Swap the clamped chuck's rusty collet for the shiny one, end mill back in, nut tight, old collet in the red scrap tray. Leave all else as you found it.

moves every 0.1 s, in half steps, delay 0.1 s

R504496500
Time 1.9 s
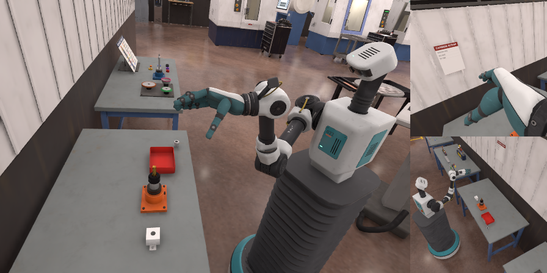C533 R502573383432547443427463557096t515488623i521606624m504606625r487607622l472604602e578633424

hold
Ri501500500r500489501l500498501
Ri502500500m501500500r500458494l502476507
Rm502500500r502436467l506446496
Rm502500500r503448447l507438468
Ri501500500r502475456l504461454
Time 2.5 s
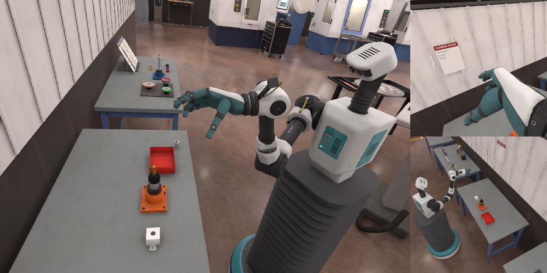C533 R502573383432547443427463557096t515488623i523605624m505606625r488551604l476564606e578633424

Rl502488462
hold
Rr500501495l501501494
R504492498r500500498l500500498
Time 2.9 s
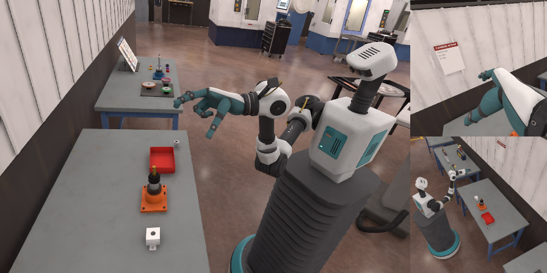C533 R502573383432547443427463557096t515488623i524605624m506606625r490539571l479539561e578633424

R506478500r500500498e500482502
R506460500r500500498e502464504
R506442502r500500498e500448506
R504442500r500501499e498446506
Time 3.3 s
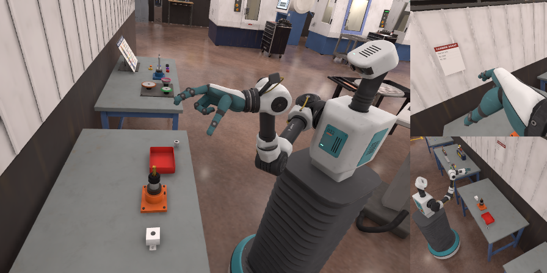C533 R502568383432547443427462557096t515488623i524605624m506606625r490539567l478539560e578627424

R502448500r500501499e498448506
R502454498e502454506
R502458498e504458504
R502454498e502456504
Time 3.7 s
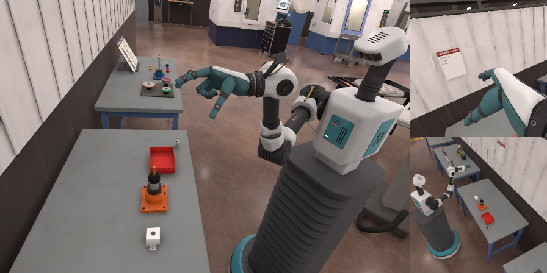C533 R502557383432547443427463557096t515488623i524605624m506606625r490540566l478539560e578616425

R502456498e502456504
R504460500e504460504
R504472500e506472504
hold
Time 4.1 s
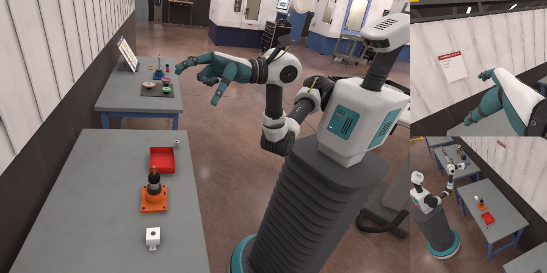C533 R502549383432547443427463557096t515488623i524605624m506606625r490540566l478539560e579608426

hold
hold
hold
hold
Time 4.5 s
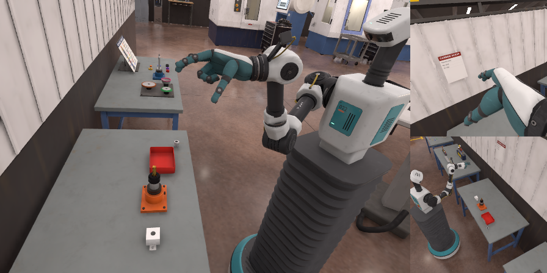C533 R502549383432547443427463557096t515488623i524605624m506606625r490540566l478539560e579608426

hold
B505501497
B513503493
B522506488
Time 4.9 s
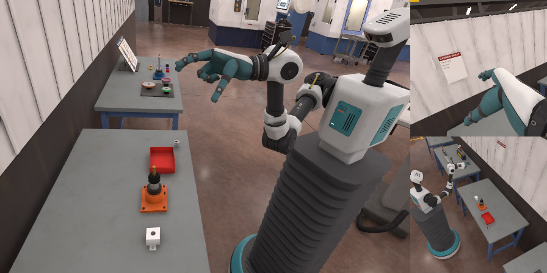C533 R502548383432547444427463557096t515488623i524605624m506606625r490540566l478539560e577608425

B530508484
B537509481
B542510478
R498498496 B544511477
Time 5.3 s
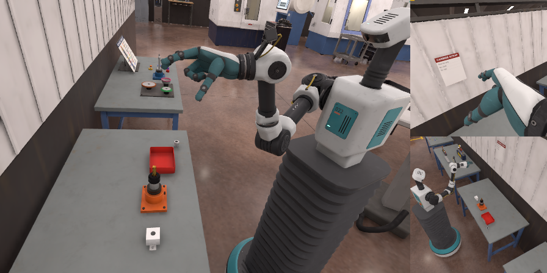C533 R489549380429547447430462560096t515488623i524605624m506606625r490540566l478539560e566608418

B545511476
B544510476
B540509478
B536509481
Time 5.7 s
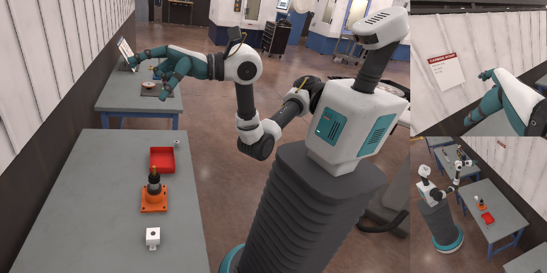C533 R470549379426547452434463565096t515488623i524605624m506606625r490540566l478539560e551608412

B529507485
B522505488
B512503493
hold
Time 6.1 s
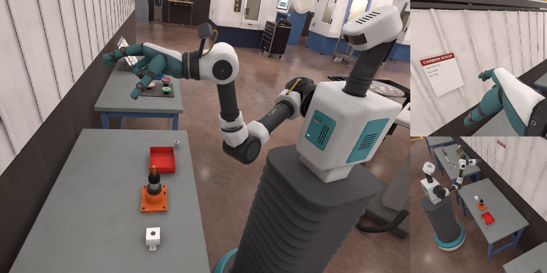C533 R459549378424547455437463568096t515488623i524605624m506606625r490540566l478539560e543608408

hold
hold
hold
hold
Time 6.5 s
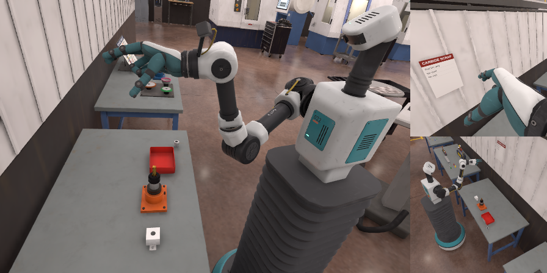C533 R461548379424547455437463568096t515488623i524605624m506606625r490540566l478539560e543608408

hold
hold
hold
hold
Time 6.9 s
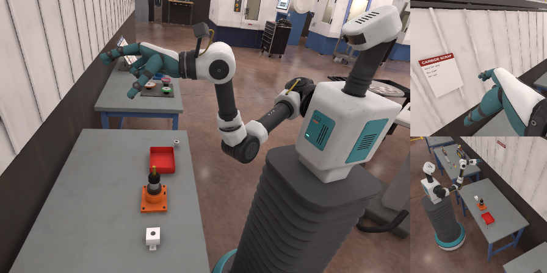C533 R459549378424547455437463568096t515488623i524605624m506606625r490540566l478539560e542608408

hold
hold
hold
R499496502499502502500
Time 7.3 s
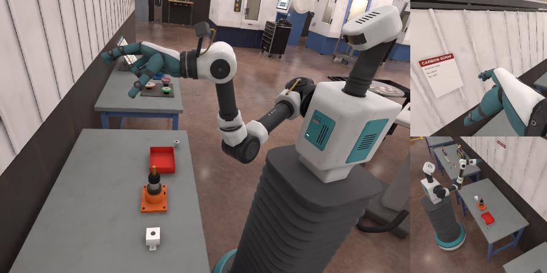C533 R460549379424547455437463568096t515488623i524605624m506606625r490540566l478539560e542608408

R496492507497506505500
R491490515496510509500
R490486519497512513500
R486484526496514515500
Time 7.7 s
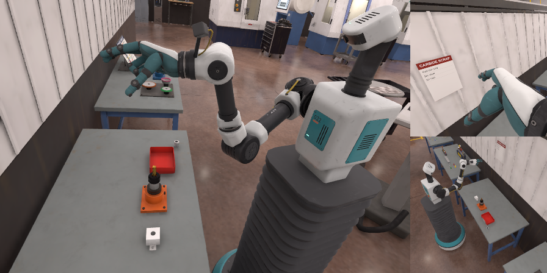C533 R457548381420543458442461572096t515488623i524605624m506606625r490540566l478539560e543609409

R485480530494518518500
R482478535493520522500
R484476537495520528500
R485472541495520532500
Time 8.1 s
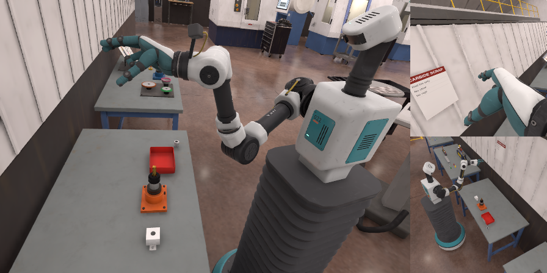C533 R453543388410529467457457579096t515488623i524605624m506606625r490540566l478539560e543611410

R490468542498520535500
R493466541499520537500
R498466535502518541500
R503462530507514544500
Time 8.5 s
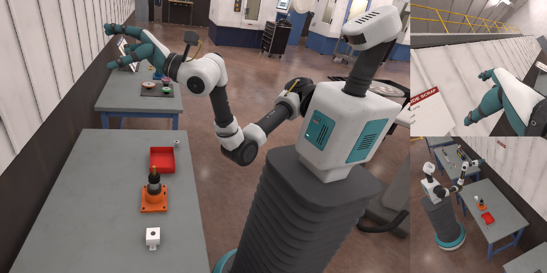C533 R450537397402505480480451585096t515488623i524605624m506606625r490540566l478539560e543614412

R508464523511510547500
R514466513515506546500
R516470500522502546500
R519476487527498545500
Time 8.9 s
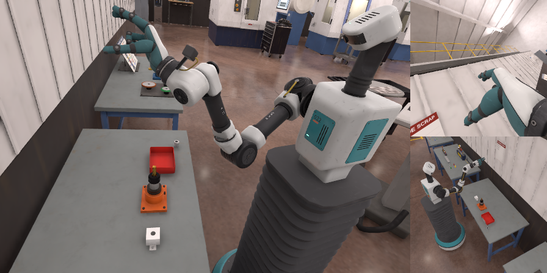C533 R451529402404476485502440580096t515488623i524605624m506606625r490540566l478539560e544618415

R520488472534492539500
R519500458539486534500
R514514449544482526500
R510532440548478519500
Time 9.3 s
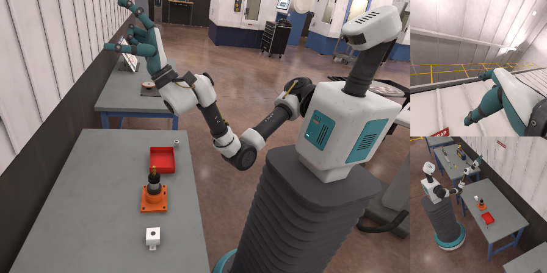C533 R455527395415457470515425564096t515488623i524605624m506606625r490540566l478539560e545623417

R504552433554474510500e507526519
R498572433555472499500
R493592436557472488500
R488610443556474478500
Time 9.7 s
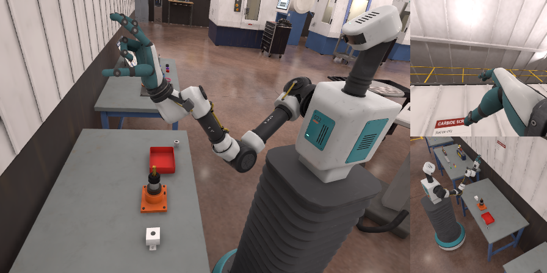C533 R454540381424471441509406534096t515488623i524605624m506606625r490540566l478539560e547628421

R483628455556478468500
R480640470554484458500
R478650487552488450500
R481654505548496443500
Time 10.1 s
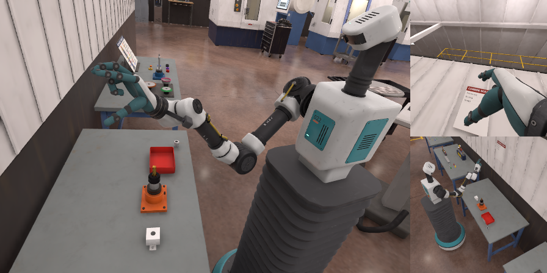C533 R451569372432514428483402496096t515488623i524605624m506606625r490540566l478539560e549633425

R483656525545504440500
R490650542538512437500
R494640559534520436500
R500630574532528437500
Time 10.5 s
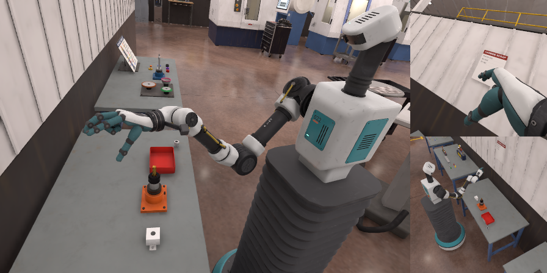C533 R447603379447561441443423472096t515488623i524605624m506606625r490540566l478539560e551637429

R504616585528534440500
R512602592525540442500
R517590597522546447500
R524574597520550454500
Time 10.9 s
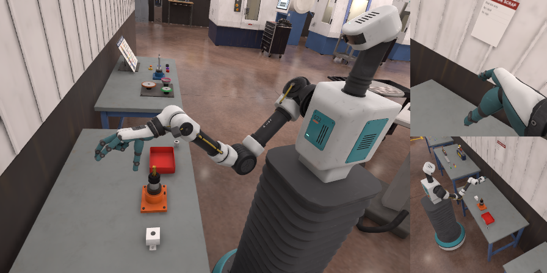C533 R449628398467588466411459480096t515488623i524605624m506606625r490540566l478539560e552640433

R529562594517550459500
R532548587516550465500
R533538583515550470500
R533530576514548474500
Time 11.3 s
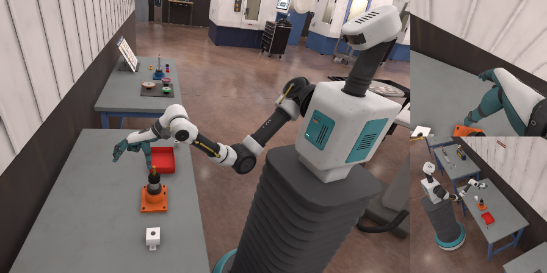C533 R455641418485598485402486511096t515488623i524605624m506606625r490540566l478539560e552641436

R535522568512544481500
R533516558511540485500
R530510546509534487500
R526506539508528490500
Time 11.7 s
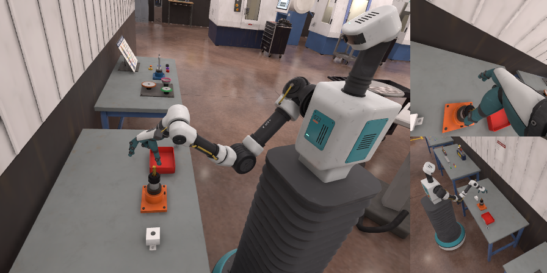C533 R462647433495600495408497540096t515488623i524605624m506606625r490540566l478539560e553643437

R522504532506524492500
R518502522505518495500
R512498514503512497500
R508496506
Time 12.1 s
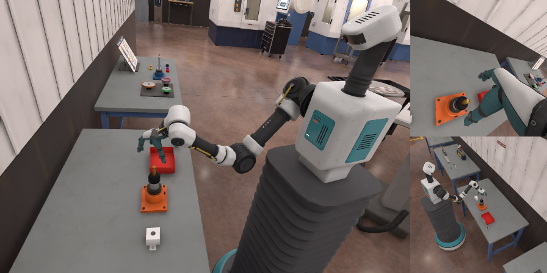C533 R466648439500600499416500554096t515488623i524605624m506606625r490540566l478539560e553643438

hold
hold
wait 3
R503494497
R505492495
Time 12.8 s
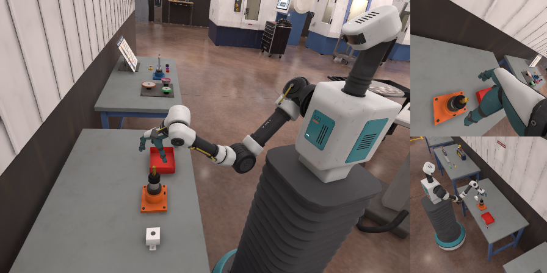C533 R466648439500600500416500555096t515488623i524605624m506606625r490540566l478539560e553643438

hold
hold
hold
R502510500500506500500t500508501i500489501m500492500
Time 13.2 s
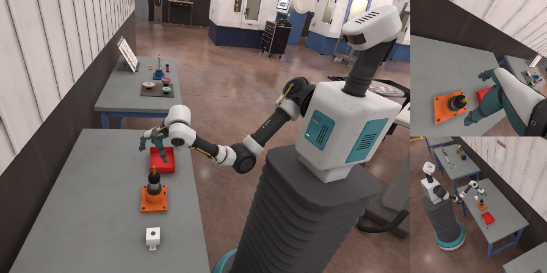C533 R466648439500600500416500555096t515488623i524605624m506606625r490540566l478539560e553643438

R504524501500514500500t500512501i500485501m500488500
R506542499502524500500t500512501i500487500m500488500
R506554499502530500500t500512500i500489500m500488500
R506564499500534500500t500507500i500495500m500489500
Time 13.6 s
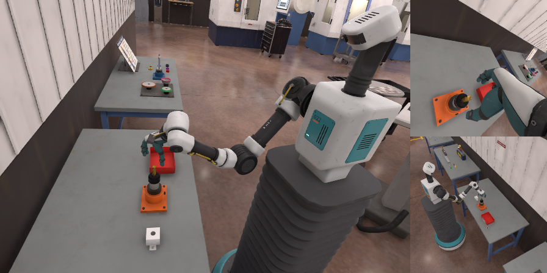C533 R467656439500600500425500566075t515501624i524589625m506593625r490540566l478539560e555644437

R504566499500536500500t500506500i500495500m500495500
R504564499500536500500t500501500i501500500
R504558499500536500500t500510500i500495500m500497500r500500499l501500499
R504554499500534500500t500503500i500499500m500497500r500499500l501500500
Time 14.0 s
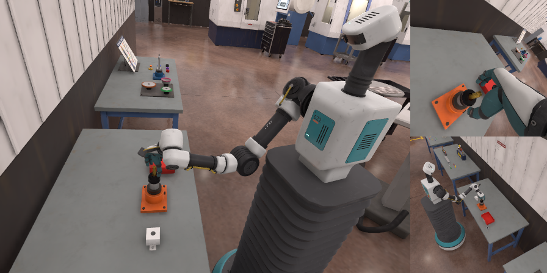C533 R467670439501600500445501583063t515507624i524585625m506587625r490540566l479539560e556644436

R504546499500532502500t500512500i499493500m500493499r500500499l500500499
R504534499500526502500t500498500i500501500m500499500r500500501l500500501
R504522499500520500500t500504500i500495500m500495500
R502508500t500503500i500495500m500496501
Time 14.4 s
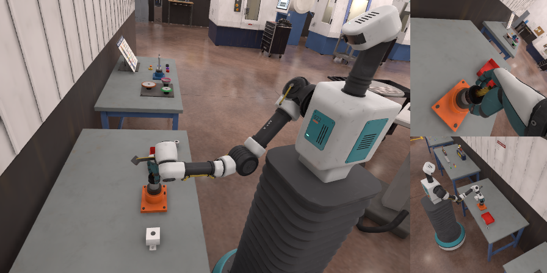C533 R467678439500600500462500592054t515513625i524581625m506582625r490540566l479539560e554643435

R502502500t500504500i500495500m500495500
Rt500504500i500495500m500495500
Rt500499500i500499500m500495500
Rt500501500m500499500l500500499
Rt501514498i499493499m500494498r500500498l500500498
R503498497500498500500t502528493i499487497m500489496r500500497l501500497
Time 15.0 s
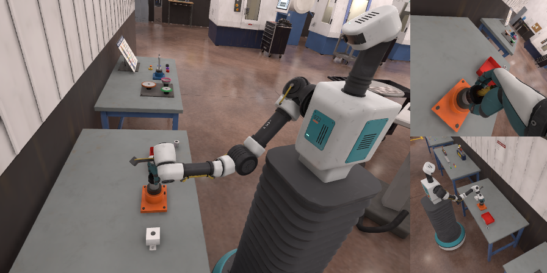C533 R467679439500600500463500593045t515517625i524576625m506576625r490540566l478539559e554643435

R501496498500484500500t503536489i498482496m500484494
R502496500500466500500m500484495r500500497l501501497
R502496500500436500500t503535489i498480496m500482495r500500497
R502496500500410500500l501500498
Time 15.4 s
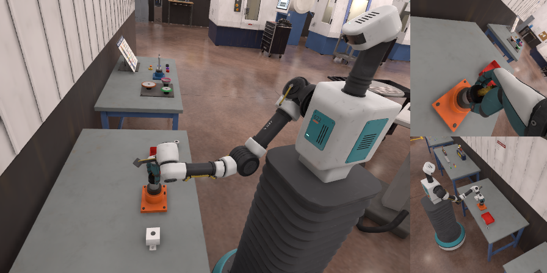C533 R467679439501600500442501582042t515519624i524575625m506576625r490540562l479540556e558646437

R502496500500394502500t503534490i498481496r500500497l500500498
R502496500500392502500t502531491i498484496m500485495l500500498
R502496500500392500500t502526493i498486497m500487496r500501497l500500498
R502496500500392500500t501522495i499488498m500489497r500501497l500501498
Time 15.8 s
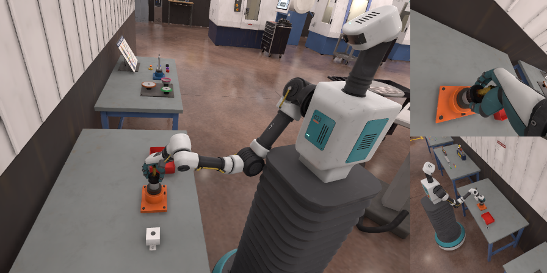C533 R467679439501600501402500520042t515518624i524575625m506575625r490540559l479540554e566653450

R502496500500392500500t501520495i499489498m500490497l500501498
R502496500498392500500t501519496i499490498m500491498r500501498
R502496500498394500500l500501499
R502496500500392500500t501524495i498488498m500489497r500501499
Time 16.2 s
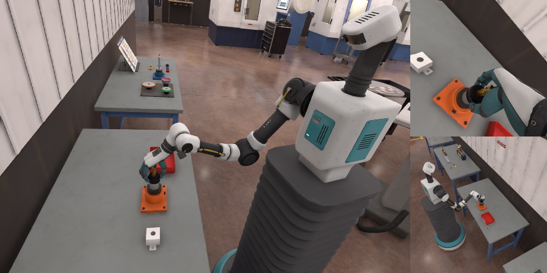C533 R467679439500600500415500448043t516518624i524575625m506575625r490541557l478541551e562652468

R502496500500392500500t501529492i498485497m500487496r499502499
R502496500500392498500t502531491i498484496m500485495
R502496500500392498500t502532491
R502496500500394498500
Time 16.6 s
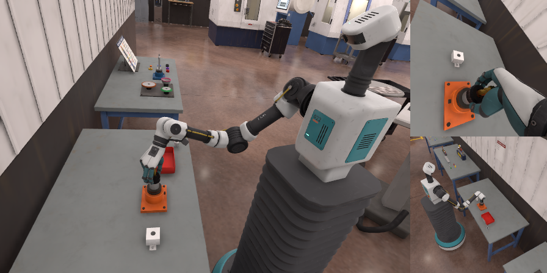C533 R467679439499600501474500404042t516518624i524575625m506575625r490543556l478542551e549642473

R502496500500398498500i498484497m500486496
R502496500500404498500t501529492i498485497m500487496
R504496499500428498500t500514498i499493499m500494499
R504494499500458498500t499500500i500500499m500500501
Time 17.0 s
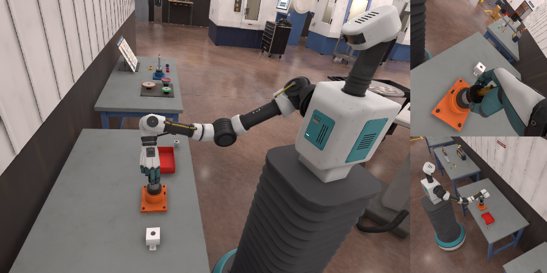C533 R467679439499600499536500407042t517518624i524575625m506575625r490543556l478542551e534628463

R504496501502502500500t499498500i500502500m500502500
R504496501502546500500t499496500i500504500m500504500
R507498502502576500500t499493499i500506500m500507499r500498502l500499502
R506496501500594498500t499494500i499506500r500499504l501498503
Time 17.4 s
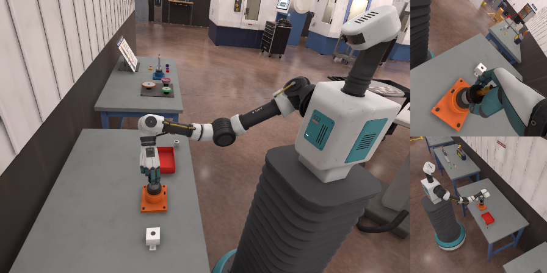C533 R467679440499600501514501401051t516514624i524580625m506579625r490543556l478541551e539635468

R504496499500604500500t499497500i500503500m500503500r501497504l501498505
R503496497500612500500t500501500i499500500r500499506
R503496495500616500500i500499500r500499503
R503496495498618500500m501499500r500500502l500500502
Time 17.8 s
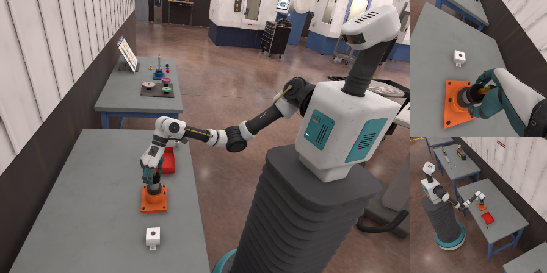C533 R468678440500600501441501419056t515511624i523582625m506582625r490540562l479539556e556647474

R501496498500614502500r500500502
R501498498502614501500l500500502
R501498498502614500500r500500502
R501498498502614500500r500500502l501500502
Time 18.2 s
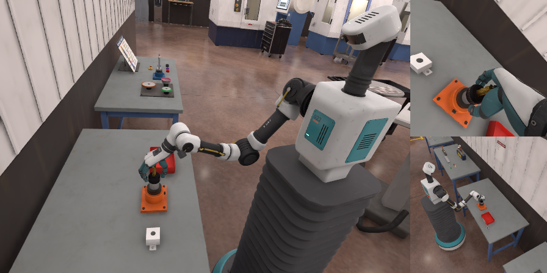C533 R468678439500600499401500486055t515512624i524582625m507582625r490540564l478539558e566654459

R500498498502614500500
R501498498502620500500
R501498498503620497500
R501496498503620497500
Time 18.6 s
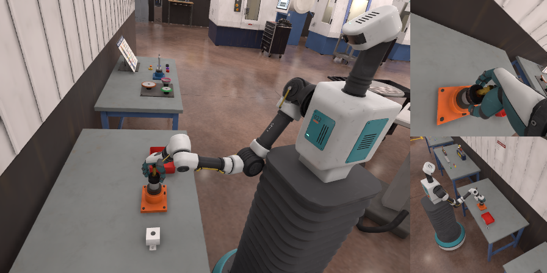C533 R468679440500600499422501563055t515512624i524582625m507582625r490540566l479539560e563650442

R501496498501618498500
R501494498502618500500
R501494498502612500500
R504492499502594500500t500505500i500495500m500495500
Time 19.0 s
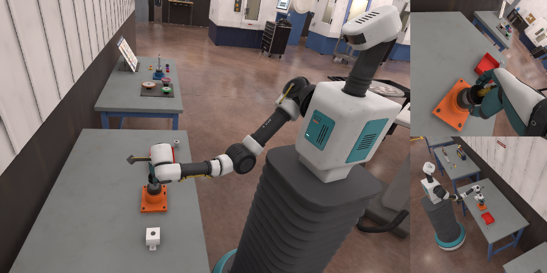C533 R467679439500600500492500600055t515512624i524582625m507582625r490540566l479539560e547636433

R504494501501560498500
R504494501500528498500t500505500i500495500m500495500
R504494499500510500500t500499500i500495500m500495500
R504496499i500495500m500495500
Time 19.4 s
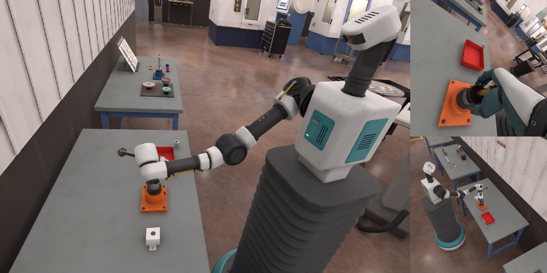C533 R467678440501600500521500598047t515515624i524576625m507576625r490540566l479539560e541629432

Rt500504500i500499500m500499500
Rt501519498i499494499m499494498r500500498l500500498
R501496498500484500500t502531493i499488498m499488496r500500497
R501496498500448500500t502528494l501500497
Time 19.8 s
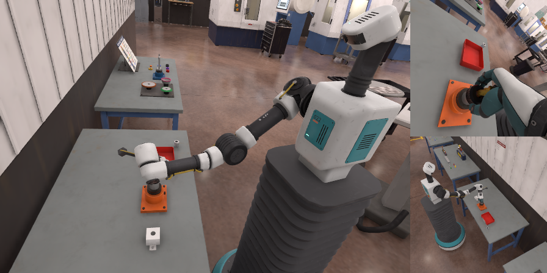C533 R467678439501600500518500598043t515517624i524575625m506575625r490540564l479539558e541629432

R502496500500414500500t502525494i499487497m500487496r500500497
R504496499498392500500t502522496i499488498m500488497r500500497l501500497
R504496499498386500500t502521496
R504496499500382502500t502520496i499489498m500489497r500500497l500500498
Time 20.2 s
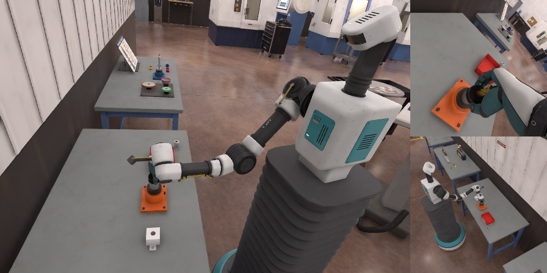C533 R467678439501600499451501587043t516517624i524575625m506575625r490540561l479539555e556645437

R502498500500382502500t501520496m500490497l500500498
R504496499500380502500t500519496i499490498r500501497l500500498
R504496499500380500500l500501498
R504496499500382500500t499518496
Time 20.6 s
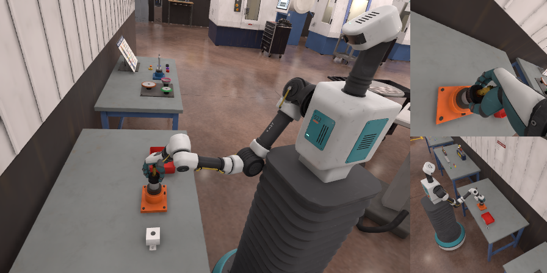C533 R467678440500600501402500522043t516517624i524576625m506575625r490541558l479540553e566653450

R504496499500386500500
R504496499498386500500r499501499l500501499
R504496499498386499500
R504496499500386498500
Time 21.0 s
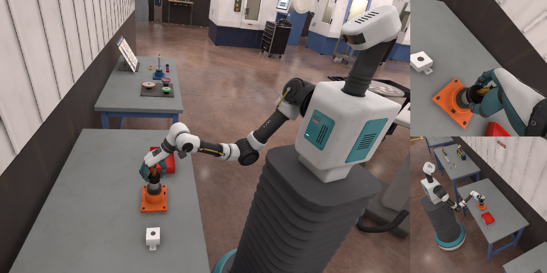C533 R467678439499600501416500445043t516517624i524576625m506575625r490541557l478541552e562652468

R504496499500386498500t499517497m500490498r500501499l500501499
R504496501498384499500
R504496501497386497500
R504496501500392498500
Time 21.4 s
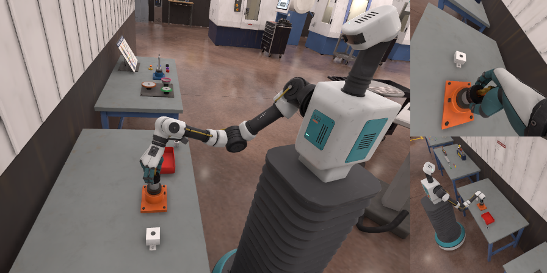C533 R467678439499600500481500402043t515517624i524575625m506575626r490542556l478542551e547641473

R504496501500400498500
R504496501500414498500t500512498i499493499m500493498r500501500
R504496501500440498500t500504500i500498500m500498500r500501500
R504496501501476498500t500499500i500501500m500501500r500499500
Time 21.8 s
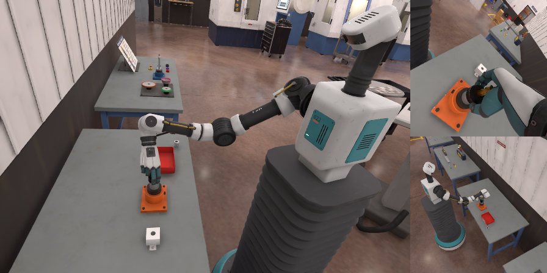C533 R467678439499600499539500408044t515517624i524576625m506575626r490543556l478542551e534628463

R505496503502526500500t500497500i500504500m500504500r500499500
R505496503502566500500t500495500i500505500m500507500
R506496501500588500500t500495500i500506500r500499502l500499501
R503496497498602500500t500497500i500503500m500504499r500499506l501498505
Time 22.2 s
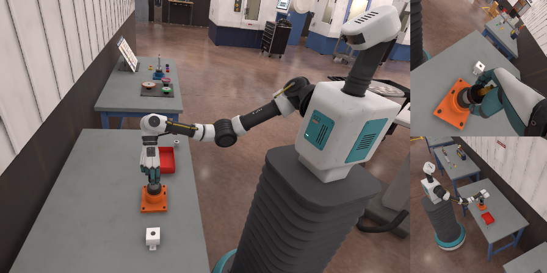C533 R467678440500600501505501400054t514512624i524581625m506582626r490542556l478542551e542636470

R503496495498610500500i500501500m500501499l500498504
R503496495500614500500m500499500l501498506
R503496495500618500500t501501500r500500502
R503498497500616500500r500500502l501499504
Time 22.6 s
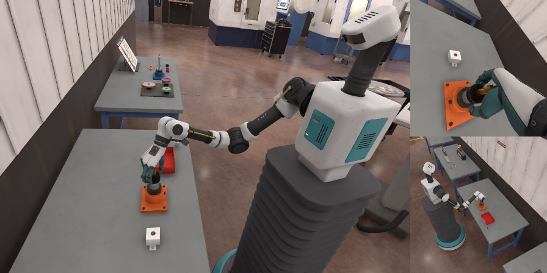C533 R468678440500600500432500426056t515511624i524582625m506582625r490541562l479539557e558649473

R501498498500614502500r500500502
R501498498502614500500r500500502
R501498498502614500500r500500502
R501498498502616500500
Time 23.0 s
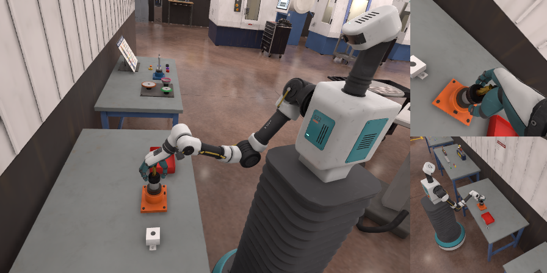C533 R468678440500600499400500497055t515512624i524582625m506582626r490541565l479539559e566654456

R501498498502616500500
R501498498502618500500
R501498498503618497500
R501498498503618497500
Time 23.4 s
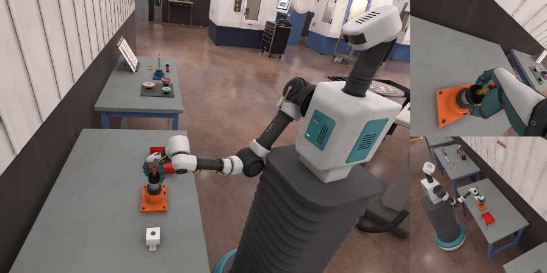C533 R468678440500600499430500571055t515512624i524582625m506582626r490541565l479539559e562649440

R501494498501620498500
R503496497501616498500
R503494497502608500500t500505500i500495500m500495500
R504494499502576500500
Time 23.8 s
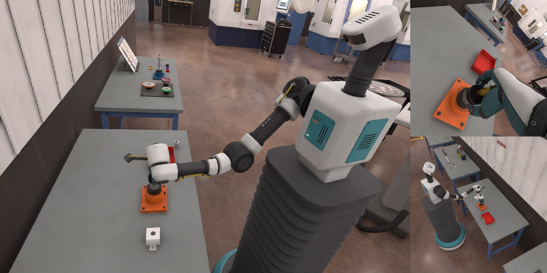C533 R467679439500600500503500600054t515513624i524581625m506581626r490541565l479539559e545634433

R504492501500540500500t500505500i500495500m500495500
Rt500499500i500495500m500494500
Rt500499500i500495500
R502496500500500500500t500504500i500499500m500498499
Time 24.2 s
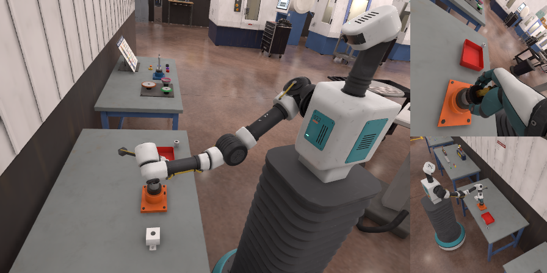C533 R468678440500600500521500598046t515514624i524575625m506574626r490541565l479539559e541629432

Rt501512499i499498500m500497499r500500498l500501498
Rt501519497i499495499m500495498r500500497l501500497
R503496497500492500500t501519497i499493499m500493498l501500497
R502496500500458500500t501519496i499491498m500491497r500500497l501500497
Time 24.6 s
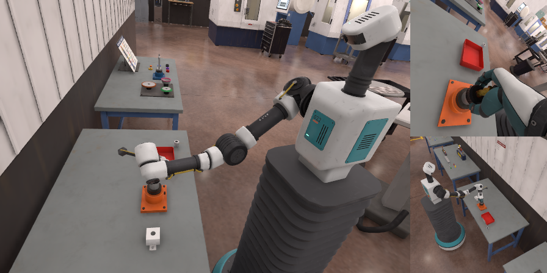C533 R468678439501600500519500598043t515517624i523575625m506575625r490541563l479539557e541629432

R502496500500420500500t501518497r500500497
R504496499500394502500l500500498
R504496499500384502500m500491498r500500497l500500498
R504496499500380500500
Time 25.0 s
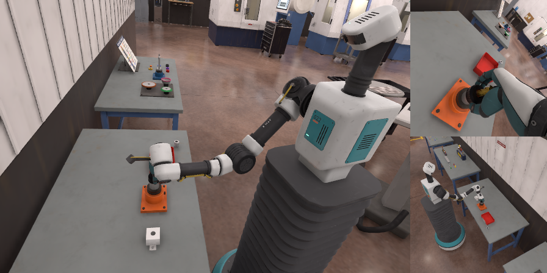C533 R468678440500600500455500589043t516517624i523575625m506574625r490540560l479539554e556644436

R502496500500380500500i499490499r500501497l500501498
R502496500500380502500
R504496499500382502500
R504496499500384500500t499518496r499501499l500501499
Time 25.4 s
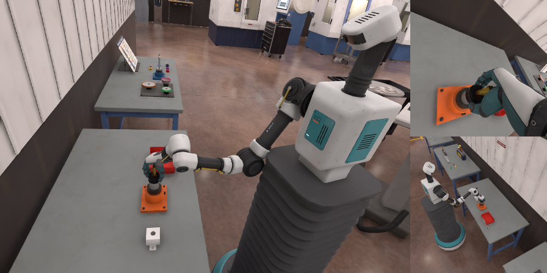C533 R467678440500600501404500527043t516517624i524576626m506575625r490541557l479540552e566653449

R504498499500386500500
R504498499498384499500
R504496499498386499500t498517497r500501499l500501499
R504496499500386498500
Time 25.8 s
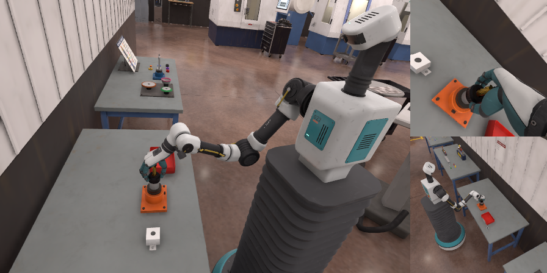C533 R467678440499600501414500449043t516518624i524576626m506575626r490542557l478541551e562652468

R504498499500384498500
R504498501500382498500
R504496501497384497500
R504496501499390496500
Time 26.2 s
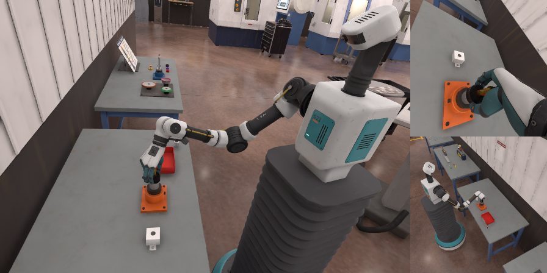C533 R467678439498600501477500403043t514518624i524576626m506575626r490543556l478542551e548642473

R504496501500398498500
R504496501500410498500t501514498i500492499m500492498
R504496501500436498500t500505499i500497499m500497499
R506496501501466498500t500499500i500501500m500501500
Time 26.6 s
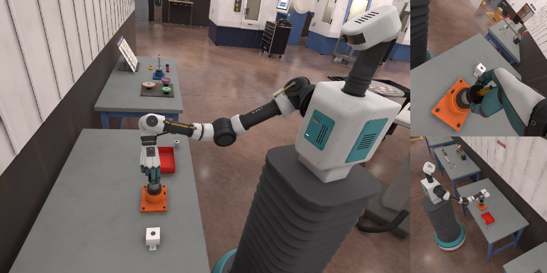C533 R467678439499600499538500408043t514517624i524576626m506575626r490543556l478542551e534628463

R505496503502516500500t500497500i499503500m500503500
R504496501502560500500t500495500i500505500m500505500
R504496501500586500500t501495500i500506500m500506500r500498503l500499501
R504496499498600500500t501497500m500505500r500498506l501498505
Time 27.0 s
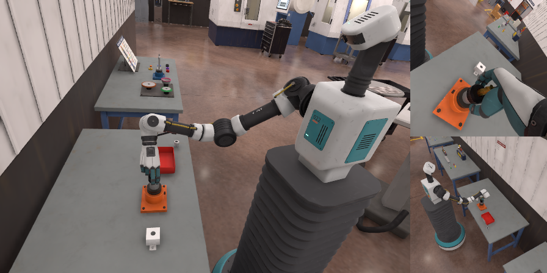C533 R467678440500600501508501400053t514513624i524581626m506581626r490542556l478541551e541636469

R503496497498608500500i500501500m500502500r500498506l500499504
R505498495500616500500r500500503l500499503
R503496495500618500500m500499500r500500502l501498503
R503496495500616500500r500500502l501498503
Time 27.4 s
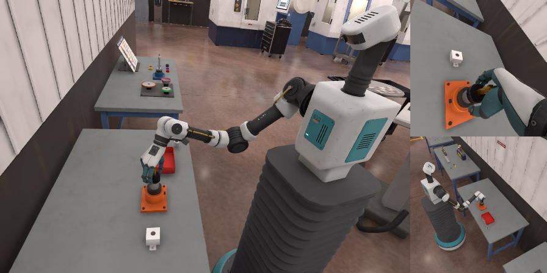C533 R468678440500600500435501424056t515511624i524582626m506583626r490541562l478539556e557648473

R501496498500614502500
R501498498500614502500r500500502
R501498498502614500500r500500502l500501501
R501498498501616498500r500500502
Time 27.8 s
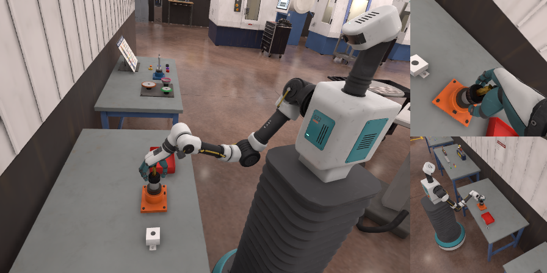C533 R468678440500600499400500493056t515511624i524582626m506582626r490540565l479538558e566654457

R501498498502618500500l500501501
R501498498502620500500
R501498498503620497500
R501496498503620497500
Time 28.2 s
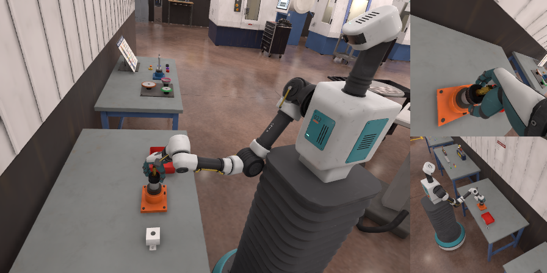C533 R468678440500600499427501569056t515511624i524582626m506582626r490540566l478539559e562649441

R501498498501618498500
R501496496502616500500
R501494498502612500500t500504500i500496500m500496500
R504492501502582500500t500505500i500495500m500495500
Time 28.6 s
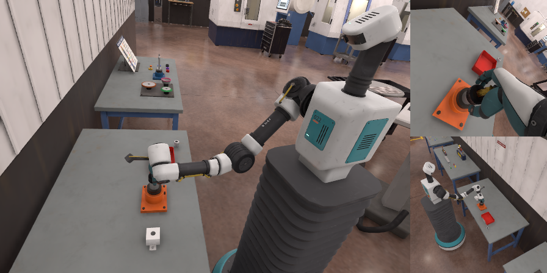C533 R467678439500600500500500600055t515512624i524581626m506582626r490540566l479539559e546635433

R504494501502546500500t500505500i500495500m500495500
R506496499500518498500t500499500i500495500m500494500
Rt501500500i500499500m500499500
Rt501506500i500498500m500498499r500500499
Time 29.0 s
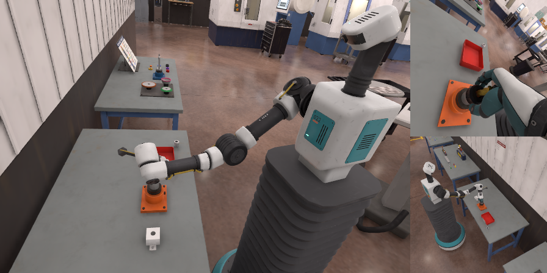C533 R468678440501600500521500598047t515513624i524576626m506576626r490540566l479539559e541629432

Rt501513499i499495499m500496498r500500497l500500498
R502496500500496502500t501518497i499492498m500493497l501500497
R502496500500466502500m500493498r500500497
R502496500500426500500t501518496i499491498m500491498r500500497l501501497
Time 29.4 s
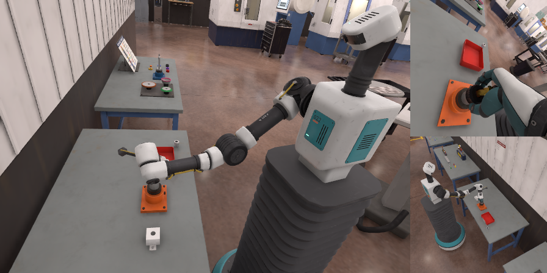C533 R468678439501600500513500599044t515516624i524575625m506575625r490540563l479539557e543631432

R502496500500396500500t501518497r500500497
R502496500500386500500r500500497l500501498
R502496500500382502500r500500497l500500498
R502496500500382502500
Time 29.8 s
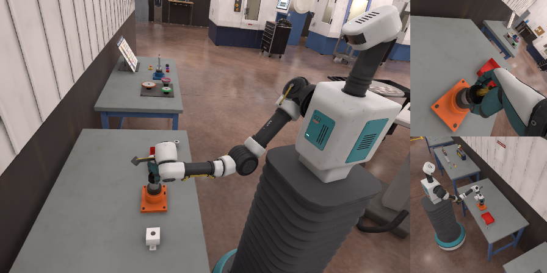C533 R468678440501600500440500580043t516516624i524575625m506574625r490540559l479540554e559647438

R504496499500382500500m500492498r500501497l500501498
R504496499500382500500
R504496499500384500500
R503496497498384500500
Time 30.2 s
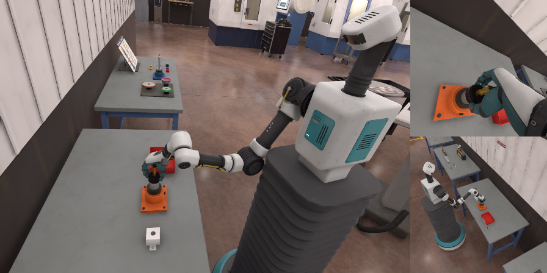C533 R467678440500600501401500511043t516517624i524576625m506575625r490541557l478541552e566654452

R503496497498384500500t499517497i499490499r499501499l500501499
R504496499498386500500
R506496499500386498500
R506496499500384498500
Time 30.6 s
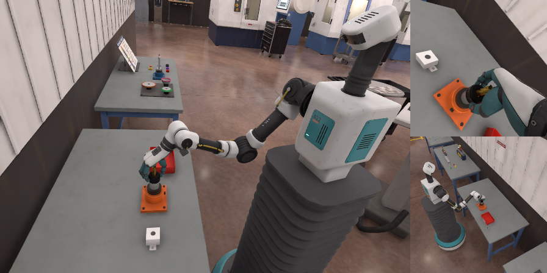C533 R467678440499600501423500436043t515518624i524576626m506576625r490542556l478542551e560650471

R504496499500384498500
R504496501500384498500
R506496501499388496500
R504496501499396496500
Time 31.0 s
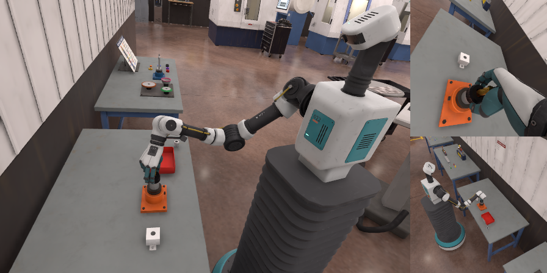C533 R467678439498600501492500400043t514517624i524576626m506575625r490542556l478542551e545639472

R504496501500404498500t501514498r500501500
R506496501500428498500t501507499i500496499m500496499
R506496501500460500500t500499500i500501500m500501500r500499500
R504496501502508500500t500498500i500503500m500503500r500499500
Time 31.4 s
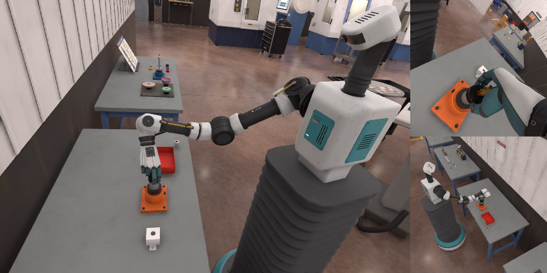C533 R467678439500600499542499409045t514516624i524576625m505576625r490542556l478542551e533627462

R505496503502554500500t500496500i500505500m500505500
R504496501500582500500t501495500i500506500m500505500r500499502l500499501
R504496499500596500500t501496500m501504500r500499506l501498505
R503496497500606500500i500501500r500499505l500499503
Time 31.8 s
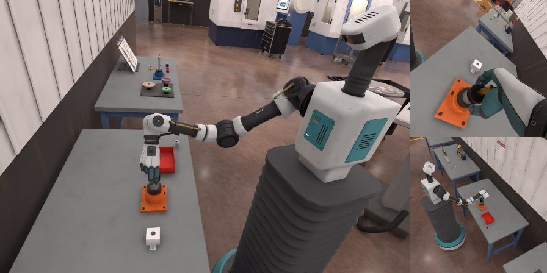C533 R467678440500600501494501400056t515512624i524582625m506582625r490540558l478541552e544638472

R503496495500614500500m501500500l501498505
R503496495499616502500t500501500r500500502l500499504
R503496495499616502500r500500502
R503496497500616500500r500500502
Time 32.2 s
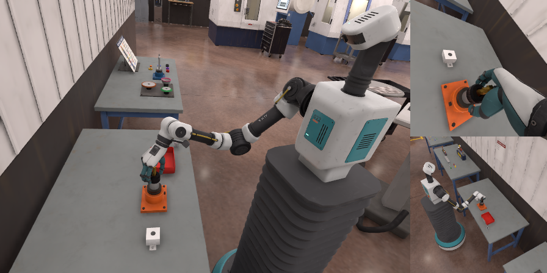C533 R468678440500600500424500435055t515512624i524582625m507582625r490540563l478539558e560650472

R501496498502614500500r500500502l501500502
R500498498502612500500r500500502
R501500498502614500500r500500502
R501498498502616500500
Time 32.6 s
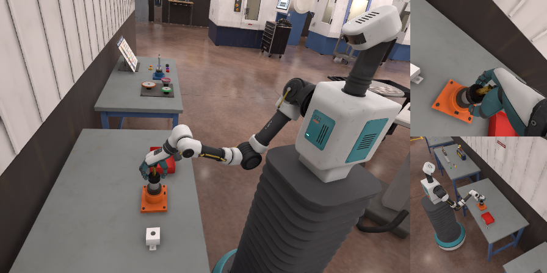C533 R468678440500600499400500509055t515512624i524582625m507582625r490540565l479539560e566654453

R501498498502618500500r500500501
R501498498502618500500
R501498498503618497500
R501496496501620498500
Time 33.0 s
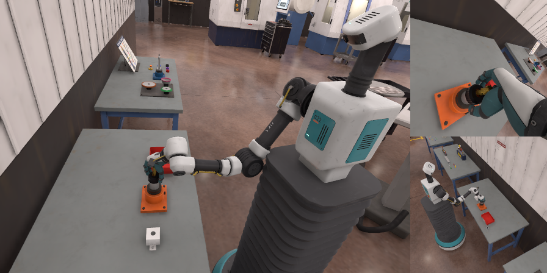C533 R468678440500600499439500580055t515512624i524582625m507582625r490540566l479539560e559647438

R501496496501618498500
R504494499501614498500t500501500i500499500m500499500
R504492501501588498500t500505500i500495500m500495500
R504492501502552500500
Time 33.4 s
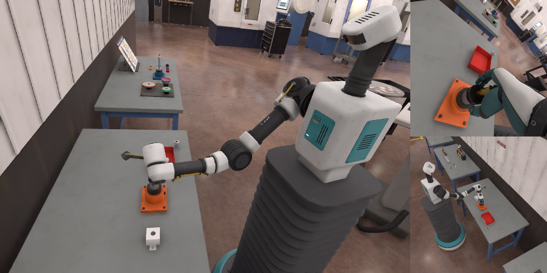C533 R467678440500600500511500599053t515513624i524581625m507581625r490540566l479539560e543632432

R504496499500522500500t500505500i500495500m500495500
R504496499t500499500i500495500m500495500
Rt501501500i500499500m499500500
Rt501508499i500497499m500498499r500500499l500500499
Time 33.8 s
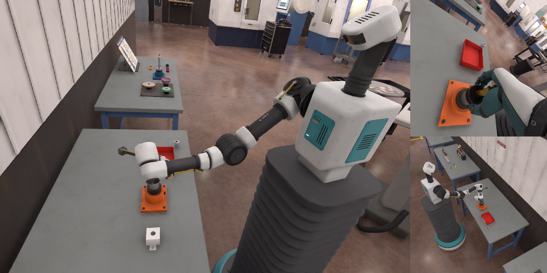C533 R468678440500600500521500598047t515514624i524576626m506576625r490540566l479539560e541629432

Rt501516498i499495499m500495498r500500497l500500497
R501496498500474500500t501518497i499492499m500493498
R502496500500432500500r500500497l501500497
R504496499500400500500t502517497i499490498m500492498r500500497l501501497
R504496499500386502500
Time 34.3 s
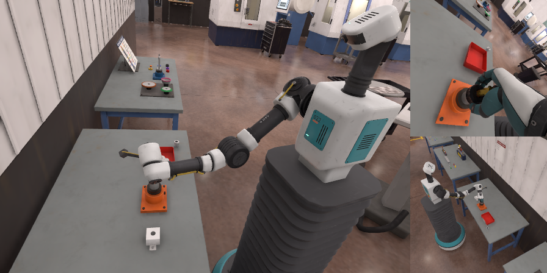C533 R468678439501600500491501600043t515517624i524576625m506575625r490540562l479539557e550639434

R502496500500382502500r500500497l500500498
R502496500500382502500t500517497r500501497l500500498
R502496500500380500500
R504496499500380500500i499490499r500501498l500501498
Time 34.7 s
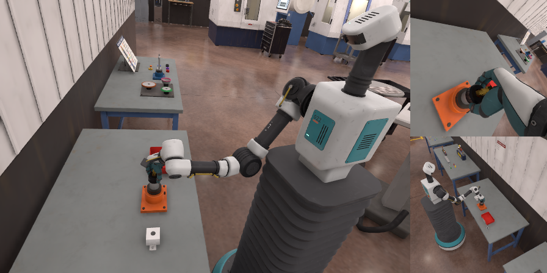C533 R468678440501600500421500562043t516517624i524576625m506574625r490540559l479540554e564651443

R504496499500382500500
R504496499498384500500
R503496497498384500500t499516497r500501499l500501499
R503496497498386500500
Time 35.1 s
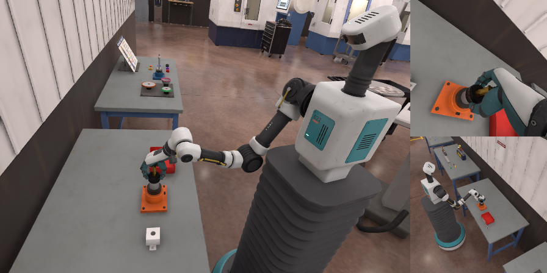C533 R467678440500600501401500485043t516518624i524576626m506575625r490541557l478541552e565653461

R506496499498386500500
R506496499500384498500m500491498r499501499l500500499
R504496499500384498500
R504496501499384496500
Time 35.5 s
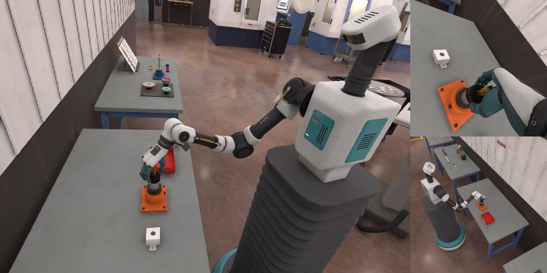C533 R467678439499600502443501418043t514518624i524576626m506575625r490542556l478542551e554646474

R504496501497386497500
R504496501500396498500
R504496501500404498500
R506496501500424498500t501508499i500494499m500495499
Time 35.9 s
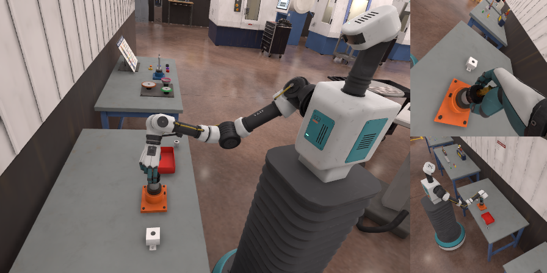C533 R467678439499600500515500401043t514518624i524576626m506575625r490542556l478542551e538633466

R506496501500452498500t500499500i500499500m500499500
R504496501502496500500t500498500i500502500m500502500
R505496503502544500500t500497500i500505500m500505500
R505496503500576500500t501496500i500506500m500506500r500499502l500499501
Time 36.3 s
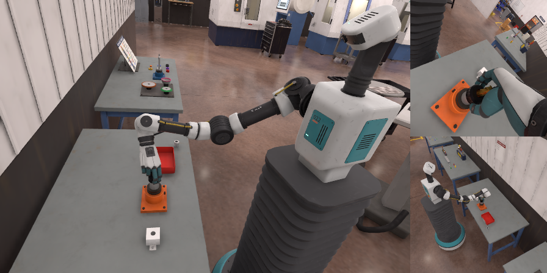C533 R467678439500600500536500407047t514515624i524577626m506577625r490542556l478542551e536631465

R504496501500596500500t501496500m500505500r501497503l501497503
R503496497500606500500i500502500m500503500r500498506l501498505
R502496493498612500500m500501500r500499504
R502496493499616502500m500499500r500500503
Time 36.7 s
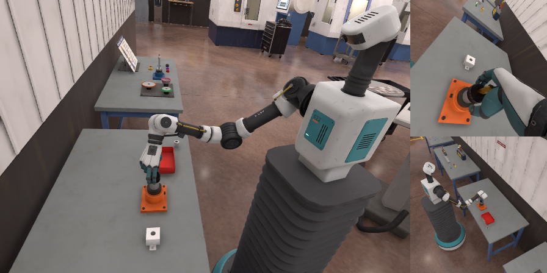C533 R468678440500600501479501402056t514512624i524582626m506583625r490540559l478539554e547641473

R503496495500616502500r500500502l500501503
R503496497500614500500r500500502
R501496498500614500500r500500502l500500502
R500498498502614500500r500500502l500500501
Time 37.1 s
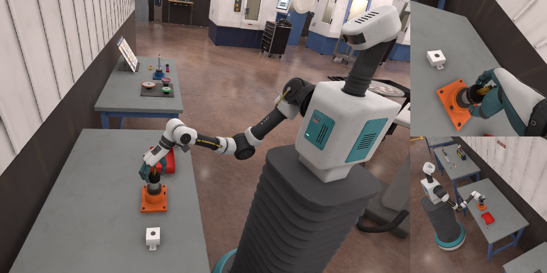C533 R468677440500600500410500457056t515511624i524582626m506582625r490540563l478540558e564653464

R501500498502614500500r500500502
R501498498502618500500r500500502l501500501
R501498498502618500500
R501496496504618499500
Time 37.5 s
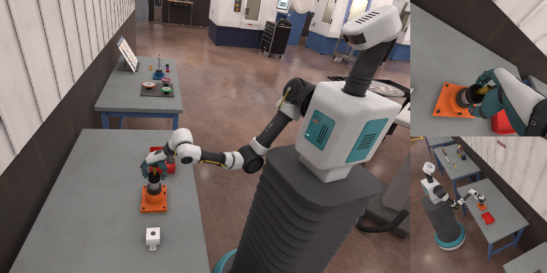C533 R468677440500600499407500536056t515511624i524582626m506582625r490540566l479540559e565652445

R501498496503618497500
R501496496501618498500
R501496498502618500500
R504494499502616500500
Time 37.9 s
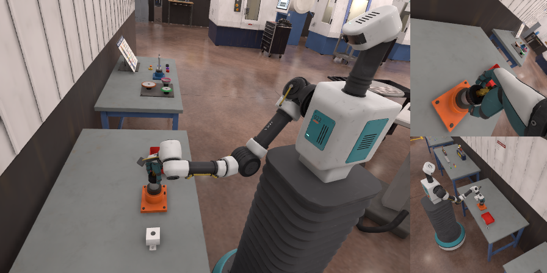C533 R467678439500600499463501593056t515511624i524582626m506582625r490540566l479540559e552641435

R504494499502596500500t500505500i500490500m500495500
R504492501502560500500
R504496499500528500500t500505500i500495500m500495500
R504496499t500499500i500498499m500495500
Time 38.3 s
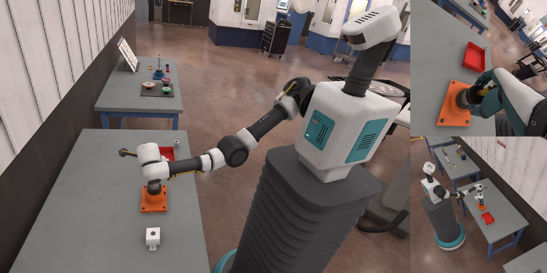C533 R468677440500600501519499598047t515514624i524575626m506578625r490540566l479540559e541629432

Rm500495500
Rt501505499i499494499m500498499r500500499
Rt501513499i499492499m500497499r500500497l500500498
R501496498500482500500t502519498i499490499m500494498
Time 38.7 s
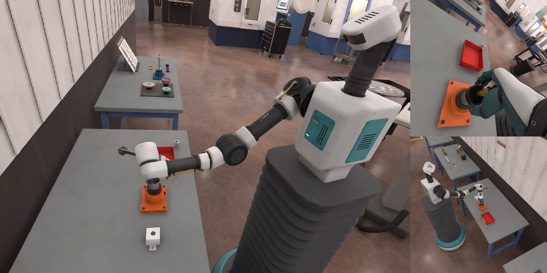C533 R468677440500600500521500598045t515514624i524574625m506574625r490540566l479540559e541629432

R501496498500442500500r500500497l501500497
R503496497500406500500t501518497i499488498m500492498r500500497
R504496499500388500500r500500497l501500498
R504498499500382500500r500500497l500500498
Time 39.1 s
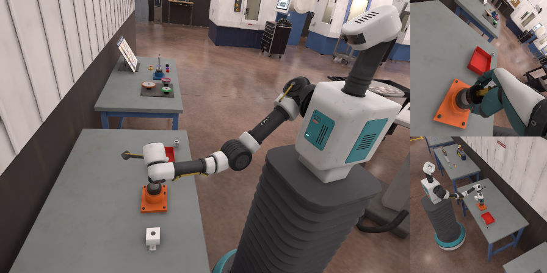C533 R468677440501600500476500597043t515517624i525574626m506574625r490540562l479540556e553642435

R504498499500380500500r500500497l500500498
R504498499500382502500
R504498499500380502500t500516497r500501498l500501498
R504496499500382500500
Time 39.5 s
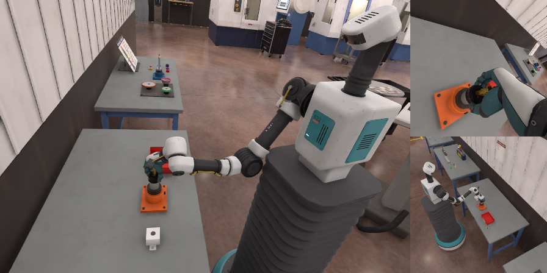C533 R467677440500600501412500548043t515517624i525574626m506574625r490540559l479540554e565652446

R504496499500384500500
R504498499498386500500i498487497r499501498l500501498
R506498499498386500500
R506496499498386499500
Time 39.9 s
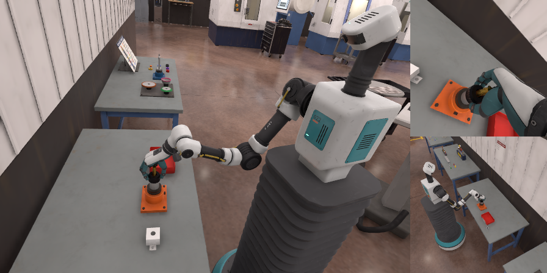C533 R467677440500600501405500469043t515517624i525574626m506575625r490541557l478541552e563653465

R506496501500384498500t500516497r500502499
R506496501500382498500
R506496501498382499500
R505496503498384499500
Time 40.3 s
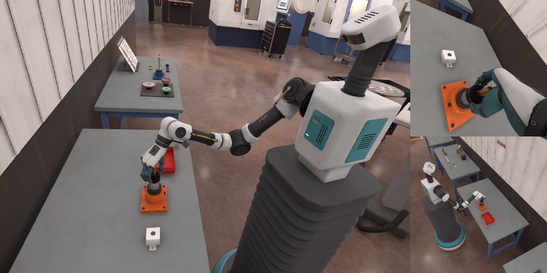C533 R467677439499600501457501410043t514517624i524574625m506575625r490543556l478542551e550643474

R505496503500394500500
R505496503500402500500
R505496503500418498500t501510499i499492499m500495499
R505496503500446498500t500502500i500499500m500499500
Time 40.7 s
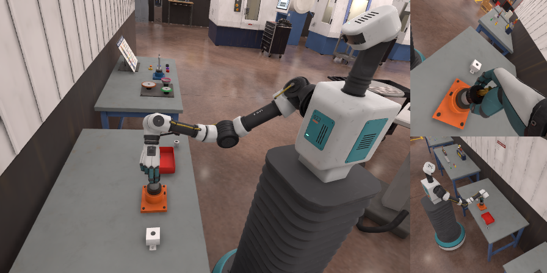C533 R467677439499600500527500404043t513517624i524574625m506575625r490543556l478542551e535630464

R504496501502488500500t500498500i500502500m500502500
R503496503502538500500t500496500i500504500m500504500
R505496503500574500500t500494500i500507500m500506500r500499501l500499501
R504496501500594500500t501496500i499506500m500505500r500497503
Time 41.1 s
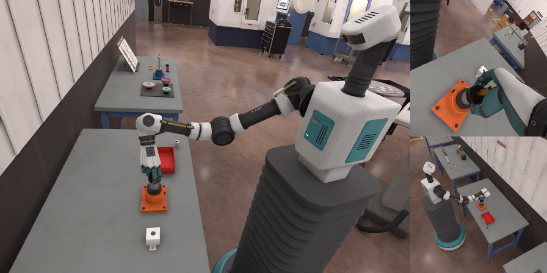C533 R467677440500600500525501403050t513514624i525578626m506579625r490543556l478542551e539634468

R503496497500606500500m500504500r500498506l501498505
R503496495498612500500t501500500i499501500m500502500l501499504
R503496495498616500500i500499500m500499500r500500503
R503496495498616500500t501501500r500500502l500500502
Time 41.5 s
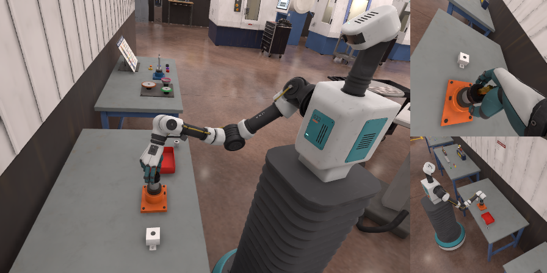C533 R468677440500600501453500412057t514511624i524583626m506583625r490540561l479540555e555647474

R503496495500616500500r500500502
R501498498500614500500r500500502l500500502
R501498498502614501500r500500502l500500502
R501500498502614500500r500500502
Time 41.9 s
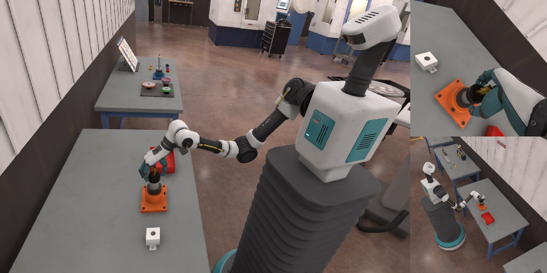C533 R468677440500600499404500473055t515512624i524582626m506582625r490540564l478540557e566654460

R501498496502616500500r500500502l500500502
R501498498502618500500
R501498498504620499500l501500501
R501498498501620498500
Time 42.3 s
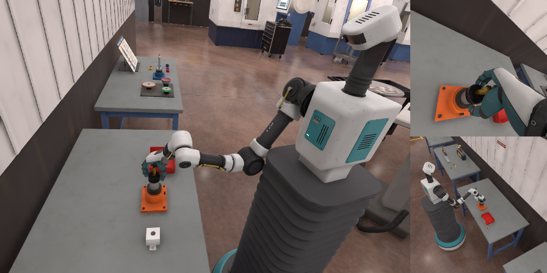C533 R468677440500600499415500552055t515512624i524582626m506582625r490540566l478539559e563650442

R501496496501620498500
R501496498501618498500
R501494498501614498500
R502494500502600500500t500505500i500495500m500495500
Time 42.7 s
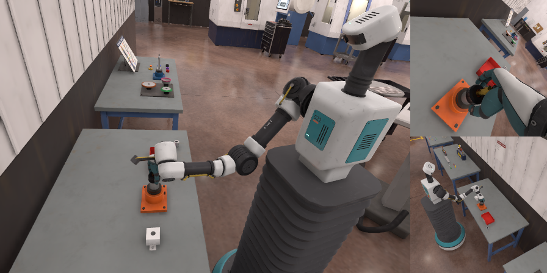C533 R467678440500600499481501598055t515512624i524582626m506582625r490540566l479539559e548637433

R504492499502564500500
R506494501500530500500t500505500i500495500m500495500
R504496499500510500500t500499500i500495500m500495500
R504496499t500502500i500499500m500499500
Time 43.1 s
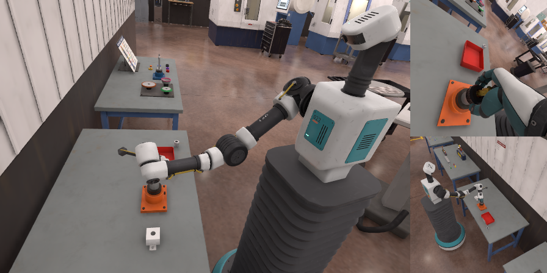C533 R468677440500600500520500598047t515515624i524577626m506576625r490540566l479539559e541629432

Rt501508499i499497499m500498499r500500499l500500499
Rt501516498i499495499m500495498r500500497l500500497
R502496500500484500500t501518497i499493499m500493498
R502496500500446500500i499493499r500500497
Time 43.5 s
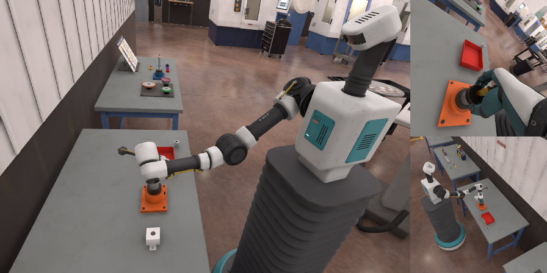C533 R468677439501600500520500598044t515516624i523575625m506575625r490540564l479540558e541630432

R502496500498410500500t501518497i499490498m500491498r500500497l501501498
R504496499498394500500l501501498
R502496500500390502500r500500497l501501498
R502496500500388502500i500491499m500492498r500500497l500500498
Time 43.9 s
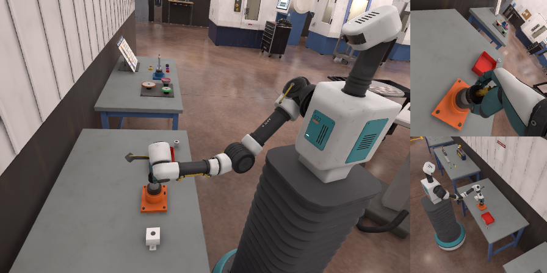C533 R468677440501600499460501592043t515517624i523575625m506574625r490540561l479540555e556645436

R504496499500388502500
R504496499500390500500r500501497l500500498
R504496499500388500500
R503496497500388500500
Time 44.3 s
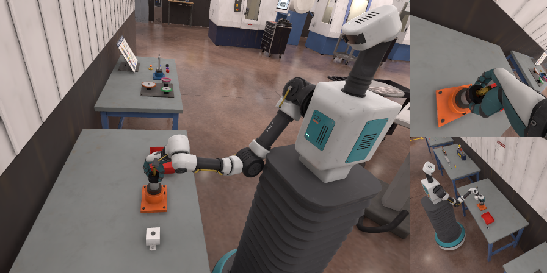C533 R467677440501600500407500538043t516517624i524576625m506575625r490541558l479541553e566653448

R503496497500388500500i499490498r499501499l500501499
R504496499498388500500
R504496499498388499500
R506496499498388499500t499516497r500502499
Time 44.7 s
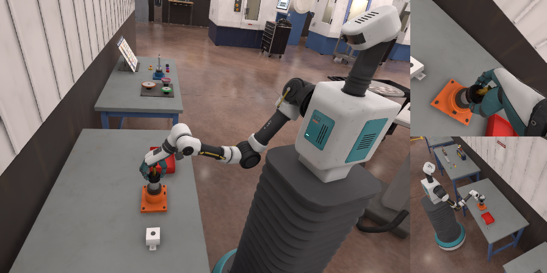C533 R467677440499600501408500461043t515518624i524576625m506575625r490542556l478542552e562652467

R506496499500388498500
R506496499500388498500
R504496501500388498500
R504496501500390498500
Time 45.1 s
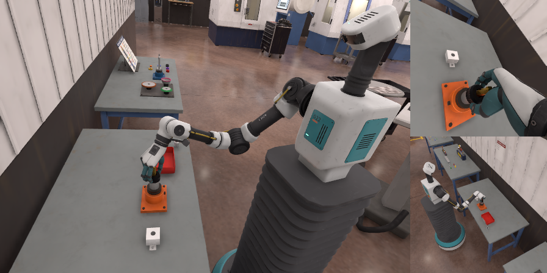C533 R467677439499600501463500407043t514518624i524576625m506576625r490543556l478542551e549643474

R504496501499396496500
R504496501499414496500t503516498m500490498
R506494501500438498500
R506490501500468500500
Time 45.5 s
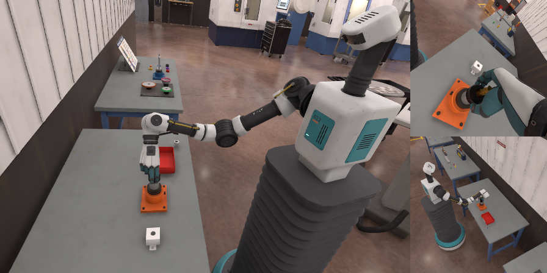C533 R467677439500600500528500404043t513517624i524575625m506575625r490543556l478542551e535630465

R506488501
R504488501
hold
hold
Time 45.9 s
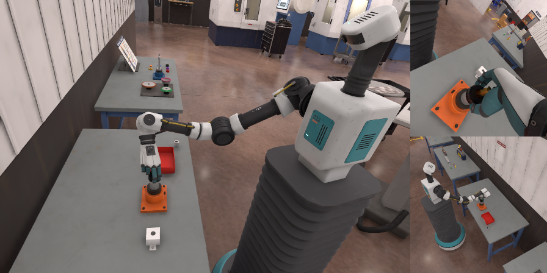C533 R467676439500600499536500407043t514517625i524575625m506575625r490543556l478542551e534629464

hold
R504476499500504500500
R504454499500508500500
R502428500500514500500
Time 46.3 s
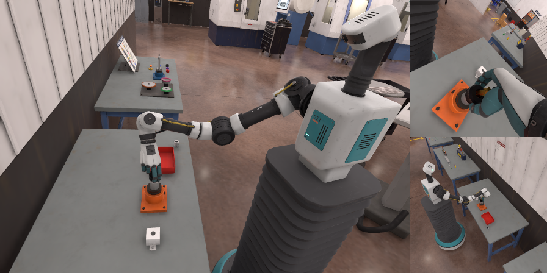C533 R468673440500600500534500406043t515516625i524575625m506574625r490543556l478542551e535629465

R504414499500518500500
R506408501500520500500
R513420503500520500500
R529452516500518500500t501518497m500492498
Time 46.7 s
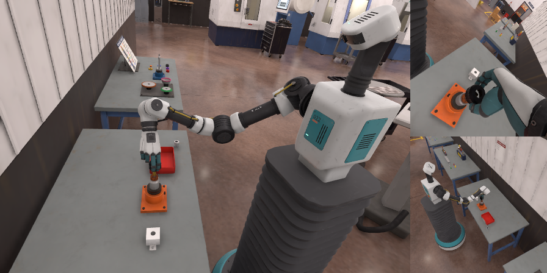C533 R468657440499600500522500403043t515516625i524575625m506574625r490543556l478542551e536630470

R545490526500518500500
R562530536500520498500
R569558539500522498500
R567574537500524500500
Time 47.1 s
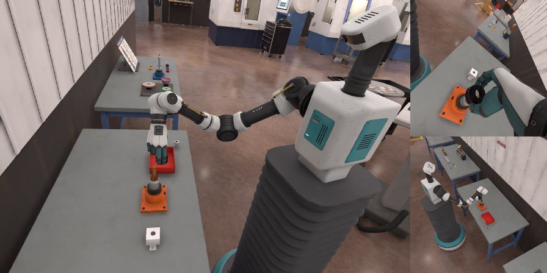C533 R477658446500600500509500400043t515516625i524575625m507574625r490543556l478542551e548637487

R559580533500524500500
R554586528500524500500
R547590525500524500500
R543594523500524500500
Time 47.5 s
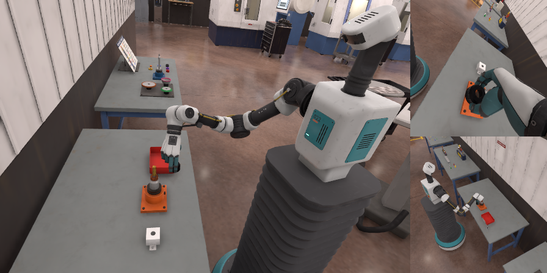C533 R489676452500600500492500400043t515516625i524575625m507574625r490543556l478542551e565642501

R536594520500524500500
R530596515500524500500
R521590509500522500500
R511572503500516500500
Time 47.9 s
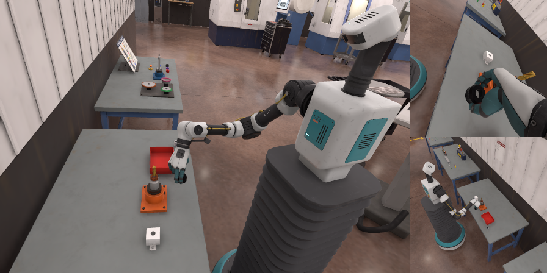C533 R496696457500600500475500403043t515516625i524575625m507574625r490543556l478542551e576646502

R504550501500510502500
R501534498
R501526498
R501512498
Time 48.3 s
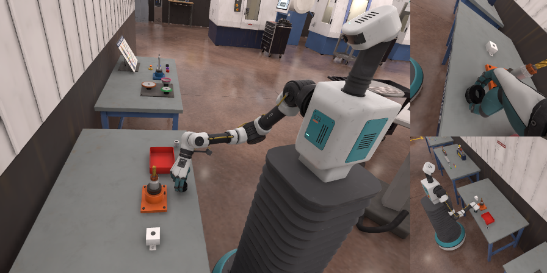C533 R497707457500600500469500405043t515516625i524575625m507574625r490543556l478542551e579649498

hold
R502498500
hold
Rt501514497i499494499m499494498
Rt500505500i500498500m500498500
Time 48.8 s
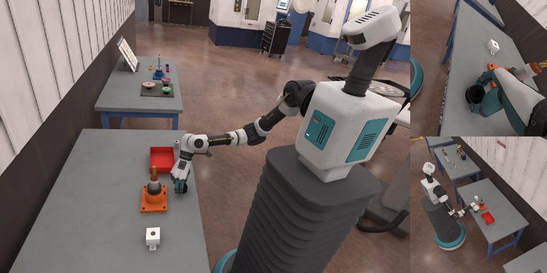C533 R497708457499600500469500405044t515516624i524575625m506575625r490543556l478542551e579649498

R500494498t500499500i500501500m500501500
R500476498t500497500i500503500m501503500
R500454498t500495500i500505500m500505500
R500424498t500495500i500506500m500507500r500498504l500499502
R499406496t500507500i499494500m500493500r500497510l501497508
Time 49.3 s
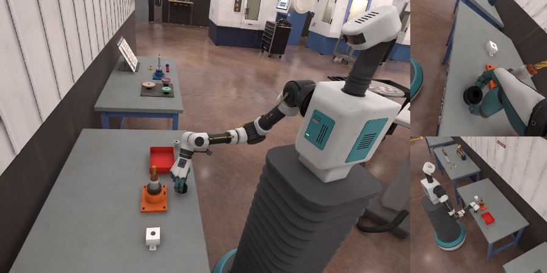C533 R496702457499600500469500405052t515512625i524579625m507579625r490543556l478542551e578647502

R492394494498500500500t500513500i499488500m500488500
R485392487
R473394482t500505500i500495500r500500502
R465398476498500500500t500504500i500497500m500497500
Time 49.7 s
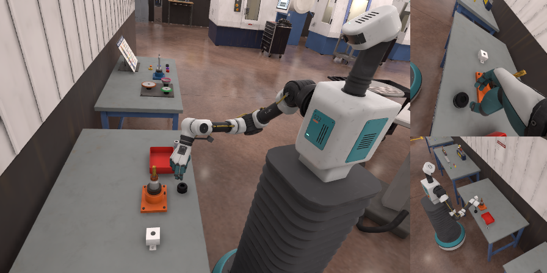C533 R494681456499600499469499405031t515523625i523569625m507569626r490540565l479539559e572640509

R454404470t500502499m500498499
R446410466498500500500t501508498i500495499m500495498r500500499l500501499
R434422458t500503499i500499499m500499499r500500501l500501500
R427436454498500500500t500507498i500497499m500497499r500500499l500501499
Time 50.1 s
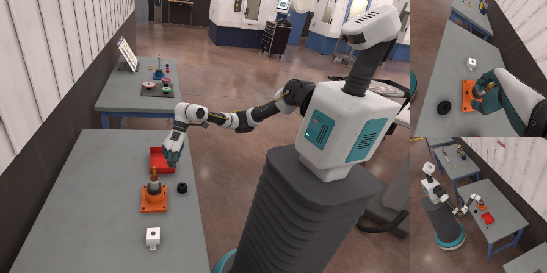C533 R484662450498600498469497405022t516528624i523566625m507565624r490540565l479539559e559639499

R424460451t499497501i500502501m500502501r500500501l500500501
R429484455498500500500t500502500i500499500m500499500r500500499l500499500
R455516468t500497501i500502500m500503501r500500501l500500501
R480536484t500498501i500501500
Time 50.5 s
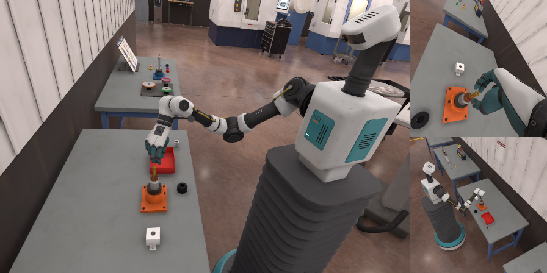C533 R469656441499600496469496405021t515529624i523566625m507565624r490540566l479539559e546638480

R497544497
R502542501
R502538501
R503532497t500506500i500496500m500496500
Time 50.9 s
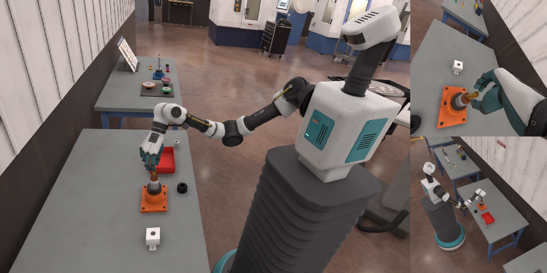C533 R468665440499600496469496405026t515527625i524567625m507567625r490540566l479539560e548641478

R501518498
R503506497t500506500i500496500m500495500
Rt500505500i500496500m500495500
Rt500505500i500496500m500495500
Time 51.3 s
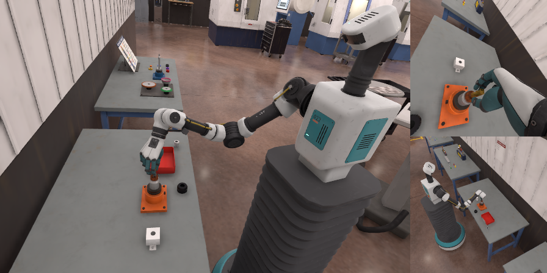C533 R468669440499600496469496405015t515533625i524563625m507562625r490540566l479539560e549641478

Rt500505500i500496500m500495500
Rt500500499i500495500m499500500
Rt500500499i500495500
R502498500t500506499i500499500m500497499
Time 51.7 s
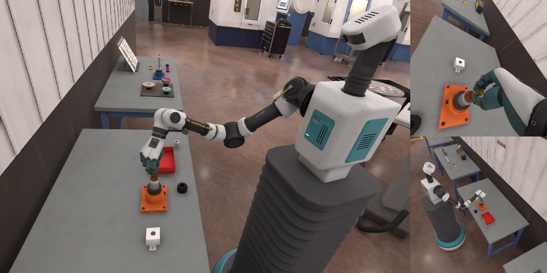C533 R468669440498600496469496405011t515534625i524559626m506560626r490540566l479539560e549641478

Rt501512497i499498499m500494498r500500498l500500498
Rt501511497m500495498r500500497l501500497
R502494500t501511497i499496498m500494498
R502476500t501511497i499495498r500500497l501501497
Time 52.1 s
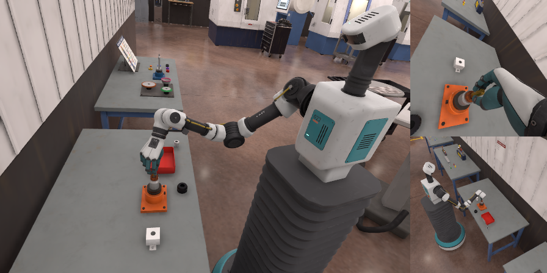C533 R468669440498600496469496405008t515536624i524559626m506560626r490540564l479539558e549641478

R501452498t501512496m500493497r500500497
R503430497t501513496i499495498m499492497l500500498
R504420499t501514495i499494498m499491496r500500497l500500498
R502418500t500515495i499494498m499490496l500500498
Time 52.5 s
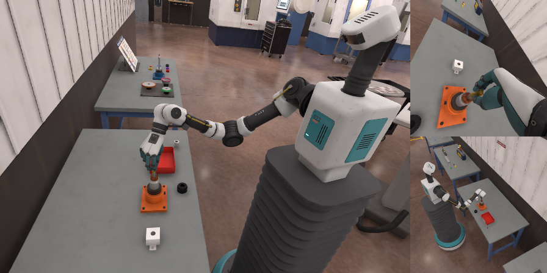C533 R468660440498600496469496405007t516537625i524558625m506560626r490540561l479540555e546639479

R503428495t500515494m500489495r500501497l500501498
R506458476500498500500r500501497l500501498
R509490454500496500500l500501498
R513522427500492500500
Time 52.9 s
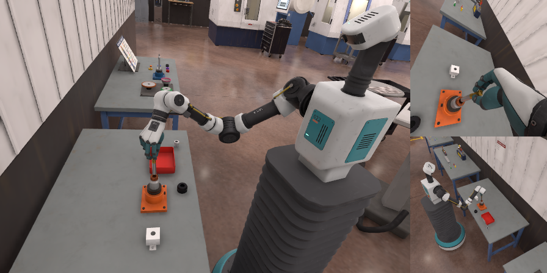C533 R468649437498600496469496405006t516538624i524557625m506561626r490541558l479541552e543637475

R517540407500490500500r499501499
R519552399500490500500
R519554399500490500500
R518556403500490500500m500488494r500502499
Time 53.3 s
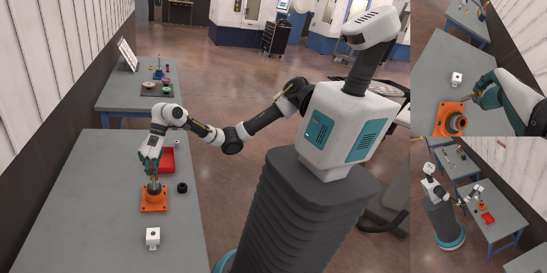C533 R471659419499600496476496403006t516538624i524557625m506561626r490542557l478541551e547642457

R518558403500490502500
R516556405500490502500
R517554407500490502500
R514544424
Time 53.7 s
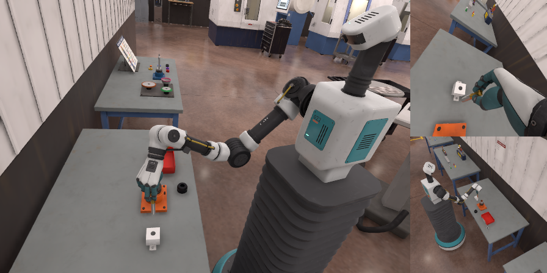C533 R474671399499600496483496402006t516537624i524556625m507560626r490543556l478541551e550642441

R512530448500496500500
R506512474t499515495i499497499m499489495
hold
hold
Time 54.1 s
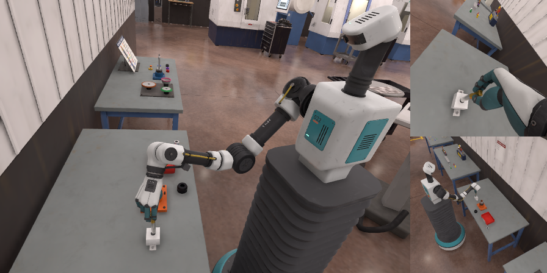C533 R475678390500600497485497401006t516537624i524556625m506560626r490543556l478541551e551641436

R504494499m499488494
R503496497499500502500
R506498499499500504500
R506500501499500504500
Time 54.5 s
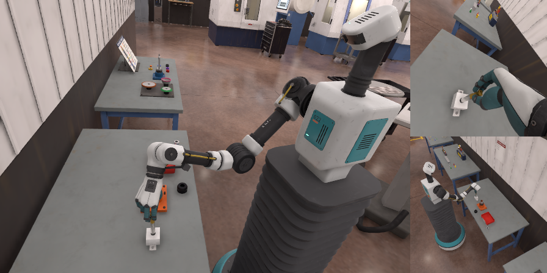C533 R475678390499600496485496401006t516537624i524557625m505560626r490543556l478541551e552642436

R504502501499500504500
R502502501t498514495
R502504500
R502506500
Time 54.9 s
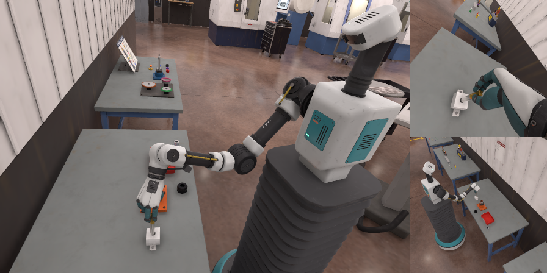C533 R475679391496600495486495401006t516537624i524557625m505560626r490543556l478541551e553642437

R503506497
R504508499
hold
hold
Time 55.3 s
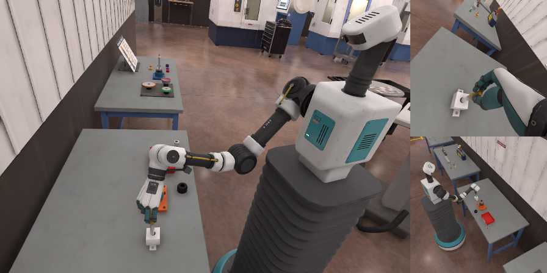C533 R475680390496600495486494401006t516537624i523556625m505560626r490543556l478541551e553642436

hold
R502496501
R502486501
R502486500
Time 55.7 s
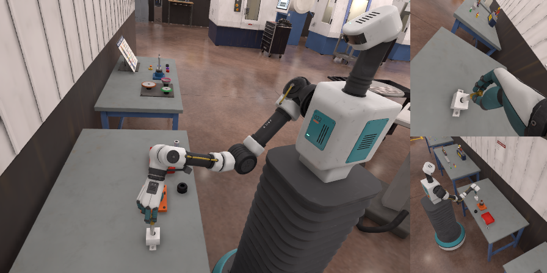C533 R475680391496600495486495401006t516537624i523557625m505560626r490543556l478541551e553643437

Rt497514495m500488494
hold
hold
R504494499501500498500
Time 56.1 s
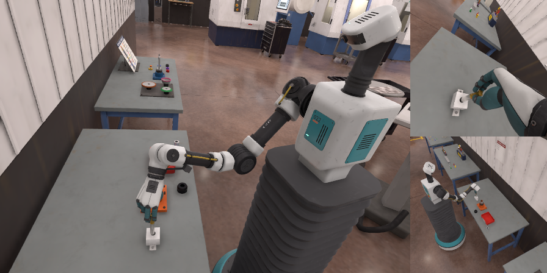C533 R475679390497600495486495401006t515537624i523556625m505560626r490543556l478541551e553642436

R504496499501500496500
R503496497
hold
R504500499
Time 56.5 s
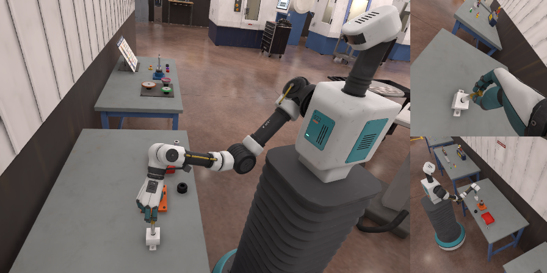C533 R476679390499600496485496401006t515537624i523556625m505560626r490543556l478541551e553642436

R504504499
R504506499
R502506500
hold
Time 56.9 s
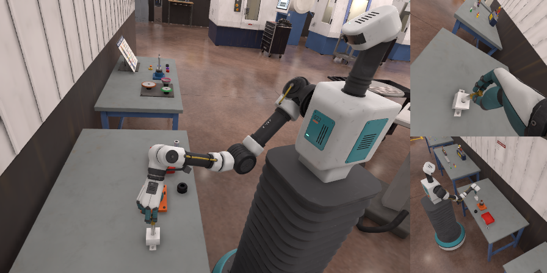C533 R476681390499600496485496401006t515537624i523556625m505560626r490543556l478541551e553642436

hold
Rt497514495m500487493
hold
R504498499
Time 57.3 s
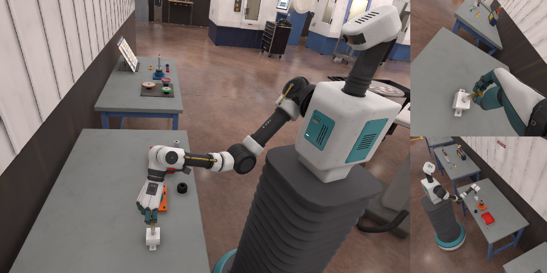C533 R476681390499600496485496401006t515537624i523556625m505560626r490543556l478541551e553642436

R504508499
R502520500
R501526498
R501526498t498510496i500499499m500490495
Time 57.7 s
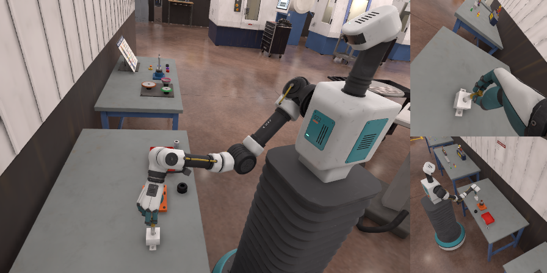C533 R476685391499600496485496401006t515537624i523556625m505560625r490543556l478541551e553642437

R504514499500500500500t499504499i500499500m500497499
R504500499t500499500i500501500m500501500
Rt500497500i500503500m500503500
Rt500495500i500505500m500505500
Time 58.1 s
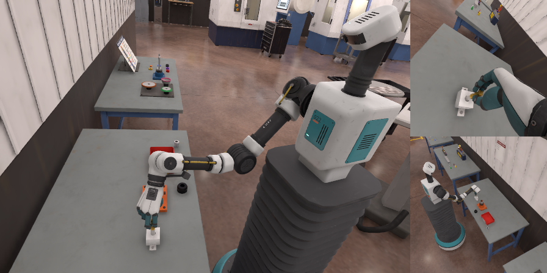C533 R476687390499600496485496401009t515536625i524557625m505562626r490543556l478541551e553642437

R502498500t500488499i500512500m500510499r500498504l500499502
Rt500491500i500509501m501508500r500499503l500498505
Rm501502500r500498507l500499504
Rr500500504
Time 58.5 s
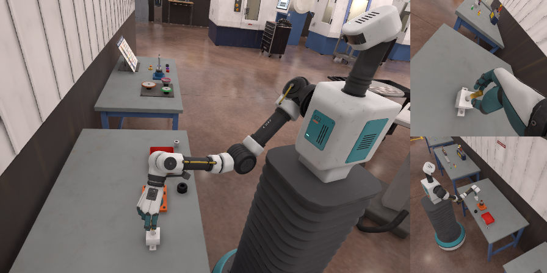C533 R476687390499600496485496401028t515526624i524567625m505571625r490542559l478540554e553642437

R502486500r500500504l501500502
R502466500r500500502
R502440500500502500500r500500502l500500502
R502416500500508500500r500500502l500500502
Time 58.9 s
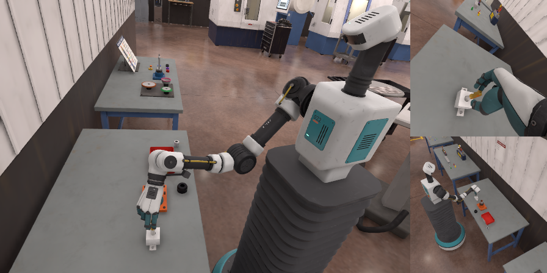C533 R476683391499600496485496401028t515525624i524568625m506568625r490541564l479540557e553642437

R501404512502516500500t500493500i500507500m500507500r500500502
R498402533502528500500r500499501
R494416559502534500500r500499501l501500501
R488436579502536500500
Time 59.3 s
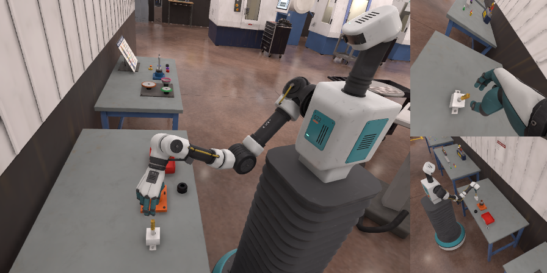C533 R475665395498600497471496404040t514519624i524574625m506574626r490541566l478540559e553643438

R484456596501538498500l500499501
R484476605501538498500
R486496604503536497500
R486510602504536499500
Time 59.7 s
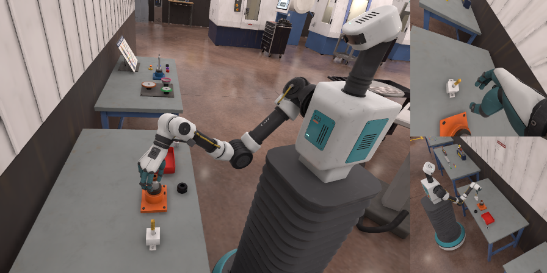C533 R472658415499600498447497415042t514518624i524575625m506575626r490540566l478539560e552646454

R485526598502538500500
R487544592502536500500
R489556575502534500500
R495562547502528500500
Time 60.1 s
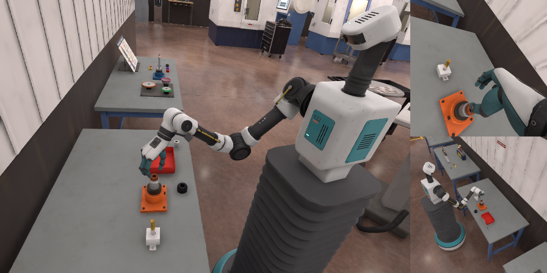C533 R468665435499600500427499431042t514518624i524575625m506575626r490540566l478539560e557648469

R499556521500518500500
R501544506500508500500
R502526500t501512500i500488500m500488500
R501512498
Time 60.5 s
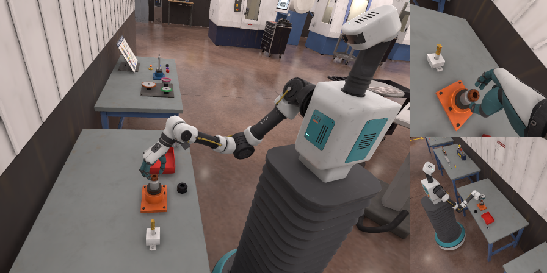C533 R468676439500600500420500440042t515518624i524575625m506575626r490540566l478539560e560651470

R501502498t500509500i500492500m500492500
Rt500509498i499497499m500496498r500500499l501500499
Rt502525491i498490496m500490494r500500497l501500497
Rt504538483i497483493m499482491
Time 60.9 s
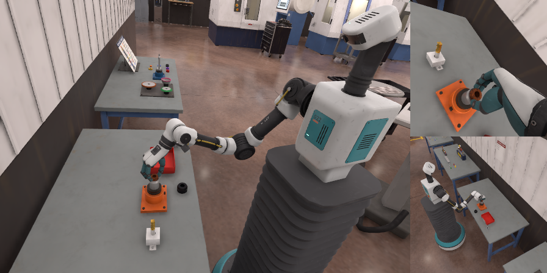C533 R468677439500600500420500440026t515527624i524567625m506568626r490540565l479539559e561651470

Rt504538482i498481493m499480491r500500497
R502496500t503535485r500500497l501501497
Rt503535484i498480493
R501490498t502528489i497484495m500484494r500500497
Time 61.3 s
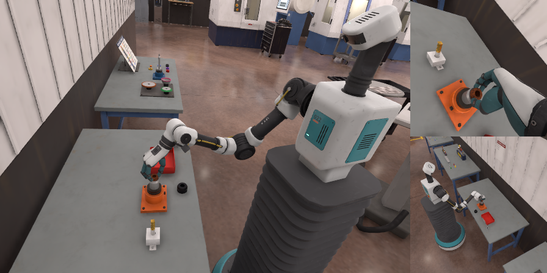C533 R468677439500600500420500440023t515529624i525566625m505567624r490540561l479540555e561651470

R501480498t503527490i497485496m501486495r500500497l500500498
R501470498t503529488i497484495m501485494l500500498
R502462500t504533486i497481493m500482492r500501497l500500498
R502452500500502502500t505535484i496479492m499480491l500501498
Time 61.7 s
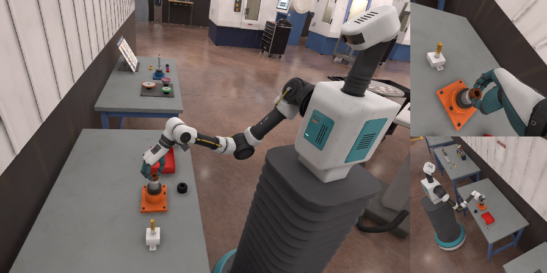C533 R467674440500600500420500440023t514529624i525566625m506567625r490540558l479540553e560650471

R504444499500504502500t505536484
R502428508500512502500t505535484r499501499
R503430528500522500500i497480493l500501499
R501452553500532498500r499501499
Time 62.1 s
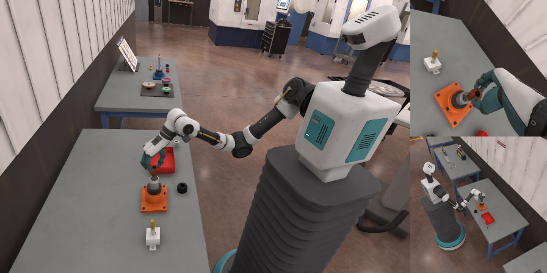C533 R467662442499600500415499447022t514529624i524566625m505567625r490541557l479541551e557648472

R500480576500536498500
R501502588502538500500
R501512590502536500500r500502499
R502520586500536500500
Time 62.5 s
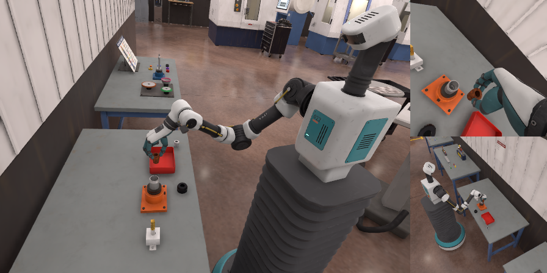C533 R467661459500600500405500470022t514529624i524566625m505567625r490542556l478542551e560646486

R502526584500538500500
R501532582500538500500
R500534584502538500500t505534485m501482492
R501536582502536500500
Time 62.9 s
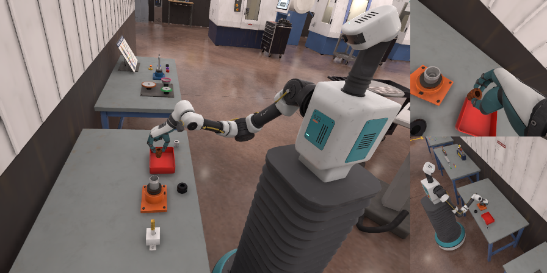C533 R467668476500600500400500497022t514529624i524566625m505567625r490543555l478542551e565643499

R501538582502536501500
R501540580500538502500
R501540578500538500500
R501540578500536500500t505533486i496481493
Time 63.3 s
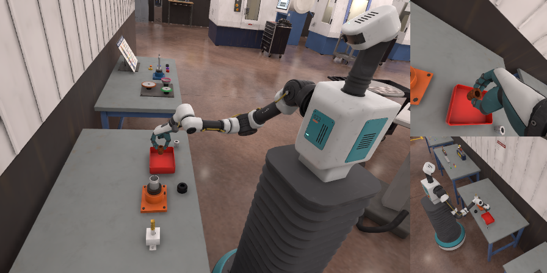C533 R467677493500600500403500523023t514529624i525566625m506567625r490543555l478542551e569641505

R501542578502536500500
R500538568502532500500
R500530551500526500500
R501516531500516502500
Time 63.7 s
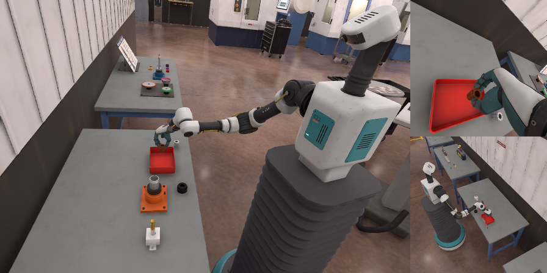C533 R466685507501600500410501544023t515529624i524566625m506567625r490543556l478542551e569640507

R501506512502508501500
R502498501
hold
hold
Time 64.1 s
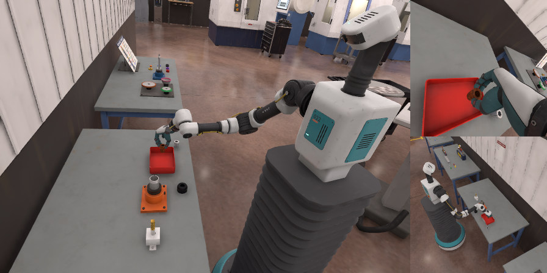C533 R466686509500600501412500547023t515529624i524566625m506567625r490543555l478542551e569640506

R501518498
R501538496502500500500
R503552495502500501500
R503548495
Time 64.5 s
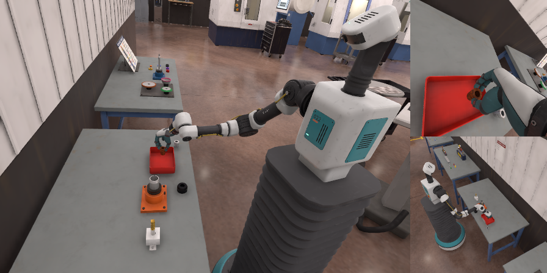C533 R466693509500600502412499547023t515529624i524566625m506567625r490543555l478542551e570643503

R503542497502500501500
R501528498
R501514498
hold
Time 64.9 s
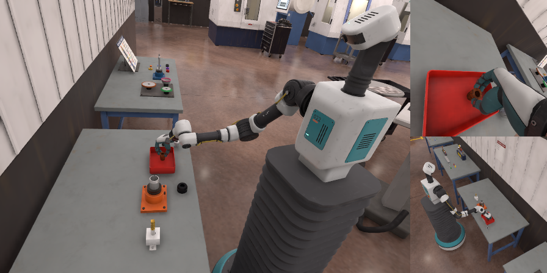C533 R467701509499600502412498547023t515529624i524566625m506567625r490543555l478542551e570646499

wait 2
Rt502518494i499490497m500491496
R501494498t500499500i500499500m500499500
Rt500498500i500502500m500502500
R502490500t500497500i499505500m500504500
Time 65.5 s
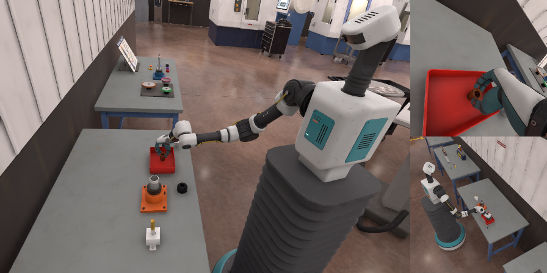C533 R467701509499600502412498547026t515526624i524567625m506567625r490543555l478542551e570646499

R502472500t500490500i499511500m500511500r500499502l500499501
R502448500500502500500t500489500i500510500m500510500r500496504l500498505
R504420507500514500500t500492500i500505500m500505500r500499505l500499504
R511408520500526498500i500501500m500501500r500499503l501498504
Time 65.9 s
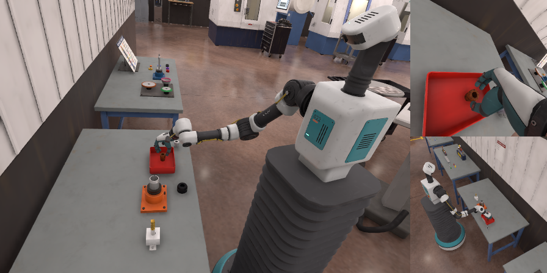C533 R467694509499600502412498548045t515517624i524577625m506578625r490541558l478540553e570643503

R522424548498534499500r500500506l501499504
R535454574498538499500l501499504
R543492592500540500500l500501503
R544518596500540500500t500501500r500500502l500500502
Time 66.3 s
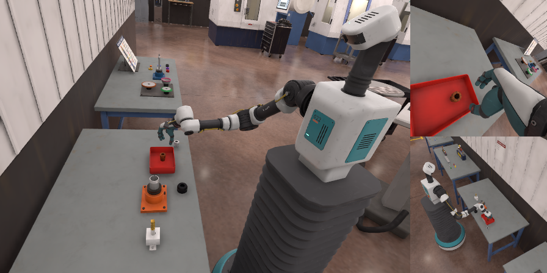C533 R472681520500600501427499568047t515516624i524577625m506577625r490540564l479539558e572634515

R542538595498540500500
R538544588498538500500
R531540569500532500500
R524530546500522500500
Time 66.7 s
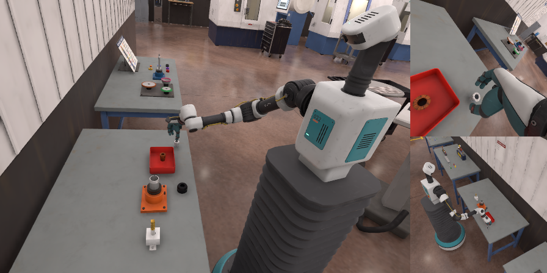C533 R480690539500600500448500585046t515516624i524577625m506577625r490540566l478539560e574631520

R513514521500512500500
R506504507
hold
hold
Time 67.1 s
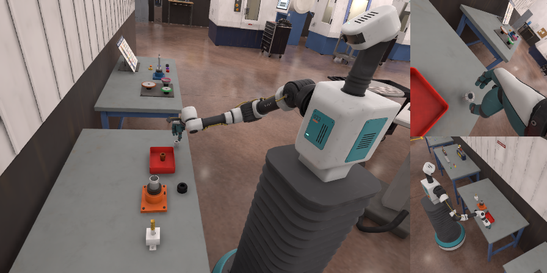C533 R482693544500600500455500589046t515516624i524577625m506577625r490540566l478539560e575631519

hold
hold
R500496498
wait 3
R499514496
R499530496
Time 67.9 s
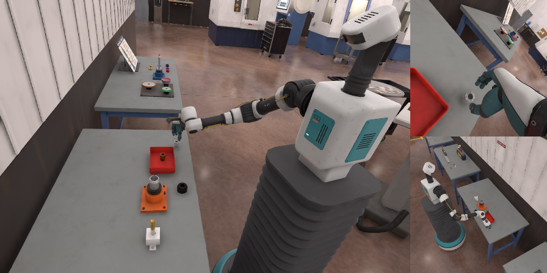C533 R482693544500600500455500589046t515516624i524577625m506577625r490540566l478539560e574632518

R501540496
R500532498t500506500i500494500m500494500
R501522498t500512500i500488500m500488500
Ri500488500m500488500
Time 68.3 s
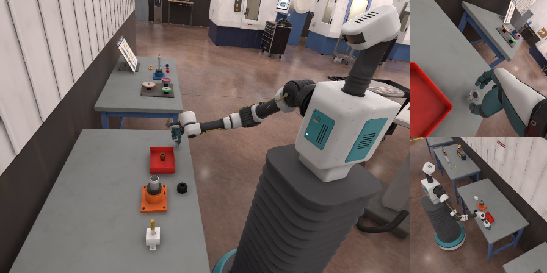C533 R481701544500600500455500589040t515519624i524574626m506575626r490540566l478539560e573636513

Rt500510500i500494500m500494500
Rt500498500i500497500
Rt502512497i499493498m500493497r500500499l501501499
Rt503527490i498486495m500486493r500500497l501500497
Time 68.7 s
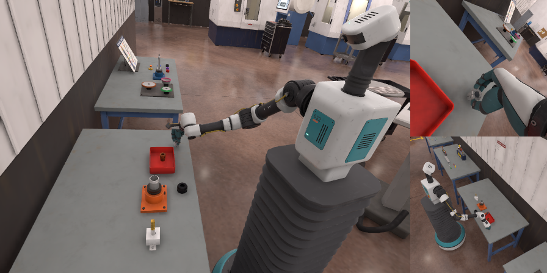C533 R481701544500600500455500589027t515525625i524566626m506567626r490540566l478539560e573637513

Rt505538484i497481493m499482492
Rt504536484r500500497l501500497
R500492498t504537484i497481493m500482492r500500497l501501497
R500474498500496500500t504536484i498480493
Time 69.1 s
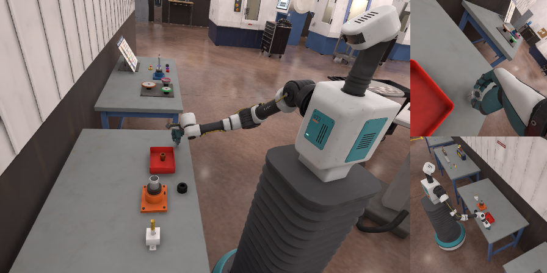C533 R482702544500600500455500589022t515528624i523565625m505565625r490540562l479539556e573637513

R501450494500490500500r500500497l500500498
R499428478502478500500r500501497l500500498
R495420456500468500500t503534485i497482493m498482492l500500498
R493424436500462500500t503533486i496483494r500501497l500501498
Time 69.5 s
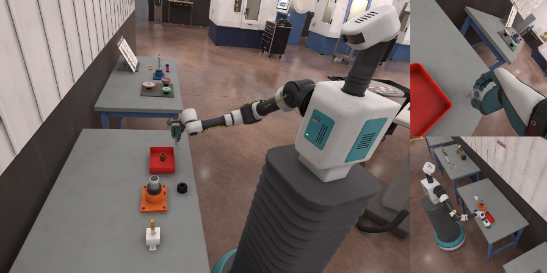C533 R481692541500600501445499584023t515528624i525565625m507566625r490541559l479540553e576628523

R491434422500460500500t503532487m499483493
R489444414500460500500t504531487r500501498l500501499
R488450410500460500500l500501499
R488458408500460498500r499501499
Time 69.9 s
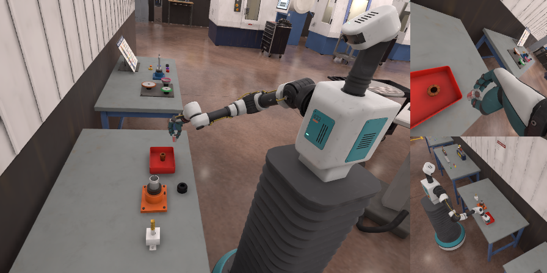C533 R479679525500600501424499566023t515528624i524565625m506566625r490542557l478541552e577621528

R488460408498460499500
R487464406498460500500
R487466406500460500500
R487470404500460500500
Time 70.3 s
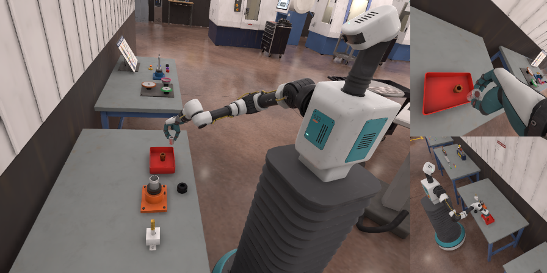C533 R477672507500600501409500542023t515528624i524565625m507566625r490542556l478541551e575626524

R486472402500460500500t504531488i498484494m499484493r500501500
R486476402500460500500
R488476402500460500500
R488478402498460500500
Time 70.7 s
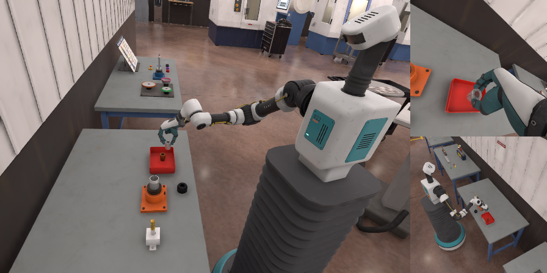C533 R474667487500600501401500515023t515528624i524565625m506566625r490543556l478541551e571638511

R488480402498460500500
R486482402500460500500
R488484402500460500500
R488488402500460500500
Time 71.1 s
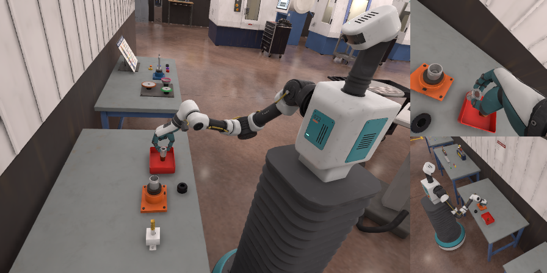C533 R471664468500600500401500486023t515528624i524565625m506566625r490543556l478541551e565646493

R489490404500460500500
R488494402500460502500
R489500406500462502500
R492512426498470500500
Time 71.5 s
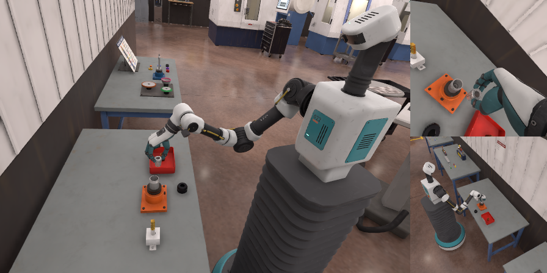C533 R468663448500600501409500459023t515528624i524565625m506566625r490543556l478541551e559649474

R496518451498478500500
R501512477500488500500
hold
hold
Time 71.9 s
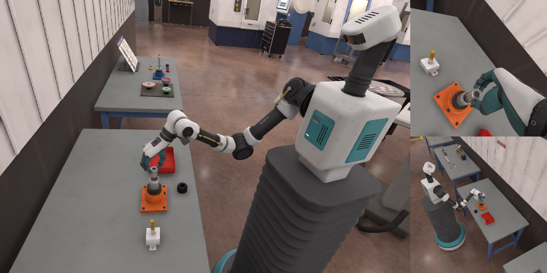C533 R467667439500600500415500447023t515528624i524565625m506566625r490543556l478541551e558650468

hold
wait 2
R504498499
hold
R504496501
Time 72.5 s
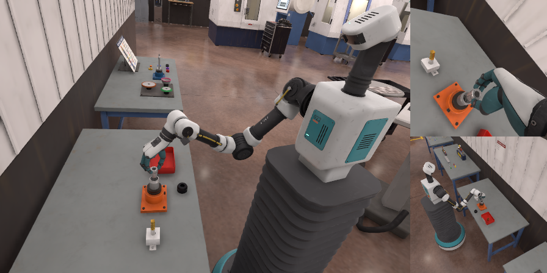C533 R467667439500600500415500447023t515528624i524565625m506566625r490543556l478541551e559650469

hold
hold
hold
R503500497500500502500
R503508497
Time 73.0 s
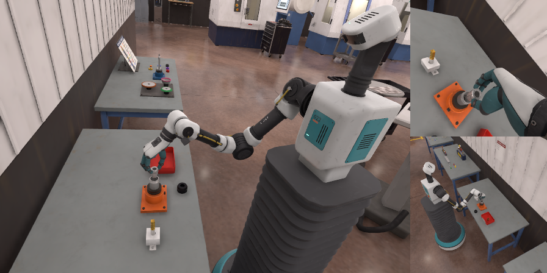C533 R468667440500600500415500447023t515528624i524565625m506566625r490543556l478541551e559650469

R503514497500500502500
R504516499
R504520499
R504522499
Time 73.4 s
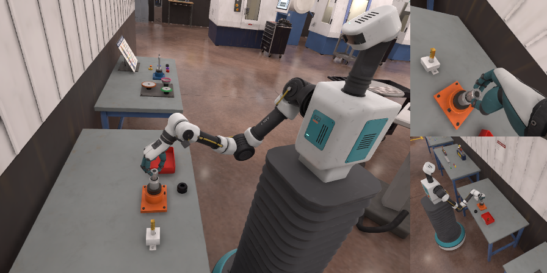C533 R468671439499600500415499447023t515528624i524565625m506566625r490543556l478541551e561651469

R501524498
R502524500
R502520500
R504516499t505532487i497483494m499483493
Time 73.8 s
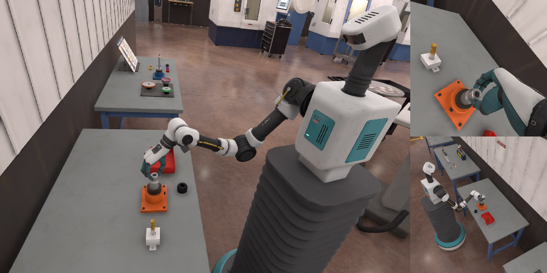C533 R468676439499600501415499447023t515528624i524565625m506566625r490543556l478541551e562652468

R503510497
R504510499500500500500
hold
hold
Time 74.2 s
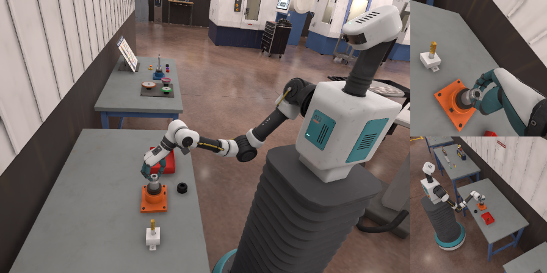C533 R467677439497600500415498447022t516528624i524565625m505565625r490543556l478541551e563652468

R504504499t503525491i497487496m500488495
R504498499t501509498i499495499m500496499
R504498499t500499500i500501500m500501500
R504494499t500497500i501503500m500503500
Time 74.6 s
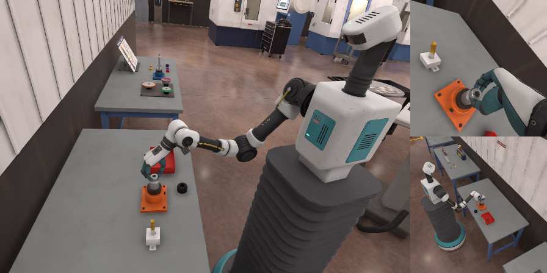C533 R467677439498600500415498447024t516527624i524566625m505566625r490543556l478541551e562652468

R504478499500498500500t500495500i500505500m500505500
R505458495500494500500t500490500i500510500m500510500r500498503l500500503
R504436476500484500500t499492500i499507500m501508500r500497504l500499503
R508428455500472500500t499502500i499498500m501498500r500498509l501498508
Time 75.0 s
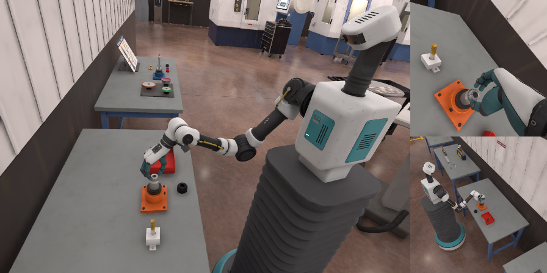C533 R468672439498600500417499445039t516520624i525573626m505574626r490542558l478541552e560651468

R512436431498464500500t500509499i499493499m501494499l501498506
R515454416498462500500t500506501i500496500m500496500l501499505
R516472405498462500500t500504500i500496500m500495500r500500502
R516484404498464500500t500502500
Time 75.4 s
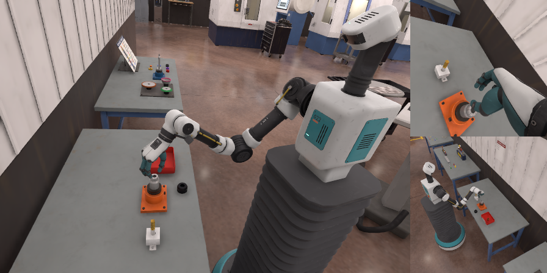C533 R470661425498600499432498426030t515525624i524569625m506571625r490540565l479539559e555648456

R518498403498464500500t500504499m500497499
R518512405498464500500t500501500m500499500
R517526409498464500500t500504499i500497499m500497499r500500499l500500499
R514540414498462500500t500498501i500499500m500501501r501500500l501500500
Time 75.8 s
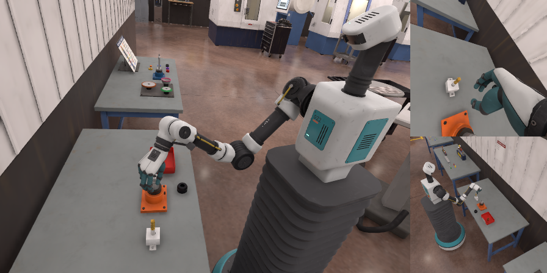C533 R473662405498600498454497412025t515527624i524567625m506567625r490540566l479539560e554645442

R511556427499462502500t500504499i500497499m500498499r500500499l500500499
R511568444498464500500t500498501i500502501m500501501r500500501l500500501
R508570467498472500500
R506564482498478500500
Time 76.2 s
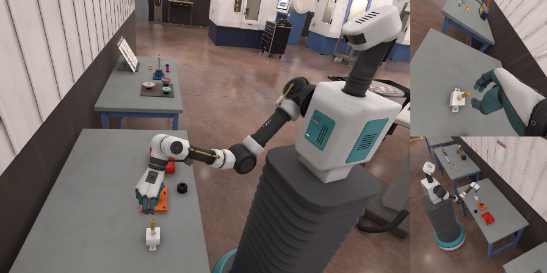C533 R475675391499600496478496402023t515528624i524566625m506566625r490540566l479539560e552642436

R503554495500486502500
R501542498
R502536500l500500499
R504528499t500506500i500494500m500494500
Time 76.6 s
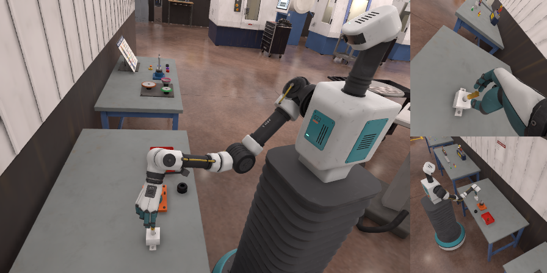C533 R475686390499600496486496401025t515527624i524567626m506567626r490540566l478539560e552641436

R504518499
Ri500493500m500494500
R502498500t500505500i500493500m500494500
Rt500504500i500493500m500494500
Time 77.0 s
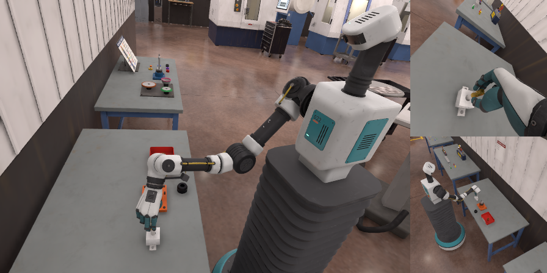C533 R475690390499600496486496401014t515532625i524560626m506561626r490540566l478539559e552642437

Rt500505500i500493499m500496499
Rt500502499i500497499
Rt500509497i499496498m500495497r500500498
Rt501515495i498494498m499493497r500500497l501500497
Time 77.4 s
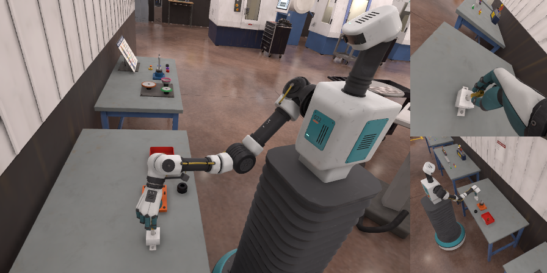C533 R475690390499600496486496401009t515533625i524556626m506558626r490540566l478539559e552642437

Rt502518494i498493497m499492496
Rr500500497
R502492500i498492497m500491496r500500497l501501497
R502476500t501516495
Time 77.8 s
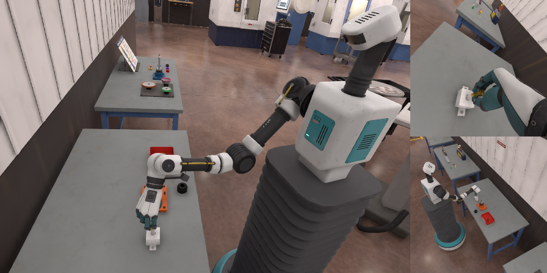C533 R475690390499600496486496401007t516535624i524555625m506558626r490540563l479539556e552642437

R501454498r500500497
R503432497r500500497l500500498
R502416500t501514495i499493497l500500498
R500400508t501516494i499492497r500501497l500500498
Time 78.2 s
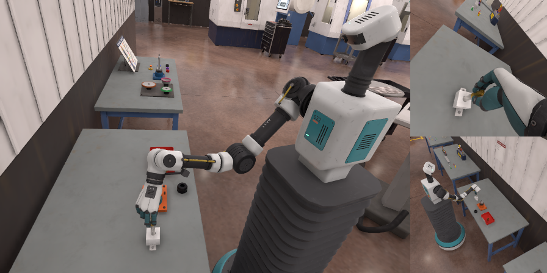C533 R475681390499600496486496401007t516535624i524555626m506558626r490540559l479540553e552641436

R499394521l500501498
R495398547
R492414570500500498500r499501499
R487432592
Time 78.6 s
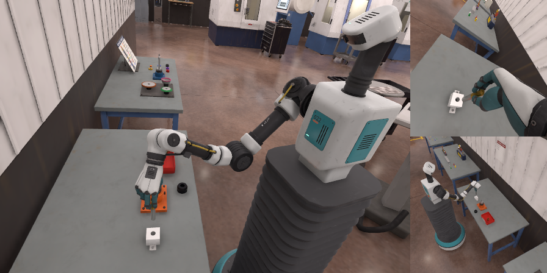C533 R474661397499600496486496401006t516535624i525555625m506558626r490541557l479541551e547639441

R488450602
R487466606m499490495r500502499l500501500
R487476608
R485484609
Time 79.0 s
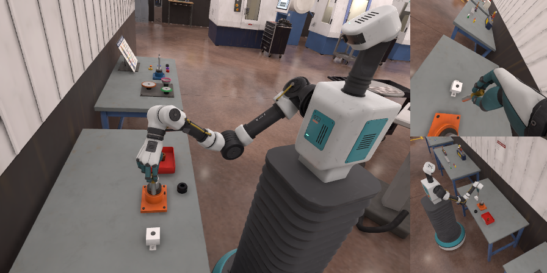C533 R471652418499600496486496401006t516535624i525555625m506558626r490542556l478541551e542637460

R486488604
R489492583
R494496559
R499496529
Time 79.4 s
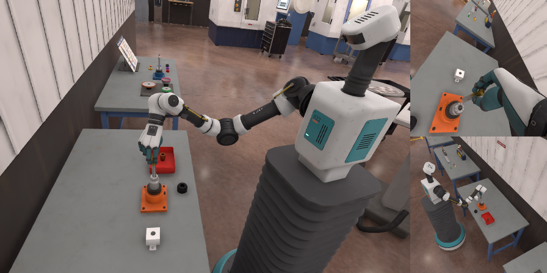C533 R468651437499600496486496401006t516535624i525555625m506558626r490543556l478542551e540634476

hold
hold
hold
R503504497498500500500
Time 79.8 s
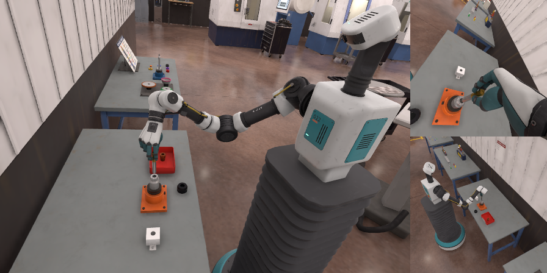C533 R468651440500600496486496401006t516535624i525555625m506558626r490543556l478542551e541634478

R504510499496500501500
R504516499
R502512500
R503512497
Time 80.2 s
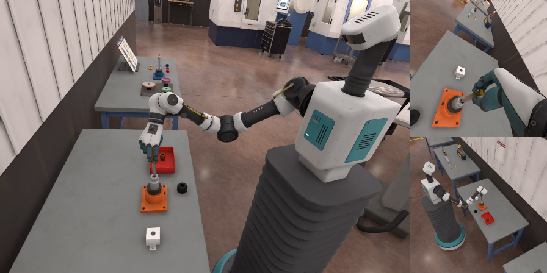C533 R468654439499600494486494401006t516535624i525555625m506558626r490543556l478542551e542635478

R503508497
R503506497
R504504499
R504502499
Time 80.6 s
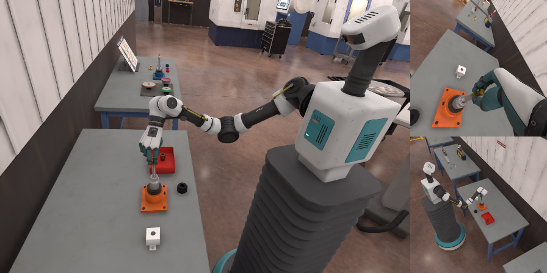C533 R468657439499600494486494401006t516535624i525555625m506558626r490543556l478542551e542636478

hold
hold
hold
hold
R502508500
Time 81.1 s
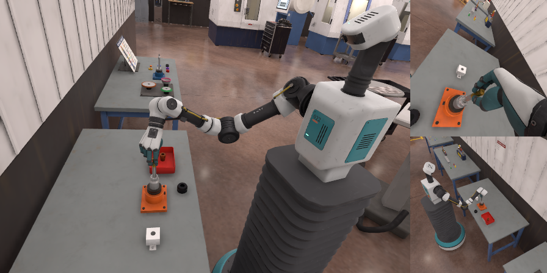C533 R468657439499600494486494401006t516535624i525555625m506558626r490543556l478542551e543636478

R502522500
R504538499
R504542499
R504540499
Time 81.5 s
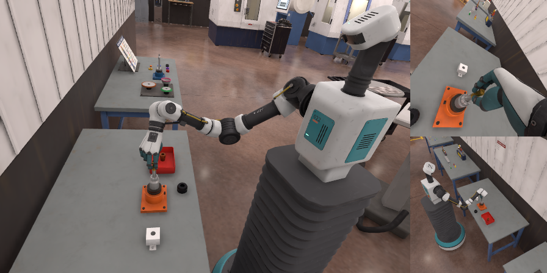C533 R468665439499600494486494401006t516535624i525555625m506558626r490543556l478542551e544638477

R501528498
R503514497
R504502499
Rt500515494i497493497
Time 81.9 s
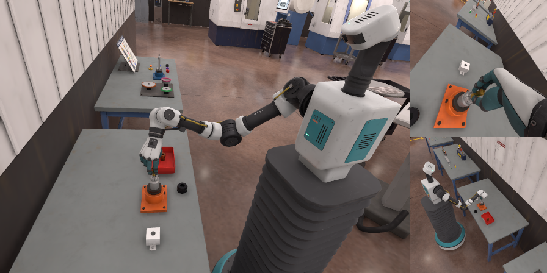C533 R468669439499600494486494401006t516535624i525554625m506558626r490543556l478542551e545639477

hold
R501498498t500512496i498495498m500492496
Rt500504499i500498499m500497499
R502494500t501499500i501501500m500501500
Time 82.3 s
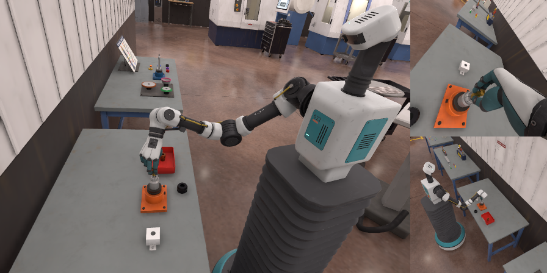C533 R468669439499600494486494401007t515534624i524555625m506558626r490543556l478542551e545638476

R504478499t501497500i501503500m500504500
R504456499t500496500i501505500m500505500
R504430499t500489500i501515500m500512499r500498503l501498502
R507420502t499491500i499513500m500509499r500497504l500499503
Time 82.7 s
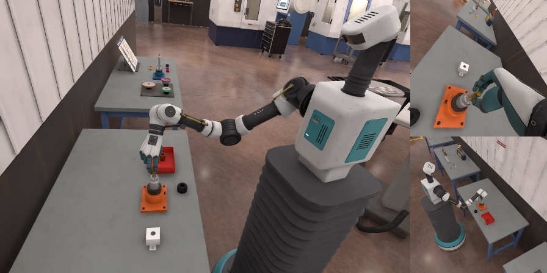C533 R468662439499600494486494401018t516529624i525561625m506564626r490543556l478541551e544637478

R524432513t499495500i499508500r500498507l501498506
R543460523502500500500t499497500i499504500m501503500l500499504
R562500536t500486500i499514500m501514500r500499503
R574530542502500500500t500486500i500515500r500500502l500500502
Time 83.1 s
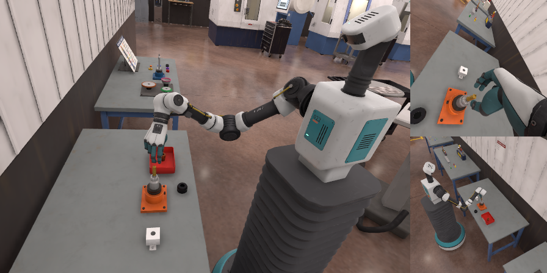C533 R475654444499600495486495401038t515521624i524573625m506573625r490540563l478539557e547636488

R576554541502500500500m500511500r500500502l501499502
R569566537504500499500i500504500r500500502l500500502
R559576533r500500502l500500502
R555584530l500500501
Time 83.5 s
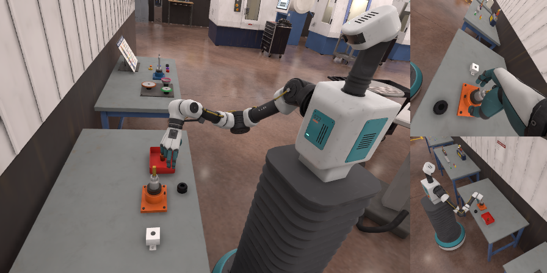C533 R489667452499600497486497401060t515510624i524584625m506584625r490540565l478539559e562638504

R545590524502500500500
R538594520504500499500
R528598512504500499500
R516592506
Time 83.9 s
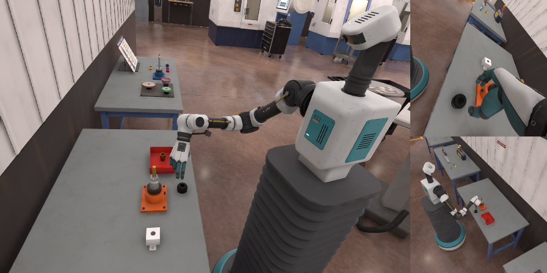C533 R497687457500600499486499401060t515509624i524584625m506584625r490540566l478539560e572642507

R507574502502500500500
R502550500
R501524498
hold
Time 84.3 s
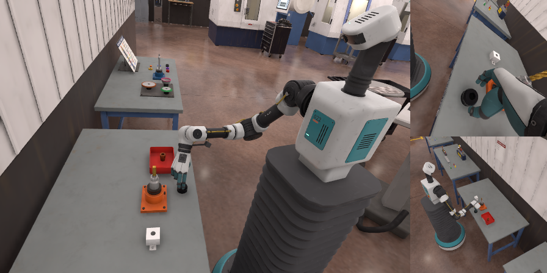C533 R498699457500600500486500401060t515509624i524584625m506584625r490540566l478539560e575646501

hold
R500496500
R500500500
R500514500
R500528498
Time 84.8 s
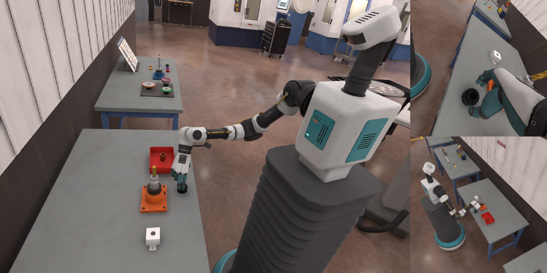C533 R498699457500600500486500401060t515509624i524584625m506584625r490540566l478539560e575646501

R501536498
R501534498t500507500i500494500m500494500
R501520498t500503500i500499500m500499500
R500506498t500509500i500496500m500496500r500500499l501500499
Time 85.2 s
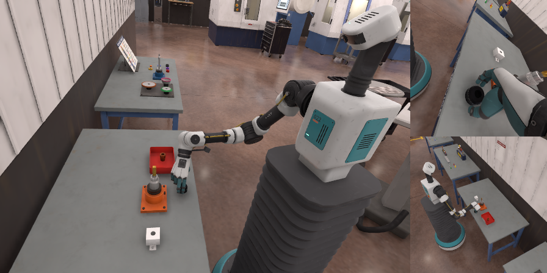C533 R498707457500600500486500401054t515512624i524581625m506582625r490540566l478539560e575649497

Rt500504500i500495500m500495500r499500500l501500500
R502498500t500504500i500495500m500495500r500500501
Rt500498500i500495500m500495500r500500501
Rt500502500i500499500m500499500
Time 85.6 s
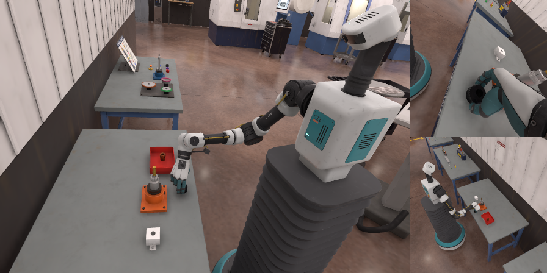C533 R497707457500600500486500401046t515516624i524577625m506578625r490540566l479539559e575649497

Rt501511499i499496500m500496499r500500498l500500498
Rt502520497i499493499m500494498r500500497l500500497
Rt502521496i499491499m500492498l501500497
Rt501521496i499489498m500489498r500500497l501501497
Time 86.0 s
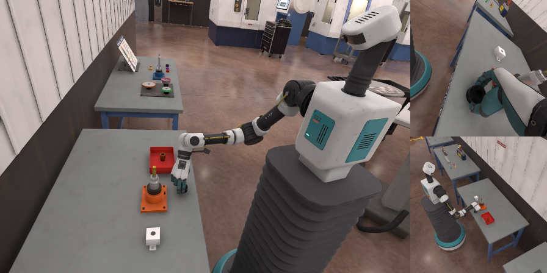C533 R498707457500600500486500401043t515518624i524576626m506577625r490540564l479539557e575649497

R501494498r500500497
R501478498l500500498
R500456498r500500497l500500498
R498428499
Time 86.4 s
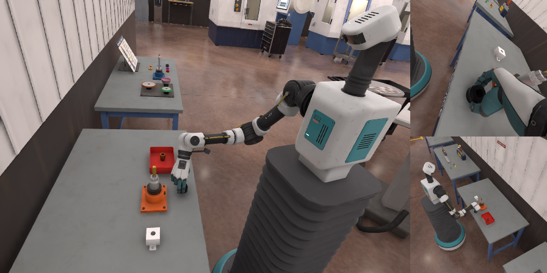C533 R498705457500600500486500401043t515518624i524576625m506576626r490540561l479540555e575648499

R497404497r500501497l500501498
R495392495
R492390492
R484392485r500501498l500501498
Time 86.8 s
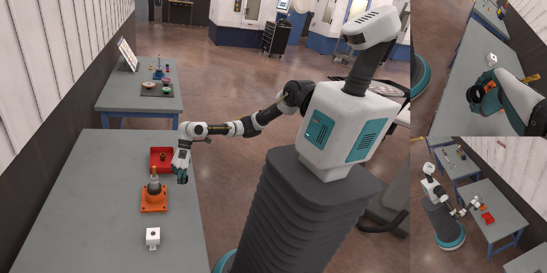C533 R497687457500600500486500401043t515518624i524576625m506576626r490541558l479540553e572640508

R475396481
R463402476
R454410470r499501499
R439424461
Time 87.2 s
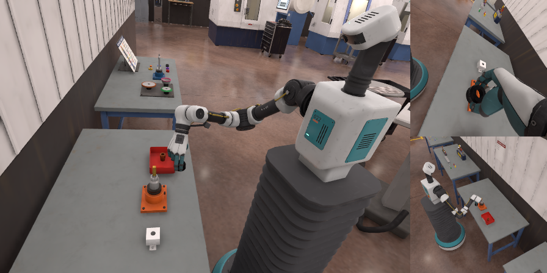C533 R491666453500600500486500401043t515518624i524576625m506576626r490541556l478541551e561637505

R427440454
R419462448
R422480449
R438494457
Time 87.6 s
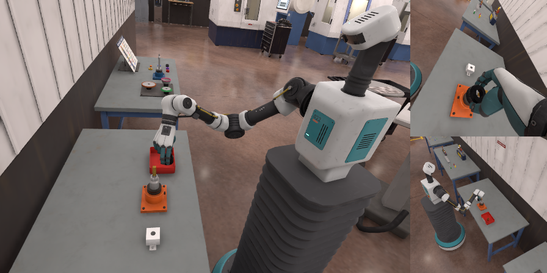C533 R475656444500600500486500401043t515518624i524576625m506576626r490542556l478541551e546637482

R458500471
R480502486
hold
hold
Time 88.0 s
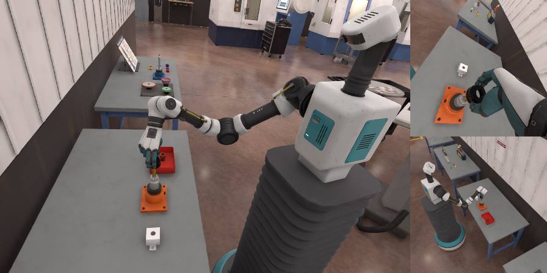C533 R467657439501600500486500401043t515518624i524576625m506576626r490542556l478541551e541635475

hold
R502506500500492502500
R502518500500484502500
R502530500500474500500
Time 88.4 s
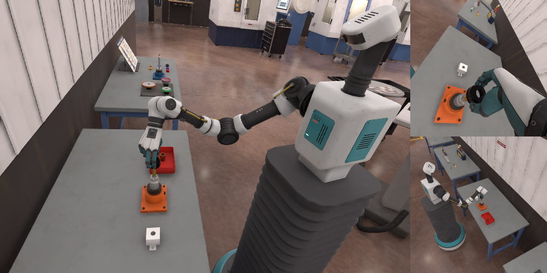C533 R467658439500600500489500401043t515518624i524576625m506576626r490542556l478541551e541635474

R502536500500466500500
R504538499500462500500
R504536499500462500500
R504532499500462502500
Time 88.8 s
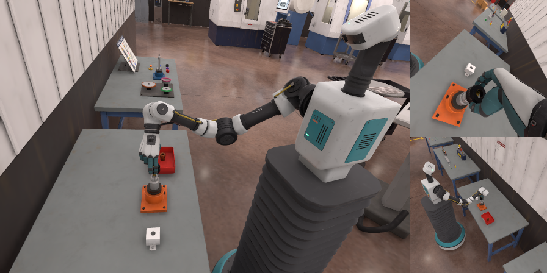C533 R467667439500600500513500401043t515518624i524576625m506576626r490542556l478541551e538632469

R502532500500462502500
R503528497500466500500
R504522499500472500500
R504518499500478500500
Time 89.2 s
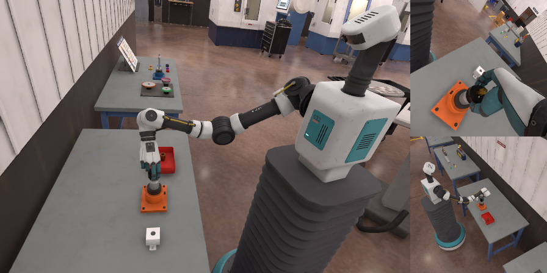C533 R467674439500600499537499407043t515518624i524576625m506576626r490542556l478541551e533627463

R504514499500482502500
hold
hold
R502498500502500500500
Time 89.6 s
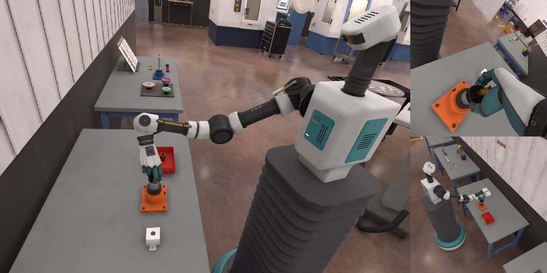C533 R467677440499600499547500412043t516518625i524576625m506576626r490542556l478541551e532625461

hold
hold
R502498500500532500500
R502498500500564500500
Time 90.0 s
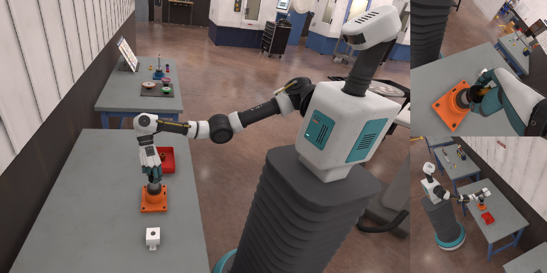C533 R467677439500600500546500411043t516518625i524576625m506576626r490542556l478541551e533627462

R504498499500588500500t500519496i499490498m499491497r500501500
R504498499500600500500t500518496
R502498500500608500500
R502498500500612502500i499491499
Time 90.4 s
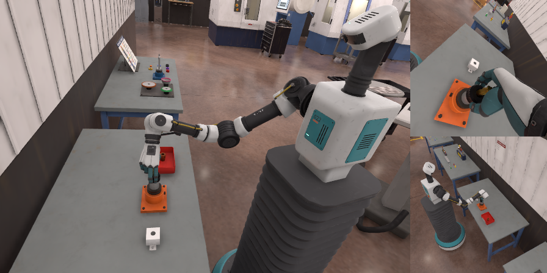C533 R467677440500600501485501401043t515518624i524576625m506576625r490543556l478541551e548641473

R501498498500612502500m500491498
R501498498500612502500
R502498500500612502500
R502498500500614502500
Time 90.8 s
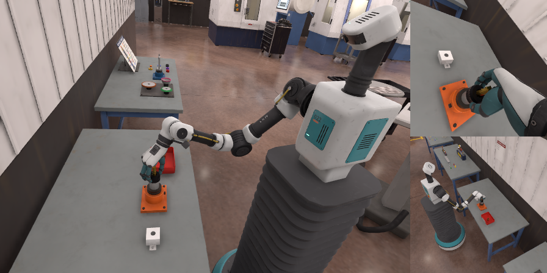C533 R467677439500600500419500441043t515518624i525576625m506576625r490543556l478541551e562652468

R502498500500612500500
R502498500502612500500
R502498500502612500500
R502498500502612500500
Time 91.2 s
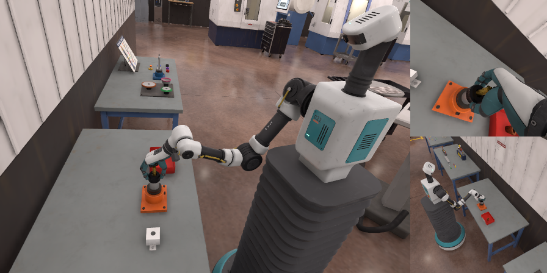C533 R468677439500600500401501515043t515519624i525576626m506576625r490543556l478541551e566653449

R502498500502612500500
R502498500502612500500
R502498500502612500500
R502498500502612500500
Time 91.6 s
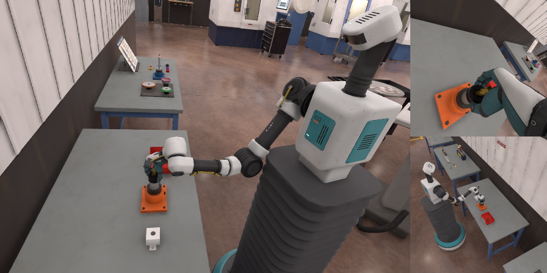C533 R467677439500600500441500581043t515519624i525576626m506576625r490543556l478541551e557645436

R502498501500610500500t502518497i498491499
R502498501500604500500
R504498501500594500500t502513498i498493499m500493499
R504498501500566500500t501505500i500498500m500498500
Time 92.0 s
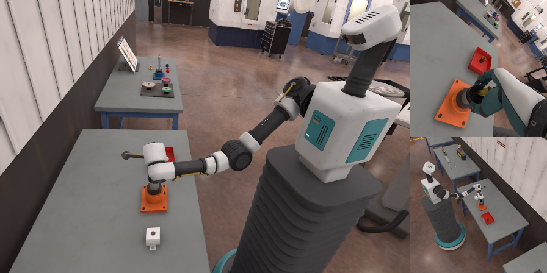C533 R467677439500600500512500599043t515518624i524576626m506576625r490543556l478541551e541629432

R504498499t500499500i501501500m500501500
R504498499500476498500t500498500i501504500m500504500
R504498499500432500500t500496500i500506500m500506500
R504498499500404500500t500495500i499506500m500506500r500499502l500500503
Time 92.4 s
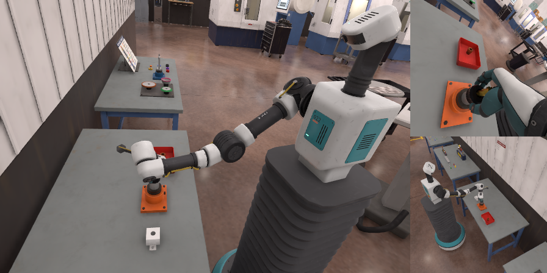C533 R467677439501600500519500598048t515516625i525578626m506579625r490543556l478541551e543631432

R504498499500392500500t500495500i499503500m500502500r500498506l500499503
R504496499500386502500t500498500r500499504l501498506
R502496500500382502500l500499504
R502496500500380502500r500498503l500500503
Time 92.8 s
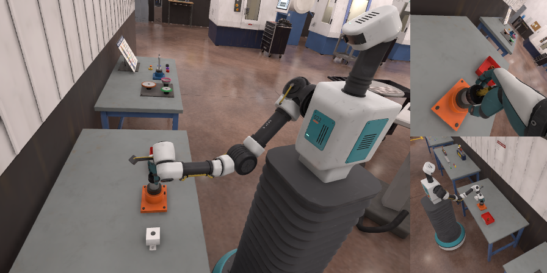C533 R468677439501600500446501584056t515511625i524582626m506582625r490541561l478540555e559647438

R502496500500380500500r500498504l500500502
R502498500500382500500
R502496500500382502500
R501496498498384500500r500501501l501500501
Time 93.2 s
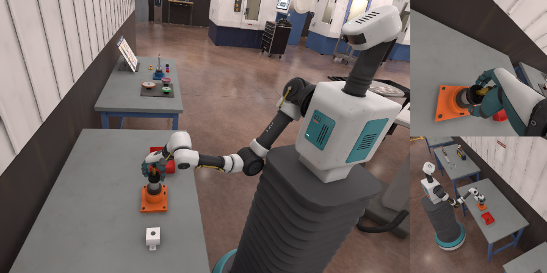C533 R467677439501600501401500516056t515511625i524582626m506582625r490539565l478540558e566654453

R503496497498386500500r500501501
R501496498498384500500r500501501
R502498500498384499500l500499501
R502496500500382498500
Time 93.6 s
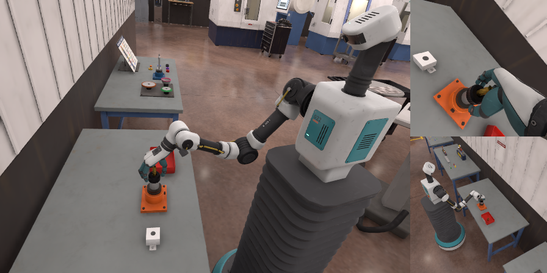C533 R468677439499600501421500439056t515511625i524582626m506582625r490540566l479540559e559650471

R502496500500380498500
R501494498498384499500
R500494498498388499500
R501494498498402499500t500507500i500493500m500495500
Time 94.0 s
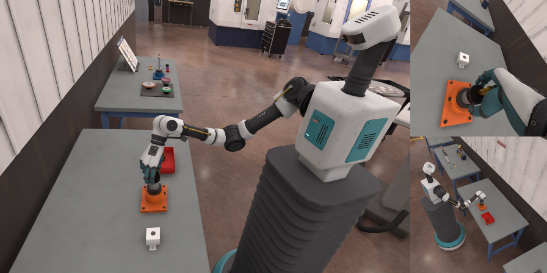C533 R467677439499600501490501400056t515511625i524582626m506582625r490540566l478539560e543638470

R503494497500434498500t500510500i500490500
R506494499500468498500t500505500i500495500m500495500
R506494499500488500500t500499500i500498500m500495500
Rt500503499i499497499m500499499
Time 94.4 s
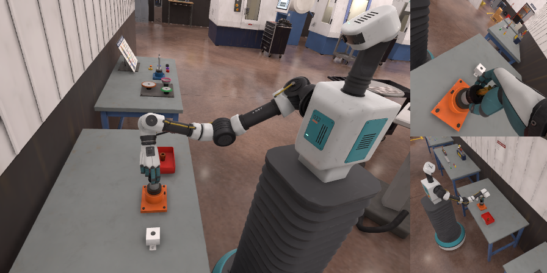C533 R467677439500600500530500405046t515515625i524576626m506577625r490540566l478539560e536630465

Rt501511498i499493499m500497499r500500498l501501498
Rt501518497i499491498m500494498r500500497
R502496500500510500500t502519497i499491499m500493499l501501497
R502496500500546500500i499490498m500492498r500500497
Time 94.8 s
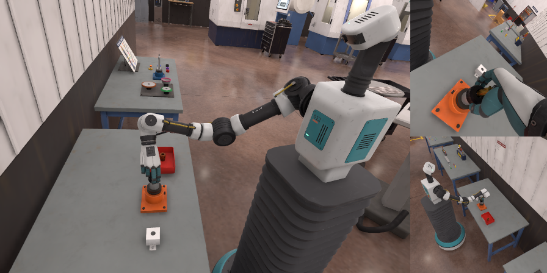C533 R467677439500600500531500405044t515516624i524575625m506575625r490540564l479540558e536631465

R502496500500582500500r500500497l500500498
R504496499500604500500t501518497l500500498
R504496499500614500500r500500497l500500498
R502496500500618500500
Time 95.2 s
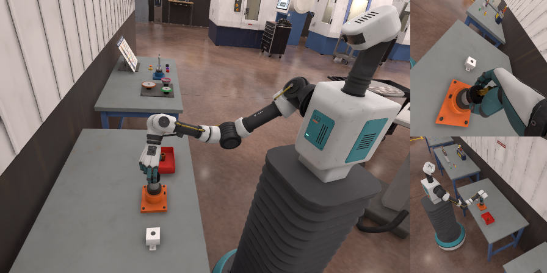C533 R467677439500600500474500403043t515517624i524575625m506576625r490540561l479540555e551644474

R502496500500618500500r500501497l500501498
R502496500502616501500
R502496500502616501500
R502496500502614500500r500501498l500501498
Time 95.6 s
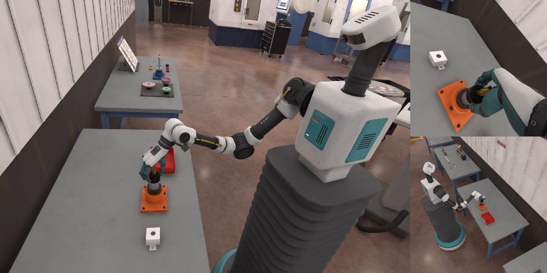C533 R467677439500600500411500454043t515517624i524575625m506576625r490541558l478541553e564653464

R502498500502616500500
R504496499502618500500
R504496499502620500500r499501499
R504498499502620500500
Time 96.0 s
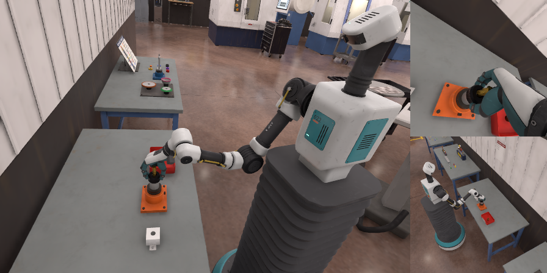C533 R467677439500600500406500533043t515517624i524575625m506576625r490542556l478542551e565652445

R504496499502618500500
R504496499502620500500
R504496499501620498500
R504496499500612498500
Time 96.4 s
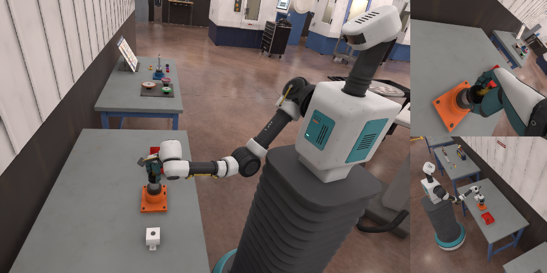C533 R467677439500600500462500592043t515517624i524575625m506576625r489542556l478542551e552641434

R504496499500604500500
R504496499500588500500t501511498i499494499m500495499
R504496499500556500500t500502500i500499500m500499500
R504496499500512500500t500498500i500502500m500502500
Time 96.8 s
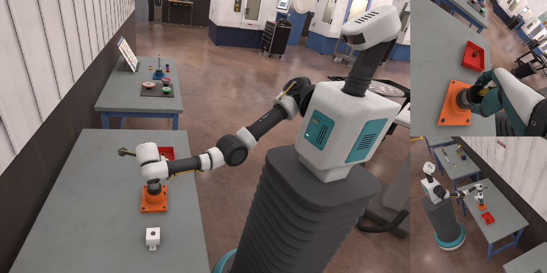C533 R467677439500600500528500596044t515517624i524575625m506576625r489542556l478542551e538625431

R504496499500460500500t500496500i500504500m500504500
R504498499500424500500t500495500i500506500m500506500r500499501l500499501
R504498499500400500500r501497503l500500503
R504496499500388500500t500498500m500502500r500498506l501498505
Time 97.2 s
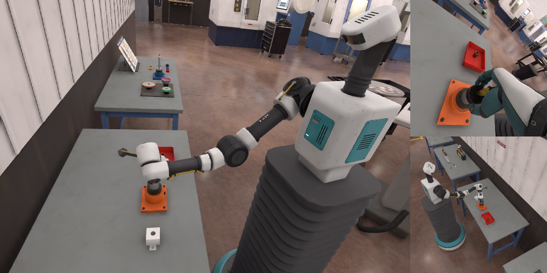C533 R467677439501600500497500600053t515513625i524580625m506581625r490542556l478541552e548637433

R504496499500384502500i499501500r500499505l501499503
R502496501500382502500i499500500l501498505
R502496501500382502500r500500502
R502496500500384500500r500500502
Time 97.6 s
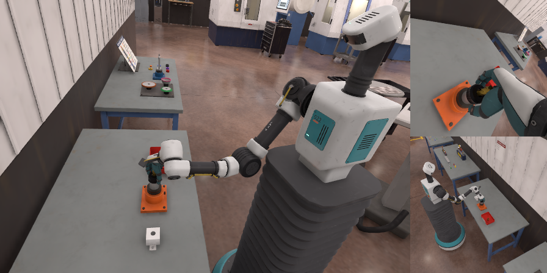C533 R468677439501600500425500566056t515512625i524582625m506582625r490540562l478539557e563650442

R502498500500382500500r500500502l500500502
R501496498500382500500r500500502
R501496498498384500500r500500502
R501496498498386500500
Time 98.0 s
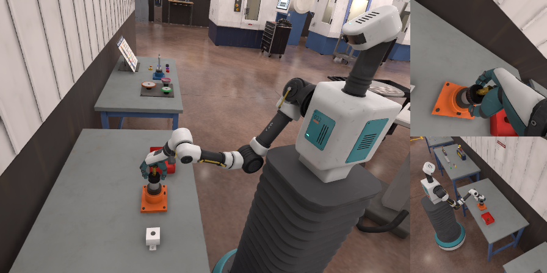C533 R468677439500600501401500489056t515511625i523582625m506582625r490540565l478539560e565654459

R502498500498386500500
R502496500498384499500
R502496500500382498500
R501494498500382498500
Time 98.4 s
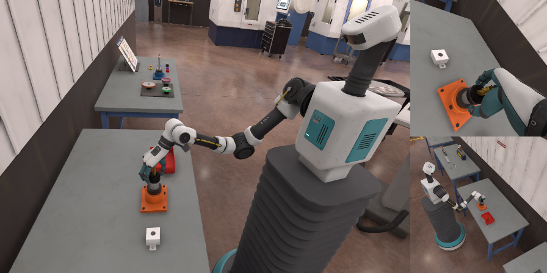C533 R468677439499600501439500421056t515511625i523582625m506582625r490540566l478539560e554646474

R501494498498384499500
R500494498498392499500
R502494500498412499500t500505500i500495500m500495500
R505494497500444498500
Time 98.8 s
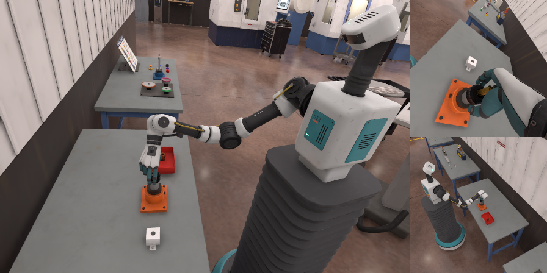C533 R467678439499600500513500401056t515512625i523582625m506582625r490540566l478539560e538633467

R506494501500474500500t500505500i500495500m500495500
Rt500504500i500495500m500495500
Rt500499500i500495500m500495500
Rt501505499i500498499m500498499l501500499
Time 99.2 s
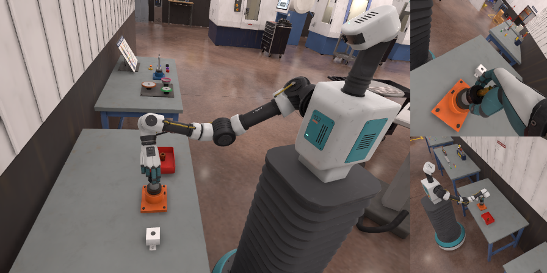C533 R468677439499600499531500405046t515516625i524576626m506577625r490540566l478539560e536631465

Rt501512498i500496499m500495498r500501498l501500497
R502498500502518500500t502519497i499493499m500493498r500500497
R502496500502556500500t501517497
R504496499500590500500t501517497i499491499m500491498r500500497l501500497
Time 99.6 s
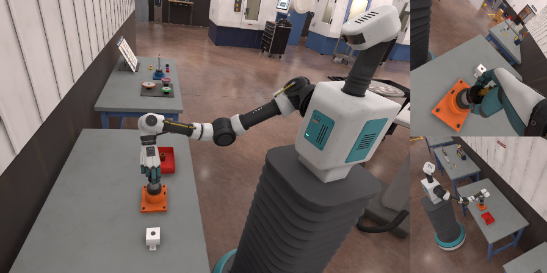C533 R467677439500600500522500403043t515517624i524575625m506576625r490540563l479539557e539634468

R504496499500608500500t501517497i499490498r500500497
R504496499500616500500
R501498498500620502500m499490498r500501497l500500498
R501498498500618502500
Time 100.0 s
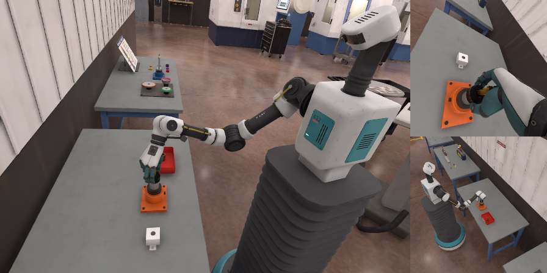C533 R467677439500600500449500414043t514518624i524575625m507576625r490540560l479539555e556647473

R502496500500616502500
R502496500502616500500t503517497m500491498r500501498l500501498
R502496500502616500500
R504498499502618500500
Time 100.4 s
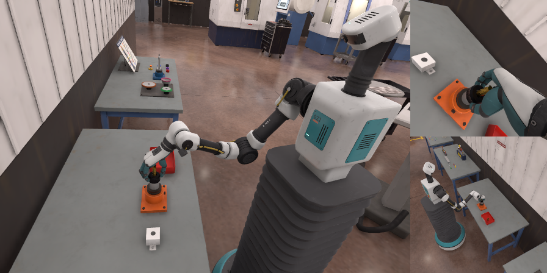C533 R467677439500600500402500478043t515518624i524575625m506575625r490541558l479540552e565654458

R504498499502620500500r500501499l500501499
R504496499504618499500
R503498497503618497500
R503498497501618498500t501517497r499501499l500501500
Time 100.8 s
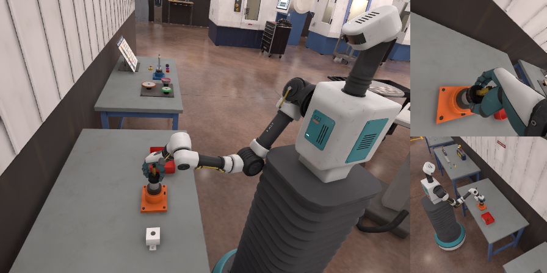C533 R467677439500600500418500557043t516517624i524575625m506575625r490542557l478541551e562649441

R503496497502618500500
R503496497502618500500
R504496499501610498500
R504496499500604498500i498491499
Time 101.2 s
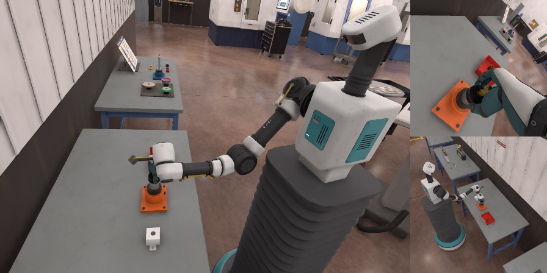C533 R467678439500600500487500599043t515517624i524575625m506575625r490543556l478542551e546635433

R504496499500580500500t500508499i499496500m500496499
R504496499500546500500t500499500i500501500m500501500
R504496499500496500500t500498500i500502500m500502500
R504496499498448500500t500496500i500504500m500504500
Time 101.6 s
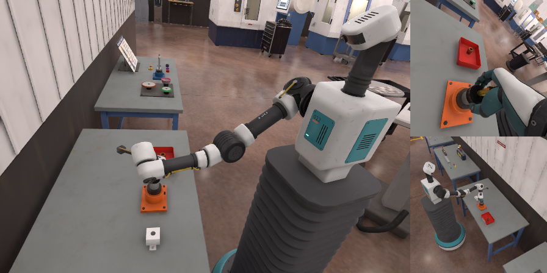C533 R467678439501600500532500595045t515516624i524576625m506577625r490543556l478542551e538625431

R503498497498414500500t500495500i500506500m500506500r500499502l500499502
R504496499500396500500i500504500r500499504
R504496499500386502500t500498500m500502500l501498505
R502498501500382502500r500499506l501499503
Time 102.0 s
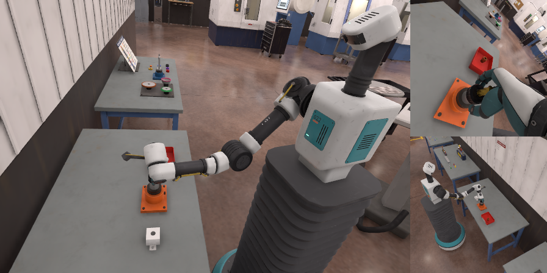C533 R467677439501600499472501596056t515511624i524581625m506582625r490542559l478541553e554643435

R502498500500382502500
R502496500500382502500r500499505l500500502
R502496500500382502500
R502496500500380502500
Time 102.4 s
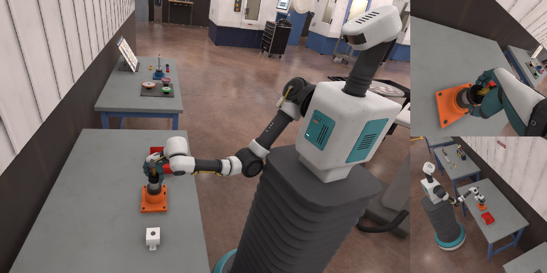C533 R467678439500600500410500544056t515511624i524581625m506582625r490540565l478540557e566653447

R502496500500382500500l501500502
R501496498500382500500
R501496498498386500500
R503498497498384499500l500499501
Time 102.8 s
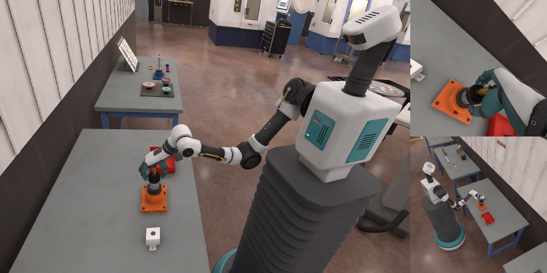C533 R467678439500600501407500464056t515511624i524581625m506582625r490540566l479540559e563652466

R502496500500382498500
R500494500500380498500
R502494500498384499500
R502494500498388499500
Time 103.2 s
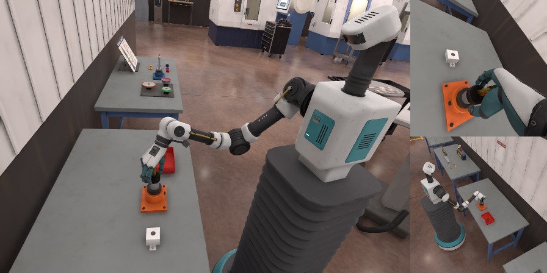C533 R467678439499600501463501407056t515511624i524581625m506582625r490540566l478539559e549642473

R501496498498394499500t500503500i500498500m500498500
R503494497498420499500t500505500i500495500m500495500
R505492497500454498500t500505500m500495500
R506494501500482500500t500505500i500495500m500495500
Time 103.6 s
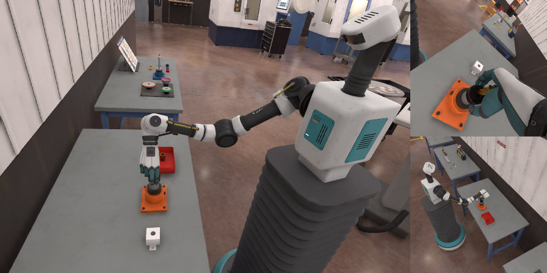C533 R467678439500600499526499403050t515514624i524578625m506579625r490540566l478539559e536631465

Rt500499500i500495500m500495500
Rt500503500i500499500m500499500
R502496500502500500500t501510499i499496500m500497499r500500498l501501498
Rt501517498i499494499m500494498r500500497
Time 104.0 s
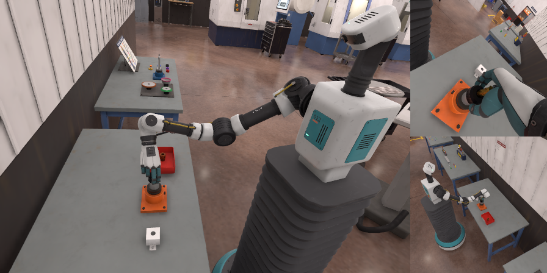C533 R468678439500600499530499405046t515515625i524576626m506576626r490540566l478539559e536630465

Rt501517497i499492499m500493498l501501497
Rt501518497i499490498m500490498r500500497
R502496500500530502500i499489498r500500497l501500498
R502498500500568502500l500500498
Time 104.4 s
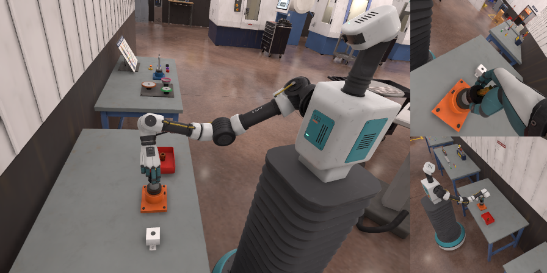C533 R467678439500600500530500404043t515517624i524575626m506575625r490540562l479540556e537632466

R504498499500598500500i499490498r500500497l500500498
R504498499500612500500
R502498500500618500500r500501497l500501498
R502498500500618500500
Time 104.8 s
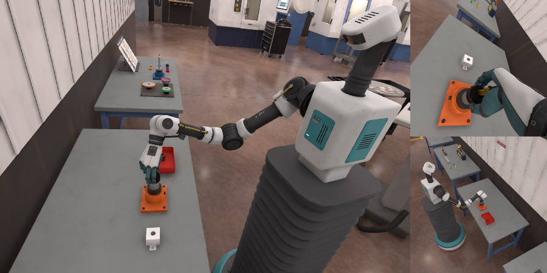C533 R467678439500600500463500407043t514517624i524575625m506575625r490540559l479540554e553645474

R502498500500620500500
R504498499500616502500t503518496r500501498l500501498
R504498499502614501500
R504498499502616500500
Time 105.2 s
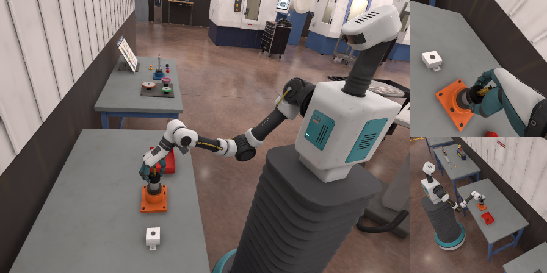C533 R467678439500600499406500465043t514517624i524575625m506575626r490541557l478541552e565653462

R504498499502618500500t502518497r500501499
R504498499502620500500
R504498499501620498500
R504498499501618498500
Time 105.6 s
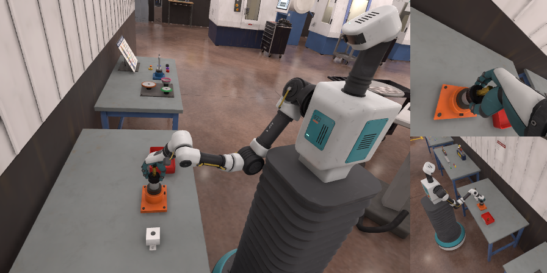C533 R467678439500600499410500545043t515517624i524575625m506575626r490542556l478542551e564651443

R503498497501620498500
R503498497501620498500
R503496497501614498500
R503496497501610498500
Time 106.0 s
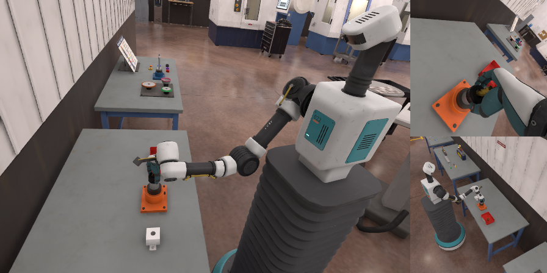C533 R467678439500600500472500596043t515517624i524575625m506575625r490542556l478542551e550638434

R504496499500600500500t501514498i499492499m500492498
R504496499500570500500t501506499i500497499m500497499
R504496499500534500500t500499500i500501500m500501500
R504496499498482500500t500497500i500503500m500503500
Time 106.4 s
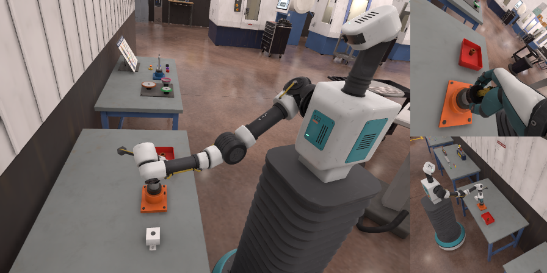C533 R467678439501600500531499595044t515516624i525576625m506576625r490542556l478542551e538624431

R504496499498436500500t500495500i500505500m500505500
R504498499500406500500t500495500i499506500m500506500r500498503l500499501
R501496498500392500500t500497500i499504500m500504500r500498506l501498505
R502498500500386502500r500499505l500498504
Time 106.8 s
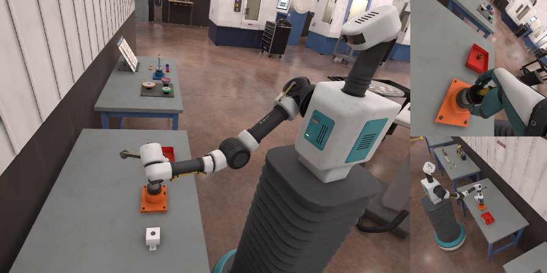C533 R467678439501600500486500599055t515511624i524581625m506581626r490541557l478541551e551640434

R502496501500382502500t500501500r500500503l501498504
R504496501500382502500r500500502l501499504
R502496500500382500500r500500502l501500504
R502498500500382500500r500500502
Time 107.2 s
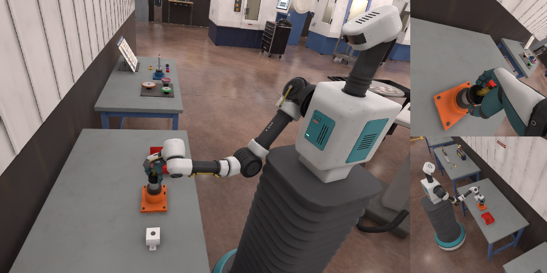C533 R468678439501600500417500556055t515512624i523582625m506582626r490540562l479539557e564651444

R502496500500382502500r500500502
R501496498499382502500r500500502l500500501
R501496498498384500500r500500502
R501496498500386498500
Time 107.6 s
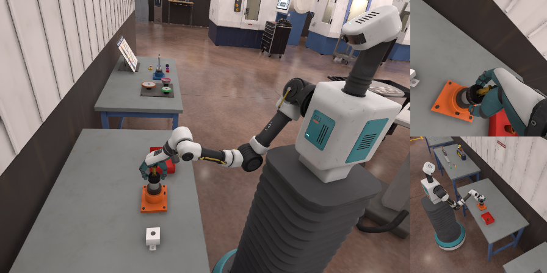C533 R467678439499600501403500477055t515512624i523582625m506582626r490540565l479539559e564653463

R504498499500384498500
R502496500498382499500
R502496500498382499500
R502494500498384499500
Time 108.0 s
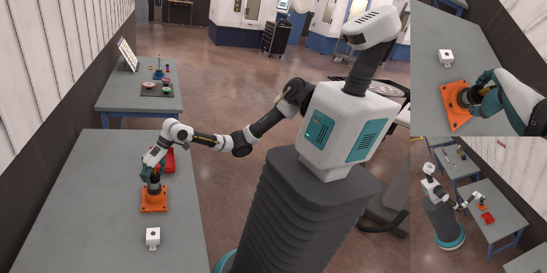C533 R467678439499600501450500413055t515512624i523582625m506582626r490541566l479539560e552645474

R501496498500388498500
R501494498500400498500t500505500i500495500m500495500
R503494497498430499500
R504492499498462500500t500505500i500495500m500495500
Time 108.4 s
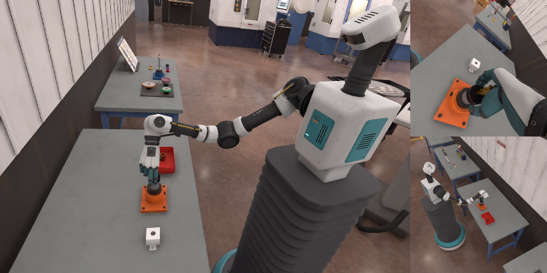C533 R467678439500600500521500402051t515514624i523580625m506580626r490541566l479539560e537632466

Rt500499500i500495500m500494500
Rt500499500i500495500
R504496499t500502500i500499500m500499500
Rt500510499i500497499m500496498r500500499l500500498
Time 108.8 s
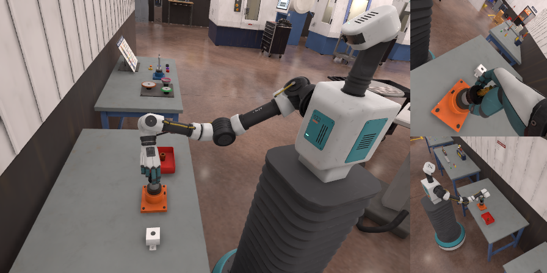C533 R467678439500600499531499405046t515514624i524575625m506575626r490541566l479539560e536631465

R502496501502506500500t501517498i499494499m500493498r500500497
R502498501502540500500t501518497i499492499m500492497l501500497
R502496500500578500500t501518497i499491499m500490498r500500497
R504496499500602502500i499490498m500489497r500500497l501501497
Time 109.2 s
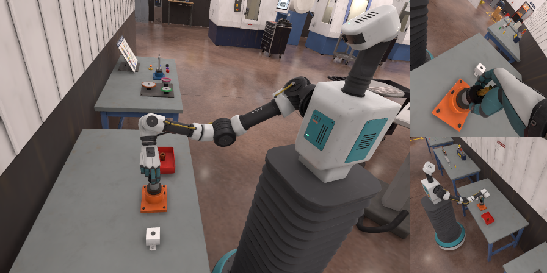C533 R467678439500600501513501401043t515517624i524575625m506576625r490540563l479539557e542636470

R504498499500614500500
R504498499500616500500t502517497r500500497l500500498
R502498500500618500500r500500497l500500498
R502496500500618502500
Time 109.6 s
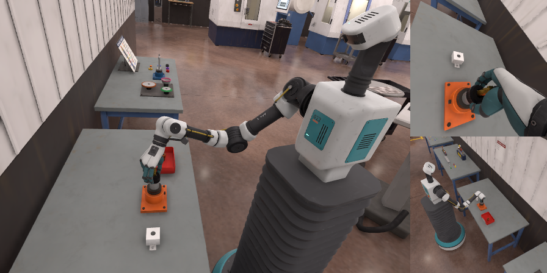C533 R467678439500600500439500421043t514517624i524575625m507576625r491540560l479540554e558649472

R504496499500614502500t503517497i499491499r499501498l500501498
R504498499502616501500
R504498499502618500500
R504496499502620500500r500501499l500501499
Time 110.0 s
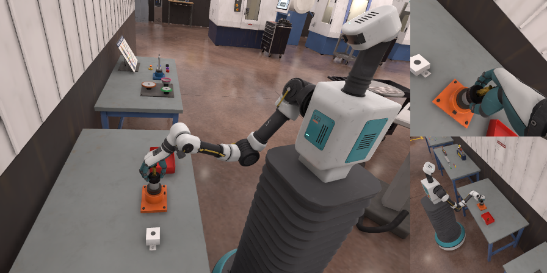C533 R467678439500600499401500490043t515517624i524575625m507575625r490541558l479541552e566654455

R503498497502620500500
R503498497503618497500
R503498497503618497500m499490498r500501499
R503498497501620498500
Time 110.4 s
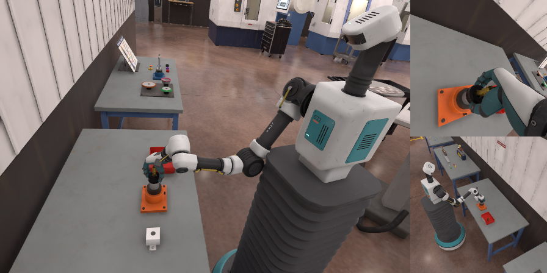C533 R467678439500600499426501567043t515517624i524575625m507575625r490542557l478542552e560648439

R503496497502618500500
R503496497502612500500
R503496497501604498500
R503496497500592498500t502512498i499493499m500493498
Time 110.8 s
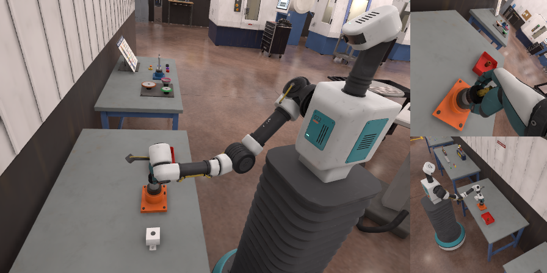C533 R467678439500600500497500600043t515517624i524575625m506575626r490542556l478542551e544633432

R504496499500562498500t501504500i500498500m500498500
R504496499500522498500t500499500i500501500m500501500
R503496497500470500500t500497500i500504500m500503500
R503498497498430500500t501495500i500506500m500506500r500500501
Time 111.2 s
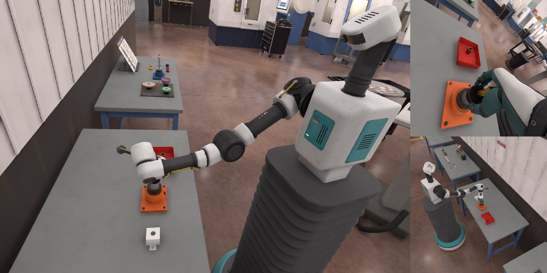C533 R467678439501600500530500595046t514515625i524576626m506577626r490542556l478542551e539627432

R506498499498402500500t501495500i500507500m500506500r500498503l500498504
R504496499500390500500t500497500i500504500m500504500r500498506l500499503
R504496499502384500500i499501500r500499504l501497504
R502496500502382501500m500499500l501499504
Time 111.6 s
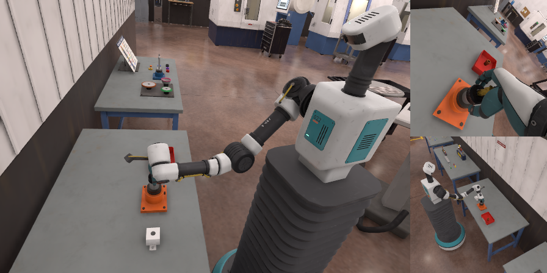C533 R467678439501600500462501592057t515511625i524583626m506583626r490540560l478540554e556644436

R502496501500382502500t500501500r500500502l501499504
R502498501500382500500
R502496500500384500500r500500502
R501496498498380500500r500500502l500500501
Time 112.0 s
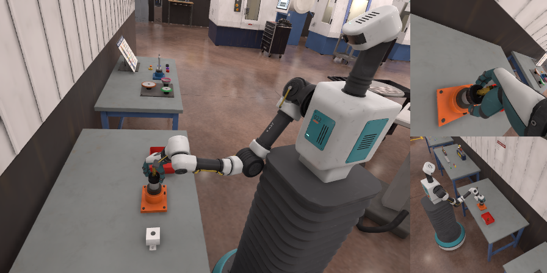C533 R467678439501600501406501534055t515512625i523582626m506582626r490541563l479539558e566653449

R503496497498382500500r500500502
R503496497498384500500r500500502
R501498498498386500500
R502496500500382498500
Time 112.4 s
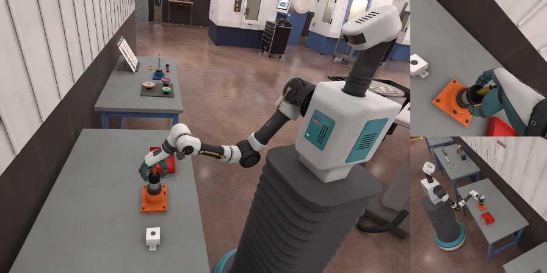C533 R468678439500600501411500455055t515512625i523582626m506582626r490541565l479539559e562652468

R502496500500380498500
R502496500498380499500
R502496500498386499500
R502494500498390499500
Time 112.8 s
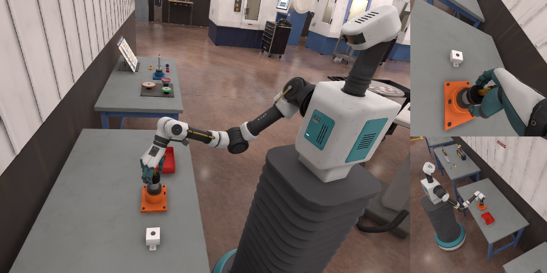C533 R468679439499600501473501404055t515512625i523582626m506582626r490541566l479539559e547641473

R501494498500406498500t500505500i500495500m500494500
R503494497500438498500
R505494497500470500500i500495500m500494500
R506494501500490500500t500499500i500495500m500495500
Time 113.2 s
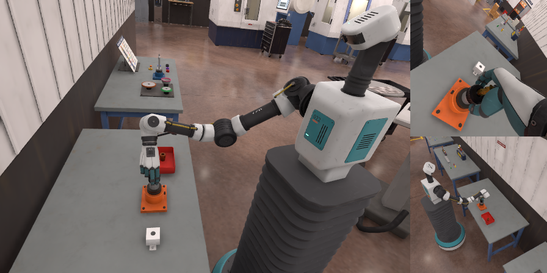C533 R467678439500600500528500404047t515515625i523578626m506577626r490541566l479539559e536631465

Rt500501500i500499500m500498499
R502496500500500500500t501509499i500497499m500496498r500500499l500500499
R502496500t501516498i500494499m500493498r500500497l501500497
R502496500500512500500t501518497i499492498m500491497
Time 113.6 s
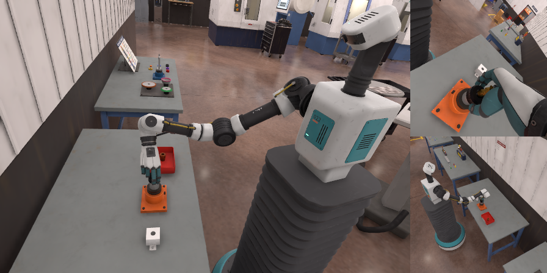C533 R467678439500600500531500405045t515516625i524576625m506575625r490541565l479539559e536630464

R502496500500548500500t501518497i499491499m500490498r500500497
R502496500500584500500i499490499m500489498r500500497l501500497
R504496499500604502500
R504496499500614500500m500489497r500500497
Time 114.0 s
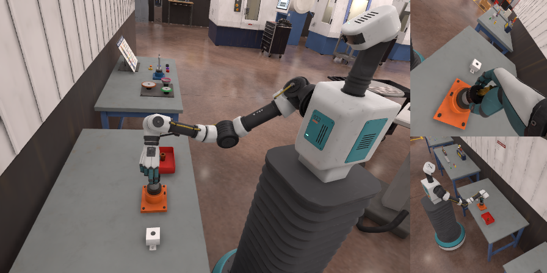C533 R467678439500600500492500400043t515517624i524575626m506575626r490540561l479539555e547641473

R504498499500618500500r500500497l500500498
R502498500500618500500
R504496499500618500500
R504496499502616500500i499491498r499501498l500501499
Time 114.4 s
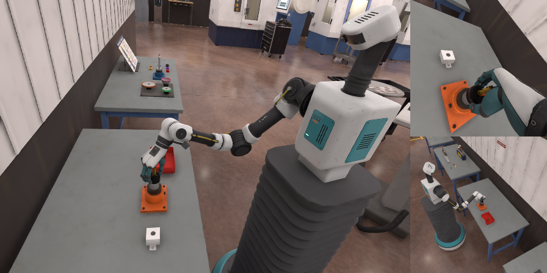C533 R467678439500600499421500438043t514517624i524575626m506575626r491540558l479539553e562652468

R504498499502614500500
R504498499504618499500
R504496499504620499500t503518497r500501499l500501499
R504496499504618499500
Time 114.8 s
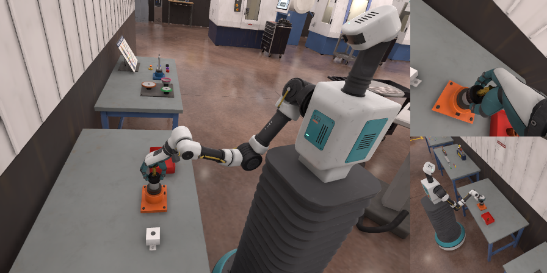C533 R467678439500600499401500515043t515517624i524575625m506575626r490541557l479540552e566653449

R504498499502620500500
R503498497501618498500r500502499l500501500
R503496497501618498500
R503496497501618498500
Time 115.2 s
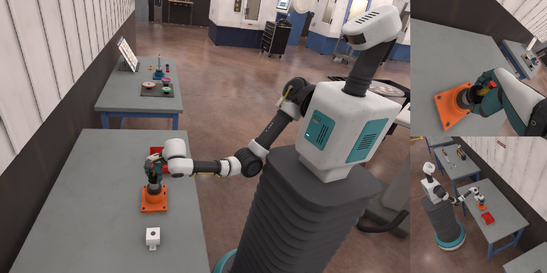C533 R467678439500600499445501583043t516517625i524575625m506574626r490543556l478541551e556644436

R503496497501612498500
R503496497501602498500
R503496497501586498500t501511498i499495499m500494498
R503496497500554498500t501502500i500499500m500499500
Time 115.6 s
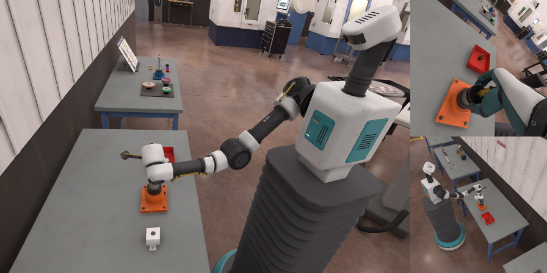C533 R467678439500600500517500599043t515517625i524575625m506575626r490543556l478542551e540628432

R503496497500514500500t501498500i500502500m500502500
R503496497500462500500t501496500i500503500m500503500
R503496497500422500500t501494500i500506500m500507500r500499501l500499501
R506496499500400500500t500496500m500506499r500499502l500499504
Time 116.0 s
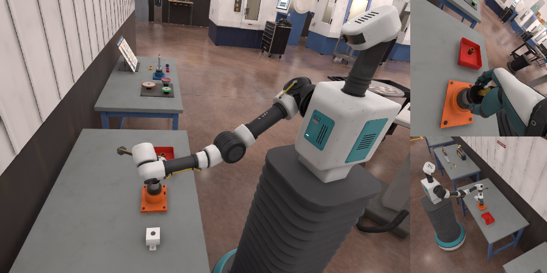C533 R467678439500600500514500599049t515514624i524578625m506578626r490543556l478541551e544633432

R504496499500390500500t500498500r500498506l500499503
R504498501500384500500m500501500r500499504l501498506
R502496501500382500500t500501500m500499500r500498506l501500503
R502496501500380502500r500499505l500501503
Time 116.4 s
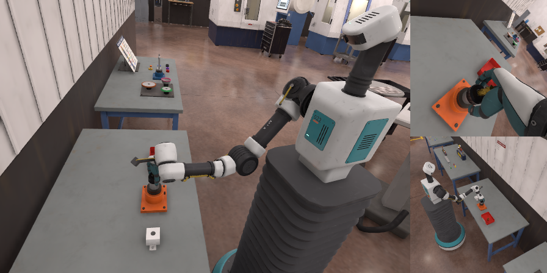C533 R468678439501600500440501580057t515511624i524582625m506583625r490541561l478539556e561648439

R502496500500382502500l500500502
R501496498500382500500l501499502
R501496498500382500500r500500501
R501496498498382500500
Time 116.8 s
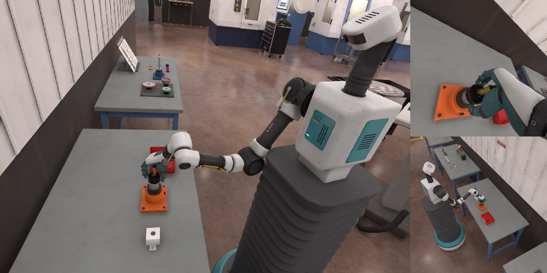C533 R467678439500600501401500510055t515512624i524582625m506582625r490540565l479539559e566654454

R501498498498384500500
R501496498498386500500
R502496500498384499500
R502496500500382498500
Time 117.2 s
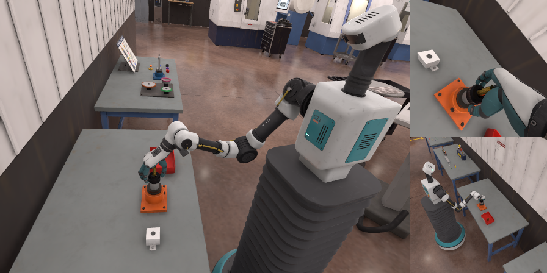C533 R467678439499600501424500435055t515512624i524582625m506582625r490540566l479539559e558649472

R502494500500382498500
R501494498498386499500
R501494498498390499500
R503494497498410499500t500505500i499495500m500490500
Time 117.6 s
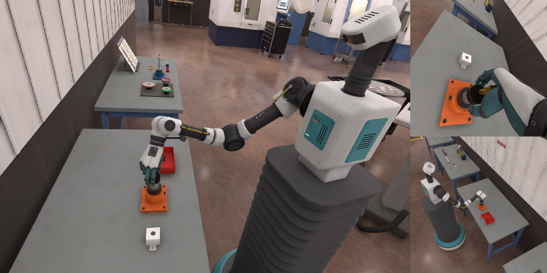C533 R467679440499600501496500400055t515512624i524582625m506582625r490540566l479539559e542637469

R503492497500444498500m500495500
R504494499500474500500i500495500m500495500
Rt499499500i500495500
Ri500495500m500499500
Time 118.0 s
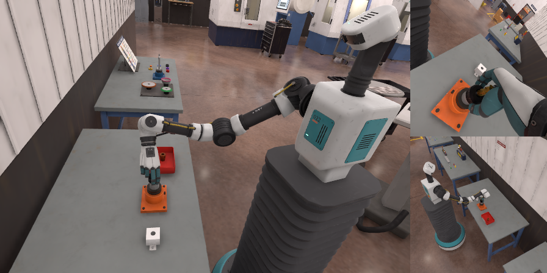C533 R467678439499600500531500405047t516515625i524577625m506576625r490540566l479539559e536631465

Rt500505499i500498499m500497499
Rt501513498i499496499m500494498r500500497l500500498
R502496501502518500500t501521496i499492498m500490497
R502496500502556500500t502530493i499485497m500486496r500500497l500500497
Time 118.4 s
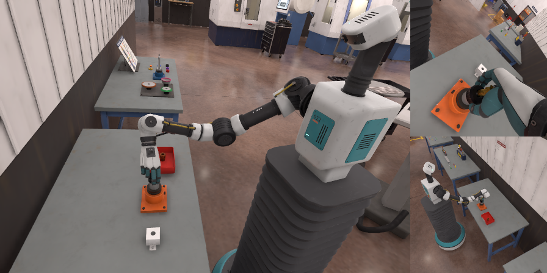C533 R467678439499600500530500405044t515516624i524575625m506576625r490540564l479539558e536631465

R504496499500590500500m499485496r500500497
R504496499498606500500t502531492i498483497m499483496r500500497l501501498
R504496499500614500500r500500497l501501498
R504496499500616500500t504530492m500483495r500500497l501501498
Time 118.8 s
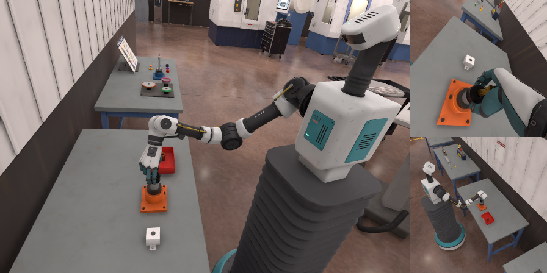C533 R467678439500600500469500405042t514518624i524575625m506575625r490540561l479540555e552644474

R502498500500618502500l500500498
R502498500500616502500t505528493i498485497m500484495r500501497l500500498
R504496499502616500500t504525494i498487497m500486496l500500498
R504498499502616500500t503523495i498488497m500487496l500501498
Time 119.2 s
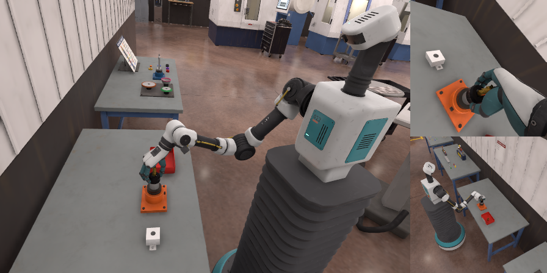C533 R467678439500600499409499458042t514518624i524574625m506575625r491540558l479540553e564653463

R504498499502618500500t503522495m500488496r499501499
R504498499502618500500t503521496i498489498
R503498497503618497500t503522495r499501499l500501499
R503496497503618497500t502525494i498486497m499487496r500502499
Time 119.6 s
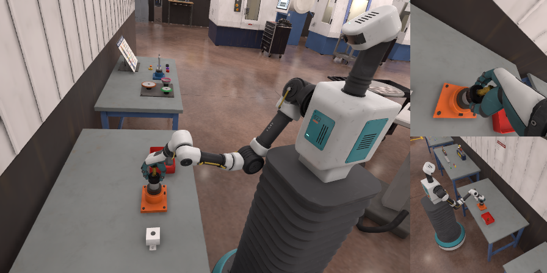C533 R467679439500600499407500538043t516517624i524575625m506575625r490541557l479541551e565652445

R503496497501616498500t502527493i498485497m499486496
R503496497502604500500t502529492i498484496m500485495
R504496499502590500500t505529492
R506496501501580498500t509528493i498485497
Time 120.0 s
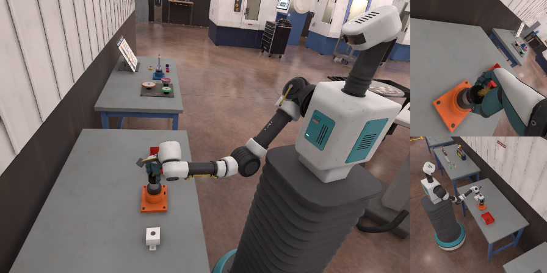C533 R467679439500600500459500591042t510518624i524574625m507575625r490543556l478542551e554642435

R506496501500572498500t511527493i497486497
R506496499500562498500t512526494i497487498m498485496
R508496498500552500500t513524495i497489498m498486496
R508496498500534500500t514522496i497490498m498487497
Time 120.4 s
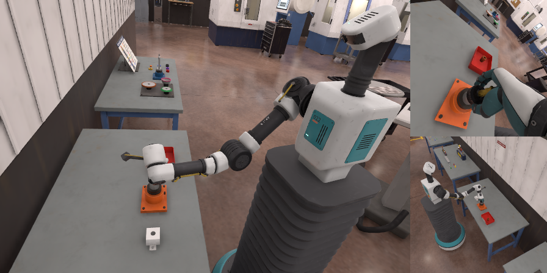C533 R467679439500600500504500600041t509518624i525574625m507575625r490543556l478542551e544632432

Rt515520496i497490498m499488497
Rt514518497i497490498m500490498
Rt513517497m500493498
R498496499500502500500t509513498i498492498m500495498
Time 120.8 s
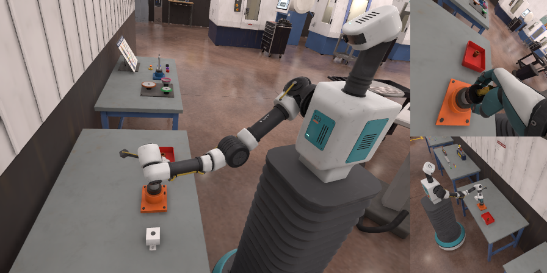C533 R468679439500600500514500599041t512518624i525575625m506573625r490543556l478542551e543631432

R498496499500498500500t503504500i500497500m500498500
R498496499500488500500t500499500i501501500m500501500
R498496499498454500500t500497500i500503500m500503500
R500494498498420500500t500496500i500505500m500505500
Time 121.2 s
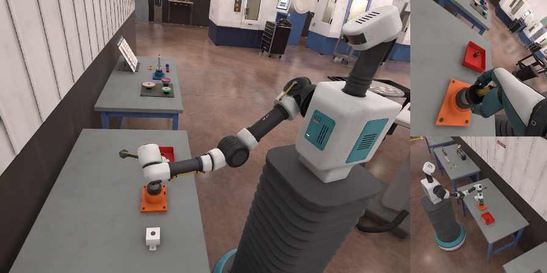C533 R468678439501600500508500600045t512516624i525576626m505575625r490543556l478542551e545634433

R503480497500426500500t502489500i499512500m500512500r500498504l500498504
R504462499500454502500t502491500i499509500m501513500r500499504l500499503
R502438500500470502500t503495500i499505500m501507500r500498507l501498506
R502422500500466500500m501501500l500499503
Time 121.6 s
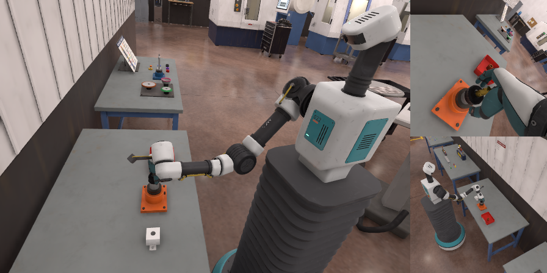C533 R468674439500600500465500594066t513507624i524587626m506588625r490542559l478540554e553642435

R501410498500460500500r500500504
R507410502500460500500r500500502l500500502
R528422522500470500500m500499500r500500502
R552434543500480500500
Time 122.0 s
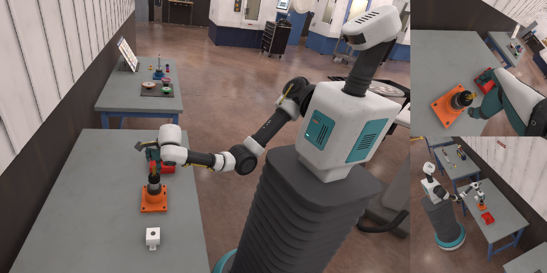C533 R468657440501600500442500581065t515507624i524586626m506587626r490541564l478539557e554643436

R557456550r500500502l500500502
R549474542502496500500
R528488524
R512494507r500499500l501500501
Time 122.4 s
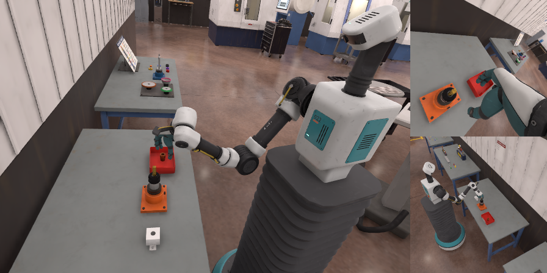C533 R478649449500600500436500577065t515507624i524586626m506586626r490541566l478539559e558647441

hold
hold
hold
hold
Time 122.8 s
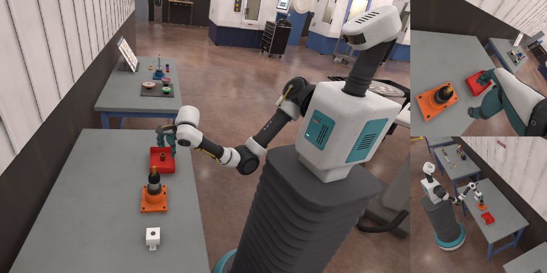C533 R478649449501600501436500577065t515507624i524586626m506586626r490540566l479539560e558647441

hold
hold
hold
hold
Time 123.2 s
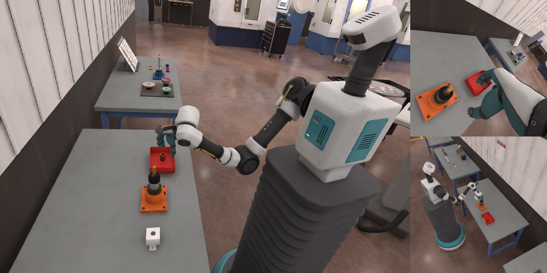C533 R479649450501600501436500577065t515507624i524586626m506586626r490540566l479539560e558647441

hold
hold
hold
hold
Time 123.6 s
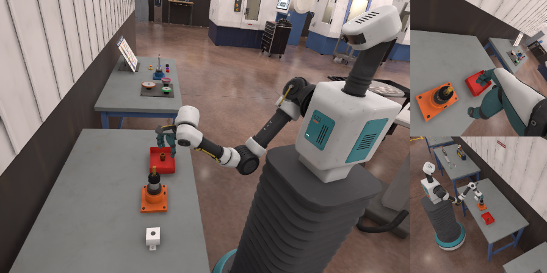C533 R478649449501600501436500577065t515507624i524586626m506586626r490540566l479539560e558647441

done
